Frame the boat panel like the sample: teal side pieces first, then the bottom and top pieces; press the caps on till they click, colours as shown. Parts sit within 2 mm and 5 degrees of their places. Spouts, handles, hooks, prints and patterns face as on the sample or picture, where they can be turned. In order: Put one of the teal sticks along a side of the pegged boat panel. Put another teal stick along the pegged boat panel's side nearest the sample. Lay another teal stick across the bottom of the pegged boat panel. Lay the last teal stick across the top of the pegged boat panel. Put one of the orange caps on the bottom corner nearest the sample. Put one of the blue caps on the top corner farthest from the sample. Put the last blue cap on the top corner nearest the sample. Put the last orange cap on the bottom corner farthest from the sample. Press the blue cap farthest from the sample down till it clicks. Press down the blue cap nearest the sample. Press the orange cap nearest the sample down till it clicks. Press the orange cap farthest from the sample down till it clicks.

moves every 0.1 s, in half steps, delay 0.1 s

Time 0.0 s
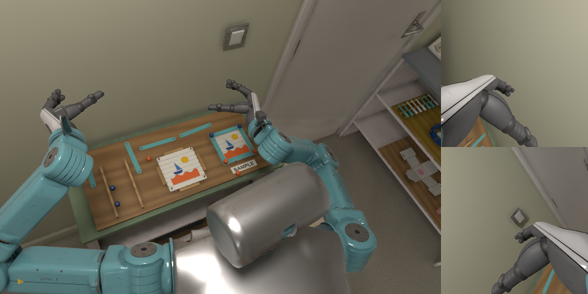C558 R528675399411517543545512589096t515488623i521606624m504606625e609713373 L441657374530516594589460478096t515512623i521394624m504394625e412688285

hold
R500502500 L500502500
Re506498493 Le502510509
Re511494489 Le502514515
Re515490483 Le504516516
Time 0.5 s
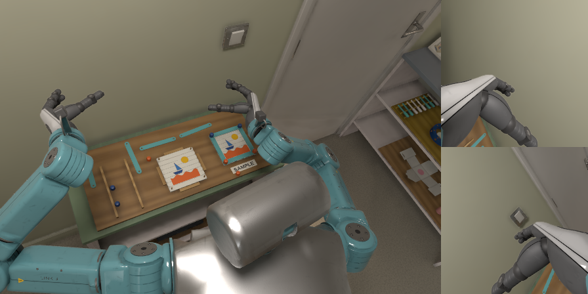C558 R528675399411517542545512589096t515488623i521606624m504606625e610713372 L441657374530516594589460478096t515512623i521394624m504394625e412689285

R500504500e518490480 Le507516512
Re518488478 L499502502e510514509
Re518486478 Le511510505
R500500500e516484478 Le511508499
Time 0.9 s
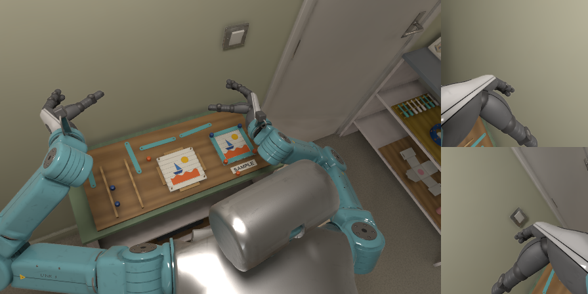C558 R528675399411517543545512589096t515488623i521606624m504606625e613710368 L441657374530516594589460478096t515512623i521394624m504394625e414692288

Re515484481 L500500500e511504497
R500500500e512486485 Le509502496
R500498500e507492489 L500500500
R500498500e504496495
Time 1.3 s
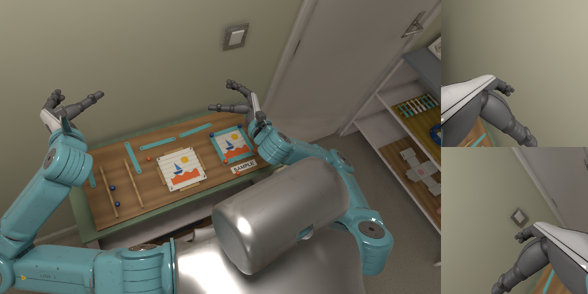C558 R528675399411517543545512589096t515488623i521606624m504606625e616707364 L441657374530516594589460478096t515512623i521394624m504394625e416693288

hold
R500500500
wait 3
Li499500500m500513500
Li496500500m500539491
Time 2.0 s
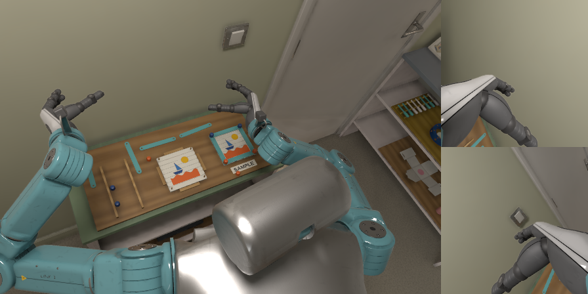C558 R528675399411517543545512589096t515488623i521606624m504606625e617706364 L441657374530516594589460478096t515512623i521394624m504394625e416693287

Li495500500m501557468
Li495500500m502547453
Lm502524459
hold
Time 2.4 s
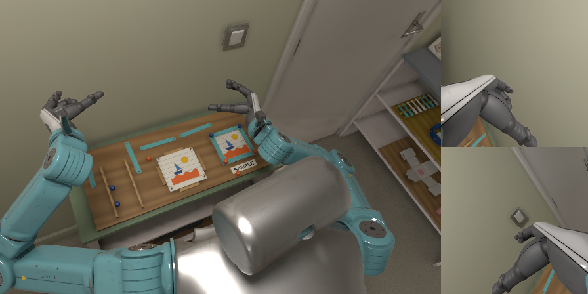C558 R528675399411517543545512589096t515488623i521606624m504606625e617706364 L441657374530516594589460478075t515512623i516395624m505450596e416693287

hold
hold
hold
Ri499500500m500495500
Ri497500500m500471496
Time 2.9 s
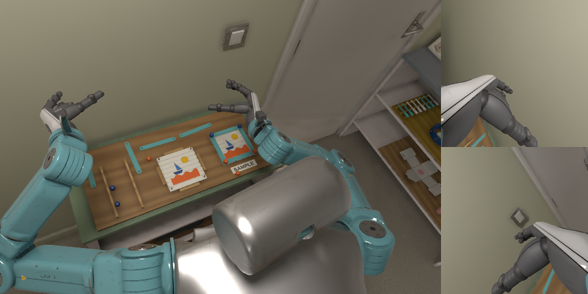C558 R528675399411517543545512589096t515488623i521606624m504606625e617706364 L441657374530516594589460478072t515512623i515395624m506457575e416693287

Ri495500500m501446477
Ri495500500m502447460
Rm502468455
Rm501489470
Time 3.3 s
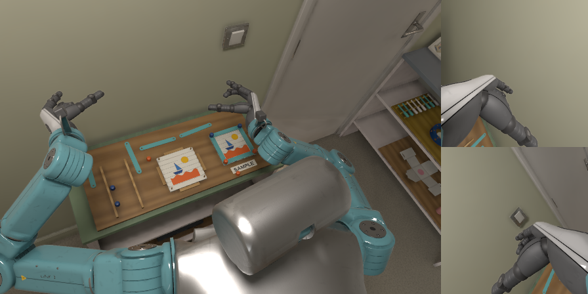C558 R528675399411517543545512589074t515488623i516605624m505549596e617706364 L441657374530516594589460478072t515512623i515395624m506457575e416693287

hold
Rm500499496
hold
R502502499t500503501i500491502 Lt500496501i500509502
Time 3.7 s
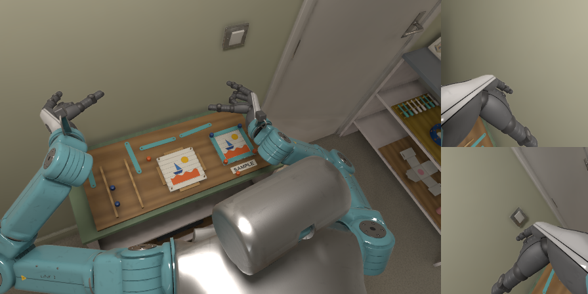C558 R528675399411517543545512589072t515488623i515605624m506544575e617706364 L441657374530516594589460478072t515512623i515395624m506457575e416693287

R509510496501498498500t500509502i500485502 Lt500491502i500515502
R521526493499496496500t500511501i500484497 L502502501t500488501i500516497
R541548488498492491500t500511501i500488493 Lt500488500i500512493
R558568485497490487500t500509498i500490486e591518463 Lt500490495i500510485
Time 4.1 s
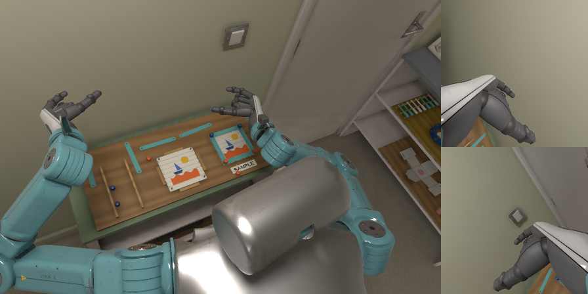C558 R531679398411519541543512589054t515497625i515588624m506544574e620708362 L441658374530516594589460478053t515502625i515412624m506457575e416693287

R567578481498488483500t500509493i501489486e608512453 Lt500490490i501510486
R570582480498486483500t500511486i501490489e611506441 Lt500488483i501510490
R568584477496486482500t500511484i501490495e609498434 Lt500490486i501510496
R568584477498486483500t501510488i501491499e604486429 Lt501489491i501509499
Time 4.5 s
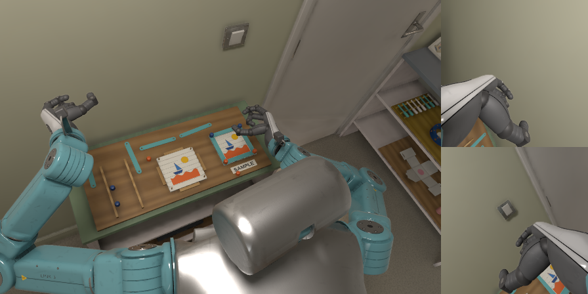C558 R545696394410530532536508593033t516511616i516575608m506544574e641711353 L441658374530516594589460478031t516487612i516425608m506457575e416693287

R568584479498488483500t501512494i501495500e597476427 Lt501490497
R570582480498488483500t501511498i500496500 Lt501490499i500504500
R568582479498488483500t500504499i500498500 Lt500499499i501503499m500500499
R568584479500488484500 Lt499505500i500501500
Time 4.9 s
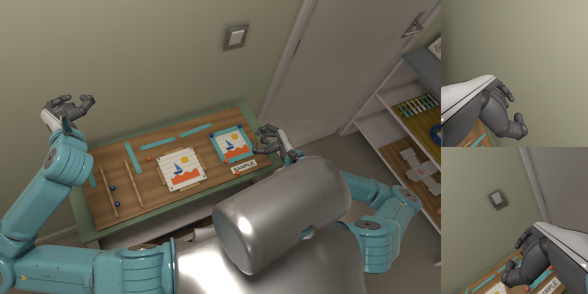C558 R560714389412542524528505596017t517524607i517568608m506543574e662707337 L441658374530516594589460478016t517476607i517433608m506457575e416693287

R568584479500488484500t500499500 Lt500501500
R568582479500488484500t500503500 Lt501497500
R565578480500488484500t501504500 Lm500500501
R559570483502490486500t500501499i500498499m500500499 Li500501499
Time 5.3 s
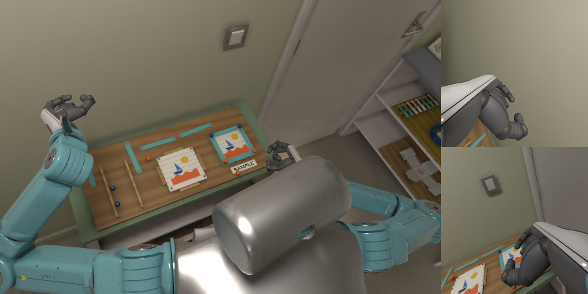C558 R576734383417553516519501598015t517526607i517567608m506543574e675696321 L441658374530516594589460478016t517475606i517433608m506457574e416693287

R541550488501492490500t500499500i500499500m500501500 Lt500494498i501507497m500500498
R523528492500496494500t500501500i500499500m500501500 Lt500498500i500500499m500499500
R509512496t500503499i500497499m500500499 Lt500500501i500498501
Rt500502500i500501500m500500501 Lt500501501m500500501
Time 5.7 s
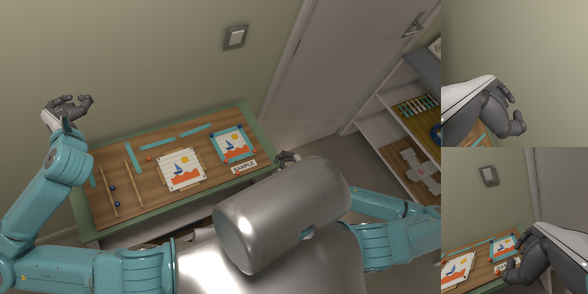C558 R582741381419557513516500599014t517526606i517566608m506544574e677693318 L441658374530516594589460478011t517472606i518436606m506456573e416693287

Ri500501500
Rm500500501
hold
L502500501
L510504503499504496500
L521510506499512489500e502508501
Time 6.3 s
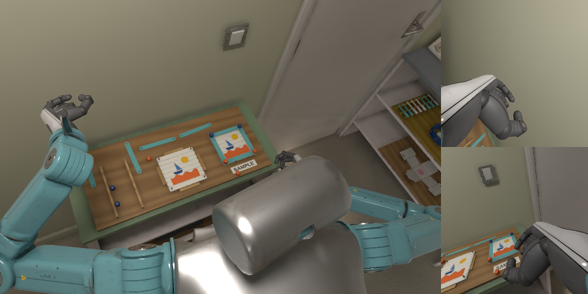C558 R582741381419557513516500599013t517528606i517566608m506544574e677693318 L442658374530516594589460478013t517473606i518433608m506457574e416693287

L536518512499518481500e504514501
L550524514499524475500e506518502
L565528513499528466500e508522502
L576528510497534458500e510526503
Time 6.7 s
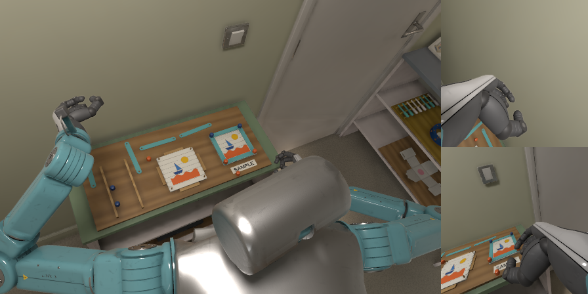C558 R582741381419557513516500599013t517528606i517566608m506544574e677693318 L451662376546511588578447466013t517473606i518433608m506457574e417697288

L588524505495538449500e512530503
L596520497494542438500e515534500
L600510490491544427500e515538498
R500500500 L598498481488544416500e519540499
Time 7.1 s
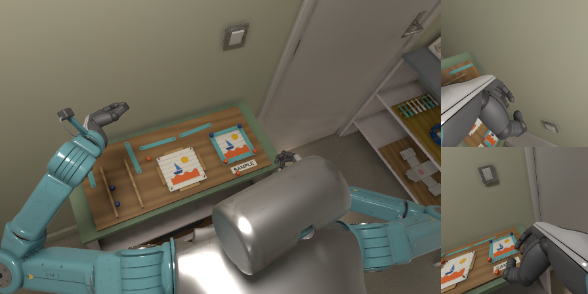C558 R582741381419557513516500599013t517528606i517566608m506544574e677693318 L468665376566494575546425453013t517473606i518433608m506457574e419701288

L590482475484542407500e521544498
L573468468480542397500e527546493
L552454469474540389500e527548491
L523446475468538381500e532548490
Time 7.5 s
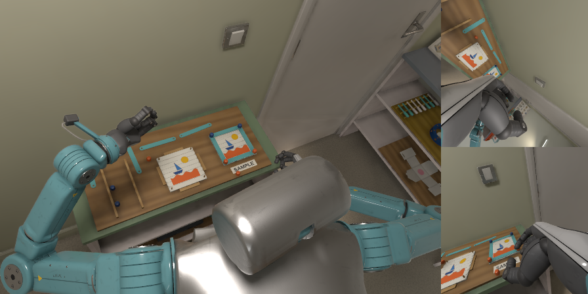C558 R582741381419557513516500599013t517528606i517566608m506544574e677693318 L487660371569454556475413459013t517473606i518433608m506457574e424710288

L495446486461536375500e535550487
L465454499456532372500e538550483
L438472514448530370500e540550482
L419498532443528368500e543548479
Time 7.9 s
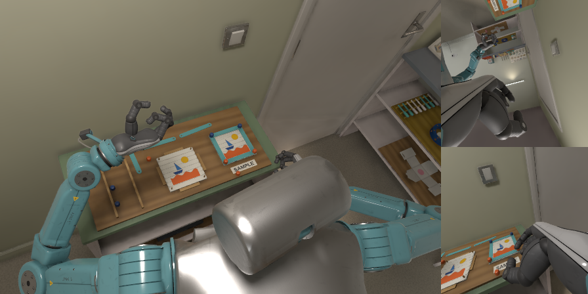C558 R582741381419557513516500599013t517528606i517566608m506544574e677693318 L486648368525425561407463493013t517473606i518433608m506457574e430720285

L407530545441524368500e546546475
L407564553436522371500
L416600556433522374500
L434628551432520376500
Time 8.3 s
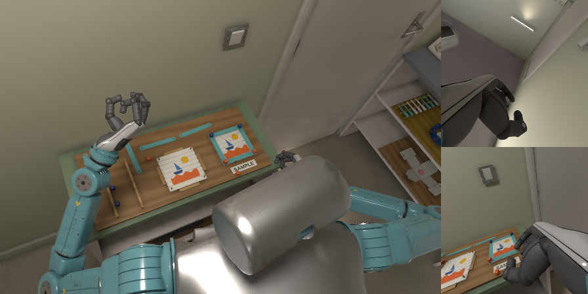C558 R582741381419557513516500599013t517528606i517566608m506544574e677693318 L463658379477468592424565504013t517473606i518433608m506457574e441731278

L457650542431518382500e550534470
L483664531431518388500e550530470
L510668515431518394500e546524469
L534662499434518401500e541520470
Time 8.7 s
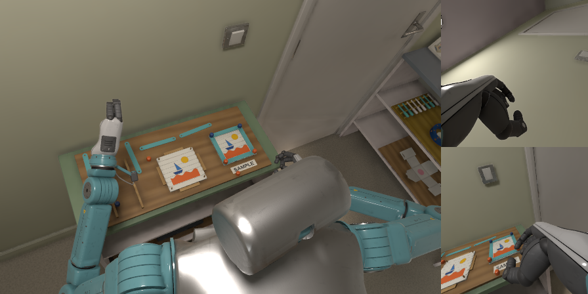C558 R582741381419557513516500599013t517528606i517566608m506544574e677693318 L456693387492534594496594466013t517473606i518433608m506457574e451737271

L552648483435518410500e539516471
L564632472439516419500e536512475
L570610463445516429500e531510477
L571592459451516437500e529508479
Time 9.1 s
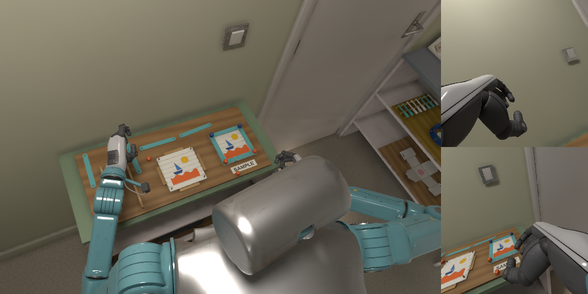C558 R582741381419557513516500599013t517528606i517566608m506544574e677693318 L467721383530562572538562431013t517473606i518433608m506457574e458739267

L569572459456516447500e526506482
L563554459463514455500e521504485
L552540462468512464500e516502488
L539526471476508473500e513502491
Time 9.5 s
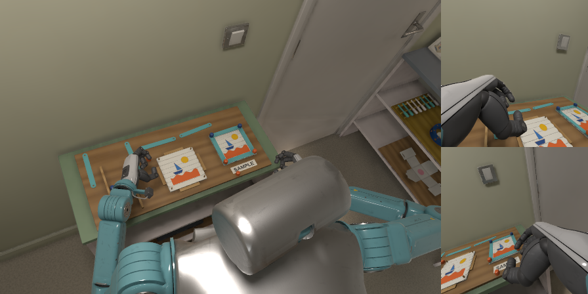C558 R582741381419557513516500599013t517528606i517566608m506544574e677693318 L483738374563562546546518413013t517473606i518433608m506457574e464741263

L526516480484506481500e508500494
L515510490491504489500
hold
L500500500
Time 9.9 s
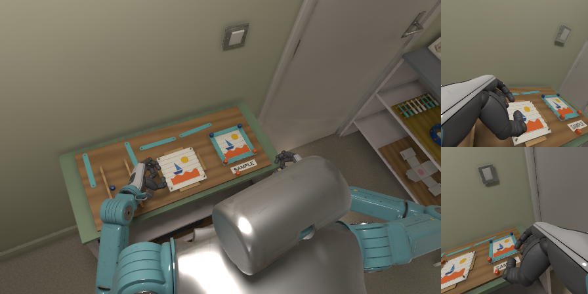C558 R582741381419557513516500599013t517528606i517566608m506544574e677693318 L490742368574557535543500410013t517473606i518433608m506457574e466741261

hold
hold
L500500500
B502499505
B506497519
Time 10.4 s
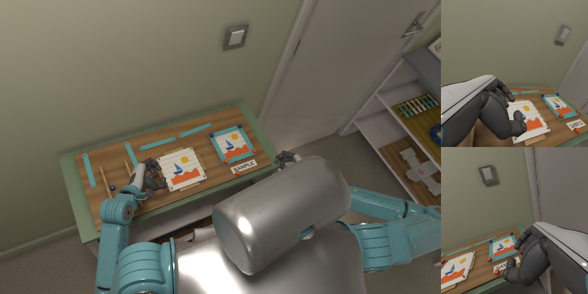C558 R582741381419557513516500599013t517528606i517566608m506544574e677693318 L490742368574557535543500410013t517473606i518433608m506457574e466741261

B512495537
B517494551
B521493559
B521492562
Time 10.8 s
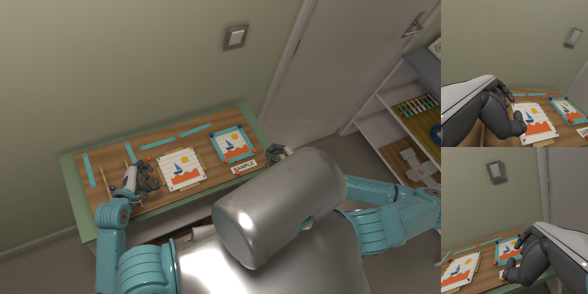C558 R570741391418557503504500600013t517528606i517566608m506544574e671693344 L480742366569557544554500416013t517473606i518433608m506457574e470741256

B520493558
B516494548
B511496533
B505498515
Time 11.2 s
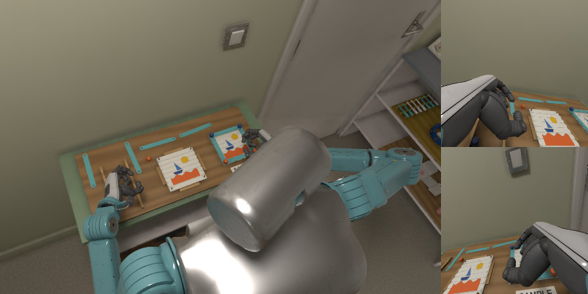C558 R553742400419557490488500599013t517528606i517566608m506544574e662693365 L469742363562557554566500425013t517473606i518433608m506457574e475741253

hold
hold
L501504511497502503500 B500500501
L503510526492504508500
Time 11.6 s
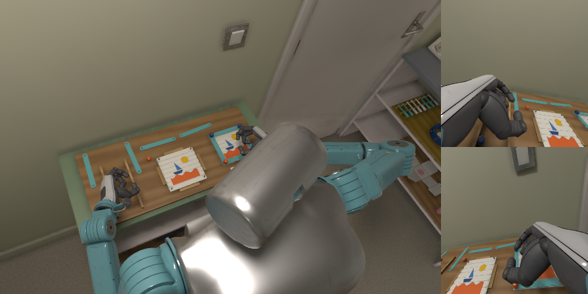C558 R550741401419557488486500599013t517528606i517566608m506544574e660693370 L467742362560558556568500427013t517473606i518433608m506457574e475741253

L510516546485506517500
L514522562479510525500
L514526570478512529500
L514526572478512529500
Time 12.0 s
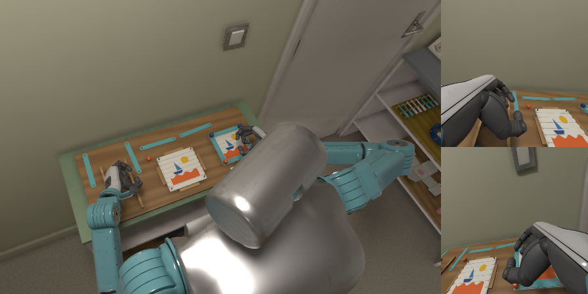C558 R550741402419557488485500599013t517528606i517566608m506544574e660693370 L469746372554571544564500423013t517473606i518433608m506457574e470743269

L515526573478510529500
L517526573478510529500
L518528571479510530500
L518528571479512530500
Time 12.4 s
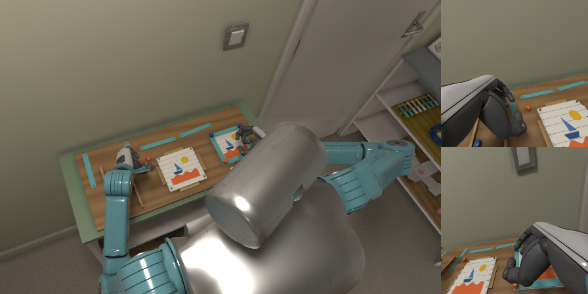C558 R550741402419557488485500599013t517528606i517566608m506544574e660693370 L471753387540587528557500418013t517473606i518433608m506457574e467742289

L518528571481512532500e484472589
L517528573481512532500e481464586
L516530571483510533500e485458587
L518530569483510531500e487452586
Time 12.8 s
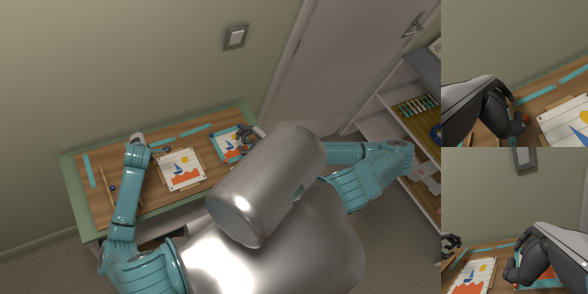C558 R550741402419557488485500599013t517528606i517566608m506544574e660693370 L474759401520597511550500413013t517473606i518433608m506457574e464735309

L514532562486510529500e495452578
L511532553487510524500e514462564
L508526533494506515500
L505518512
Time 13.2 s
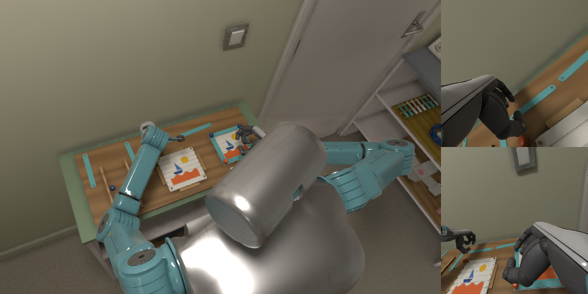C558 R550741402419557488485500599013t517528606i517566608m506544574e660693370 L476765412502600501544500410013t517473606i518433608m506457574e465728320

L501508502
hold
hold
hold
hold
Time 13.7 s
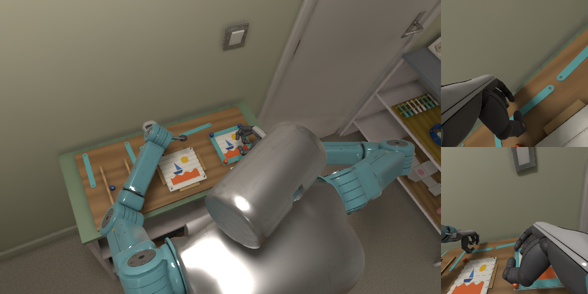C558 R550741402419557488485500599013t517528606i517566608m506544574e660693370 L477768414500600500544501410013t517473606i518433608m506457574e466727322

L504508501
L508518502500502500500
L512530503500504500500
L510536503500504500500
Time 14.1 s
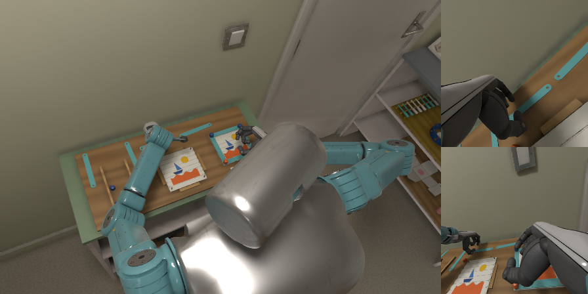C558 R550741402419557488485500599013t517528606i517566608m506544574e660693370 L478771414500600500542500409013t517473606i518433608m506457574e468728322

L506530502500504500500
L502518501
L500508500
hold
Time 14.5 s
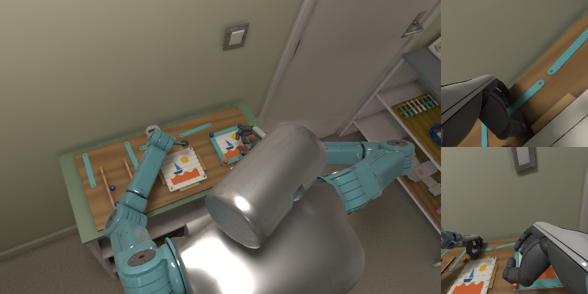C558 R550741402419557488485500599013t517528606i517566608m506544574e660693370 L479776415500600500541500409013t517473606i518433608m506457574e469728321

hold
L500504500
hold
L501506498i499500500
hold
hold
Lt500495500i500504500
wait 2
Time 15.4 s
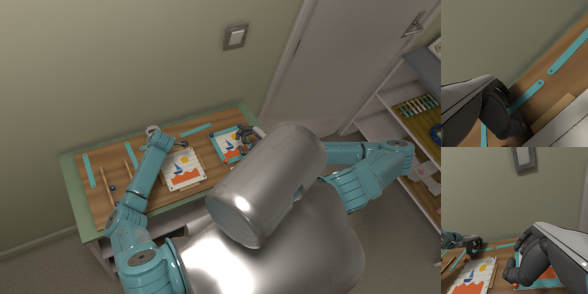C558 R550741402419557488485500599013t517528606i517566608m506544574e660693370 L479776415500600501541501409011t517471606i517434607m506457574e469729321

L498504499i501504501
Li501504501
Lt501498500i501504500
Lt501498500i500505500
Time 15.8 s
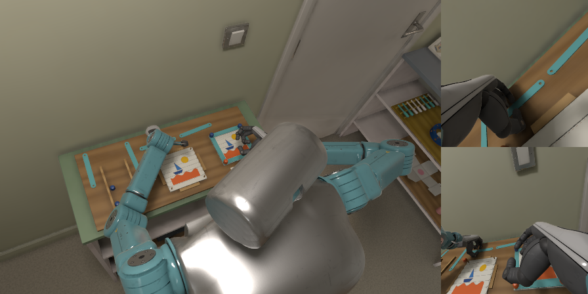C558 R550741402419557488485500599013t517528606i517566608m506544574e660693370 L479776415500600501541501409006t517468606i518437608m506457574e469729321

Lt500498500i500505500
Lt500501500i500501500
Lt500499499i500502499m500500499
Lt501497498i501503498m500500497
hold
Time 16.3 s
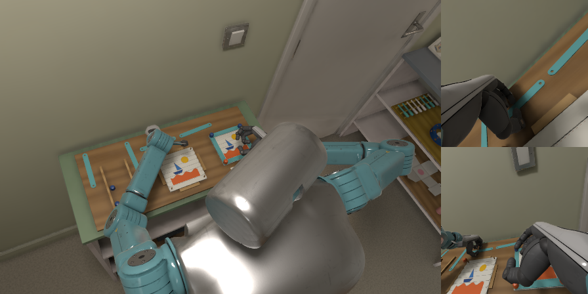C558 R550741402419557488485500599013t517528606i517566608m506544574e660693370 L479776415500600501541501409005t517468606i518439607m506457573e469729321

Lt501496498i501504498m500500497
Lm500500497
Lm500500497
Li500505499m500500497
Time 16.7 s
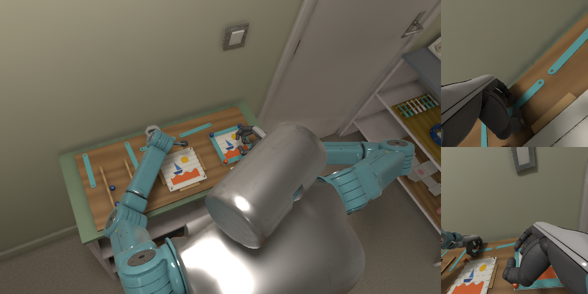C558 R550741402419557488485500599013t517528606i517566608m506544574e660693370 L479776415500600501541501409005t518467606i519439607m506456569e469729321

hold
Lt500497499i500504499m500500497
L501502498m500500497
L501496498t500498499m500499498
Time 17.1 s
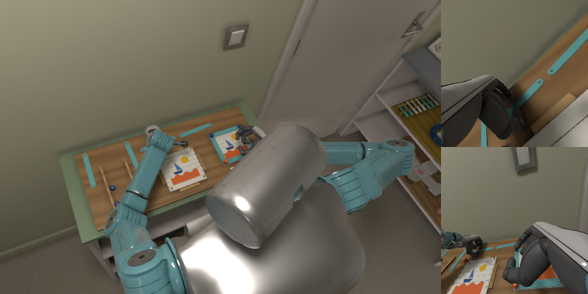C558 R550741402419557488485500599013t517528606i517566608m506544574e660693370 L479776415500600501541501409005t518467606i518439607m506456565e469729321

L501482498498504499500i501503499
L501470498500508500500m500499501
L502470494500520500500
L503476488500532500500m500500502
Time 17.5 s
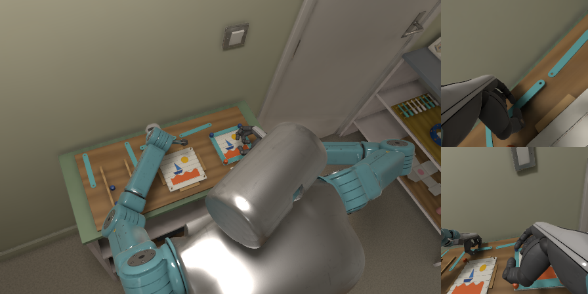C558 R550741402419557488485500599013t517528606i517566608m506544574e660693370 L479771414500600500534500406005t518468606i519439608m506455565e466728321

L505482483500538500500i500502499
L508486477500540500500
L509490475498540499500t499498499
L509492475499538498500m500501501
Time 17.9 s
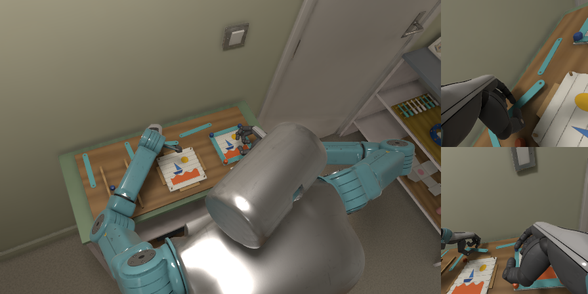C558 R550741402419557488485500599013t517528606i517566608m506544574e660693370 L481768409500600500506500400005t518467606i518439608m506456567e459727316

L509496475501538498500e464490482
L509498474501538498500t500499499
L509496474500538500500
L509496475498540499500
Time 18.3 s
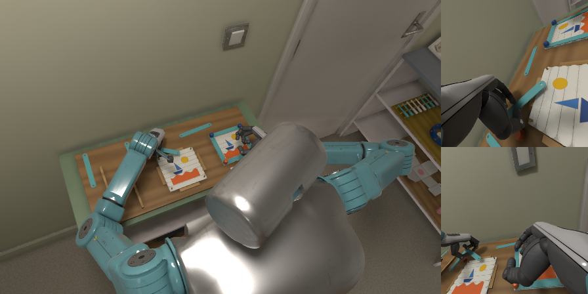C558 R550741402419557488485500599013t517528606i517566608m506544574e660693370 L482767405500600500482501402005t517467606i518439608m506456568e453726314

L509498475498540499500
L509500475500538500500
L509500474501538498500
L509500474498538499500
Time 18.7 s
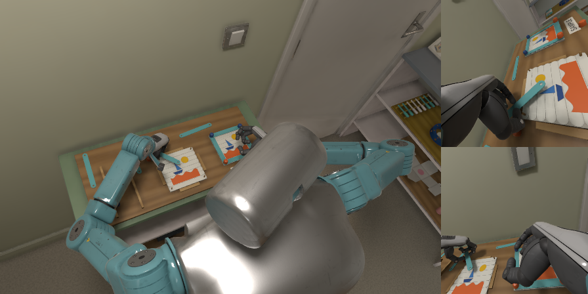C558 R550741402419557488485500599013t517528606i517566608m506544574e660693370 L484767399500600500454500411005t517467606i518439608m506457568e449724311

L509500474498538499500
L509502475500538500500
L509502475500538500500
L509502474498540499500
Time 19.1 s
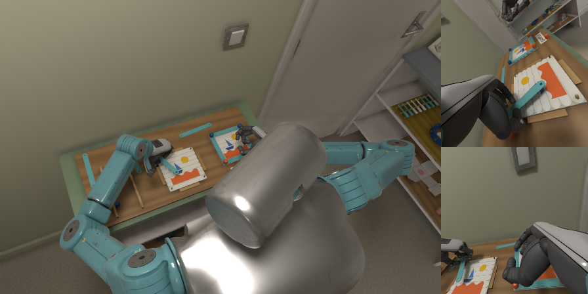C558 R550741402419557488485500599013t517528606i517566608m506544574e660693370 L486767393500600500429500430005t517467606i518439608m506457568e445721310

L509502474498540499500
L509502474500538500500
L509506475500534500500
L508510479498530499500
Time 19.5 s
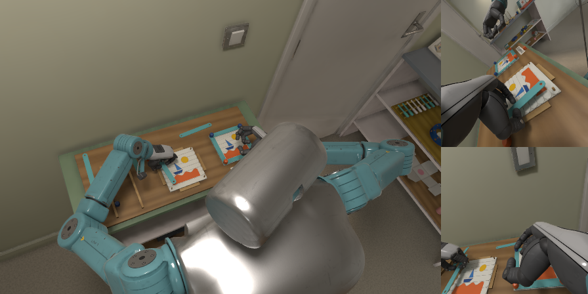C558 R550741402419557488485500599013t517528606i517566608m506544574e660693370 L488767388500600500414500449005t517467606i518439608m506457568e444720311

L506510487498518499500
L502510494
L501508498
hold
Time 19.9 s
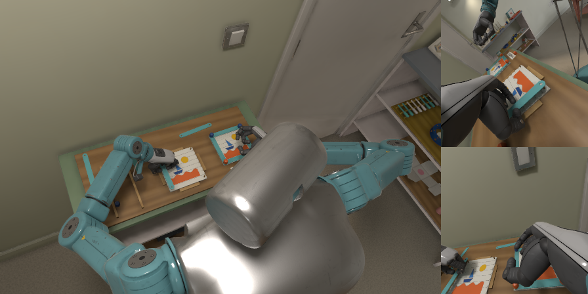C558 R550741402419557488485500599013t517528606i517566608m506544574e660693370 L489769386500600499409500459005t517467606i518439608m506457568e445720311

hold
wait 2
L501502502499502498500
L503504503497504497500
hold
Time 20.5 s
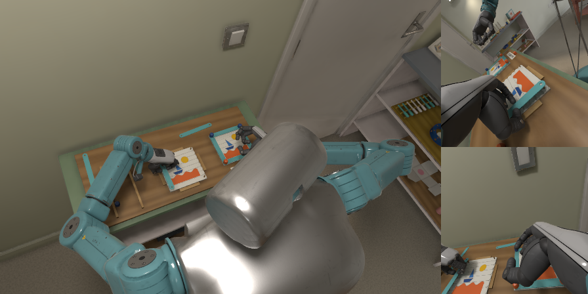C558 R550741402419557488485500599013t517528606i517566608m506544574e660693370 L489770386502600498408501460005t517467606i518439608m506457568e446720313

hold
L498502499
L498504499
L500508500
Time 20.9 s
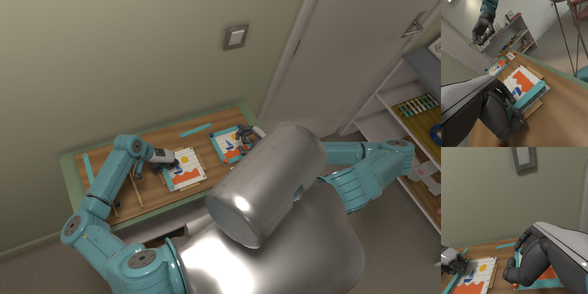C558 R550741402419557488485500599013t517528606i517566608m506544574e660693370 L489770386502600497408500460005t517467606i518439608m506457568e446720313

L500508500
L500506500
hold
hold
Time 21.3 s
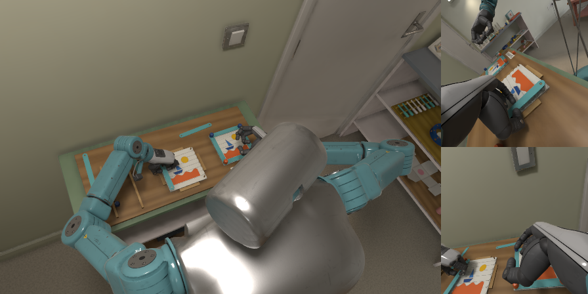C558 R550741402419557488485500599013t517528606i517566608m506544574e660693370 L489771386502600497408500460005t517467606i518439608m506457568e446721313

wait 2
L500504500
L500508500
L500510500
L500508500
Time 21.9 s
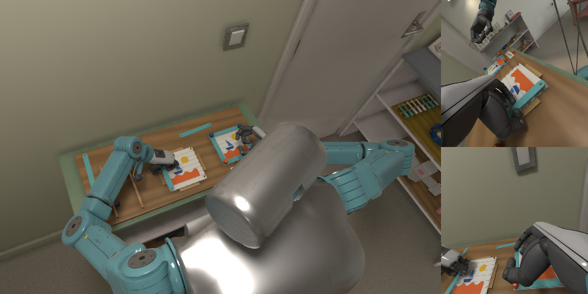C558 R550741402419557488485500599013t517528606i517566608m506544574e660693370 L489773386502600497408500460005t517467606i518439608m506457568e447721313

L500506500
hold
hold
hold
R492504508502498494500 Lt500499500i500501500
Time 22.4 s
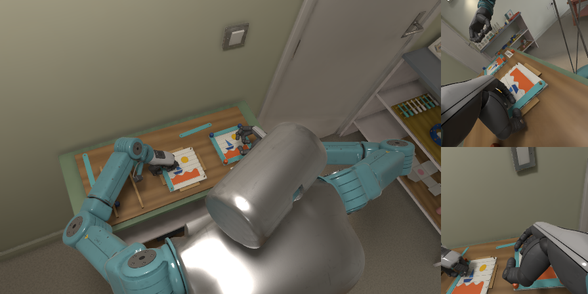C558 R550741402419557488485500599013t517528606i517566608m506544574e660693370 L489774386502600497408500460005t517467606i518439608m506457568e447721313

R483510518502496486500 L500502500t501500500i500501500
R469518531504492478500 Lt500501500i500499500
R460526539506488471500 L500500500t500502500i500498500
R455530544508486465500 L500498500t500503500i500497500
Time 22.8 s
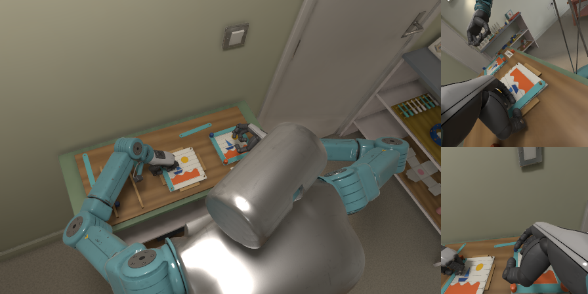C558 R547744405425564487482500598013t517528606i517566608m506544574e656696374 L489774386502600497408501460005t518468606i518439608m506457568e447722313

R453530543510484463500 L500496500t500504500i500496500
R451528543510484463500 L500494500t499504500i499495500m500500503
R453528543509486465500 L500488500498500499500m500500504
R453530543511486466500e419506546 L498478499496494499500t500502500m500500505
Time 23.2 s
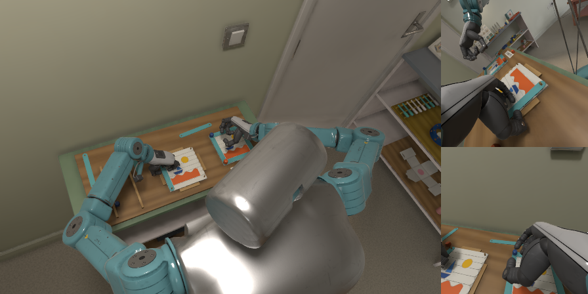C558 R536752415448584484470500596013t517528606i517566608m506544574e638701388 L489773386502600497408500460012t517473606i518434608m506457569e447721313

R453530543513486466500e416502543 L495470496495486496500m500500504
R453530543516486465500 L489472493489476493500
R454532541515486467500 L488478491486468492500
R452532541515486467500 L486480490486464490500
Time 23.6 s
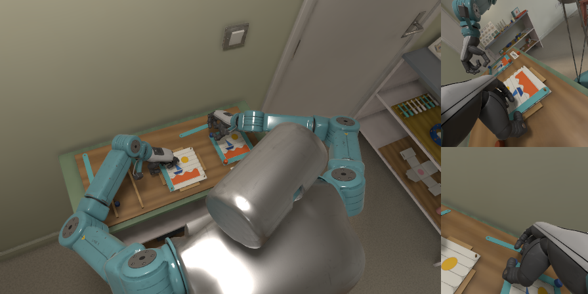C558 R529758424469594487462500592013t517528606i517566608m506544574e625702394 L488768385505600493413501452014t517474606i517433608m506457574e445720311

R454534539517486467500 L485482488486464490500
R457534538516488471500 L485484486489466489500
R462532533515490475500 L485486486489466489500
R476526518511494484500 L483484485489466487500
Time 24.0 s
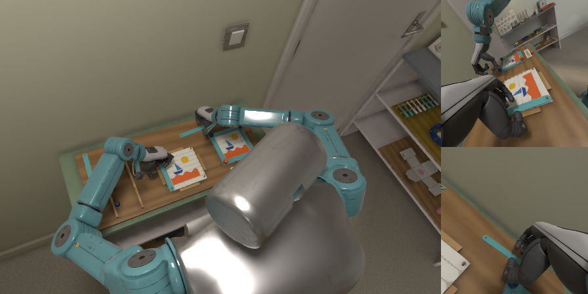C558 R519766433495600497452500588013t517528606i517566608m506544574e602703398 L486763382516598485430501428014t517474606i517433608m506457574e441721304

R492518508 L483484485489466487500
R501512502 L483486485489466487500
R502504501 L483488485492466485500
L482486483494466486500
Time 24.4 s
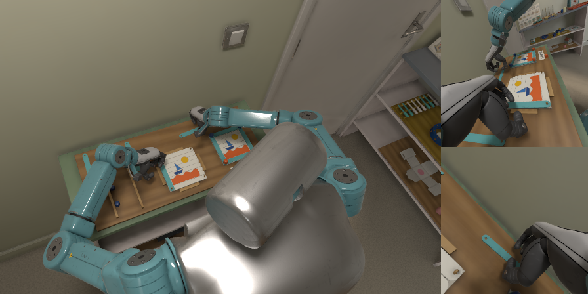C558 R517770435500600500450500587013t517528606i517566608m506544574e599704398 L483760379530594484450500413014t517474606i517433608m506457574e438721297

L482486483494464486500
L482488483494464484500
L482488483495466482500
L482488481496466482500
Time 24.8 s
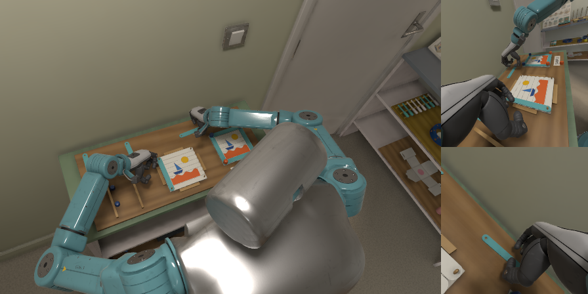C558 R517769435500600500450500587013t517528606i517566608m506544574e599704398 L479757375544589489475500403014t517474606i517433608m506457574e435721287

L482488481498466483500
L482488481498466483500
L482488481498466483500
L484488481500466484500
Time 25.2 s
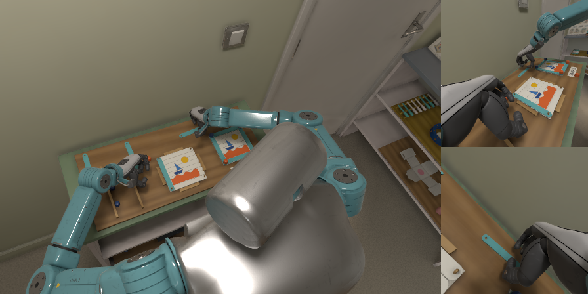C558 R517769435500600500450500587013t517528606i517566608m506544574e599704398 L476754372556583500500500400014t517474606i517433608m506457574e434721275

L485488479502466484500
L485488479502466484500
L485490479504466485500
L484490481505464483500
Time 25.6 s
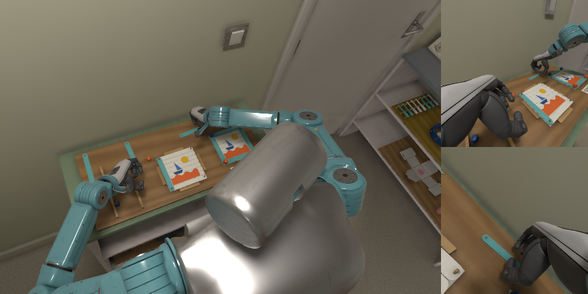C558 R517769435500600500450500587013t517528606i517566608m506544574e599704398 L473751369563577514522500402014t517474606i517433608m506457574e434720267

L485490479507464483500
L485488479506466485500
L487488480508466486500
L487488480508466486500
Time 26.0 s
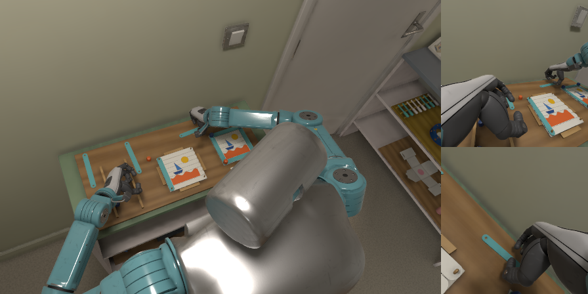C558 R517769435500600500450500587013t517528606i517566608m506544574e599704398 L470749365565568534546500411014t517474606i517433608m506457574e439721255

L489490480510466486500
L490492485509472490500
L493494488506480493500
L495498495503490497500
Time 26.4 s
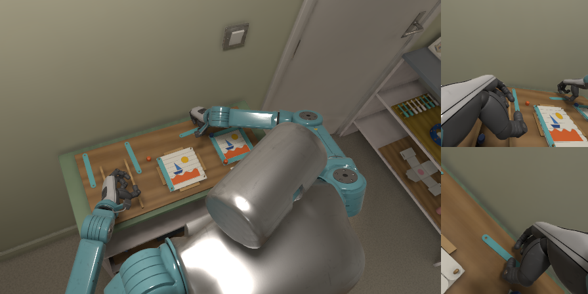C558 R517769435500600500450500587013t517528606i517566608m506544574e599704398 L467746362560558555567500426014t517474606i517433608m506457574e452727244

hold
L500500500
hold
hold
hold
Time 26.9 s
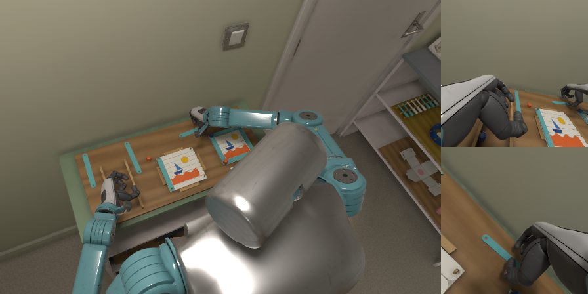C558 R517769435500600500450500587013t517528606i517566608m506544574e599704398 L467746361559557557569500428014t517474606i517433608m506457574e454728244

R500508500
R500516500
R501526498
R501532498e493508496
R500526500
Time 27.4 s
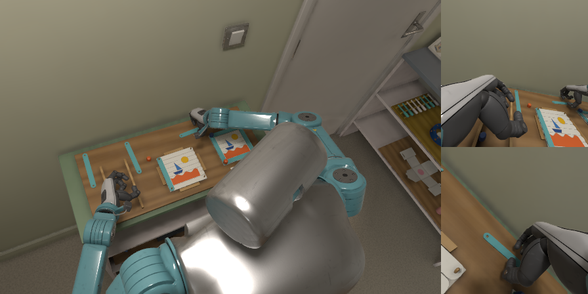C558 R517773435500600500450500587013t517528606i517566608m506544574e598706397 L466746361559557557569500428014t517474606i517433608m506457574e454728244

R499514502
hold
R501506498
hold
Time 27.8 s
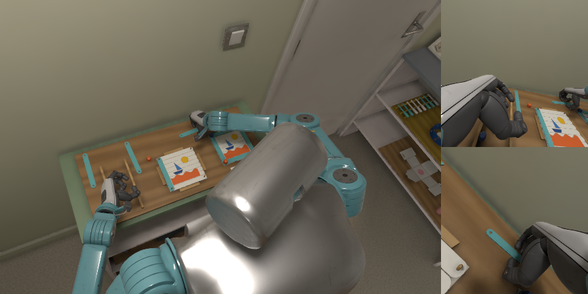C558 R517776435500600501450499587012t517527606i518566607m506544574e598706397 L467746361559557557569500428014t517474606i517433608m506457574e454728244

Rt501499500
hold
Rt501505501i500496501
Rt501504501
hold
Rt500503500i500495500
hold
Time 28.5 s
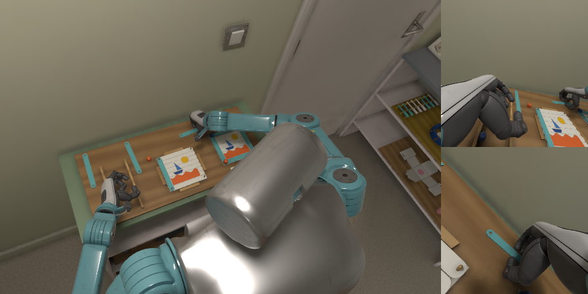C558 R517775435500600501450499587009t517530607i518564608m506544574e598706397 L467746361559557557569500428014t517474606i517433608m506457574e453728244

Rt500503500i500495500
Rt500503500i500495500
hold
Rt500499499i500499499
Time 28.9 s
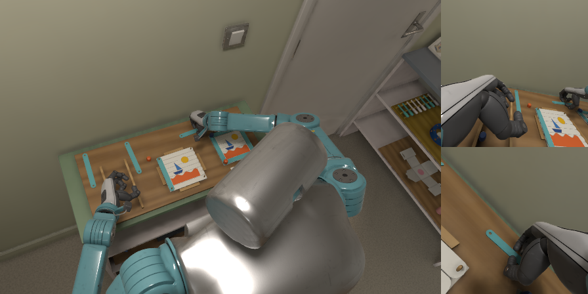C558 R517775435499600501450499587005t517532607i518560608m506544574e598706397 L467746361559557557569500428014t517474606i517433608m506457574e453728244

Rt501502498i501497498m500500498
Rt501503498i501496498m500500497
Rm500500497
Rm500500497
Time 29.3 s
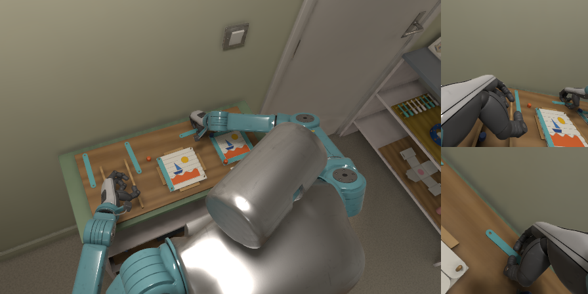C558 R517775435499600501450499587005t518532606i518560607m506544571e598706397 L467746361559557557569500428014t517474606i517433608m506457574e454728244

Rt500504498m500500497
Rm500500497
Rm500500497
hold
Rt500503499m500500497
R501504498t500502499m500500497
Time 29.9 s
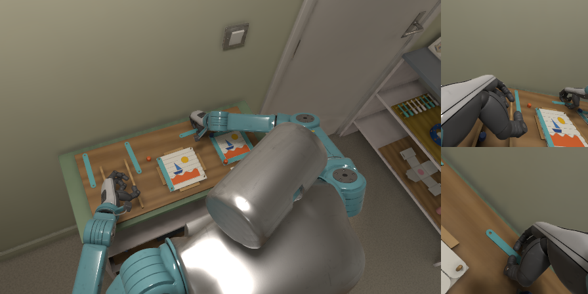C558 R517775435499600501450499587005t518532606i518561607m506544567e598706397 L467746361559557557569500428014t517474606i517433608m506457574e453728244

R501498498498498499500m500501498
R501486498498496499500i500496499
R501472496500492500500i500497499m500500501
R501468490500482500500
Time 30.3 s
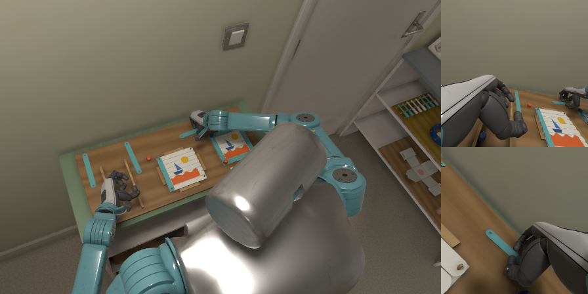C558 R517775435500600500449500586005t518532607i518560608m506545565e598705397 L466746361559557557569500428014t517474606i517433608m506457574e453728244

R501474482500470500500t500501499m500500502
R501482473500464500500
R502486469500462500500
R503490468500462500500
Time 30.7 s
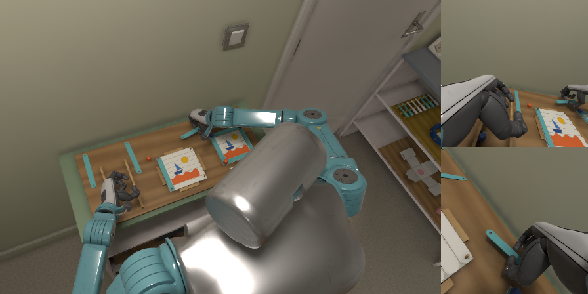C558 R517769431500600500431499573005t518532607i518560608m506544567e605701399 L467746361559557557569500428014t517474606i517433608m506457574e453728244

R503492468500462500500m500499501
R501496467498462499500
R501496467498462499500e511478507
R501498467500462500500e508478508
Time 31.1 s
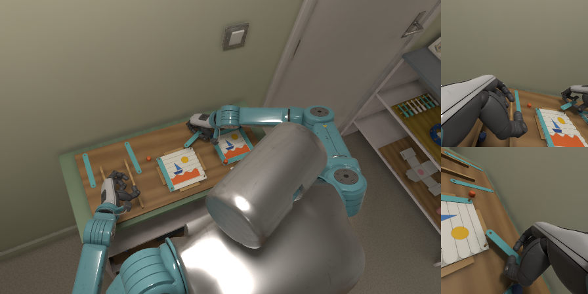C558 R518767425500600500416500554005t518532607i518560608m506544567e607699399 L467746361559557557569500428014t517474606i517433608m506457574e453728244

R503498466500462500500e507480506
R503498466498462499500
R501498465500462500500
R501500467500464500500
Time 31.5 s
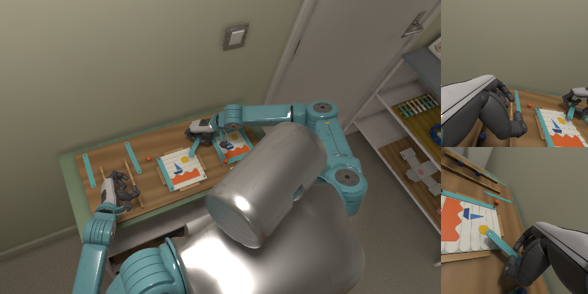C558 R518766416500600500403500525005t518532607i518560608m506544568e609694401 L466746361559557557569500428014t517474606i517433608m506457574e454728244

R501500465498462499500
R501498467500462500500
R501500465500462500500
R501502465500462500500
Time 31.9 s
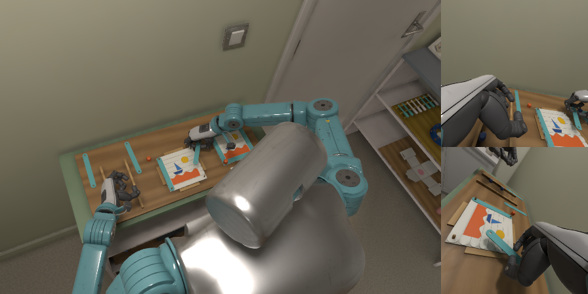C558 R518766410500600500400500501005t518532607i518560608m506544568e609693401 L466746361559557557569500428014t517474606i517433608m506457574e454728244

R501502465498462499500
R501502465500462500500
R501502467500462500500
R502506469500466500500e487506501
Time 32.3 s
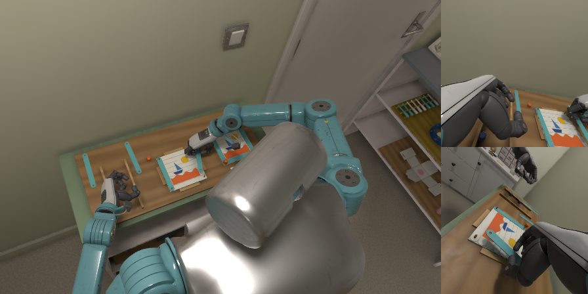C558 R518767403500600500403500474005t518532607i518560608m506544568e607694401 L466746361559557557569500428014t517474606i517433608m506457574e454728244

R503510474500472500500e487506501
R500510484500484500500
R500510492
hold
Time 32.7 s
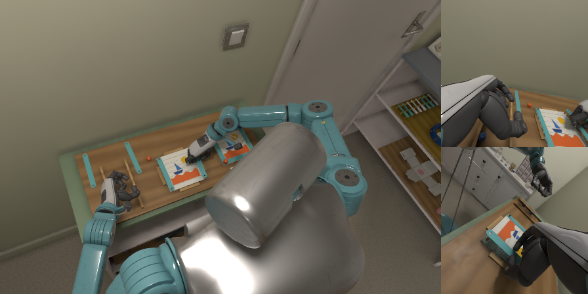C558 R519768397500600500410500455005t518532607i518560608m506544568e605696401 L466746361559557557569500428014t517474606i517433608m506457574e453728244

hold
R499500502
hold
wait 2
R499502504498498499500
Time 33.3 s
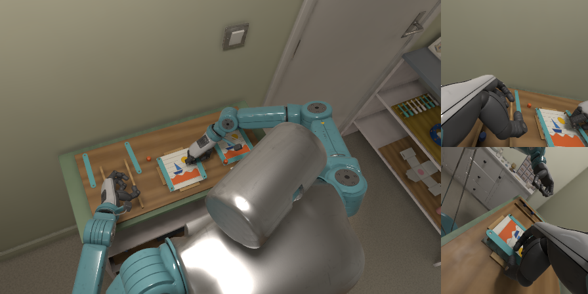C558 R519769397500600500410500455005t518532607i518560608m506544568e605696401 L466746361559557557569500428014t517474606i517433608m506457574e453728244

R498502506496496499500
R498502508497494497500
R498502508499494498500
R497502503
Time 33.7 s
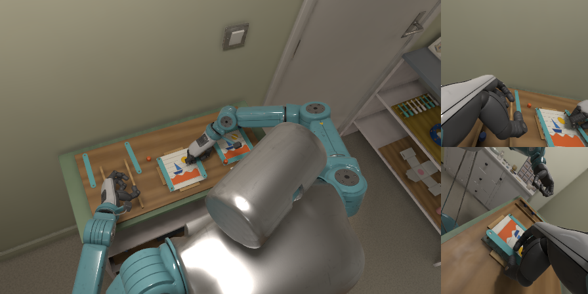C558 R519770398501600498412500453005t518532607i518560608m506544568e604697401 L466746361559557557569500428014t517474606i517433608m506457574e453728244

hold
hold
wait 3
R500500500498500499500
R501502498
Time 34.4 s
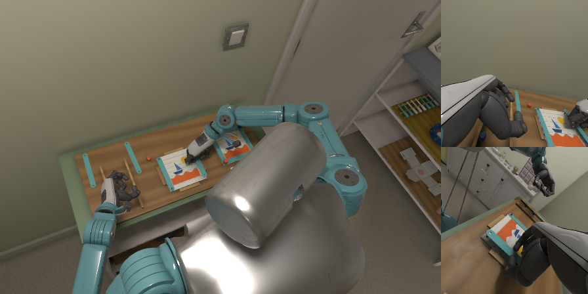C558 R518770399501600498412500452005t518532607i518560608m506544568e603697401 L466746361559557557569500428014t517474606i517433608m506457574e453728244

R501506498
R500508500
R500508500
hold
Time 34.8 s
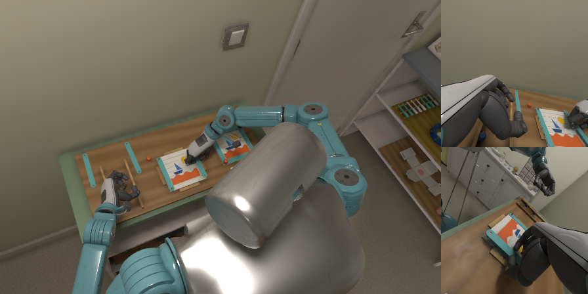C558 R518771398501600497412500452005t518532607i518560608m506544568e602698400 L467746361559557557569500428014t517474606i517433608m506457574e453728244

hold
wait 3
R500504500
R500508500
R500510500
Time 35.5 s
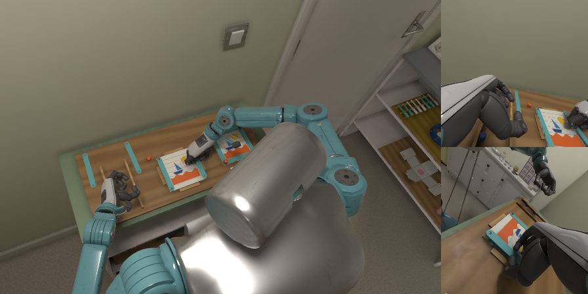C558 R518772398501600497412500452005t518532607i518560608m506544568e602698400 L466746361559557557569500428014t517474606i517433608m506457574e453728244

R500510500
hold
hold
hold
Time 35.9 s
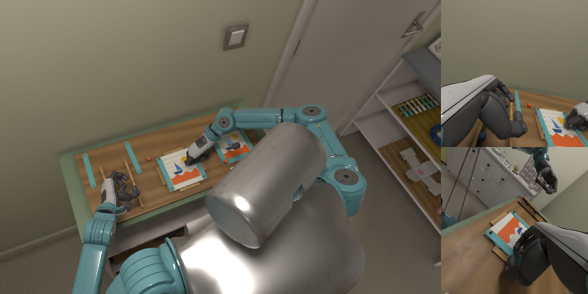C558 R518773398501600497412500452005t518532607i518560608m506544568e602700400 L466746361559557557569500428014t517474606i517433608m506457574e453728244

R500502500i500498499 L493504504495492503500t500499500
Rt499500500i500499500 L483508510492486508500
Rt500499500i500501500 L475510516487478511500e531532529
R500500500t500498500i500502500 L468514518484472514500e537538541
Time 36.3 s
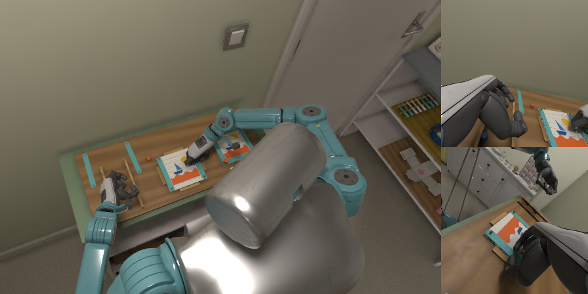C558 R518774398501600497412500452005t518532607i518560608m506544568e602700400 L465747362555560558572500431014t517473606i517433608m506457574e456730245

R500498500t500497500i499503500 L465514522481468516500e540542552
Rt500495501i499506500m500500501 L465516522479468515500
R499494502i499506500m500500504 L465516524478468513500
R500488500500502500500t500497500m500500505 L465516524477468510500
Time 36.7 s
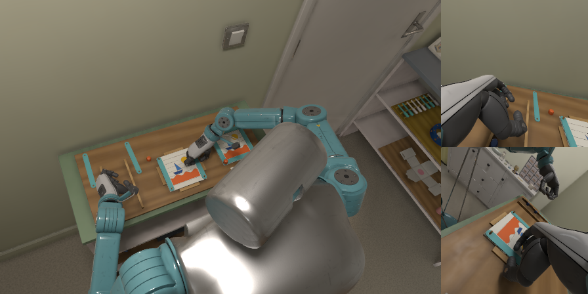C558 R518773398501600497412500452011t518528607i517565608m506543568e602699400 L456751367533574558587500451014t517473606i517433608m506457574e465740259

R502478501498508499500m500500505 L463516523477468510500
R506472502494514498500 L463518523477468510500
R511472505489522495500 L465518524475468508500
R513476506485530494500t499500500m500500501 L464516525475468508500
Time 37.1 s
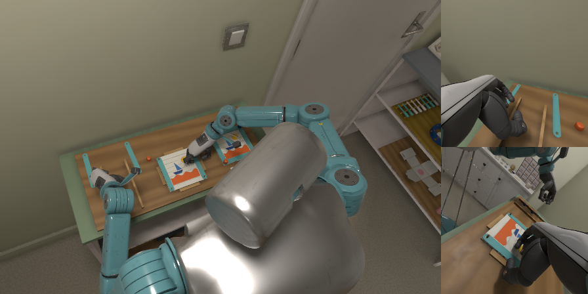C558 R519769399502600495410500457015t518526607i517568608m506543573e604697400 L448754371517584551595500470013t517473606i517433608m506457574e468743271

R515480506483534493500e526480505 L464516525476468506500
R517482505483536495500 L462518525476468504500
R519484505484536498500 L462518525475468501500e489482580
R521484506484534498500 L462516525475468499500e473470578
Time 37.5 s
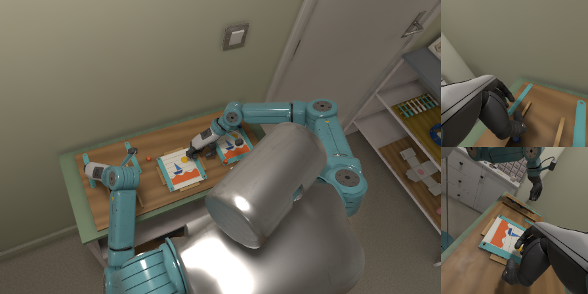C558 R522765399503599483402500479015t517526607i517568608m506543574e609694401 L440758376503593538600500493013t517473606i517433608m506457574e469743289

R521484506484534500500 L460516524475468499500e477466579
R521486506482534499500 L460518524476468498500e489466580
R521486506481534501500 L462520527476470496500
R523486506483534502500 L462520527474470495500
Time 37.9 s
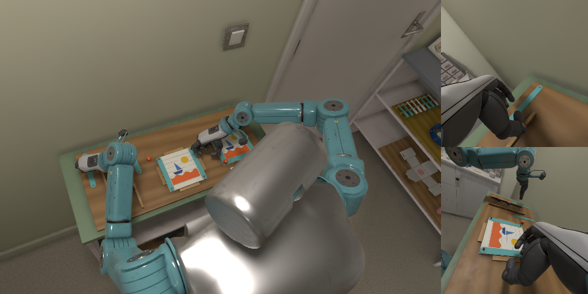C558 R527761400497595469400500508015t517526607i517568608m506543574e619691400 L430763381497598518598500519013t517473606i517433608m506457574e465735309

R523486506484534504500 L461522522475468493500
R524486504484534504500 L463524521479470492500
R524488504484534504500 L476524512487482494500
R524488504484534506500 L491520504
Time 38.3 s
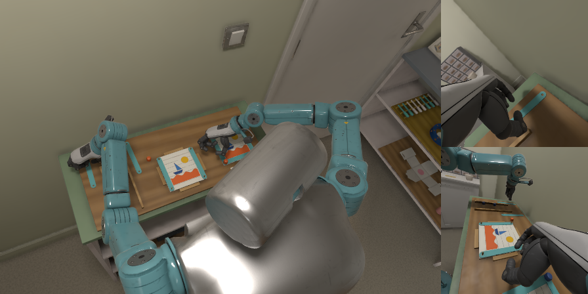C558 R531758401486591460405500533015t517526607i517568608m506543574e628689398 L423767386500600501592500540013t517473606i517433608m506457574e465724325

R524488502483534508500
R526488503485534508500
R526488505485534508500e540484484
R524488502485534508500
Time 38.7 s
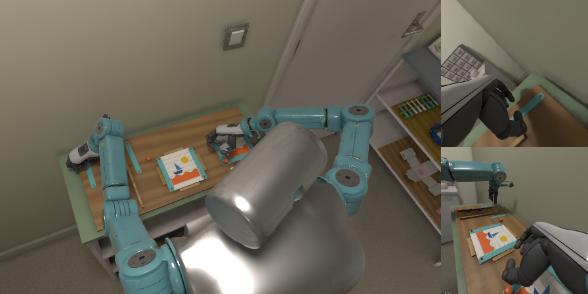C558 R535755401472586456415500553015t517526607i517568608m506543574e635688395 L422769385500600500591500541013t517473606i517433608m506457574e465724325

R524488502487534511500
R526488503489536511500 L500500500
R526488503488536513500
R525488501488534513500
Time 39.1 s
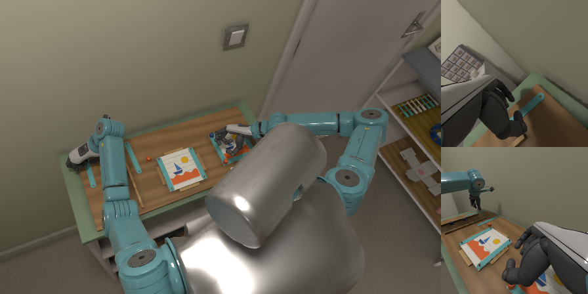C558 R541752402453578458433500575015t517526607i517568608m506543574e646687388 L422769385500600500591500541013t517473606i517433608m506457574e465724325

R525490501490534514500
R525490501490536514500
R524488502492536514500
R524488502492534514500
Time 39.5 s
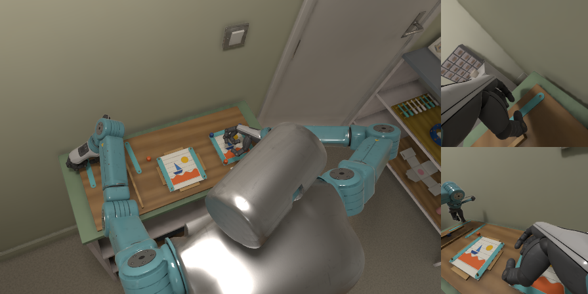C558 R545749403436569467454500589015t517526607i517568608m506543574e654693378 L422769385500600500591500541013t517473606i517433608m506457574e465724325

R525490501493534517500
R523490500495534517500
R519492499496528514500
R513494499497520510500
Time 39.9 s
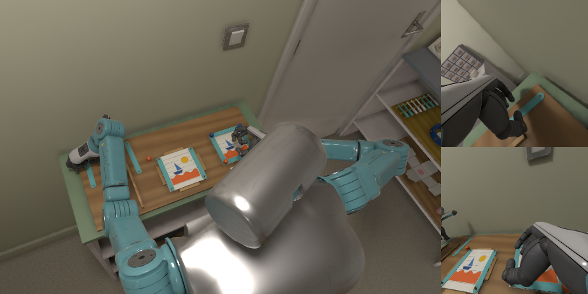C558 R549747403424561480474500597015t517526607i517568608m506543574e659696370 L422769385500600500591500541013t517473606i517433608m506457574e465724325

R506496502498512506500
hold
hold
hold
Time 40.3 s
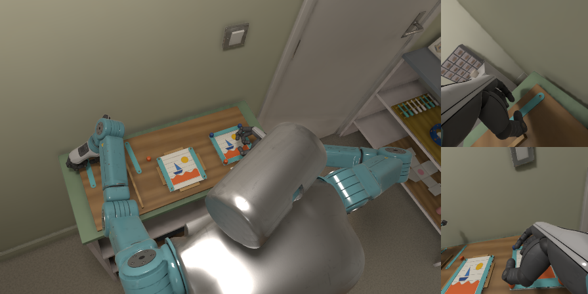C558 R551746404419557487484500599015t517526607i517568608m506543574e660698367 L422769385500600500591500541013t517473606i517433608m506457574e465724325

hold
L501506504
L500514508
L500524508
L500532506
L501528504
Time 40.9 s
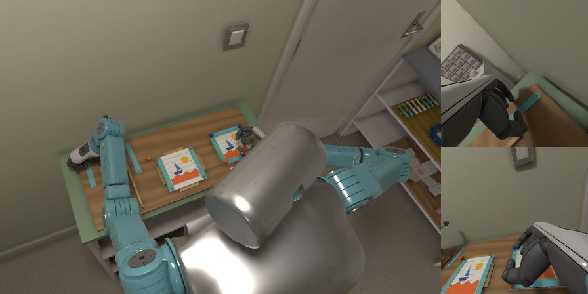C558 R551746404419557487484500599015t517526607i517568608m506543574e660698367 L422772387500600500591500541013t517473606i517433608m506457574e465723326

L499516502
L500506500
hold
hold
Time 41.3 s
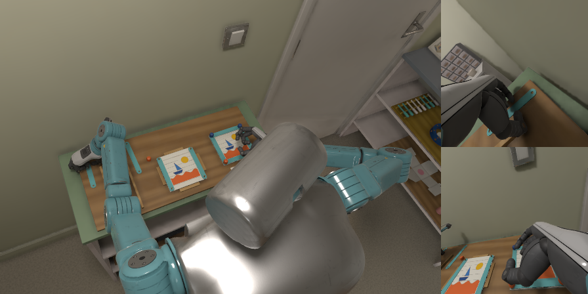C558 R551746404419557487484500599015t517526607i517568608m506543574e660698367 L422776387500600500591500541013t517473606i517433607m506457574e466723327

Lt500496500i500504501
hold
Lt500496500
Li500505500
Lt500498500
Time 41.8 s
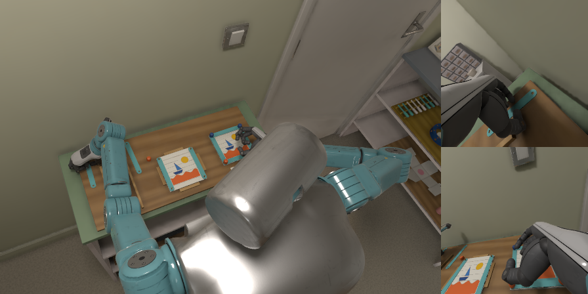C558 R551746403419557487484500599015t517526607i517568608m506543574e660698367 L422776387500600500591500541008t517469606i517435608m506457574e466723327

Li500505500
Lt500498500i500505500
Lt500498500
Lt500499500i500501500
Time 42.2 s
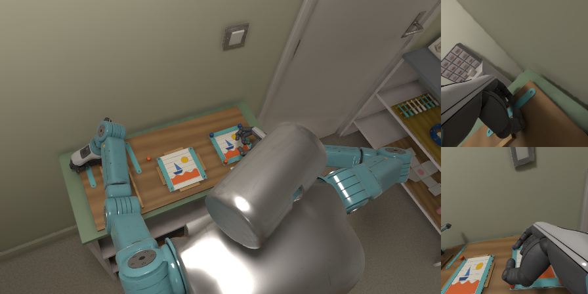C558 R551746403419557487484500599015t517526607i517568608m506543574e660698367 L422776387500600500591500541005t517467607i518439608m507457574e466723327

Lt500500499i500502499
Lt501498498i501504498m500500497
hold
Lt501497499i501505499m500500497
Lm500500497
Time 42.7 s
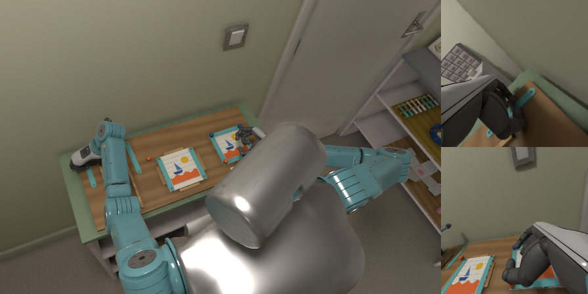C558 R551746404419557487484500599015t517526607i517568608m506543574e660698367 L422776387500600500591500541005t518467606i518439607m507457571e466723327

Lm500500497
Lt500496498m500500497
Lm500500497
hold
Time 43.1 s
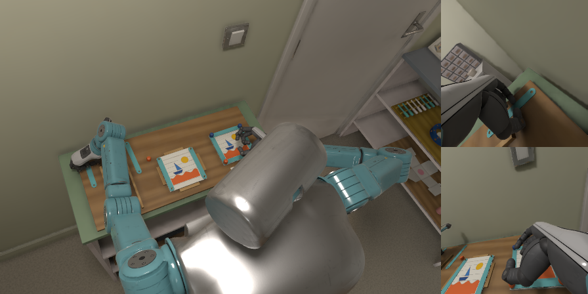C558 R551746404419557487484500599015t517526607i517568608m506543574e660698367 L422776387500600500591500541005t518467606i518439608m507457568e466723327

L502500501t500497499m500500497
L502494501i501504499m500499498
L504480501500504500500t500498499i500503499m500499499
L509466498500508500500m500499501
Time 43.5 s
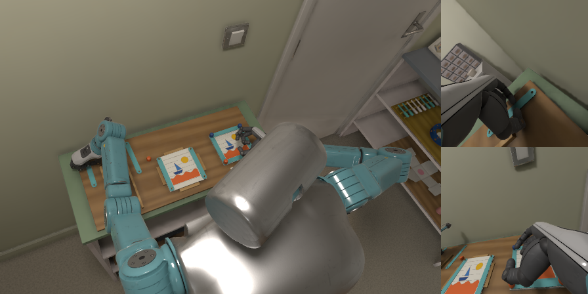C558 R551746404419557487484500599015t517526607i517568608m506543574e660698367 L422775387500600500592500540005t518468607i519440608m507456565e466723327

L530462496500520500500
L555466494498532499500m500500502
L575478491498540499500
L583490492498540499500
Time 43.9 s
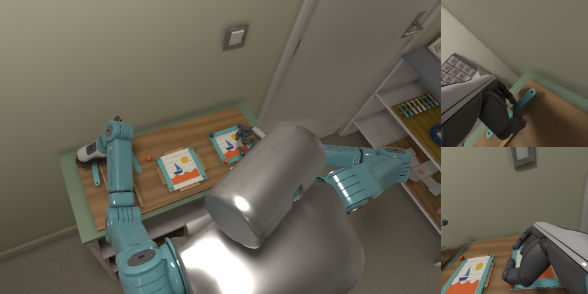C558 R551746404419557487484500599015t517526607i517568608m506543574e660698367 L430767386500600500597500524005t518468607i518440608m507456566e467728322

L583496492498540499500e515530459
L583498493500540500500m500500501e512526462
L581500491500540500500
L583502492498540499500
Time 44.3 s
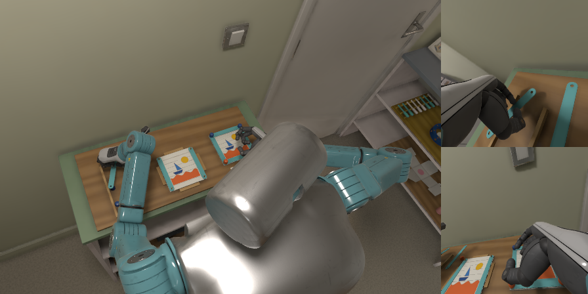C558 R551746404419557487484500599015t517526607i517568608m506543574e660698367 L448766385499600500600501494005t518468607i518440608m507456567e471735313

L583500492498540499500
L585500492499540498500
L583500492499540498500
L583500493500540500500
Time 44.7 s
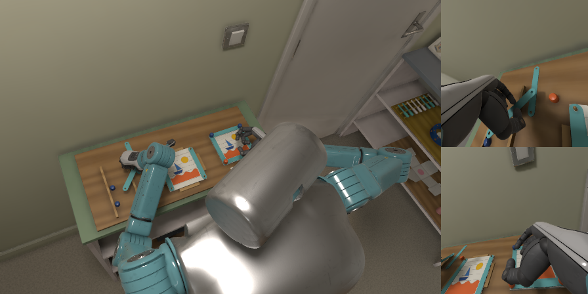C558 R551746404419557487484500599015t517526607i517568608m506543574e660698367 L466766383499600499594500465005t518468607i518440608m507456568e474739306

L583500493500540500500e507508483
L583500492498538499500e506506487
L581500491498540499500
L583500492500540500500
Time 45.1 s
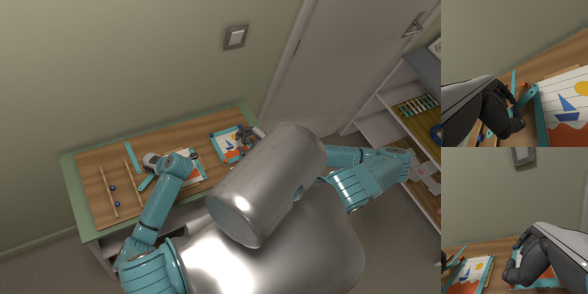C558 R551746404419557487484500599015t517526607i517568608m506543574e660698367 L483766381498600498580500440005t518468607i518440608m507456568e476741303

L583500492500540500500
L583500492499540498500
L583500492499540498500
L581502493500538500500
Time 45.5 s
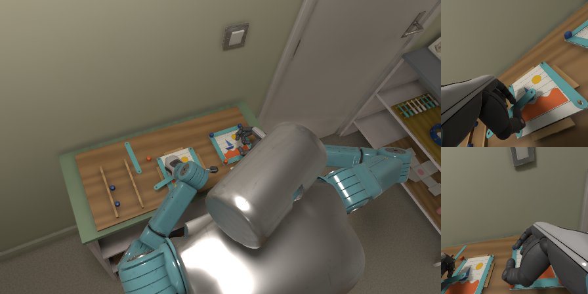C558 R551746404419557487484500599015t517526607i517568608m506543574e660698367 L503766379498600499555500417005t518468607i518440608m507456568e480742301

L566506493500532500500e505500504
L549510495500524500500
L525512499
L510512501
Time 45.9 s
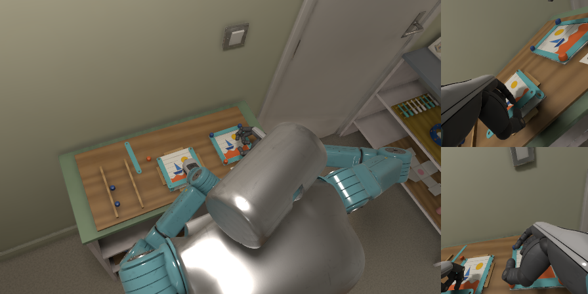C558 R551746404419557487484500599015t517526607i517568608m506543574e660698367 L514768378497600499540500408005t518468607i518440608m507456568e481743301

L502508501
hold
hold
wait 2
L500504500501502496500
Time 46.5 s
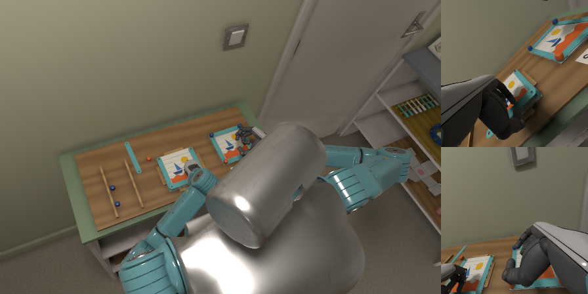C558 R551746404419557487484500599015t517526607i517568608m506543574e660698367 L514769378498600499540500408005t518468607i518440608m507456568e481743301

L499506502502504492500
hold
L500502500t499498499
L500504500
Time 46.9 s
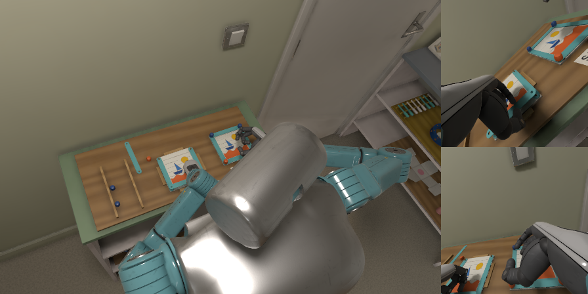C558 R551746404419557487484500599015t517526607i517568608m506543574e660698367 L515770378501600500538500408005t518468607i518440608m507456568e480743300

L500506500
L500508500
L500508500
hold
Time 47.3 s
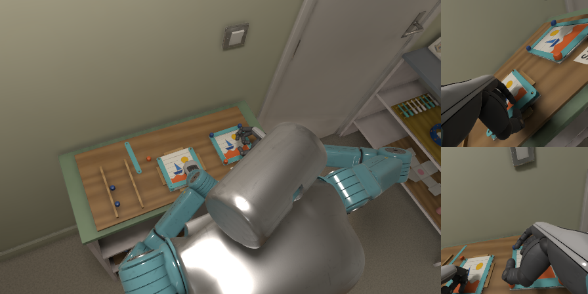C558 R551746404419557487484500599015t517526607i517568608m506543574e660698367 L515771378501600500538500408005t517468607i518440608m507456568e480743299

hold
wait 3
L500498500
L500494500
L500492500
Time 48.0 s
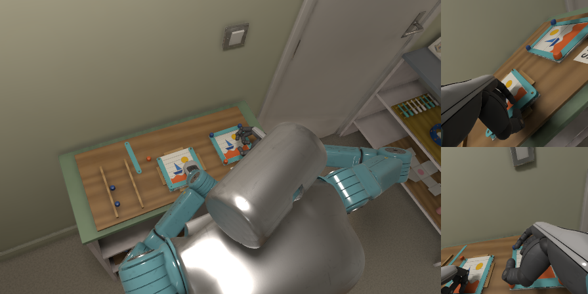C558 R551746404419557487484500599015t517526607i517568608m506543574e660698367 L515771378501600500538500408005t517468607i518440608m507456568e480743299

L500494500
L500496500
hold
hold
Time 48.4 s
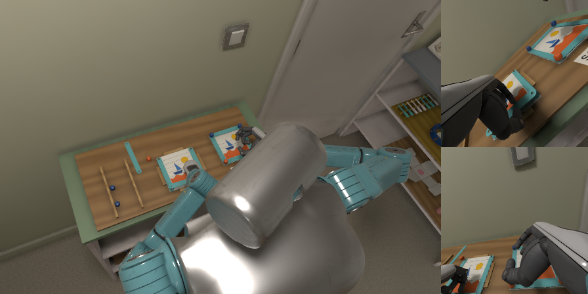C558 R551746404419557487484500599015t517526607i517568608m506543574e660698367 L515770378501600500538500408005t517468607i518440608m507456568e481743300

hold
hold
L500500500501496498500
L501500498503492497500
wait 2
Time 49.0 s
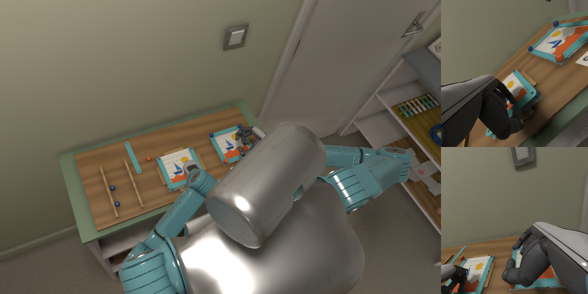C558 R551746404419557487484500599015t517526607i517568608m506543574e660698367 L515770378502600501541500409005t517468607i518440608m507456568e481743299

L499502502
L499504502
L500506500
L500506500
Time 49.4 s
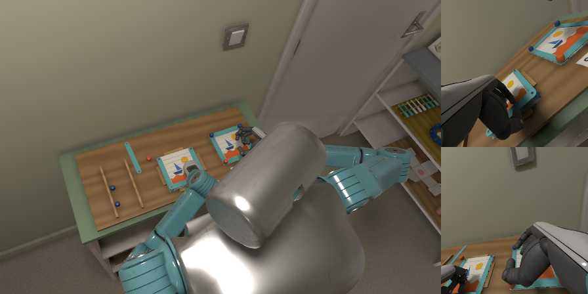C558 R551746404419557487484500599015t517526607i517568608m506543574e660698367 L515770378502600501542500409005t517468607i518440608m507456568e481743299

L500506500
hold
hold
hold
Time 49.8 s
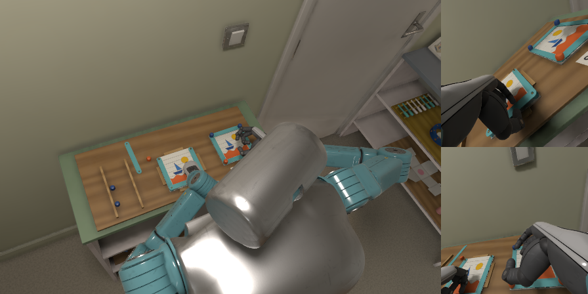C558 R551746404419557487484500599015t517526607i517568608m506543574e660698367 L515771378502600501542500409005t517468607i518440608m507456568e481743298

hold
L500502500
L500506500
L500508500
L500508500
hold
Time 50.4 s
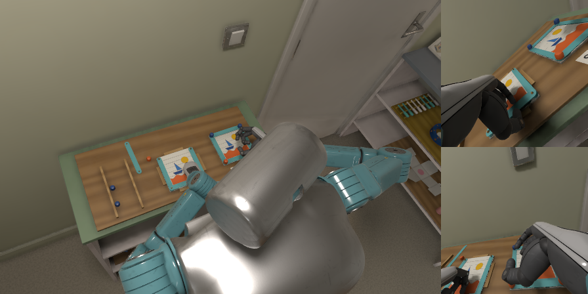C558 R551746404419557487484500599015t517526607i517568608m506543574e660698367 L515773378502600501542500409005t517468607i518440608m507456568e481744298

hold
hold
L500502500t500499500i500501499
Lt501500500i500501500
Lt500501500i500499500
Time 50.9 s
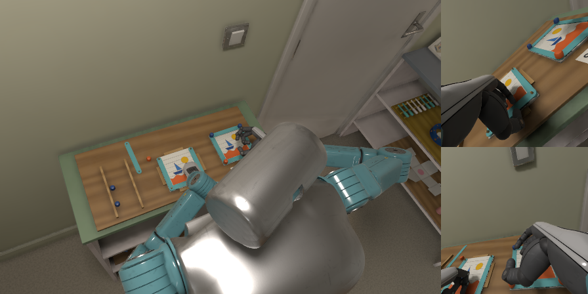C558 R551746404419557487484500599015t517526607i517568608m506543574e660698367 L515773378502600501542500409005t517468607i518440608m507456568e481744298

L500498500t500502500i500498500
Lt500503500i500497500
L500496500t499505500i499494500m500501503
L500492500t500504500m500501505
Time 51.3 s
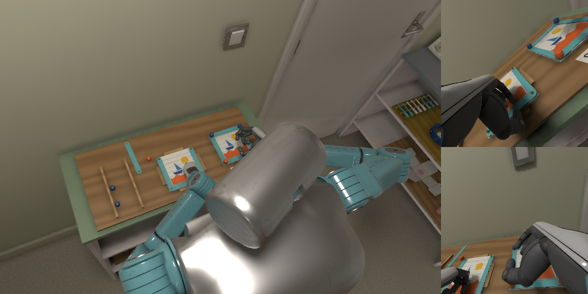C558 R551746404419557487484500599015t517526607i517568608m506543574e660698367 L515773378502600501542500409008t517470607i518438608m507456568e481744298

L498488499500502500500t500502500
L493476504500508500500m500500504
L481466507500516500500
L467470516500528500500
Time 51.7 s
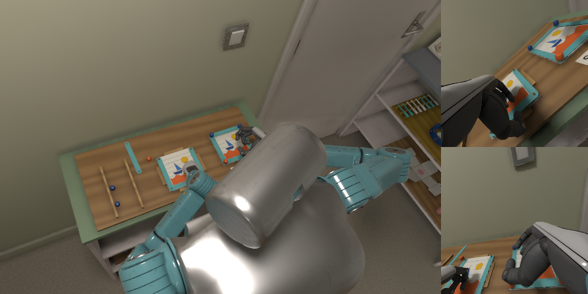C558 R551746404419557487484500599015t517526607i517568608m506543574e660698367 L514769379502600501538500407013t517473607i517433608m507457573e479743299

L455482521499536502500e435480511
L448490523499538502500e427476509
L446496523500538500500
L446500523500540500500
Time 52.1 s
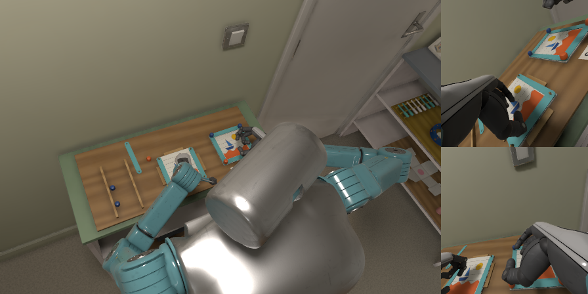C558 R551746404419557487484500599015t517526607i517568608m506543574e660698367 L506765382501600501517500401013t517473607i517433608m507457574e468740301

L446500525500540500500
L448502525500540500500
L448502525500540500500
L446502523500538500500
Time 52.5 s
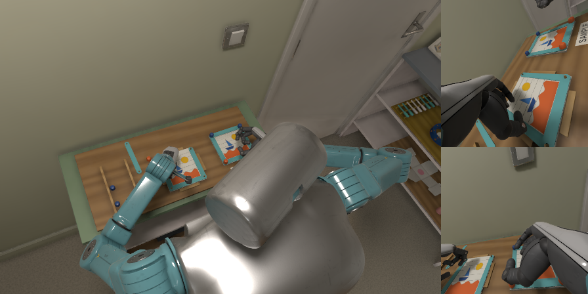C558 R551746404419557487484500599015t517526607i517568608m506543574e660698367 L493766388501600500484500401013t517473607i517433608m507457574e452731302

L446502523500538500500
L446502523500540500500
L448500523500540500500
L448500523500540500500
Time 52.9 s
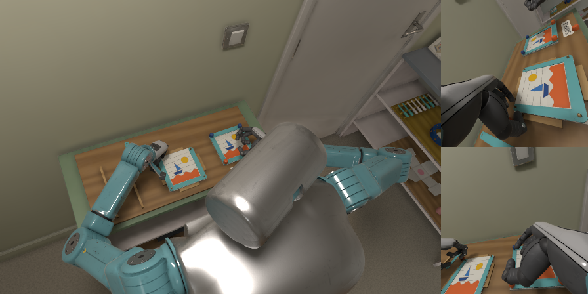C558 R551746404419557487484500599015t517526607i517568608m506543574e660698367 L483766392501600500460500408013t517473607i517433608m507457574e446726304

L448502523500540500500
L446502523499540502500
L448502525499540502500
L448502525502540501500
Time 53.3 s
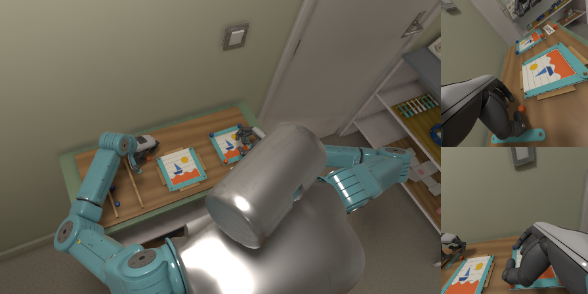C558 R551746404419557487484500599015t517526607i517568608m506543574e660698367 L471766397501600499435500424013t517473607i517433608m507457574e443719311

L446504523502540501500
L448508523501538502500
L452510522499534502500
L470512512500522500500
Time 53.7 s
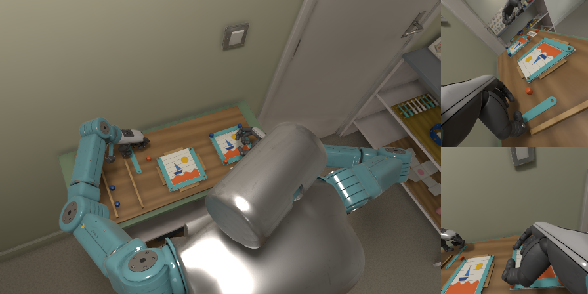C558 R551746404419557487484500599015t517526607i517568608m506543574e660698367 L460767403500600500416500445013t517473607i517433608m507457574e446712322

L487514503
L496512499499502502500
hold
hold
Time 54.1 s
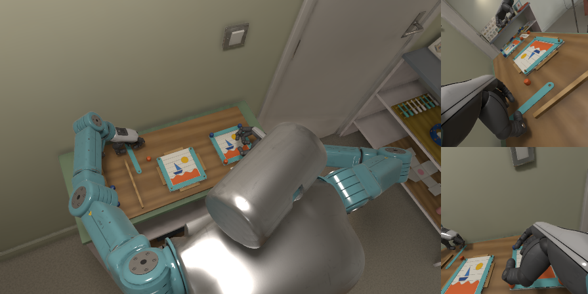C558 R551746404419557487484500599015t517526607i517568608m506543574e660698367 L457769404501600500411501454013t517473607i517433608m507457574e450707329

hold
hold
L500508500
L500516500
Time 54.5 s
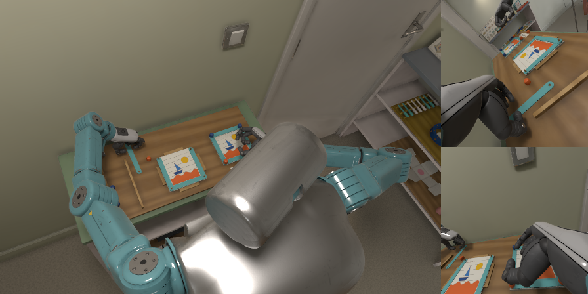C558 R551746404419557487484500599015t517526607i517568608m506543574e660698367 L456769404500600500411500454013t517473607i517433608m507457574e450707329

L502526501
L504532501
L502526501
L499514502
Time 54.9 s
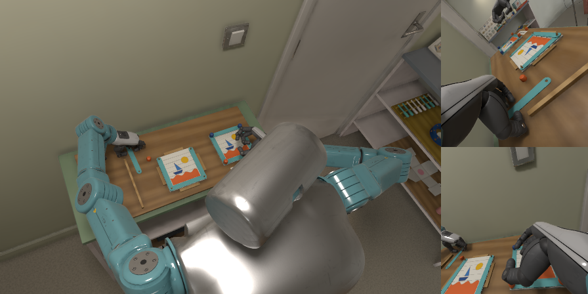C558 R551746404419557487484500599015t517526607i517568608m506543574e660698367 L457775404500600500411500454013t517473607i517433608m507457574e453708331

hold
L498506499
hold
hold
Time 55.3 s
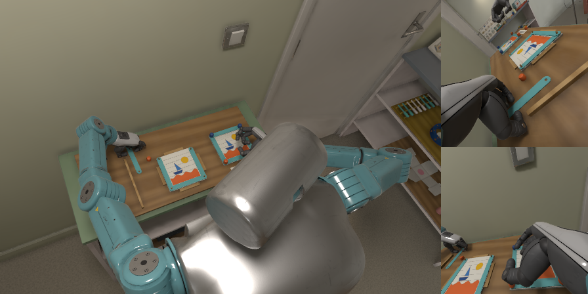C558 R551746403419557487484500599015t517526607i517568608m506543574e660698367 L457776404500600500411500454013t517473606i517433607m507457574e454707333

Lt500497500i500502501
L500506500500498500500t500495500i500504501
hold
Li500505500
Lt500498500i500505500
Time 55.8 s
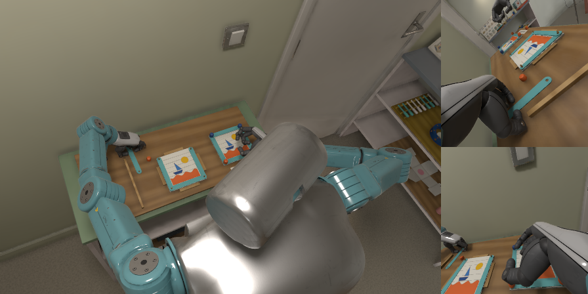C558 R551746404419557487484500599015t517526607i517568608m506543574e660698367 L458775405501600500412501453008t517469607i518436608m507457574e454708332

L495506496499500502500t500498500
Lt500498500i501505500
L497506497t500497500
Lt500501499i500501499
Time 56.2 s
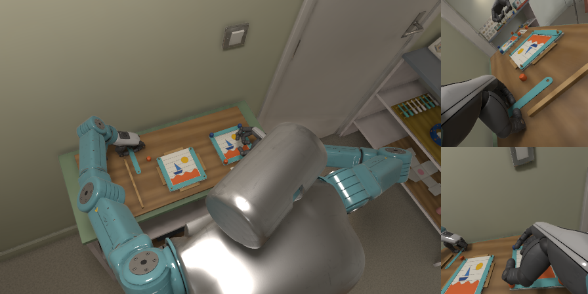C558 R551746404419557487484500599015t517526607i517568608m506543574e660698367 L457775405500600501411500453005t518468607i518439608m507457574e454708332

Lt500498498i500503498m500500498
Lt500497498i500504498m500500497
Lm500500497
Lm500500497
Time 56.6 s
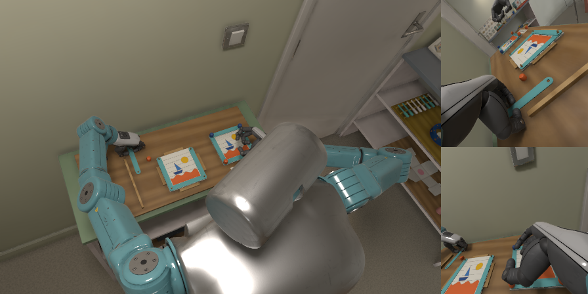C558 R551746404419557487484500599015t517526607i517568608m506543574e660698367 L457776405500600500411500453005t518468606i518439607m507457572e454708332

Li501505499m500500497
Lm500500497
Lm500500497
L497504497i500504499m500500497
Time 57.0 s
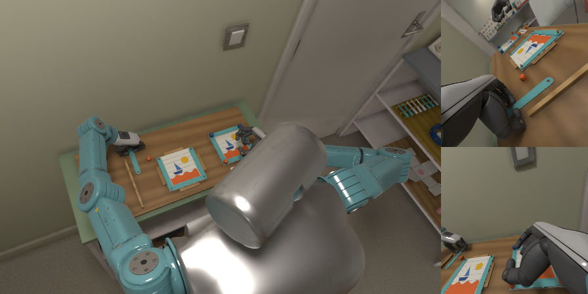C558 R551746404419557487484500599015t517526607i517568608m506543574e660698367 L457776405500600501412500453005t518468606i518439608m507456568e454708332

L497500497m500500497
L497492497500498500500t500498499i500503499m500499498
L499478498500494500500
L504468499500486500500m500500501
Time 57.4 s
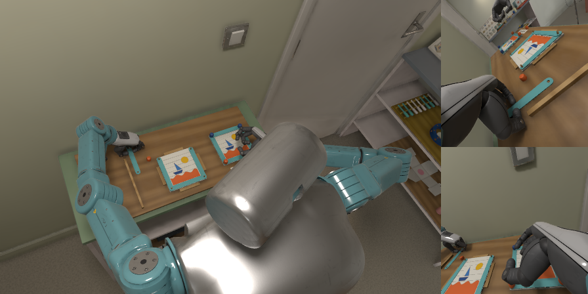C558 R551746404419557487484500599015t517526607i517568608m506543574e660698367 L457774404500600500412500452005t518468606i518440608m507456565e453708331

L511470499498472499500
L519478499498464499500m500500502
L527482499501462498500
L531486500501460498500t500499499
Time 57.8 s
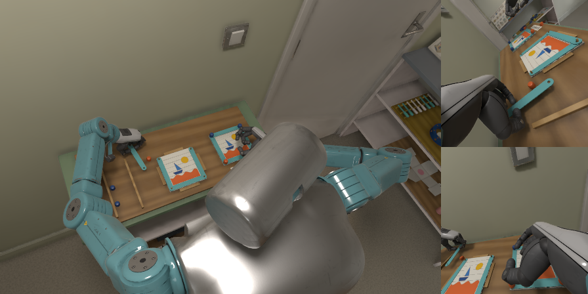C558 R551746404419557487484500599015t517526607i517568608m506543574e660698367 L460769404500600499424499436005t518468606i518440608m507456567e447712323

L532490498501460498500
L532494498501460498500m500500501
L532496498501460498500
L532496498500462500500e498512483
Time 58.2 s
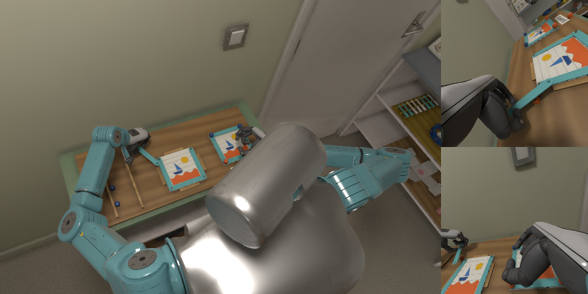C558 R551746404419557487484500599015t517526607i517568608m506543574e660698367 L466767404501600500445500416005t518468606i518440608m507456567e444717315

L532498498500462500500
L532498498501460498500
L534498499499460498500
L534498499499460498500
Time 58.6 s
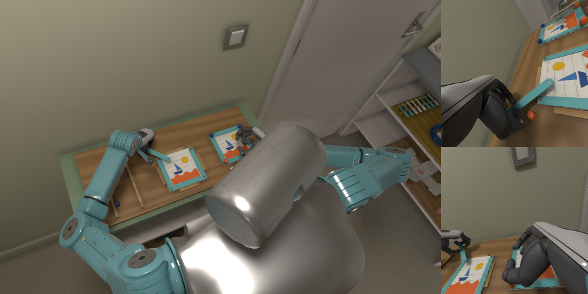C558 R551746404419557487484500599015t517526607i517568608m506543574e660698367 L474766404501600500474500403005t518468606i518440608m507456568e446722312

L532500498500460500500
L532500498500462500500
L532500498500462500500
L531500500501460498500
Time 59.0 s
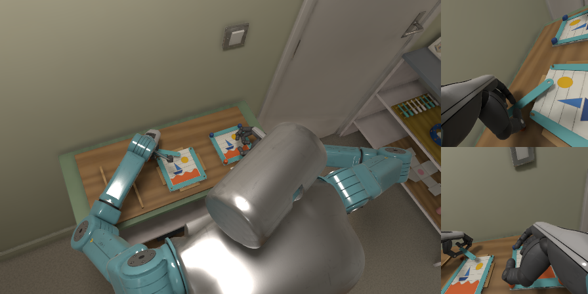C558 R551746404419557487484500599015t517526607i517568608m506543574e660698367 L480766403502600500499500400005t518468606i518440608m507456568e451725312

L532502498501460498500
L532502498500460500500
L534502499500462500500
L534504499500464500500
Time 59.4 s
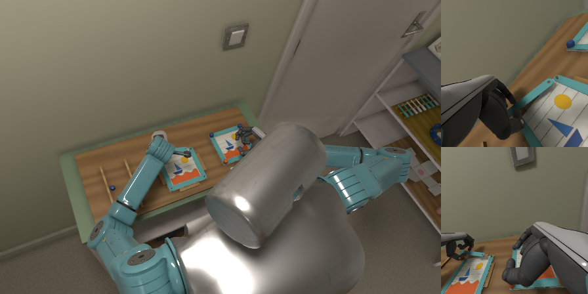C558 R551746404419557487484500599015t517526607i517568608m506543574e660698367 L487766403502600501531500405005t518468606i518440608m507456568e462731314

L530508498500466500500
L523510500500476500500
L511512499
L502510499
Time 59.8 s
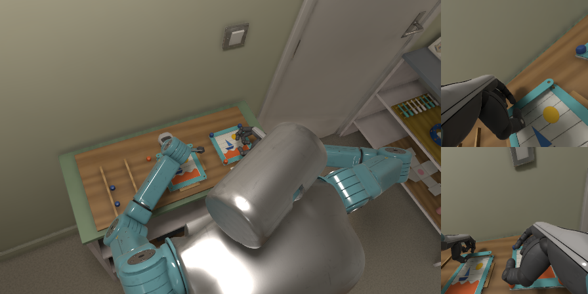C558 R551746404419557487484500599015t517526607i517568608m506543574e660698367 L492768403502600502547500412005t518468606i518440608m507456568e470733316

L500506500500500500500
hold
L500500500
hold
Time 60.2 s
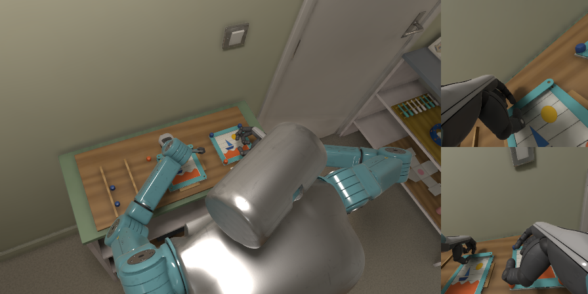C558 R551746404419557487484500599015t517526607i517568608m506543574e660698367 L492769403502600502547500412005t518468606i518440608m507456568e470733316

hold
L500504500501500498500
L502508501502502494500
L502510501
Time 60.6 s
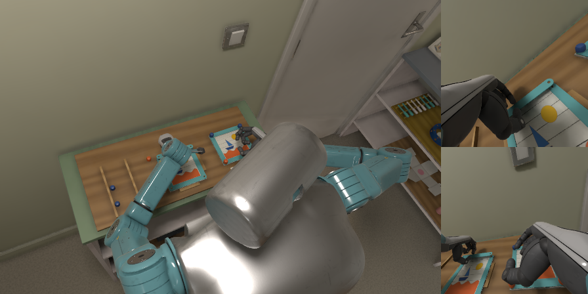C558 R551746404419557487484500599015t517526607i517568608m506543574e660698367 L492769403503600502547500412005t518468606i518440608m507456568e470733315

L500508500
L500506500
L500506500
L500506500
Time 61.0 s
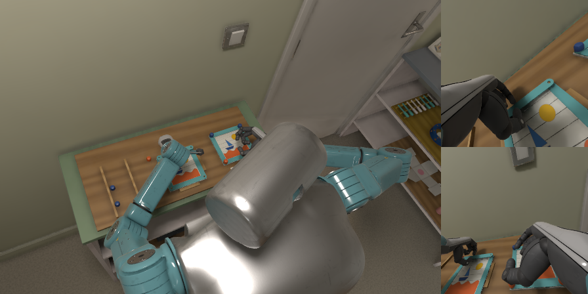C558 R551746404419557487484500599015t517526607i517568608m506543574e660698367 L492771403505600502547500412005t518468606i518440608m507456568e470734314

hold
hold
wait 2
L500502500
L500506500
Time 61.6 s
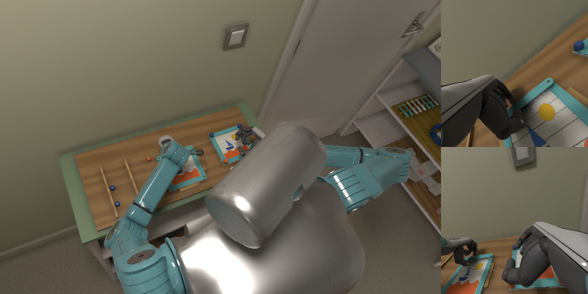C558 R551746404419557487484500599015t517526607i517568608m506543574e660698367 L492772403505600502547500412005t518468606i518440608m507456568e470734314

L500508500
L500508500
hold
hold
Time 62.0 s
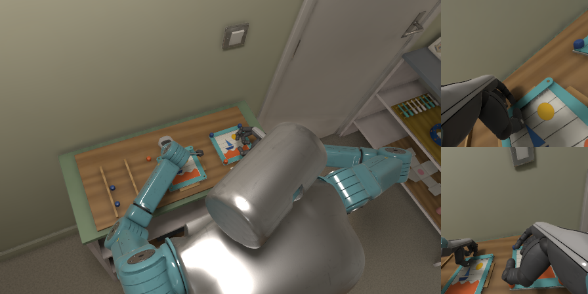C558 R551746404419557487484500599015t517526607i517568608m506543574e660698367 L492773403505600502547500412005t518468606i518440608m507456568e470734314

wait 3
Rt501500501i500501502
Rt501494508i498508510
Rt501482516i498522516
Rt499470516i498530514
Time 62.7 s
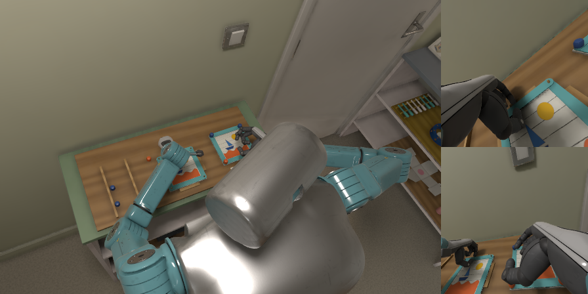C558 R551746404419557487484500599020t518523612i516573615m506543574e660698367 L492773403505600502547500412005t518468606i518440608m507456568e470734314

Rt499470509i500525506
Rt498480501
Rt498490498i501506498
hold
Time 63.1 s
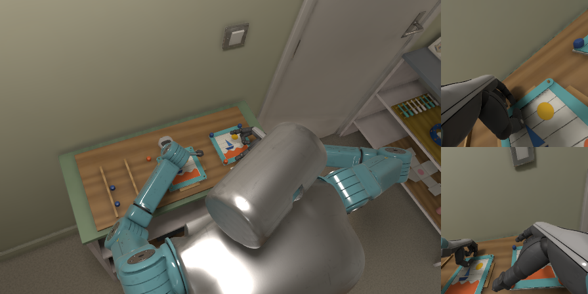C558 R551746404419557487484500599066t517492624i515602625m506543574e660698367 L492773403505600502547500412005t518468606i518440608m507456568e470734314

hold
R506506493500504500500t500505501i500498500 L500502500t500499500
R512516485501508498500t500511501i500493500 Lt500499500i500501500
R527532468501516498500t500515501i500490500 Lt500501500i500499500
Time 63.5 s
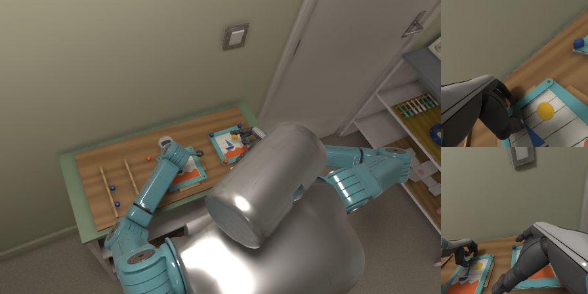C558 R552747403419557488486500599065t515491624i515599626m506543574e661699365 L492773403505600502547500412005t518468607i518440608m507456568e470734314

R542546451501526496500t500512500 L500500500i500498500
R551554441499532496500t500511500i500491499e518526434 L501498498t500502500i500497500
R551556441499532496500t500512500i500489500e513528431 L501496498t500505501i499495500m500500502
R542552451501528496500t500512500i500488500e507528436 L500494500t500505500i499494500m500501504
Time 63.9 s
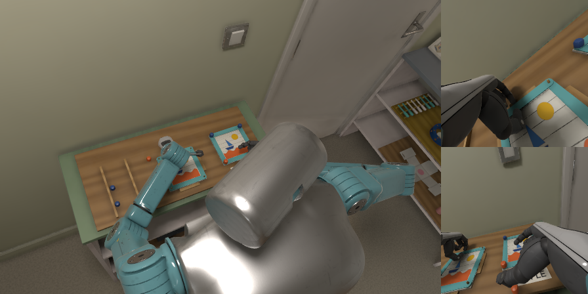C558 R559755395420559501502500600046t515505624i515589625m506543574e664703355 L492773403505600502547500412007t518469607i518438608m507456568e470734314

R531542463501520496500t500511500i500488500 L500486500m500501505
R516530479501510498500t500509500i500488500 L496472493504498495500e483498495
R506522493t500508500i500495500 L486460482508494488500m500500502
Rt500502500i500495500 L473456464512492478500m500500501
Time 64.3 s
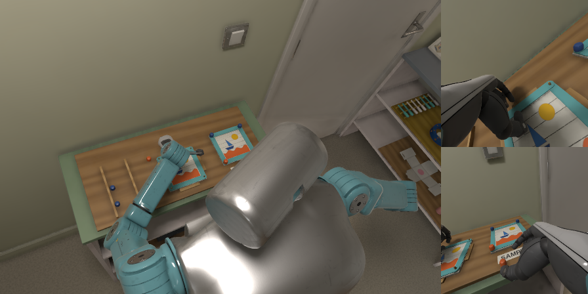C558 R566764387422561514517500599025t515519625i515574625m506543574e665708345 L492770402506600503547500412014t518474607i517432608m507457573e469734313

Rt500503500 L464458449517490469500
Rt500502499i500495499 L459464439519488468500
Rt501509498i501490498m500500498 L457470437519488468500m500500501
Rt500502500i500498500m500501500 L458472435521490468500
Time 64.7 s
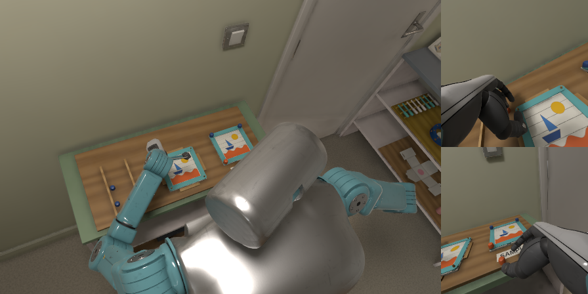C558 R566765387422561513517500599017t515524624i516568625m506543574e664708344 L485760391527595518554500416014t518474607i517432608m507457574e458737294

Rt500505499i500496499m500500499 L458472435521490468500
Rt499497501i499505501m500500501 L458474435521488468500
L457474437522488471500e473480387
L458474435524488471500
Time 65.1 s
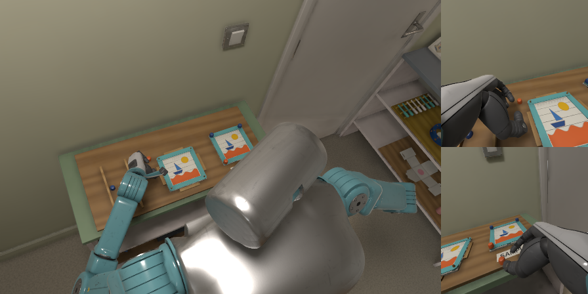C558 R566765387422561513517500599011t516528624i516564624m506544573e664708344 L478754380544584532560500420015t518474607i517432608m507457574e453737276

L460474435524488471500
Ri500501500 L462476440524490473500
L467480447521492477500
L477486463515494483500
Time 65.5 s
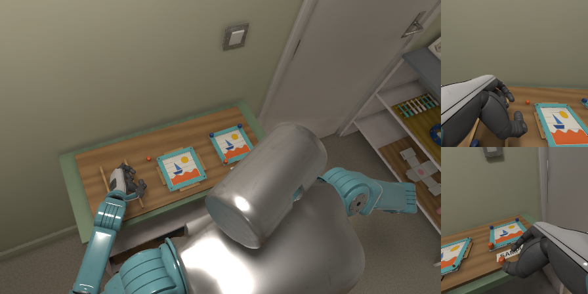C558 R566765387422561513517500599016t515525624i515568625m506543574e664708344 L470748367556566550566500425015t518474607i517432608m507457574e450730253

L487492478509496490500
L494498492
hold
hold
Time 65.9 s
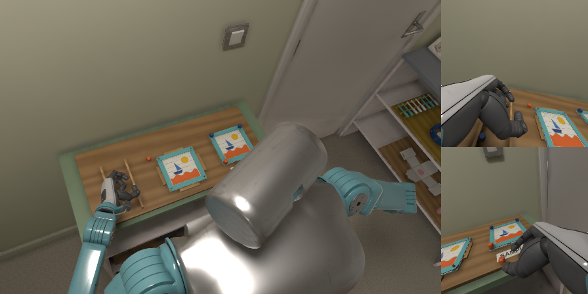C558 R566765387422561513517500599017t515524624i515569625m506543574e664708344 L466746361560557556569500427015t518474607i517432608m507457574e449725244

L500500500
hold
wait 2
R491508502
R481516503
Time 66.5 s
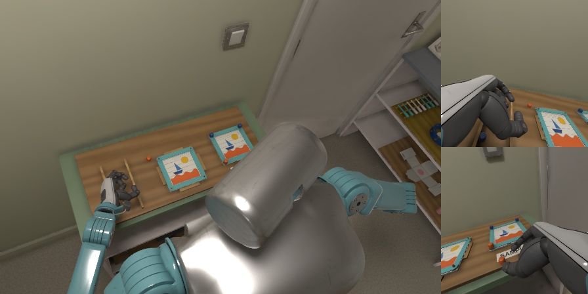C558 R566765387422561513517500599017t515524624i515569625m506543574e664708344 L466746361559557556569500427015t518474607i517432608m507457574e449725244

R470522504
R465526505
R474522505
R485512502
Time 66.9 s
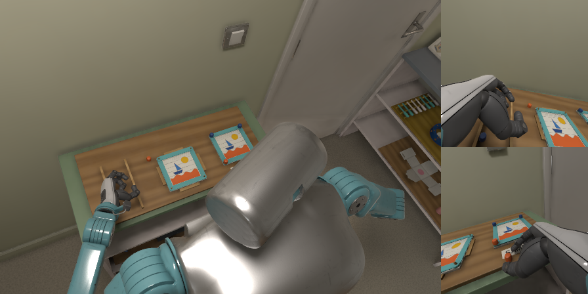C558 R560770388422561514517500599017t515524624i515569625m506543574e660716342 L466746361559558556569500427015t518474607i517432608m507457574e449725244

R494504500
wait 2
Rt500503500i500498500
Rt500506500i500495500
hold
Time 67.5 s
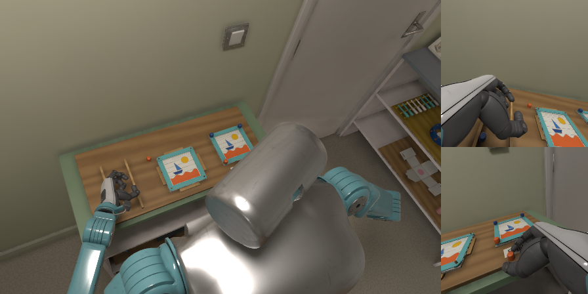C558 R559771388422561513517500599015t515526624i515568625m506543574e658718342 L466746362559557556569500427015t518474607i517432608m507457574e449725244

Rt500505500i500495500
Rt500504500i500495500
Rt500504500i500495500
Rt500505500i500495500
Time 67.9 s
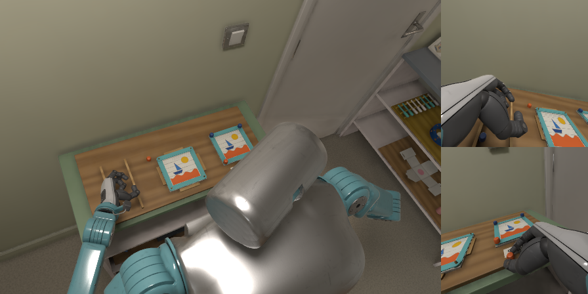C558 R559771388422561513517500599006t515532625i515562626m506543574e658718342 L466746361559557556569500427015t518474607i517432608m507457574e449725244

Rt500502499i500498499
R500494500t500506498i501494498m500500499
R496484499t501510496i502489496m500500497
R482470497t501512496i502489496
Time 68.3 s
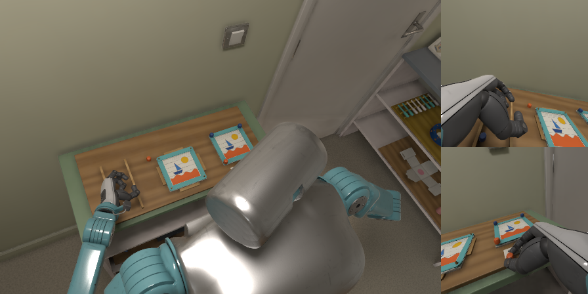C558 R559770388422561513517500599004t515533624i515561625m506544574e658718342 L466746361559557556569500427015t518474607i517432608m507457574e449725244

R460462493i502488496m500500497
R429468487m500500497e456546509
R405478483500498500500i502489497m500500497
R395488482m500500497
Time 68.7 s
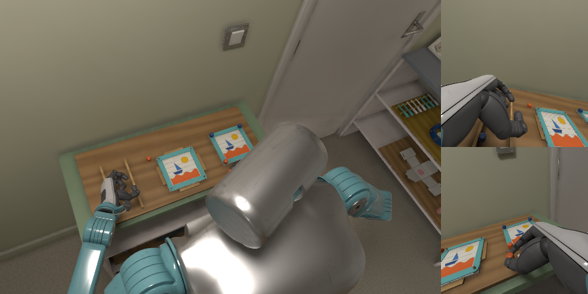C558 R545763386422561513516499599003t515533624i516560625m507544569e650727343 L466746361559558556569500427015t518474607i517432608m507457574e449725244

R399496481500496500500
R421502485m500500497e428548499
R447508490
R474510495
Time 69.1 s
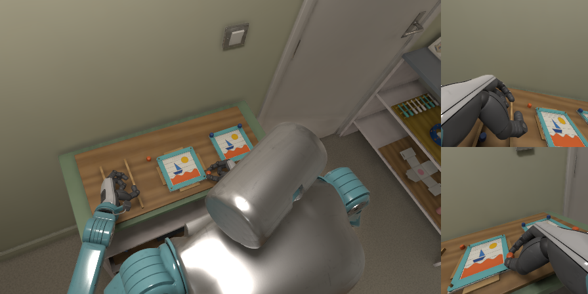C558 R528764383422561512515499599003t515534624i516560626m507544566e634738342 L466746362559557556569500427015t518474607i517432608m507457574e449725244

R492510498m500500497
hold
R502504501
Rm500501499
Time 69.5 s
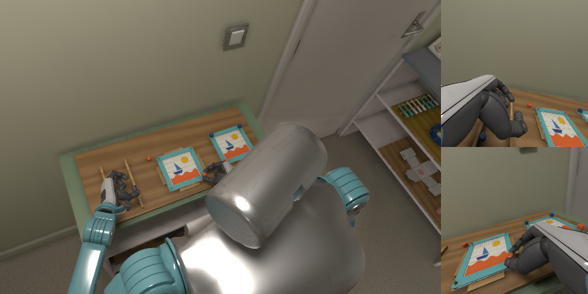C558 R527765382422561512515500599003t515534624i516560626m507544563e633739342 L466746362559557556569500427015t518474607i517432608m507457574e449725244

hold
hold
R501502502
R501504504
R501504502
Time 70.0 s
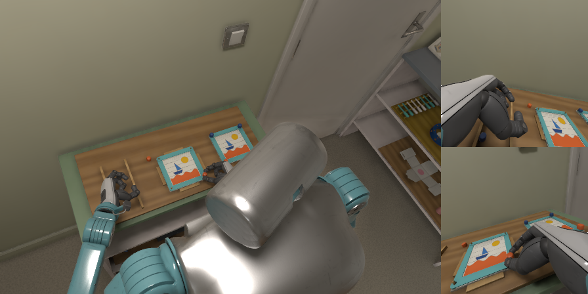C558 R527765383422561512515500599004t515534624i516560626m507545563e633738342 L466746361559557556569500427015t518474607i517432608m507457574e449725244

hold
R500504500
R500506500
R500508500
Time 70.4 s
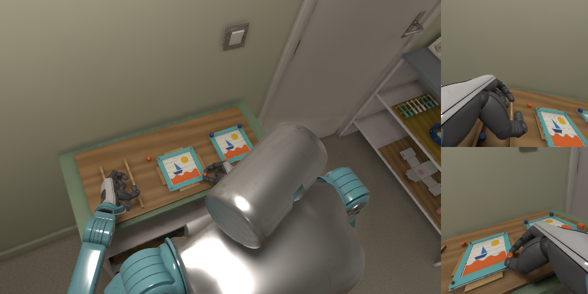C558 R527766383422561512515499599004t515534624i516560626m507545563e633738342 L466746361559557556569500427015t518474607i517432608m507457574e449725244

R500510500
R500510500t502511497
R500508500
hold
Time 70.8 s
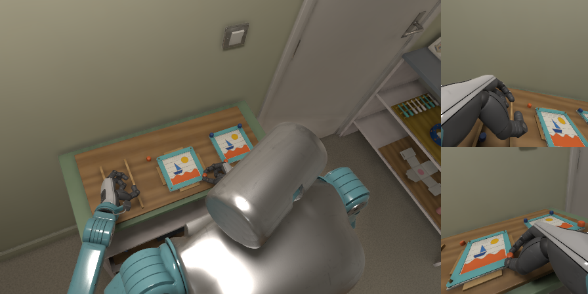C558 R527768383422561512515500599004t515534624i516560626m507545563e633739341 L466746361559557556569500427015t518474607i517432608m507457574e449725244

hold
hold
Rt500505498i500494498 L489498495
R500500500t499500500i500499500 L476496487
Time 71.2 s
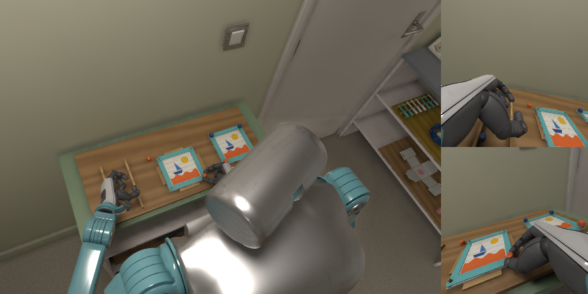C558 R527768383422561512515500599004t516534624i516560626m507545563e633739341 L466746361559557556569500427015t518474607i517432608m507457574e449725244

R500498500t500499500i500501500 L458494478
Rt500499500i500502500 L449492474
R500498500t500498500i500502500 L458492480
R500496500t500497500i500503500 L474496489
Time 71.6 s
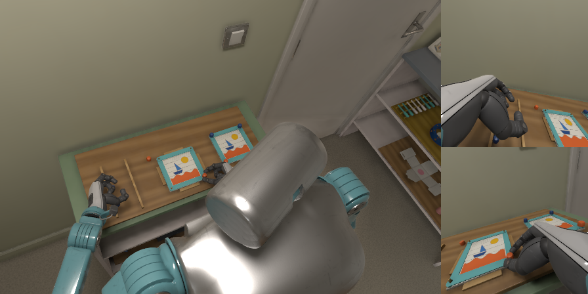C558 R527768383422561512515499599007t516531624i516563626m507545563e633739341 L457744357559558556569500427015t518474607i517432608m507457574e442714239

R500494500t500493500i500507500m500499504
R498490499m500499506
R488478499500498500500i499504500m500500506 L500500500
R472466497499494502500m500500506
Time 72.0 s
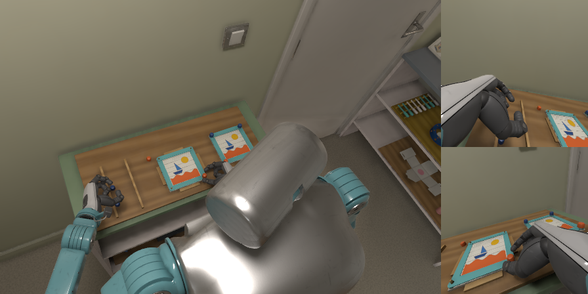C558 R526765383422561511514500599016t516525624i516569626m507544568e632739342 L455744356559557556569500427015t518474607i517432608m507457574e441712239

R440470492499486502500m500500506e459512530
R411482486499480504500m500500502e434518536
R395494484501476504500m499500502e420518534
R390500485501476504500m499500502e415514531
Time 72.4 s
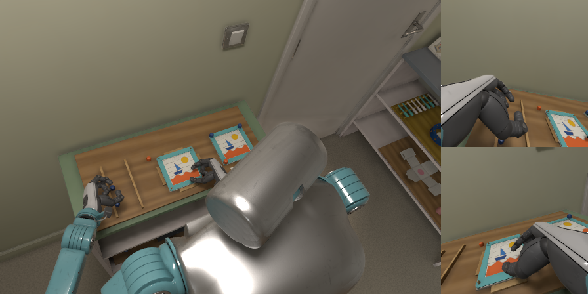C558 R512761380420559503504500600017t516524624i515569626m507544572e624741346 L455744356559558556569500427015t518474607i517432608m507457574e441713239

R388502484499476504500m500500502e413510530
R388502484499476504500m500500501e411504530
R388504484499476504500e411496530
R390504485499476504500e411490530
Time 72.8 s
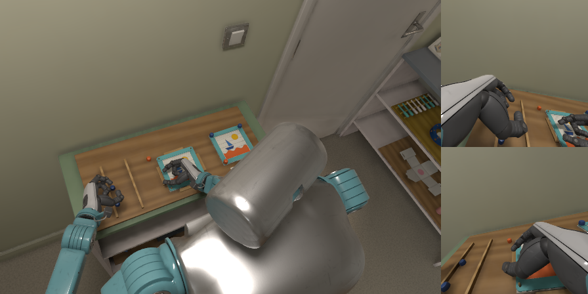C558 R489761377419557489486500599017t516524624i515569626m506544574e606743352 L455744356559558556569500427015t518474607i517432608m507457574e441713239

R390504485499476504500e410484527
R393506483499478504500e411478523
R406508487499480504500e421476518
R426512490499484504500e435478511
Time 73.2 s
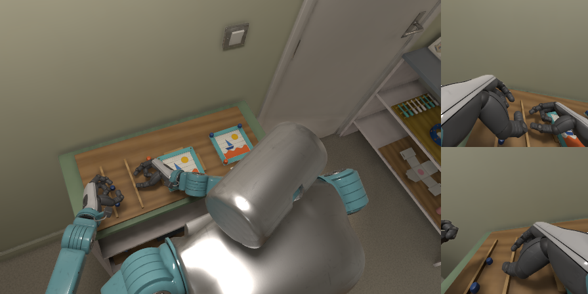C558 R464763372421555474468500595017t516524624i515569626m506544574e583739359 L455744356559558556569500427015t518474607i517432608m507457574e441712239

R458514495e462488504
R484514498
R498510499
hold
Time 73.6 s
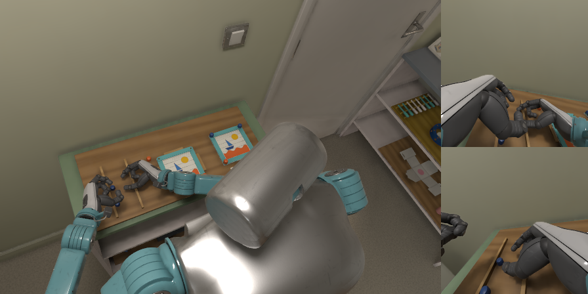C558 R458765371421554471465500594017t516524624i515569626m506544574e577737359 L455744356559557556569500427015t518474607i517432608m507457574e441713239

hold
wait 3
R494504498
R485508494e483492502
R470516490e466486501
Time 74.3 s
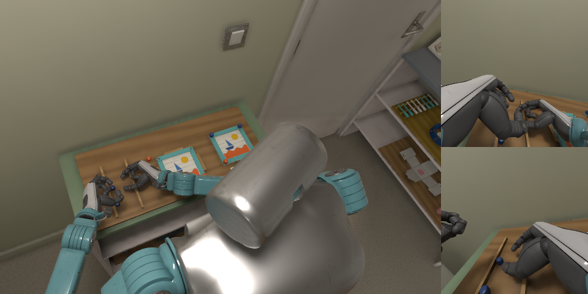C558 R457766371421554471465500594017t516524624i515569626m506544574e576737359 L455744356559558556569500427015t518474607i517432608m507457574e441712239

R458522487e456484494
R462522488e456484492
R472518488e466484497
R483512493e477488500
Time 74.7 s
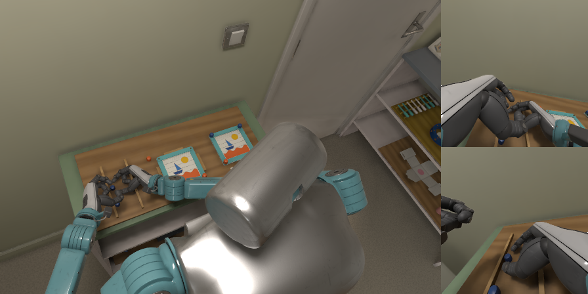C558 R450770369421554471465500594017t516524624i515569626m506544574e569734358 L455744356559557556569500427015t518474607i517432608m507457574e441713239

R491508495e487492503
R496502499e495496503
hold
hold
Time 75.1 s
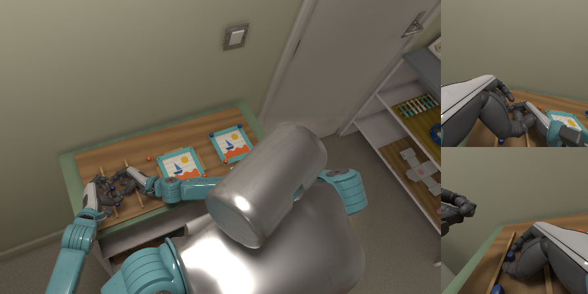C558 R448771368421554471465500594017t515524624i515569626m506544574e566733358 L455744356559557556569500427015t518474607i517432608m507457574e441713239

hold
Rt500504500i500494499
hold
Rt500504500i500494500e497492512
Rt500504500i500496500
Rt500504500i500496500
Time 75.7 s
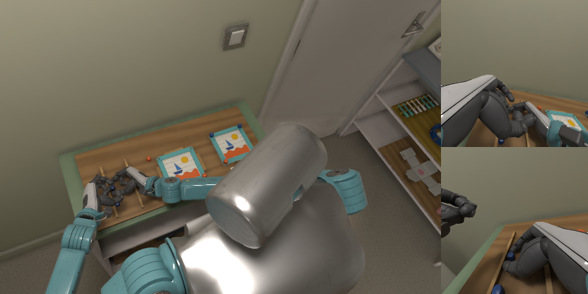C558 R448771368421554471465500594011t515528624i515563625m506544574e565731360 L455744356559557556569500427015t518474607i517432608m507457574e441712239

Rt500504500i500495500e497494512
Rt500504500i500496500
Rt501500500i500499500
R500496500t501504499i501496498m500500499e498492514
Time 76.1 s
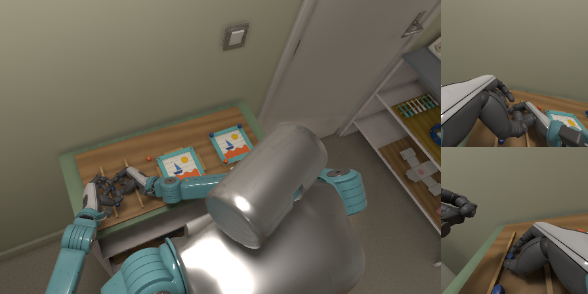C558 R448771368421554471465500594006t515531624i515560626m506544574e565731361 L455744356559557556569500427015t518474607i517432608m507457574e441712239

R501488502t501508498i501493497m500500497e500486523
R508474508e509484536
R520464518t501509498i501492498m500500497e523486544
R544468535m500500497e549494547
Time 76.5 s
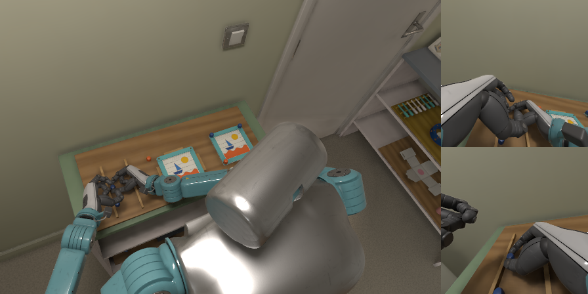C558 R449767369421554471465500594005t515532624i516559625m506544572e567728368 L455744356559557556569500427015t518474607i517432608m507457574e441713239

R564478553m500500497
R576488564t500509497i501491497m500500497
R577492567t501511497i502490497m500500497 L500500500
R579496567i502489496m500500497e579484546
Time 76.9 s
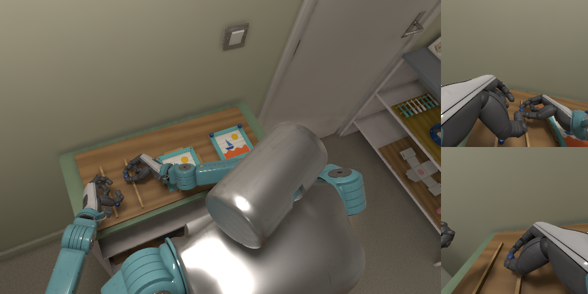C558 R463763380421554471465500594004t515532624i516559625m506544568e583727378 L455744356559557556569500427015t518474607i517432608m507457574e441712239

R578496565m500500497
R573500559m500500497
R564502553m500500497
R549506540
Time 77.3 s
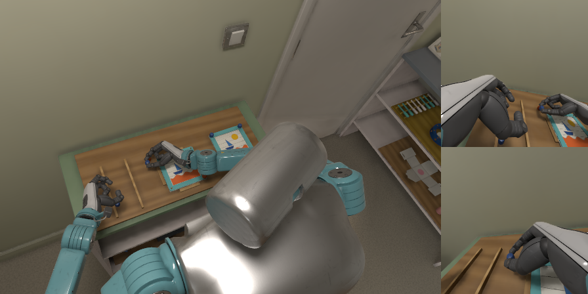C558 R477763392421554471465500594004t515532624i516559625m506544565e595724383 L455744356559557556569500427015t518474607i517432608m507457574e441712238

R532510527
R515512512
R505510505
R500506500
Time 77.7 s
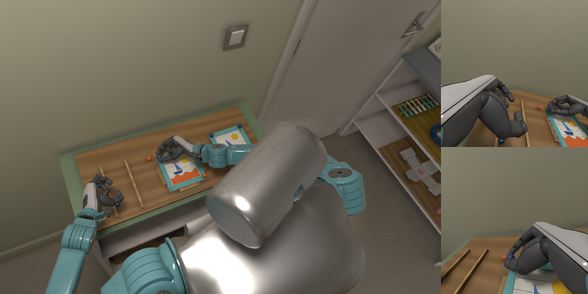C558 R485765398421554471465500594004t515532624i516559625m506544563e602723385 L455744356559557556569500427015t518474607i517432608m507457574e441712238

hold
hold
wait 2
R497502503
R496504505
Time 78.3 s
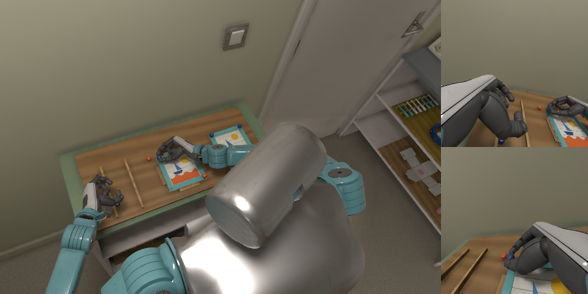C558 R485765398421554471465500594004t515532624i516559625m506544563e602723384 L455744356559557556569500427015t518474607i517432608m507457574e441712238

hold
hold
R500504500
R500506500
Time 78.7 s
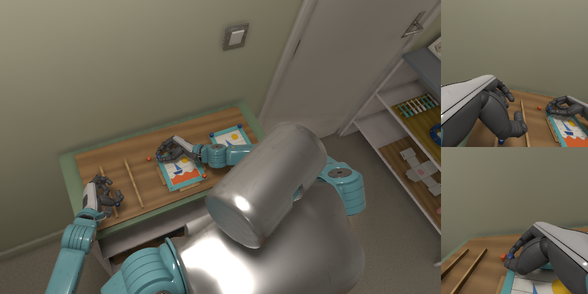C558 R484766399421554471465500594004t515532624i516559625m506544563e601724384 L455744356559557556569500427015t518474607i517432608m507457574e441712238

R500508500
R500510500
R500510500
R501508498
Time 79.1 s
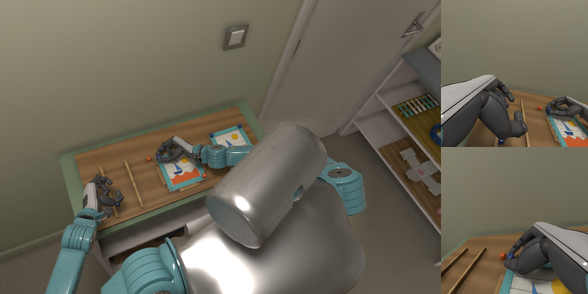C558 R484767399421554471465500594004t515532624i516559625m506544563e601724383 L455744356559557556569500427015t518474607i517432608m507457574e441712238

Rt502512496i501491497m500501500
R500502500
hold
hold
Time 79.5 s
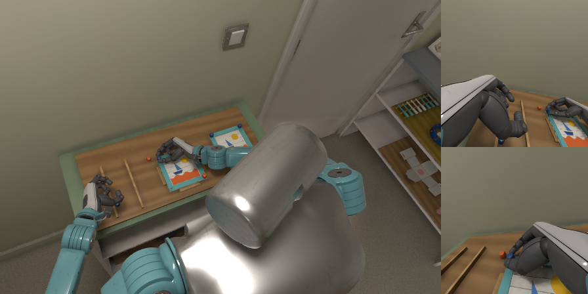C558 R484768399421554471465500594004t516533624i516559625m506545563e601725383 L455744356559557556569500427015t518474607i517432608m507457574e441712238

R500500500t500508498i501492498
Rt500503499i500497499
R500498500t500499500i500501500e500492508
Rt500499500e500490508
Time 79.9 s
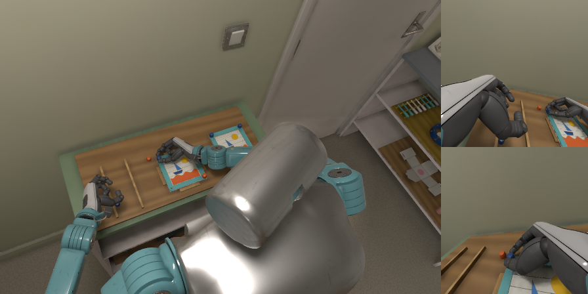C558 R484768399421554471465500594005t516532624i516560625m506545563e601724384 L455744356559557556569500427015t518474607i517432608m507457574e441712238

R500498500t500498500i500502500
R500496500t500498500i500502500
R500494500t500494500i500507500m500499502
R498492499t500494500m500501504
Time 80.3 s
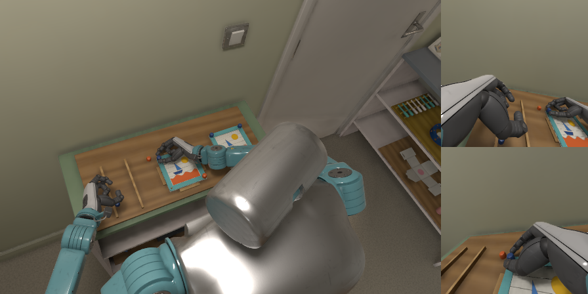C558 R484768399421554471465500594008t516530624i516562625m506545563e600724384 L455744356559557556569500427015t518474607i517432608m507457574e441712238

R494478490500498500500m500500505
R488466476m500500503
R475470448500498500500i500501500m500497505
R460482419500496500500m500499506
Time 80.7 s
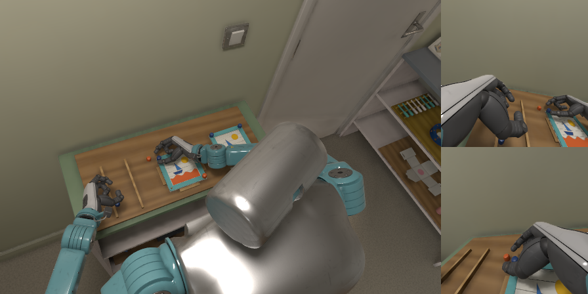C558 R483763397421554470464500593017t515525624i516568626m506545568e600722386 L455744356559557556569500427015t518474607i517432608m507457574e441712238

R452494404500496500500
R451502400500496500500m500500502e449528465
R451504400500496500500m500500501
R452506404500496500500m500500501
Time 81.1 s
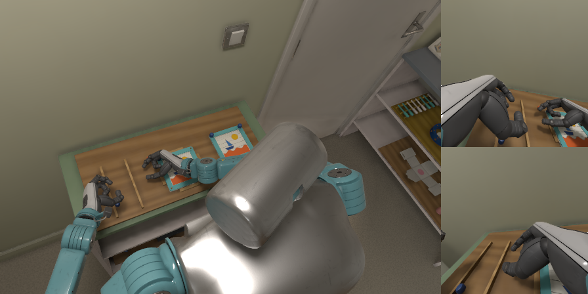C558 R474761378422554468462500593017t515524624i516569626m507544573e592727380 L455744356559557556569500427015t518474607i517432608m507457574e441712238

R459510416500496500500
R468512435e462516465
R481514462
R494516486
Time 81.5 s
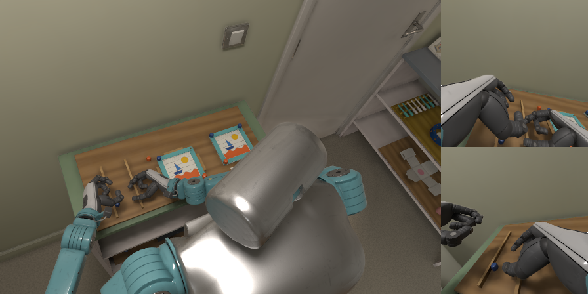C558 R465763360423554466460500592017t515524624i516569626m507543574e582732371 L455744356559557556569500427015t518474607i517432608m507457574e441712238

R501510498
R500504500
hold
R500500500
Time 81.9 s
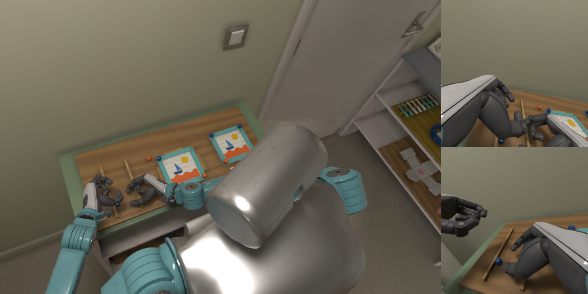C558 R464765358423554466460500592017t515524624i516569626m507543574e581733369 L455744356559557556569500427015t518474607i517432608m507457574e441712238

hold
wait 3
R494504498
R485508494
R471516486
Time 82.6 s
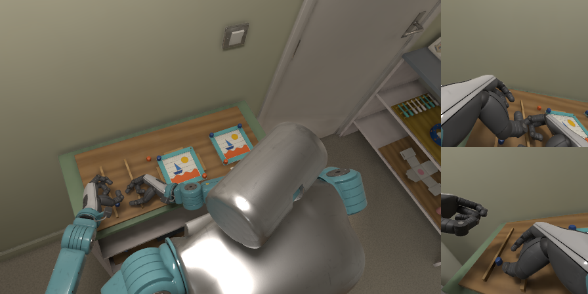C558 R464766358423554466460500591017t515524624i516569626m507543574e581733369 L455744356559558556569500427015t518474607i517432608m507457574e441712238

R459522483
R462522481
R471518486
R481512493
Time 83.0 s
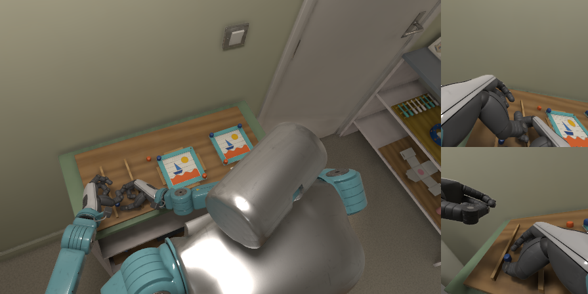C558 R456770354423554466459500591017t515524624i516569626m507543574e574734363 L455744356559558556569500427015t518474607i517432608m507457574e441712238

R490506497
R496502499
R499500498
hold
Rt500500501
hold
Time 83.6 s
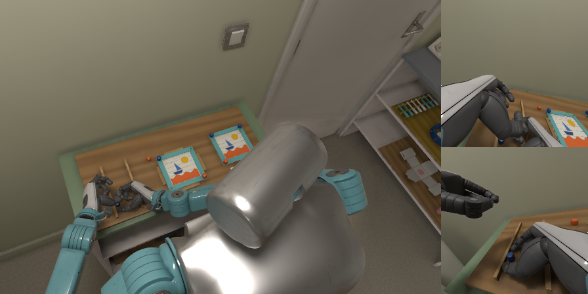C558 R454771354423554466460500591016t515525624i516569626m507543574e571734360 L455744356559557556569500427015t518474607i517432608m507457574e441712239

Rt500503501i499495500
R498500499t500505500
Rt501506500i500494500
Rt501507500i501494500
Ri501494500
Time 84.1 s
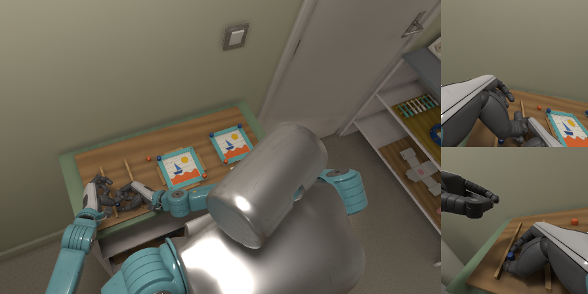C558 R454771354423554466459500591011t514528625i515563626m507543574e572734361 L455744356559558556569500427015t518474607i517432608m507457574e441712238

Rt501508499i501494500
Rt501509499i500494500
Rt501509499
R498498501500500500500t501507498i500494498e495494509
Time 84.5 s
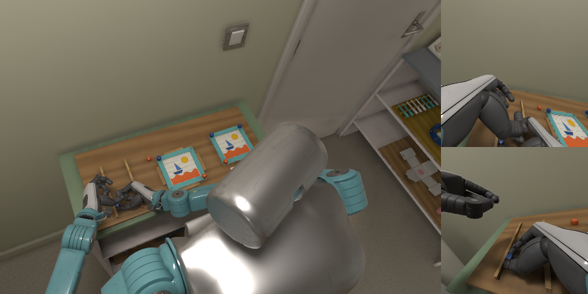C558 R454771354423554466459500591006t514530625i516559626m507543574e572734361 L455744356559558556569500427015t518474607i517432608m507457574e441712238

R498492501t502511496i502490496m500500497e495492511
R506478508t502514495i502486494
R521464520500502500500m500500497
R544466543501504498500m500500497
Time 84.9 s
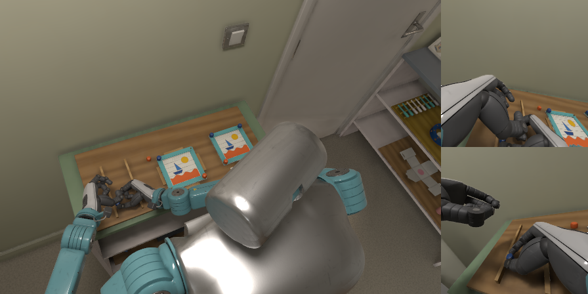C558 R456767356423554466460500592004t514532625i516558626m507544571e573733365 L455744356559557556569500427015t518474607i517432608m507457574e441712238

R566476563500504500500i502488496m500500497e566492553
R578488577500506500500e580490555
R582494580500506500500m500500497e584486548
R582496580500506500500e585482540
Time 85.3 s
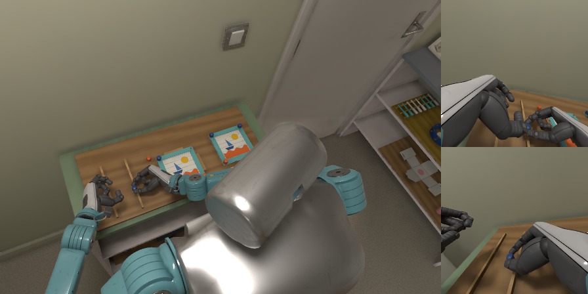C558 R471763371422554469463500593004t514532624i516558626m507544568e589731376 L455744356559557556569500427015t518474607i517432608m507457574e441712238

R582498580e584478535
R582498580500504500500m500500497e583476531
R582498580500506500500e580472526
R582498580500506500500e577468521
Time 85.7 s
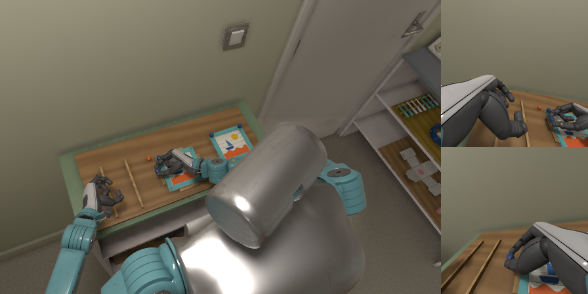C558 R487763386421554472466500594004t514532624i516558626m507544566e602727381 L455744356559557556569500427015t518474607i517432608m507457574e441712238

R584498581500506500500m500501498e574466516
R582498580499506502500e569466513
R578500577500506500500
R567504566500504500500
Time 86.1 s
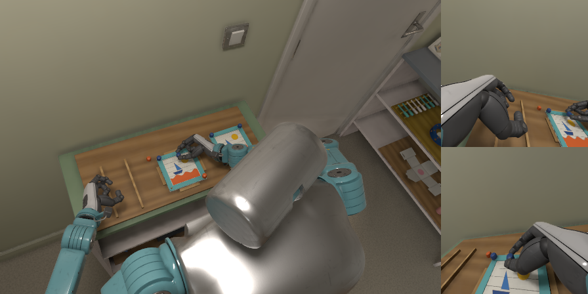C558 R506762405419554476471500596005t514532624i516558626m507545563e621718385 L455744356559557556569500427015t518474607i517432608m507457574e441712238

R549508549500502500500
R529512529500502500500
R513514512
R503510503
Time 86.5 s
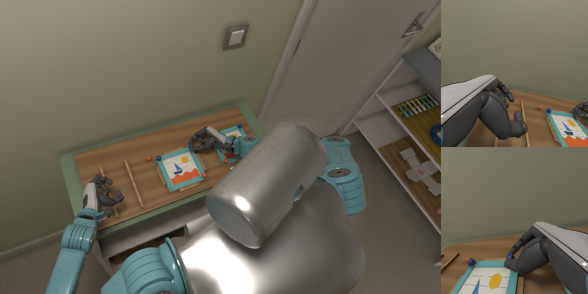C558 R513764412419554477472500596005t514532624i516558626m507545563e626716385 L455744356559557556569500427015t518474607i517432608m507457574e441712238

hold
hold
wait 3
R499504502
R498506506
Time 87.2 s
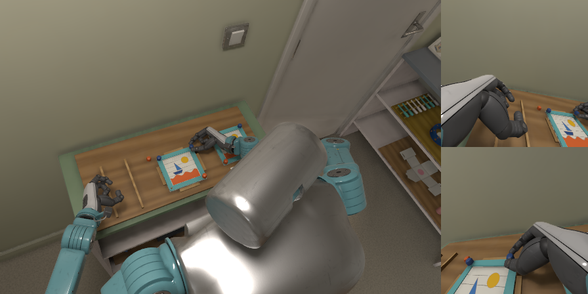C558 R514765412419554477472500596005t514532624i516558626m507545563e626717384 L455744356559557556569500427015t518474607i517432608m507457574e441712238

hold
R498502501
R500504500
R501508498
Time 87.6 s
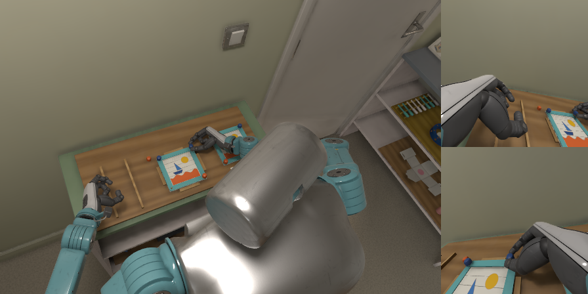C558 R513766413419554477472500596005t514532624i516558626m507545563e625717384 L455744356559557556569500427015t518474607i517432608m507457574e441712238

R500508500
R500510500
R500508500
R500506500
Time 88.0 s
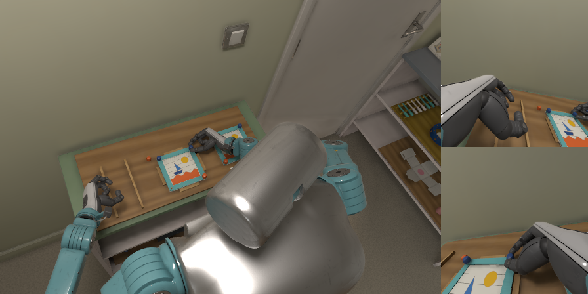C558 R513768413419554477472500596005t514532624i516558626m507545563e625719383 L455744356559557556569500427015t518474607i517432608m507457574e441712238

R500504500
hold
Rt501512497i502486495
hold
hold
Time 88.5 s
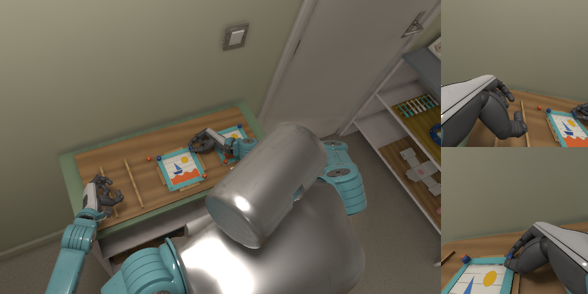C558 R513768413419554477472500596005t514532624i516558626m507545563e625719383 L455744356559557556569500427015t518474607i517432608m507457574e441712238

Lt500500501i500499502
Lt500506508i498492510
Lt500519517i497478517
Lt500531516i499470514
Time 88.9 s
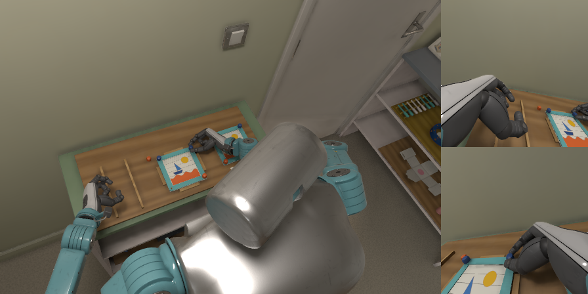C558 R513768413419554477472500596005t514531625i516558626m507545563e625719383 L455744356559557556569500427017t518475609i517430612m507457574e441712238

Lt500531508i501475505
Lt498521500
Li500494498
Lt498504499
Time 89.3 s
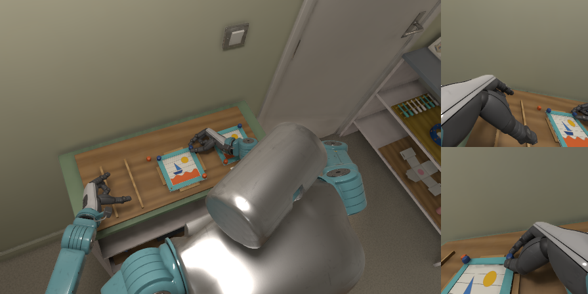C558 R513768413419554477472500596005t514531625i516558626m507545563e625719383 L455744356559557556569500427066t517510624i516401626m507457574e441712238

hold
Rt500510497i502489496 Lt499493501i500502500
Rt500504499i501496499 L502504507500498500500t500487502i500508501
R500500500t500499500i500501500 L506510516500496500500t500487501i500512500
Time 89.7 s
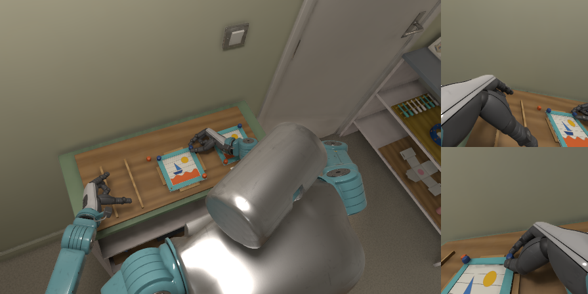C558 R513768413419554477472500596005t514531625i516558626m507545563e625719383 L455744356559557556569500427069t515511623i515398625m507457574e441712238

Rt500499500 L513524537500492500500t500487500
R500498500t500498500i499502500 L521536560500488500500t500490500i500503498
Rt500498500i499502500 L529544576501486498500t500488500i500505499
R500498500t500495500i499506500m500500501 L532546581500484500500t500488500i500511500
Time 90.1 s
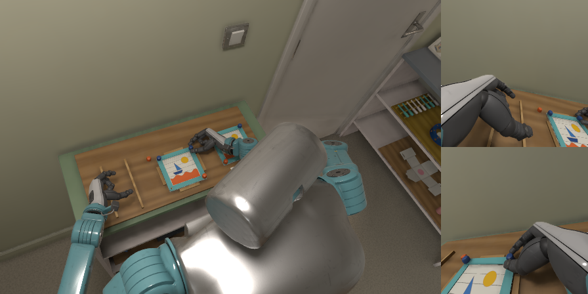C558 R513768413419554477473500596008t514530625i516560626m507545563e625719383 L458749363556557560573500431046t515495624i515411625m507457574e448725245

R500496500i500507500m500498504 L532548581500484500500t500489500i500512500
R500492500t501498500m500499504 L532548579500484500500t500491500i500512500
R506480500m499499507 L526544565502486501500t500492500i500511500
R516464496500502500500 L520538549502490501500t500496499i501507499m500500499
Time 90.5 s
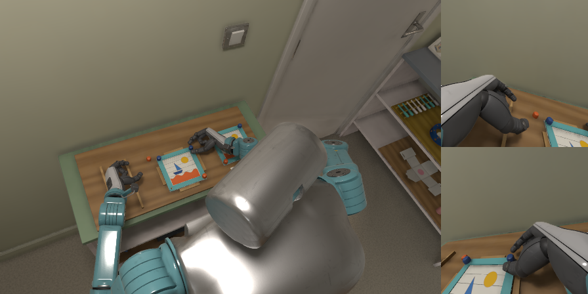C558 R513767412419554477472500596015t514525625i515567626m507544567e626718384 L465760383549557566581500441025t515481625i515425625m507457574e469743265

R540454490501504498500m500501504 L512528526500494500500t500502500i500501500m499500500
R565452482501506498500m500500502e568454496 L504518509t500498500i500502500
R582452479501508498500m500500502 L500510500t501491499i501509499m500500499
R590456475501508498500m500500502 Lt500499500i500501500m500499500
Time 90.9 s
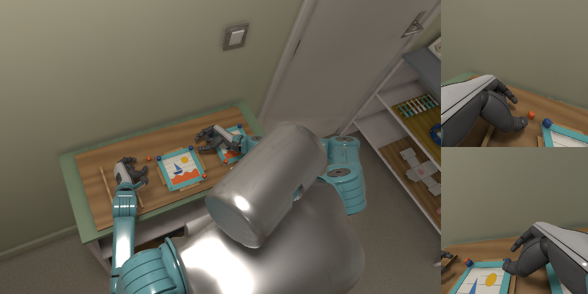C558 R521758411419555480475500597015t515526625i515568626m506544571e634712384 L467765388546557568583500444021t515479624i515429625m506457574e473744269

R592460475501508498500m500500502 Lt500496499i500503499
R591462477501506498500 Lt499502501i499497501m500500501
R578468480499506498500
R561476483499504498500
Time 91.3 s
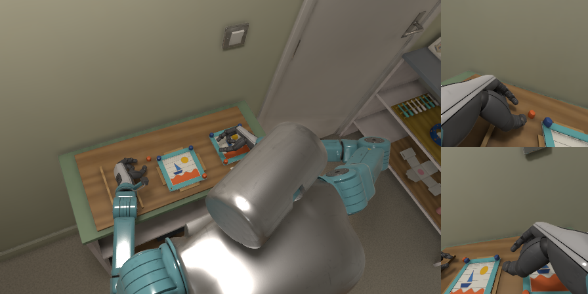C558 R543749405419557485482500598015t515526625i515568626m506543574e655697375 L467765388546557568583500444016t515475624i516432625m506456574e473744269

R538484490
R522492496500502500500
R509496498
R502500499500500500500
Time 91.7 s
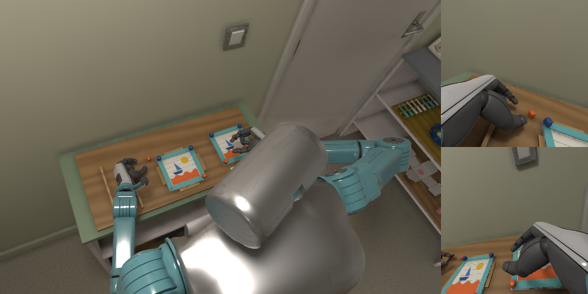C558 R550746403419557487484500599015t515526625i515568626m506543574e659693372 L467765388546557568583500444017t515476625i515431626m506457574e473744269

hold
hold
hold
L503502505
L509508513
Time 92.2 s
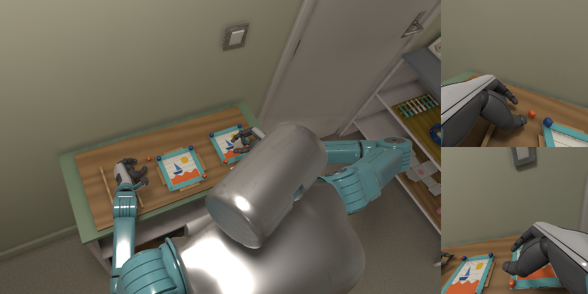C558 R551746403419557487484500599015t515526625i515568626m506543574e659692372 L467765388546557568583500444017t515476625i515431626m506457574e473744269

L520516526
L527522536
L526522534e516506533
L518518526e502502523
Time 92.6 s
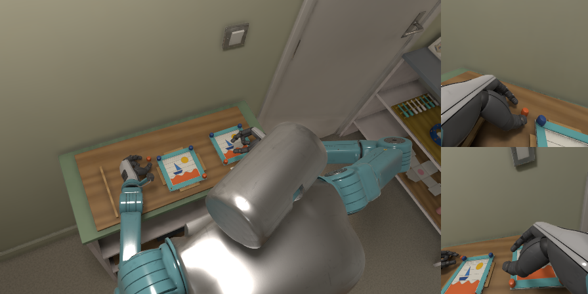C558 R551746403419557487484500599015t515526625i515568626m506543574e659692372 L471769394547557568583500444017t515476625i515431626m506457574e477746274

L510512517e496500515
L506506510e494498509
hold
hold
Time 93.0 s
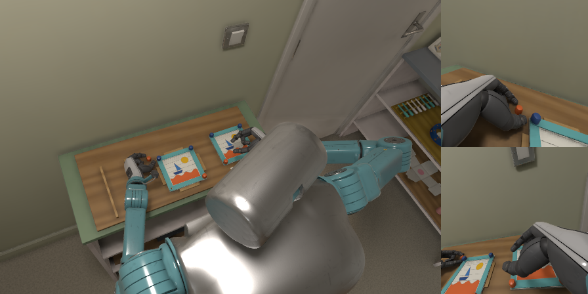C558 R550746403419557487484500599015t515526625i515568626m506543574e659692372 L473771397546557568583500444017t515476625i515431626m506457574e477746277

hold
Lt500493500i500506500
hold
Lt500493500i500506500
Lt500494500i500507500
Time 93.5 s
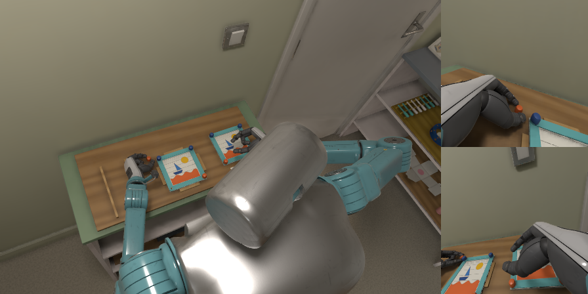C558 R550746403419557487484500599015t515526625i515568626m506543574e659692372 L473771397546557568583500444008t515469625i515436626m506457574e477746277

Lt500494500i501506500
L500498500t500496499
L500494500t500494498i501506498m500500499
L502488499t501490496i501510496m500500497
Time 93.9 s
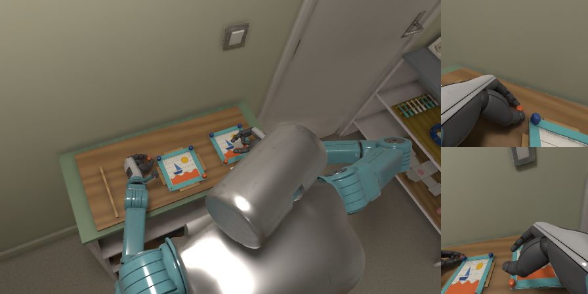C558 R550746403419557487484500599015t515526625i515568626m506543574e659692372 L473771397546557568583500444004t515467625i516439627m506457574e477746277

L506476491t501487495i501513495
L516466479i502512496m500500497
L535466456t501487496m500500497
L553476434m500500497e528500435
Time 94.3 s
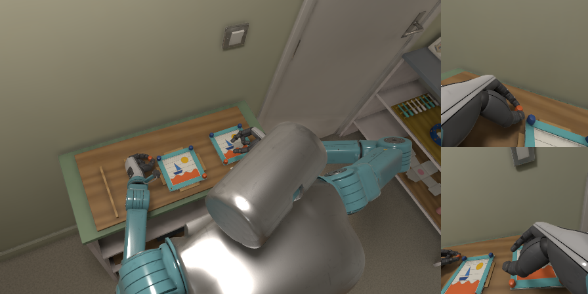C558 R550746403419557487484500599015t515526625i515568626m506543574e659692372 L476765394546557568583500444003t515466624i516440626m506456571e477746275

L562486424m500500497e525494422
L563494422e536490421
L559498427m500500497e547486426
L553500436e537484433
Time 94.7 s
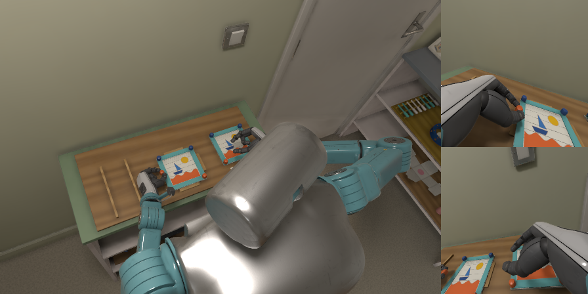C558 R550746403419557487484500599015t515526625i515568626m506543574e659692372 L488763378546557568583500444003t515466624i516440626m506456568e484745260

L540504451e516484450
L527510468m500500497e509488467
L514512485
L505510495
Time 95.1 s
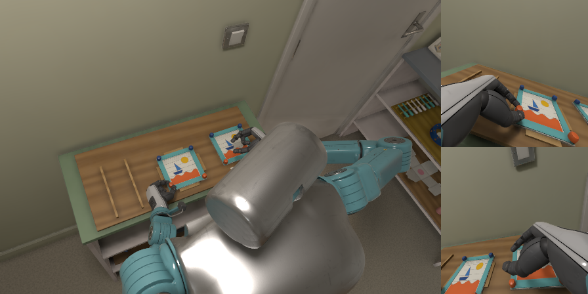C558 R550746403419557487484500599015t515526625i515568626m506543574e659692372 L496764368546557568583500444003t515466624i516440626m506456564e491742249

L500506500t502488497m500499499
hold
hold
hold
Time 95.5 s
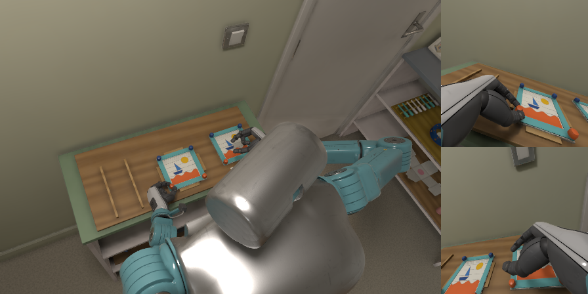C558 R550746403419557487484500599015t515526625i515568626m506543574e659692372 L496765368546557568583500444004t516466625i516440626m507455563e491741249

hold
L498504499
L499506498
L499508498
L500508500
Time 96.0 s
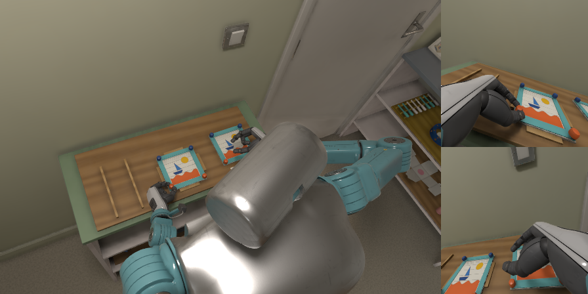C558 R550746403419557487484500599015t515526625i515568626m506543574e659692372 L496766368546557568583500444004t516466625i516440626m507455563e491741248

L500510500
L500510500
L500508500
L500506500
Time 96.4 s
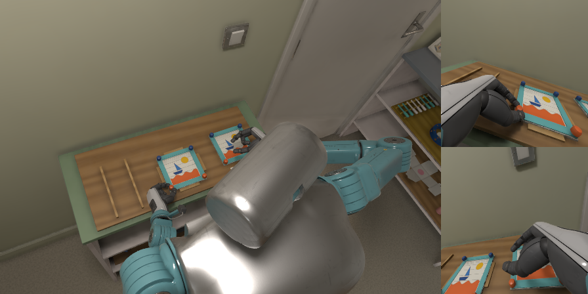C558 R550746403419557487484500599015t515526625i515568626m506543574e659692372 L496768368546557568583500444004t516466625i516440626m507455563e491741248

L500504500
hold
hold
hold
Lt501491497i501509497
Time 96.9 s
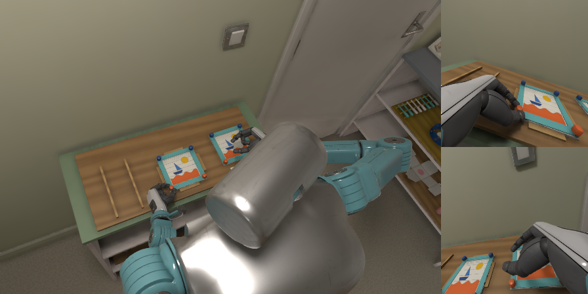C558 R550746403419557487484500599015t515526625i515568626m506543574e659692372 L496768368546557568583500444004t516466625i516440626m507455563e491741248

L500500500t500497499i500503499
L500498500t500501500i500499500
Lt500501500i500499500
L500496500t500502500i500498500
Lt500502500i500498500
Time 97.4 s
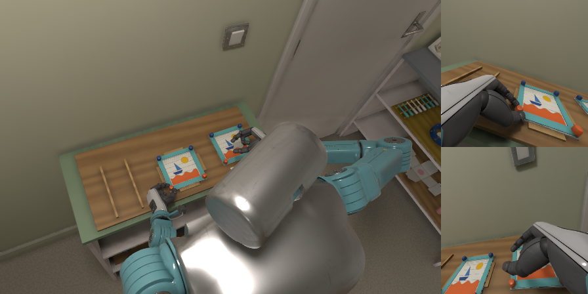C558 R550746403419557487484500599015t515526625i515568626m506543574e659692372 L496768368546557568583500444006t516468625i516438626m507455563e491741248

Lt500506500i500495500m500500502
L500496500m500501505
L500484500t499504500i499497500m500501504
L500474500m500501507
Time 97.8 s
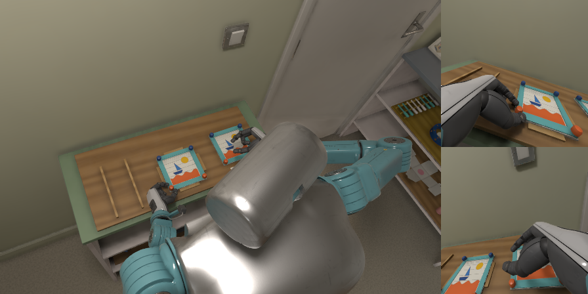C558 R550746403419557487484500599015t515526625i515568626m506543574e659692372 L496767368546557568583500444013t516473625i516434626m507456565e491741248

L500474500
L500482500m500500505
hold
Lm500500502
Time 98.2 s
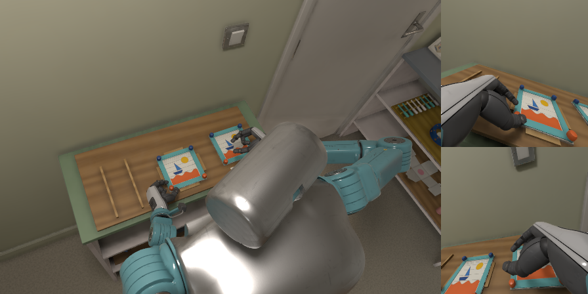C558 R550746403419557487484500599015t515526625i515568626m506543574e659692372 L496763368546557568583500444014t515474625i515433626m507457572e490741248

hold
hold
L495496509t500494500i500507500
L489494524500502500500
L478496550t500494500i501507500
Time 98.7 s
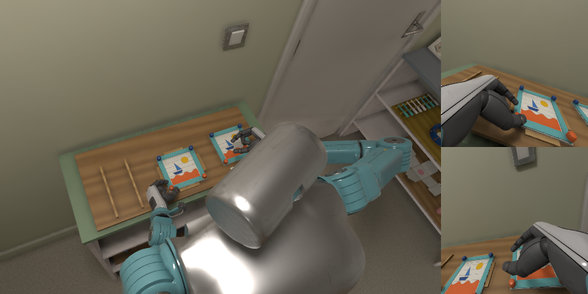C558 R550746403419557487484500599015t515526625i515568626m506543574e659692372 L495762368546557568583500444013t515473625i515434626m507457574e490742249

L465498575500504500500t500494500i501508500e446520577
L457500590500506500500t500495500i501507500
L454500593500506500500t500495499i501508499
L461502583500504500500t500494500i501506499
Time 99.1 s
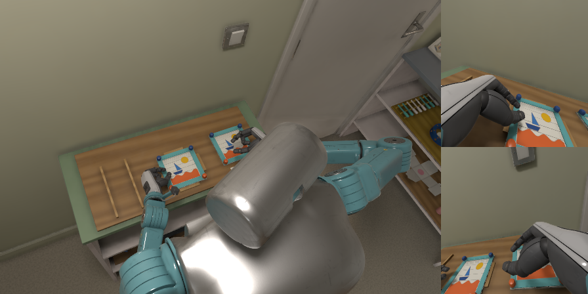C558 R550746403419557487484500599015t515526625i515568626m506543574e659693372 L488762385549556566581500441000t515465625i516445626m507457574e477745269

L470506566500504500500t500495500
L481512538t500496500
L492514514i500503499
L498516501t500494498i501507498m500500499
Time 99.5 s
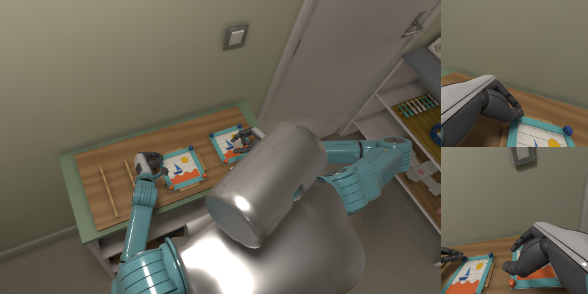C558 R550746403419557487484500599015t515526625i515568626m506543574e659692372 L482764397551556565579500439000t515461625i517448626m507457574e473745278

L500518500t500495498i501506498m500500497
L500520500
L500522500t500494498i501506498m500500497
L501526498t500489497i501509497m500500497
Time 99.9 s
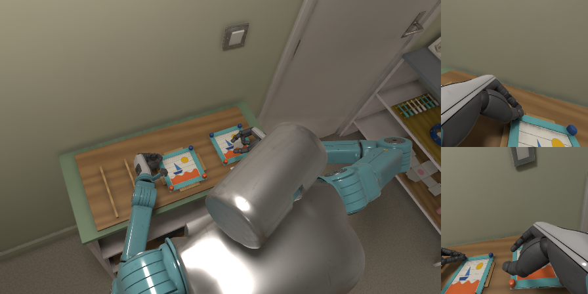C558 R551746403419557487484500599015t515526625i515568626m506543574e659692372 L482766397551556566579500439000t516461625i517451625m507457571e474745278

L501532496t500487496i502510496m500500497
L503536497m500500497
L503538497i501510496m500500497
L502536499m500500497
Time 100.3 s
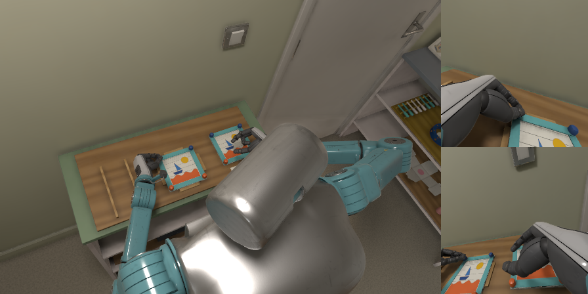C558 R551746403419557487484500599015t515526625i515568626m506543574e659693372 L482767397551554567579501439000t519461625i519450625m507457568e474745277

L502538499m500500497
hold
hold
L503530497m500499499
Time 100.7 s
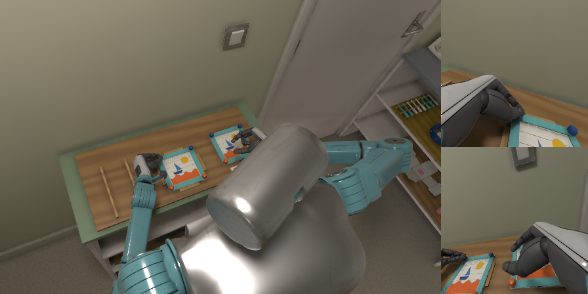C558 R551746403419557487484500599015t515526625i515568626m506543574e659693372 L482766397551553567579502439000t518461625i517450625m507457564e474745277

L503520497e496500499
L502506499
L502492499
L504484499
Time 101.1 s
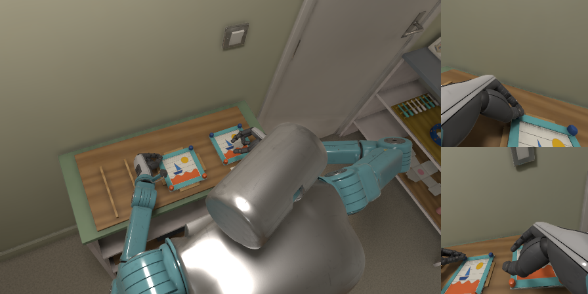C558 R551746403419557487484500599015t515526625i515568626m506543574e659693372 L482766397551555566579500439000t517460625i517450625m507456563e473745278

L514478504500500500500m500499499
L542480520502506499500t501490497i502510497
L573486536502512499500t501489496i502511496e511498542
L589494547502516499500e506496553
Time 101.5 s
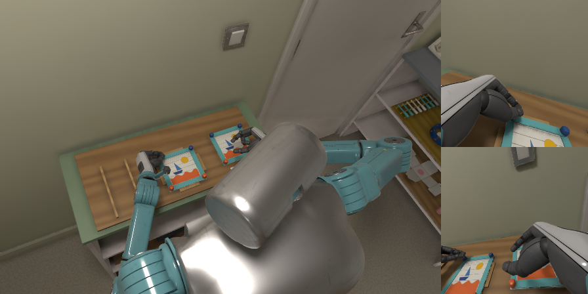C558 R550746403419557487484500599015t515526625i515568626m506543574e659692372 L486762399552555565578500438000t516459624i517449625m507455563e475745280

L591500546502516499500t500495499i500503499m500501502e516496554
L582506541502516499500t500493499i500504499m500501505
L570508533503512497500t500493498m500501506
L542512520501508498500t500495499i500502500m500501505
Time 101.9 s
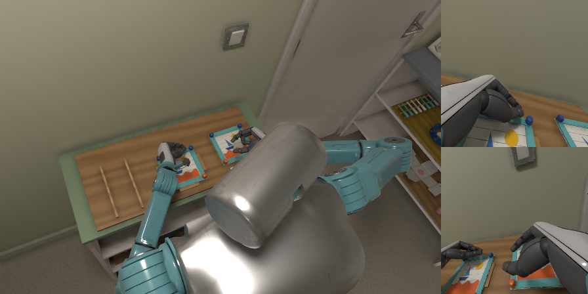C558 R550746403419557487484500599015t515526625i515568626m506543574e659692372 L505762408559554560571500429000t515461625i517450625m507456565e478745291

L516514509t500495498i501504499
L504516501
L500518500t500496498i501504499
L500520500t500495498
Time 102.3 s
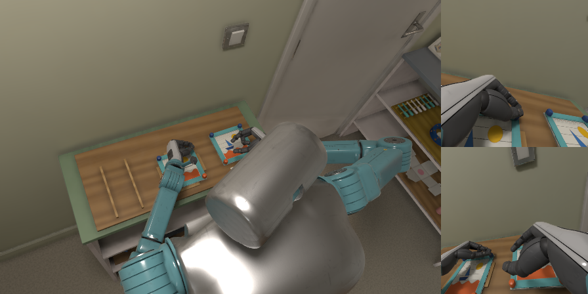C558 R550746403419557487484500599015t515526625i515568626m506543574e659692372 L511765411562553558568500427000t515460625i517449626m507457569e482745294

L498522499t500493498i501506498
L499528498t500489496i502510496m500499498
L499532498t499487496i501511496m500500497
L499536498m500500497
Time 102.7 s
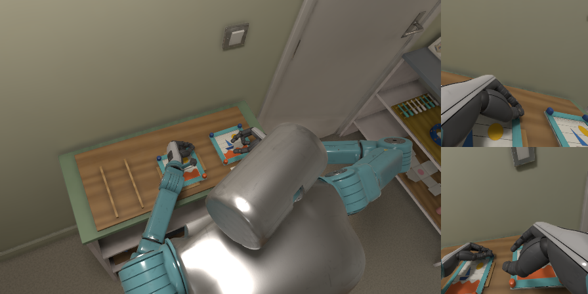C558 R550746403419557487484500599015t515526625i515568626m506543574e659692372 L511766411562552559568501427000t518460625i518449625m507456568e482745294

L498538499m500500497
L499540498i502513495m500500497
L499542496
Lm500499498
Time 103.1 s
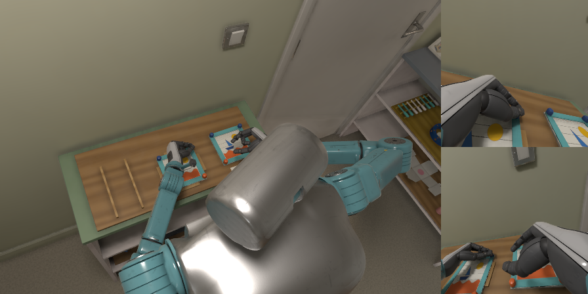C558 R551746403419557487484500599015t515526625i515568626m506543574e659693372 L511766411563550559568502427000t518460625i517450625m507456565e482745294

R499500504
hold
Lt497493498i500504499
Lm500501503
L501536498t497491497i500506498m500501504
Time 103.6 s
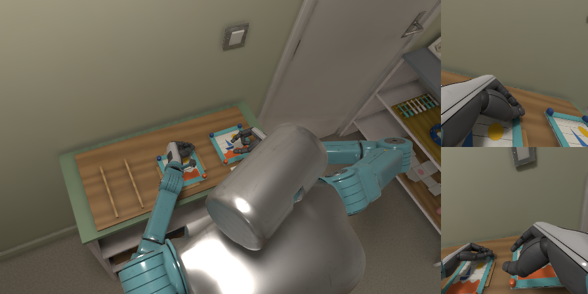C558 R550745403419557487484500599015t515526625i515568626m506543574e659692372 L511766411563550559568502427000t519460625i518450625m507456564e482745294

L501526498t498487496i501511496m500500502
L501512498
L501498498t497491497i500507498m500499498
L501488496t497494498i499503499m500500501
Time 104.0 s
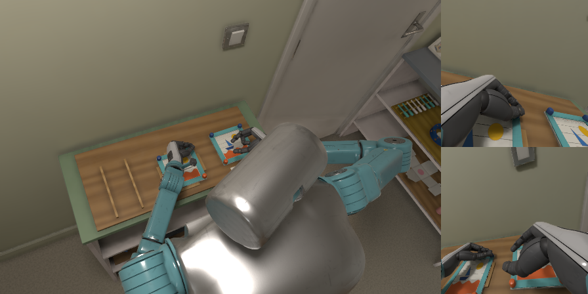C558 R550746403419557487484500599015t515526625i515568626m506543574e659693372 L511766411562553558568500427000t518460625i518450625m507455566e482745294

L502480492t498495498m500501503
L512478472500502500500m500501505e493502479
L526484443498506501500t500489496i502510496m500500502e491506456
L539490417497510503500t500487496i502511496m500499498e495508436
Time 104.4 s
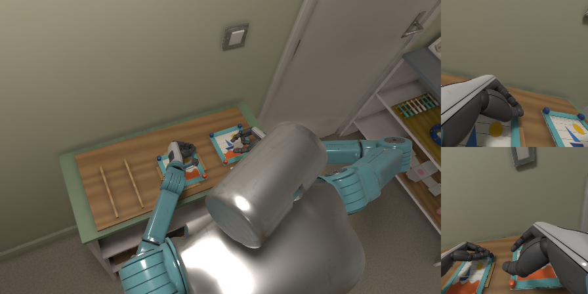C558 R550745403419557487484500599015t515526625i515568626m506543574e659692372 L513762407562553557567500426000t516460625i517449626m507456569e481745292

L544496406496512505500m500500497e497506427
L543502410496512505500i502511496m500500497e498504431
L537506423497510503500m500500497
L527510445498508501500t500493497i501508497m500500497
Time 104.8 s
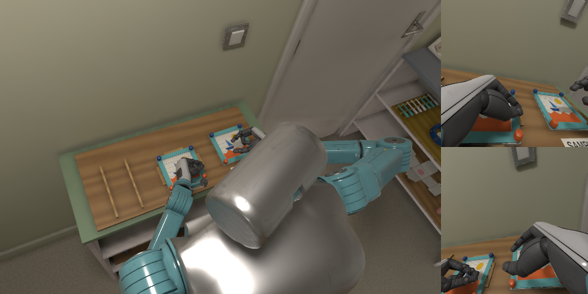C558 R550746403419557487484500599015t515526625i515568626m506543574e659692372 L522762388565557551562500421000t516458625i517448626m507456566e481746278

L514514473t500497499i500504499m500500499
L505518491m500500502
L500518500t500496498m500500503
L500518500m500500503
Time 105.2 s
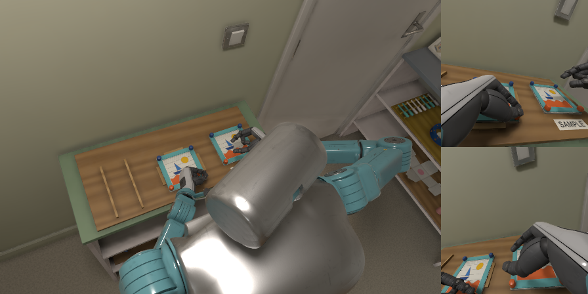C558 R550746403419557487484500599015t515526625i515568626m506543574e659692372 L524765382566558548559500420000t515459625i517448626m507456565e482746271

L500518500
L500524500t500492497i502508497
L500528500t500489496i502513495m500500499
L501530498t499488496i502513495m500500497
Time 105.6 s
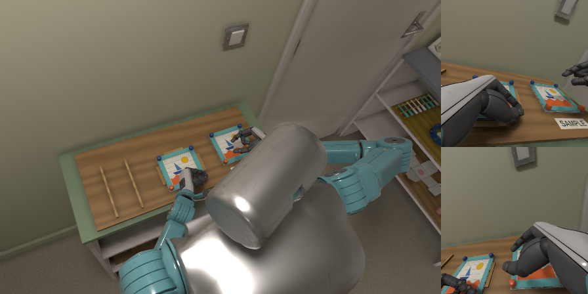C558 R550745403419557487484500599015t515526625i515568626m506543574e659692372 L524766382566557549559501420000t518460624i518449626m507456567e482746271

L501534498
L501536498m500500497
L502536499
hold
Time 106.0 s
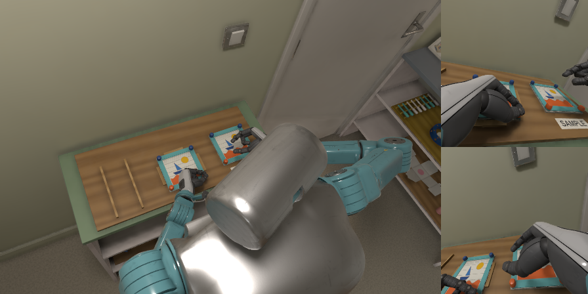C558 R550745403419557487484500599015t515526625i515568626m506543574e659693372 L524767382567555550559501420000t520460624i520450626m507456564e482746270

hold
L502538501
L502540501
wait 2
L502530499
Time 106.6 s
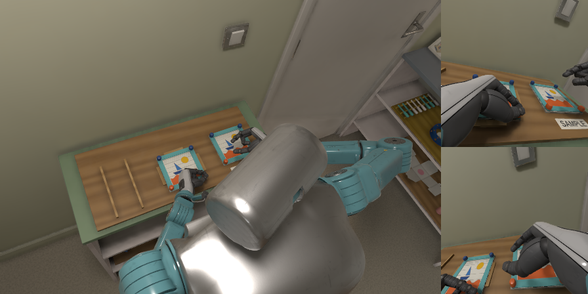C558 R550745403419557487484500599015t515526625i515568626m506543574e659693372 L524767382567555550559502420000t520460624i520450625m507456563e482746270

L502518499
L502506499t496487496i499511496m500499499
L502492501
L498482499e490498508
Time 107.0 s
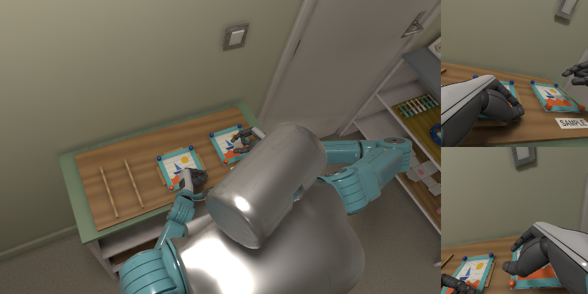C558 R550746403419557487484500599015t515526625i515568626m506543574e659693372 L524766382566557549559500420000t518459624i518449626m507455563e482746270

L489478495
L460478479499494502500t500489496i502511496
L429484464497486503500
L411492455497482503500m500500501
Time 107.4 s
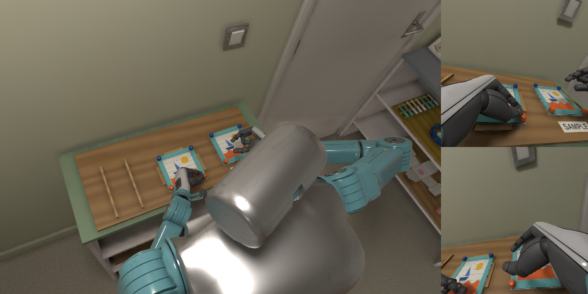C558 R550745403419557487484500599015t515526625i515568626m506543574e659692372 L516762378563559551563500422000t516459624i517449625m507455562e477745266

L407498454497482503500
L416504458497482503500t501488496e470478444
L431508465499486504500
L458512478499492502500t500495499i501504499m500500499
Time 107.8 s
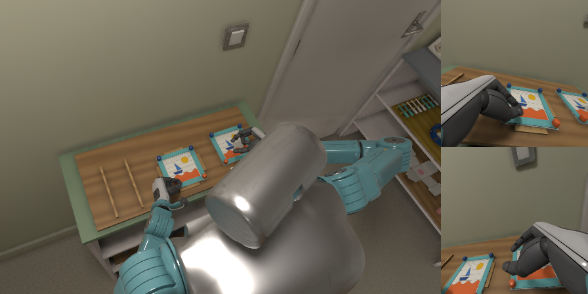C558 R550745403419557487484500599015t515526625i515568626m506543574e659692372 L500762370555561556571500430000t516459624i517449625m507455563e472742257

L484516491t500496499m500501501
L496518499t500496498i501503499m500501503
L500520500t500496498m500501504
L500520500m500500504
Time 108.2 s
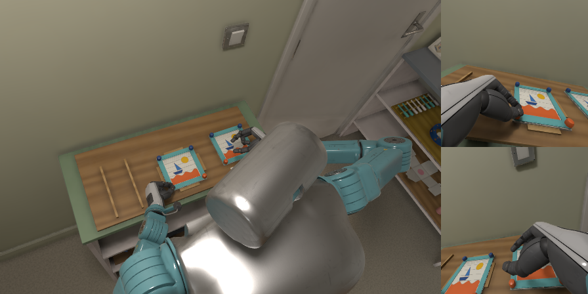C558 R550746403419557487484500599015t515526625i515568626m506543574e659692372 L496765368554561558573500432000t516460625i518449626m507456566e471740253

L500520500i500503499m500500503
L500526500t499489497i501511496m500500501
L501530498t499487496i501512495m500500498
L501534498m500500497
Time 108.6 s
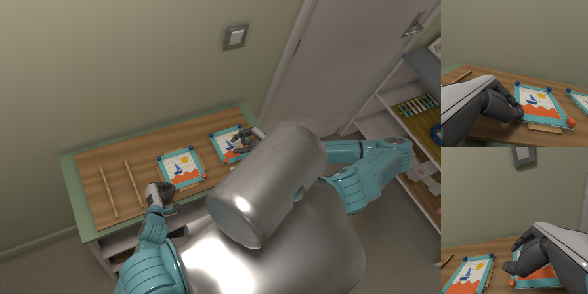C558 R550745403419557487484500599015t515526625i515568626m506543574e659692372 L496766369554560559573501431000t517461625i518450625m507456568e472740252

L501538498m500500497
L501540496i502513495m500500497
L503540497491498502500
hold
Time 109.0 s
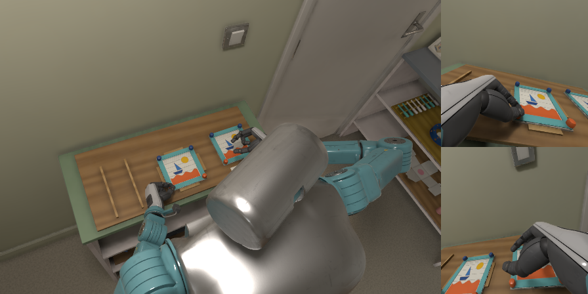C558 R551746403419557487484500599015t515526625i515568626m506543574e659692372 L496766369554559560573502432000t518461625i517450625m507456564e472740252

L503540497
hold
hold
L503530497t498489497i501509497m500499500
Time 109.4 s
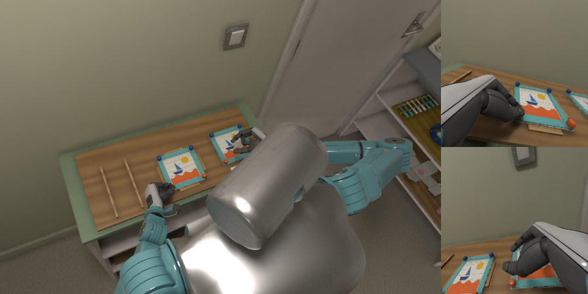C558 R551746403419557487484500599015t515526625i515568626m506543574e659693372 L496766369554559560573502432000t518461625i517450625m507456563e472740252

L503520497t497503499i499495500m500500504
L501506496t497518500i498481502m500499507
L501492496t498519500i498474500m500499508
L501480498t497523499i498471499m500500506
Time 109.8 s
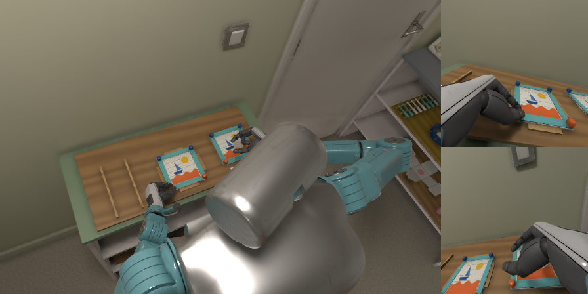C558 R550746403419557487484500599015t515526625i515568626m506543574e659693372 L496766368554561558573500432003t516469625i516445626m507456568e472740252

L496470499t499511499i499479496m500501504
L475458487501502498500i500493498m500501503e453480491
L447448473502504499500
L425448463503506497500i500503501
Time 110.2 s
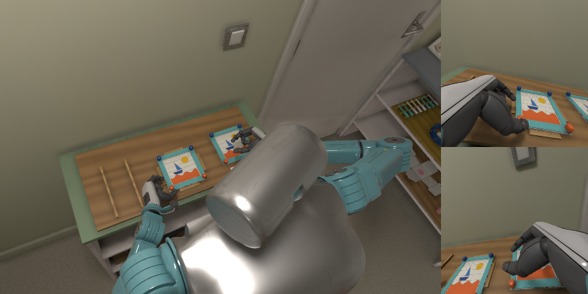C558 R551745403419557487484500599015t515526625i515568626m506543574e659692372 L490757365555561558572500431030t515484624i515421624m507456574e463736250

L418454457503506497500t500499500i500502501
L420458458503506497500
L428462462503504497500
L447474473
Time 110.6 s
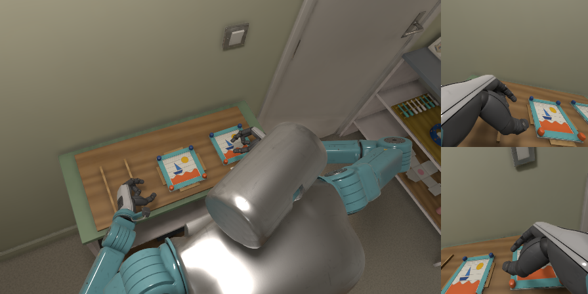C558 R550745403419557487484500599015t515526625i515568626m506543574e659692372 L476749358558559557570500428029t515483624i515423625m507456574e449724243

L469486485502502499500
L487494494
hold
hold
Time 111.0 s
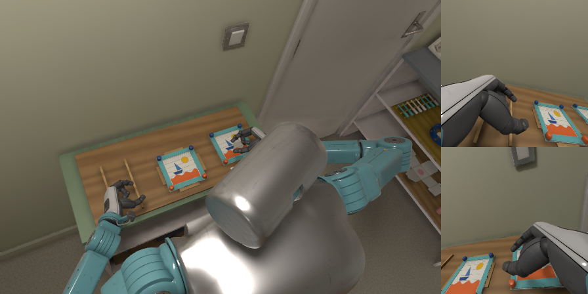C558 R550746403419557487484500599015t515526625i515568626m506543574e659692372 L470746355559557557569500428029t515483624i515423625m507456574e442713239

hold
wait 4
R491504502t500499500i499501500 L506506508t500496500i500505500
R478510504500502500500 L518510519500502500500
R452522510500504500500 L535520541500504500500t500496500i500505500e509544544
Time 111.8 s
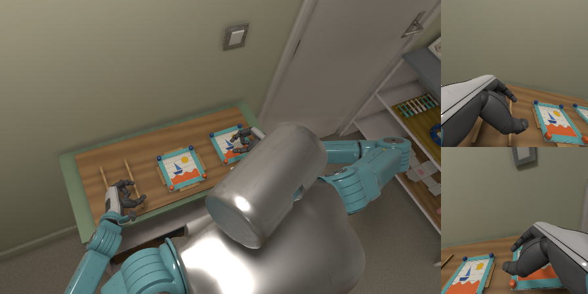C558 R549746404419557487484500599015t515525625i515568626m506543574e658693372 L471746356559557557569500428026t515482624i515425625m507456574e442715239

R427532515500506500500e440566531 L551528557500506500500t500497500i500505500e520562563
R412538520499508502500e423574533 L562534569500508500500t500497500i500505500
R407538520499508502500 L569536573500510500500t500497500i500505500
R405540520500508500500 L571536573500510500500t500497500i500506500
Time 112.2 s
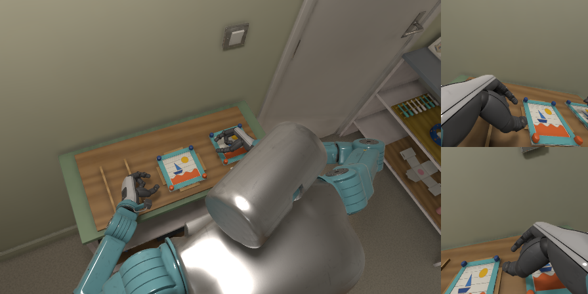C558 R534753407418557490488500599016t515525625i515569626m506543574e647705378 L482753368562557554565500424019t515478624i515431625m507456574e447726251

R410542519502508501500 L571536573500508500500t500496500i500505500
R425540515500508500500 L567540572500508500500i500506500
R445534510500506500500 L564542569500508500500t500496500i501506500
R469524506e465520501 L550544553500508500500t500496500i501506500
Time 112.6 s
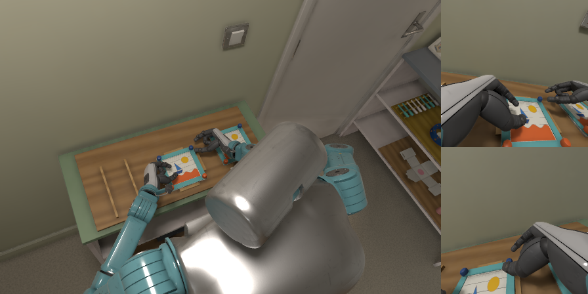C558 R515762411418556495494500600016t515525625i515569626m506543574e626721380 L499762385566557549560500420011t515474624i515439626m507456574e459740273

R489518503e485510500 L534542534t500496500i501506500
R498516499e495506496 L514534516500502500500t500496500i501506500
R501518498e496508493 L505522505t500496500i501506500
R501518498e498508493 L500514500t500496500i501505499
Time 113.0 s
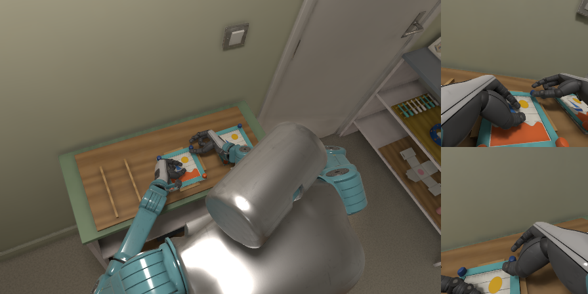C558 R513766411417556495494500600016t515525625i515569626m506543574e624723379 L503769390567557547557500418003t515469624i517446626m507456574e463742278

R502514501e497506495 L501514498t500496500i500504499
R501510502 L498512499t499496500
R499506502 L498512499t498496500
Lt497495500
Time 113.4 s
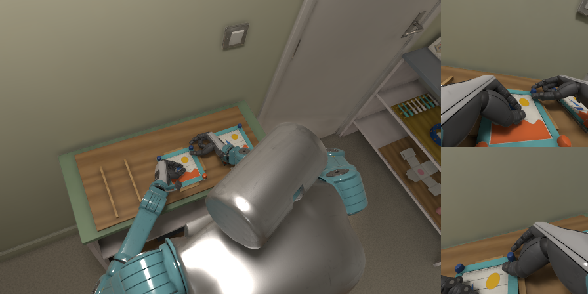C558 R514768411418556495494500600016t515525625i515569626m506543574e624724379 L503770390567556548557500418000t518466625i517450625m507456574e463742278

Lt497494500
Lt497494499
Lt497493499
Lt497495498i500502499m500500499
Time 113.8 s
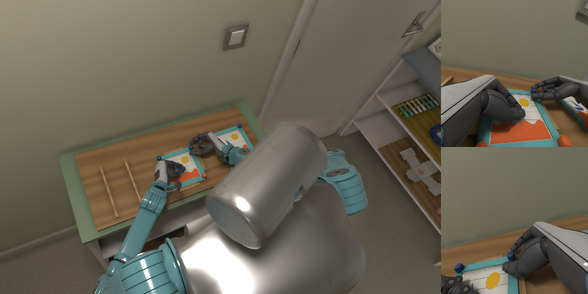C558 R513768411418556495494500600016t515525625i515569626m506543574e624724379 L503770390567556548557501418000t518462625i517450625m507456574e463742278

Lt498491497i501506498m500500497
Lt498488495i502510496
Lm500500497
Lt498489496m500500497
Lm500500497
Lm500500497
R499502502 Lm500500497
L501510498m500500497
Rt500507500i500492500 Lm500500497
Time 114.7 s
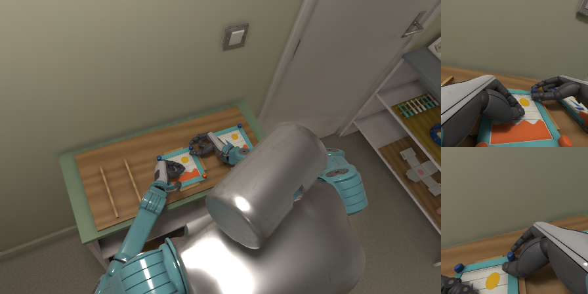C558 R513768412418556495494500600016t515525625i515569626m506543574e624724379 L503770390567556548558501418000t519461624i518451625m507456568e463742278

R500498500 Lm500500497
Ri501492499 Lm500500497
Rt500506499 Lm500499498
Rt500506499i500497499
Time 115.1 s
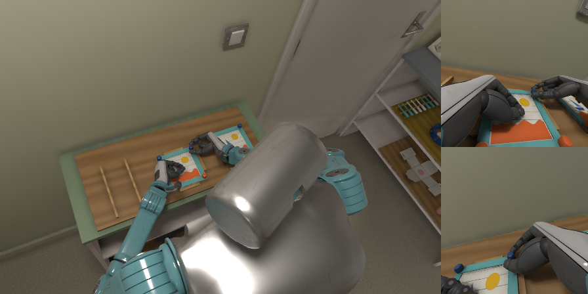C558 R513768412418556495494500600007t515531625i515563626m506543574e624724379 L503770390567556548558501418000t519461624i518451625m507456564e464742278

Rt500505500
Rt501502499i501495499
Rt500504499i501492498m500500497
hold
R500498500t500505499i501491498m500500497
R500494500i501492498m500500497
R500490500t501506498m500500497
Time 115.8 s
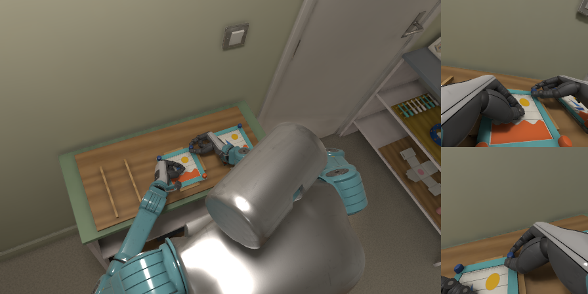C558 R513768412418556495494500600004t515533625i515562626m506544571e624724379 L503770390567556548558501418000t519461624i518451625m507455563e464742278

R500488500m500500497
R500486500
R502490501t501503499i501495498m500500498
R502490501i500498499m500500499
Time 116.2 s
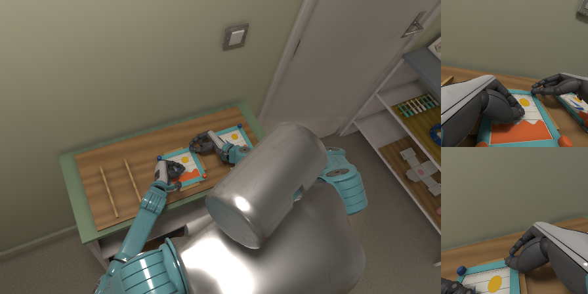C558 R513766412417556495494500600000t515537623i516557625m507544568e624723379 L503770390567556548557501418000t519461624i518451625m507455563e464742278

R499490502
R500492500i500501501m500500501
R500496500t500500502i500501502m500500507
Ri500500501
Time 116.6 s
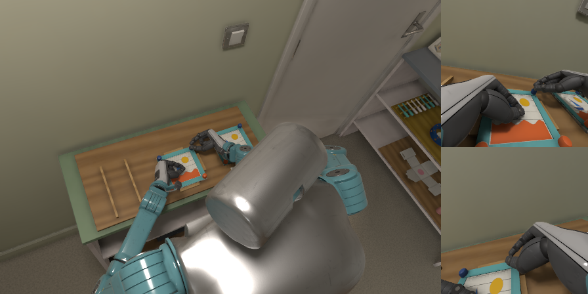C558 R513764412418556495494500600000t516538623i516555624m507544567e624722380 L503770390567556548557501418000t519461624i518451625m507455563e464742278

R499500502t499502501i500497501
Rt499505500i500495500
Rt500504500
Rt501507498i501495498m500500499
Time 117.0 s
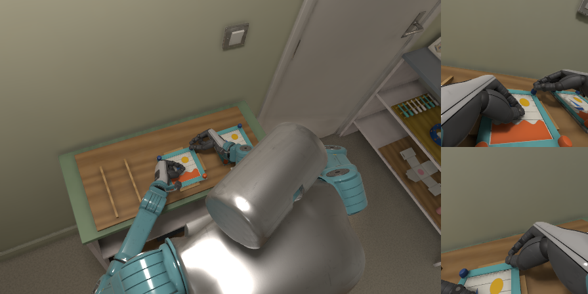C558 R513763412418556495494500600000t515540625i516553626m507544574e625722380 L503770390567556548557501418000t519461624i518451625m507455563e464742278

Rt501508498i501493498m500500497
Rt501506498i501495498 L500500500500500500500
Rm500500497
Rt500505499m500500497
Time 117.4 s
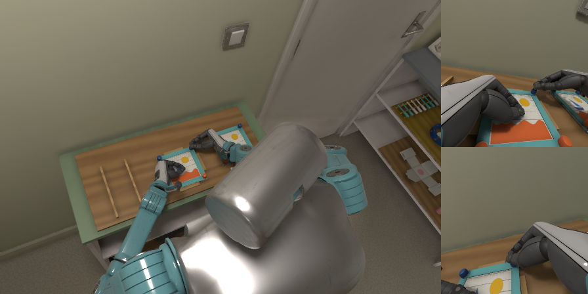C558 R513763412418556495494500600000t515541625i517552626m507544571e625722380 L504770390568556548557501418000t518460624i518450625m507455563e464742278

Rt500502499i500499500m500500499
Ri500501500m500500502
Rm500500504
Rt501506498i501497499m500500502 Lt498493498i500505498m500499499
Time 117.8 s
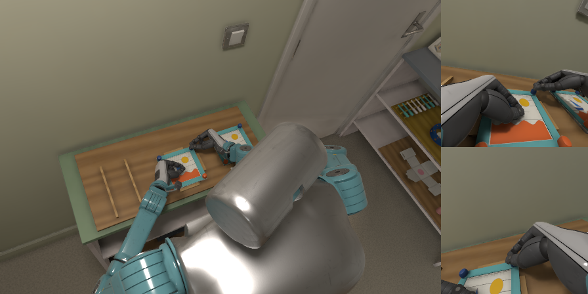C558 R513763412418556495494500600000t515540625i517551625m507544571e625722380 L504770390567556548557501418000t518460624i517450625m507455563e464742278

Rt500504499i501500500 Lt498497499i500502500m500500501
Rt500503499i500501500m500500501 Lm500501503
Lt498494498i501505498m500501504
Lt499490496i502510496m500501502
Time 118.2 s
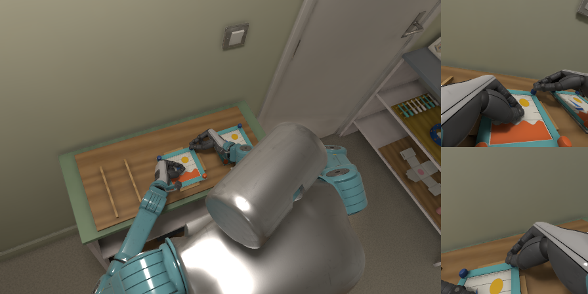C558 R513763412418556495494500600000t515539625i517550625m507544573e625722380 L504770390567556548557501418000t518461624i517449625m507455565e464742278

Lm500500499
Lt498489496i501510496
Lm500499498
Lm500499498
hold
hold
Rt500503499
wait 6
Ri500502500
hold
hold
hold
R500488500t500501499i500504501 L499498502t498492497i501507497
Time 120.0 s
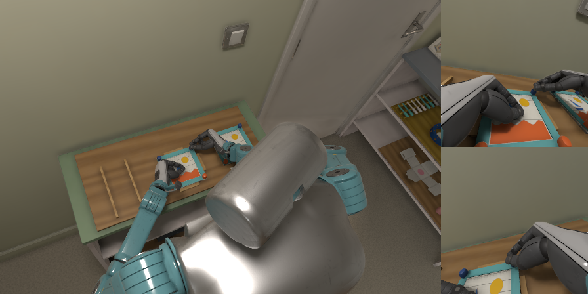C558 R513763412418556495494500600000t515539625i517550625m507544573e625722380 L504770390567556548557501418000t518460624i517450625m507455563e464742277

R505476497t500492500i499513502 L499494502t498503500i500495501m500501504
R532462490500498500500t500480500i498524502m500500501 L500488500t498517501i499480501m500502508
R562456478500494500500t500477499i498525500 L500484500t498523501i498476501m499502511
R585458469500494500500t500483499i498520499 L500478500t499519500i499481500m500502505
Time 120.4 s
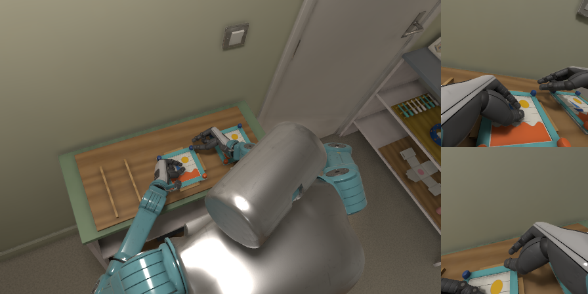C558 R520756409418557494493500600018t515523625i516569628m507544574e632717380 L503768390567556548557500418012t515473625i516435626m507457570e463742278

R592466467500492500500t500492499i499509498e592438482 L497474497i499488499m500500503
R594472466500492500500t500498500 L481464480500498500500i500495499m500499502
R596474466501492498500 L462454458500494500500
R592474467501492498500 L447454442500492500500
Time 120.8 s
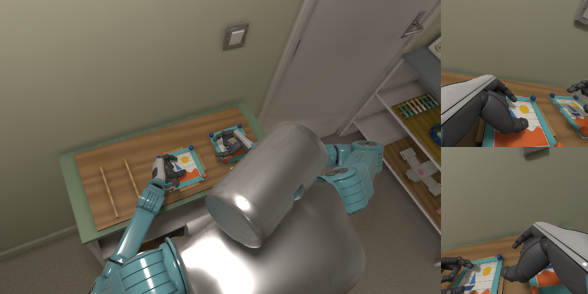C558 R538750403418557491488500599030t515516624i515578626m507544574e647707377 L500762388567556548559500419027t515482624i515424625m506457574e461741276

R583476469500494500500 L439460436500492500500
R558484478498496499500t500501501i500499500 L435464433500492500500
R534492489498496499500 L436466431500492500500e452450425
R514496495t500501500 L436468431500492500500
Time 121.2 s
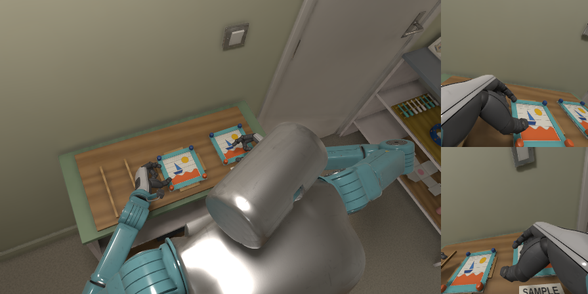C558 R553746397419558487485500599030t515516625i515577626m507544574e660692370 L488753374564557553563501423028t515483624i515423625m506456575e453735262

L436470431500492500500
R500500500 L439470436500492500500
L445472442500494500500
L463480459501496498500
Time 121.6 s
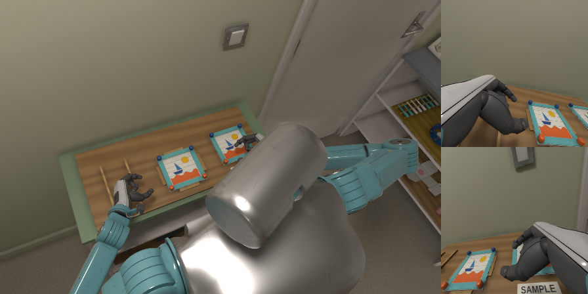C558 R554746397419557487484500599028t515517624i515577626m507544574e662690369 L474747360560557556568501427028t515483624i515423625m506456575e444721246

L479490478
L490496491500498500500
hold
hold
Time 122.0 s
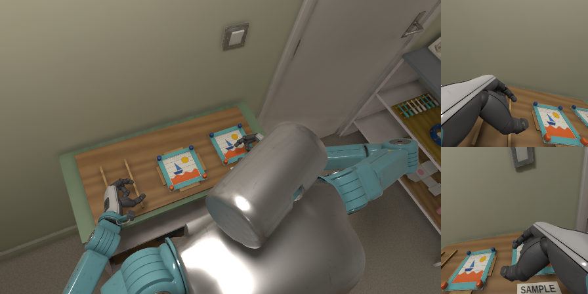C558 R554746397419557487484500599028t515517624i515577626m507544574e662690369 L470745355560556557569500428028t515483624i515423625m506456575e442714239

hold
hold
hold
R501500498
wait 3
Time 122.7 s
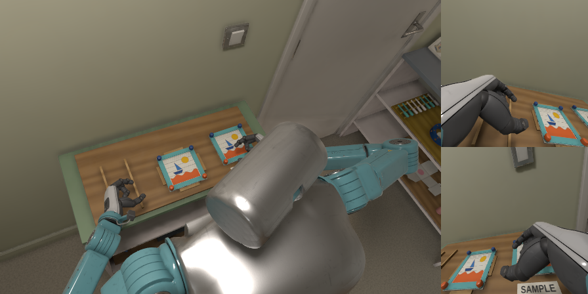C558 R554746397419557487484500599028t515517624i515577626m507544574e662690369 L470745355560556557569500428028t515483624i515423625m506456575e442714239

hold
hold
hold
hold
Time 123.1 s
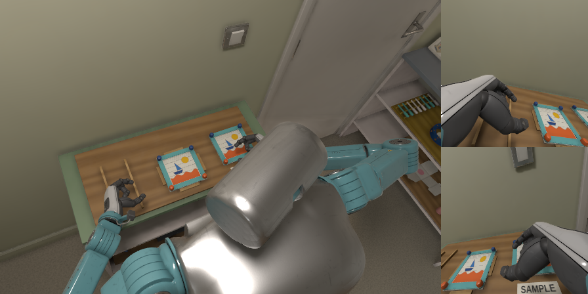C558 R554746397419557487484500599028t515517624i515577626m507544574e662690369 L470745355560556557569500428028t515483624i515423625m506456575e442714239

hold
hold
hold
hold
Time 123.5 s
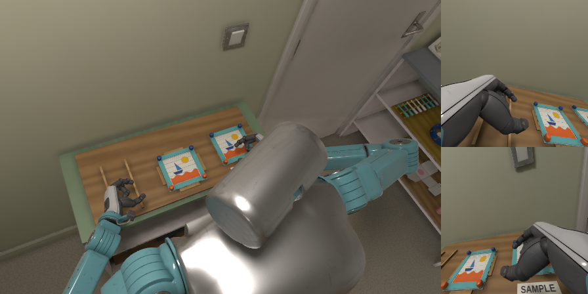C558 R554746397419557487484500599028t515517624i515577626m507544574e662690369 L470745355560556557569500428028t515483624i515423625m506456575e442714239

done
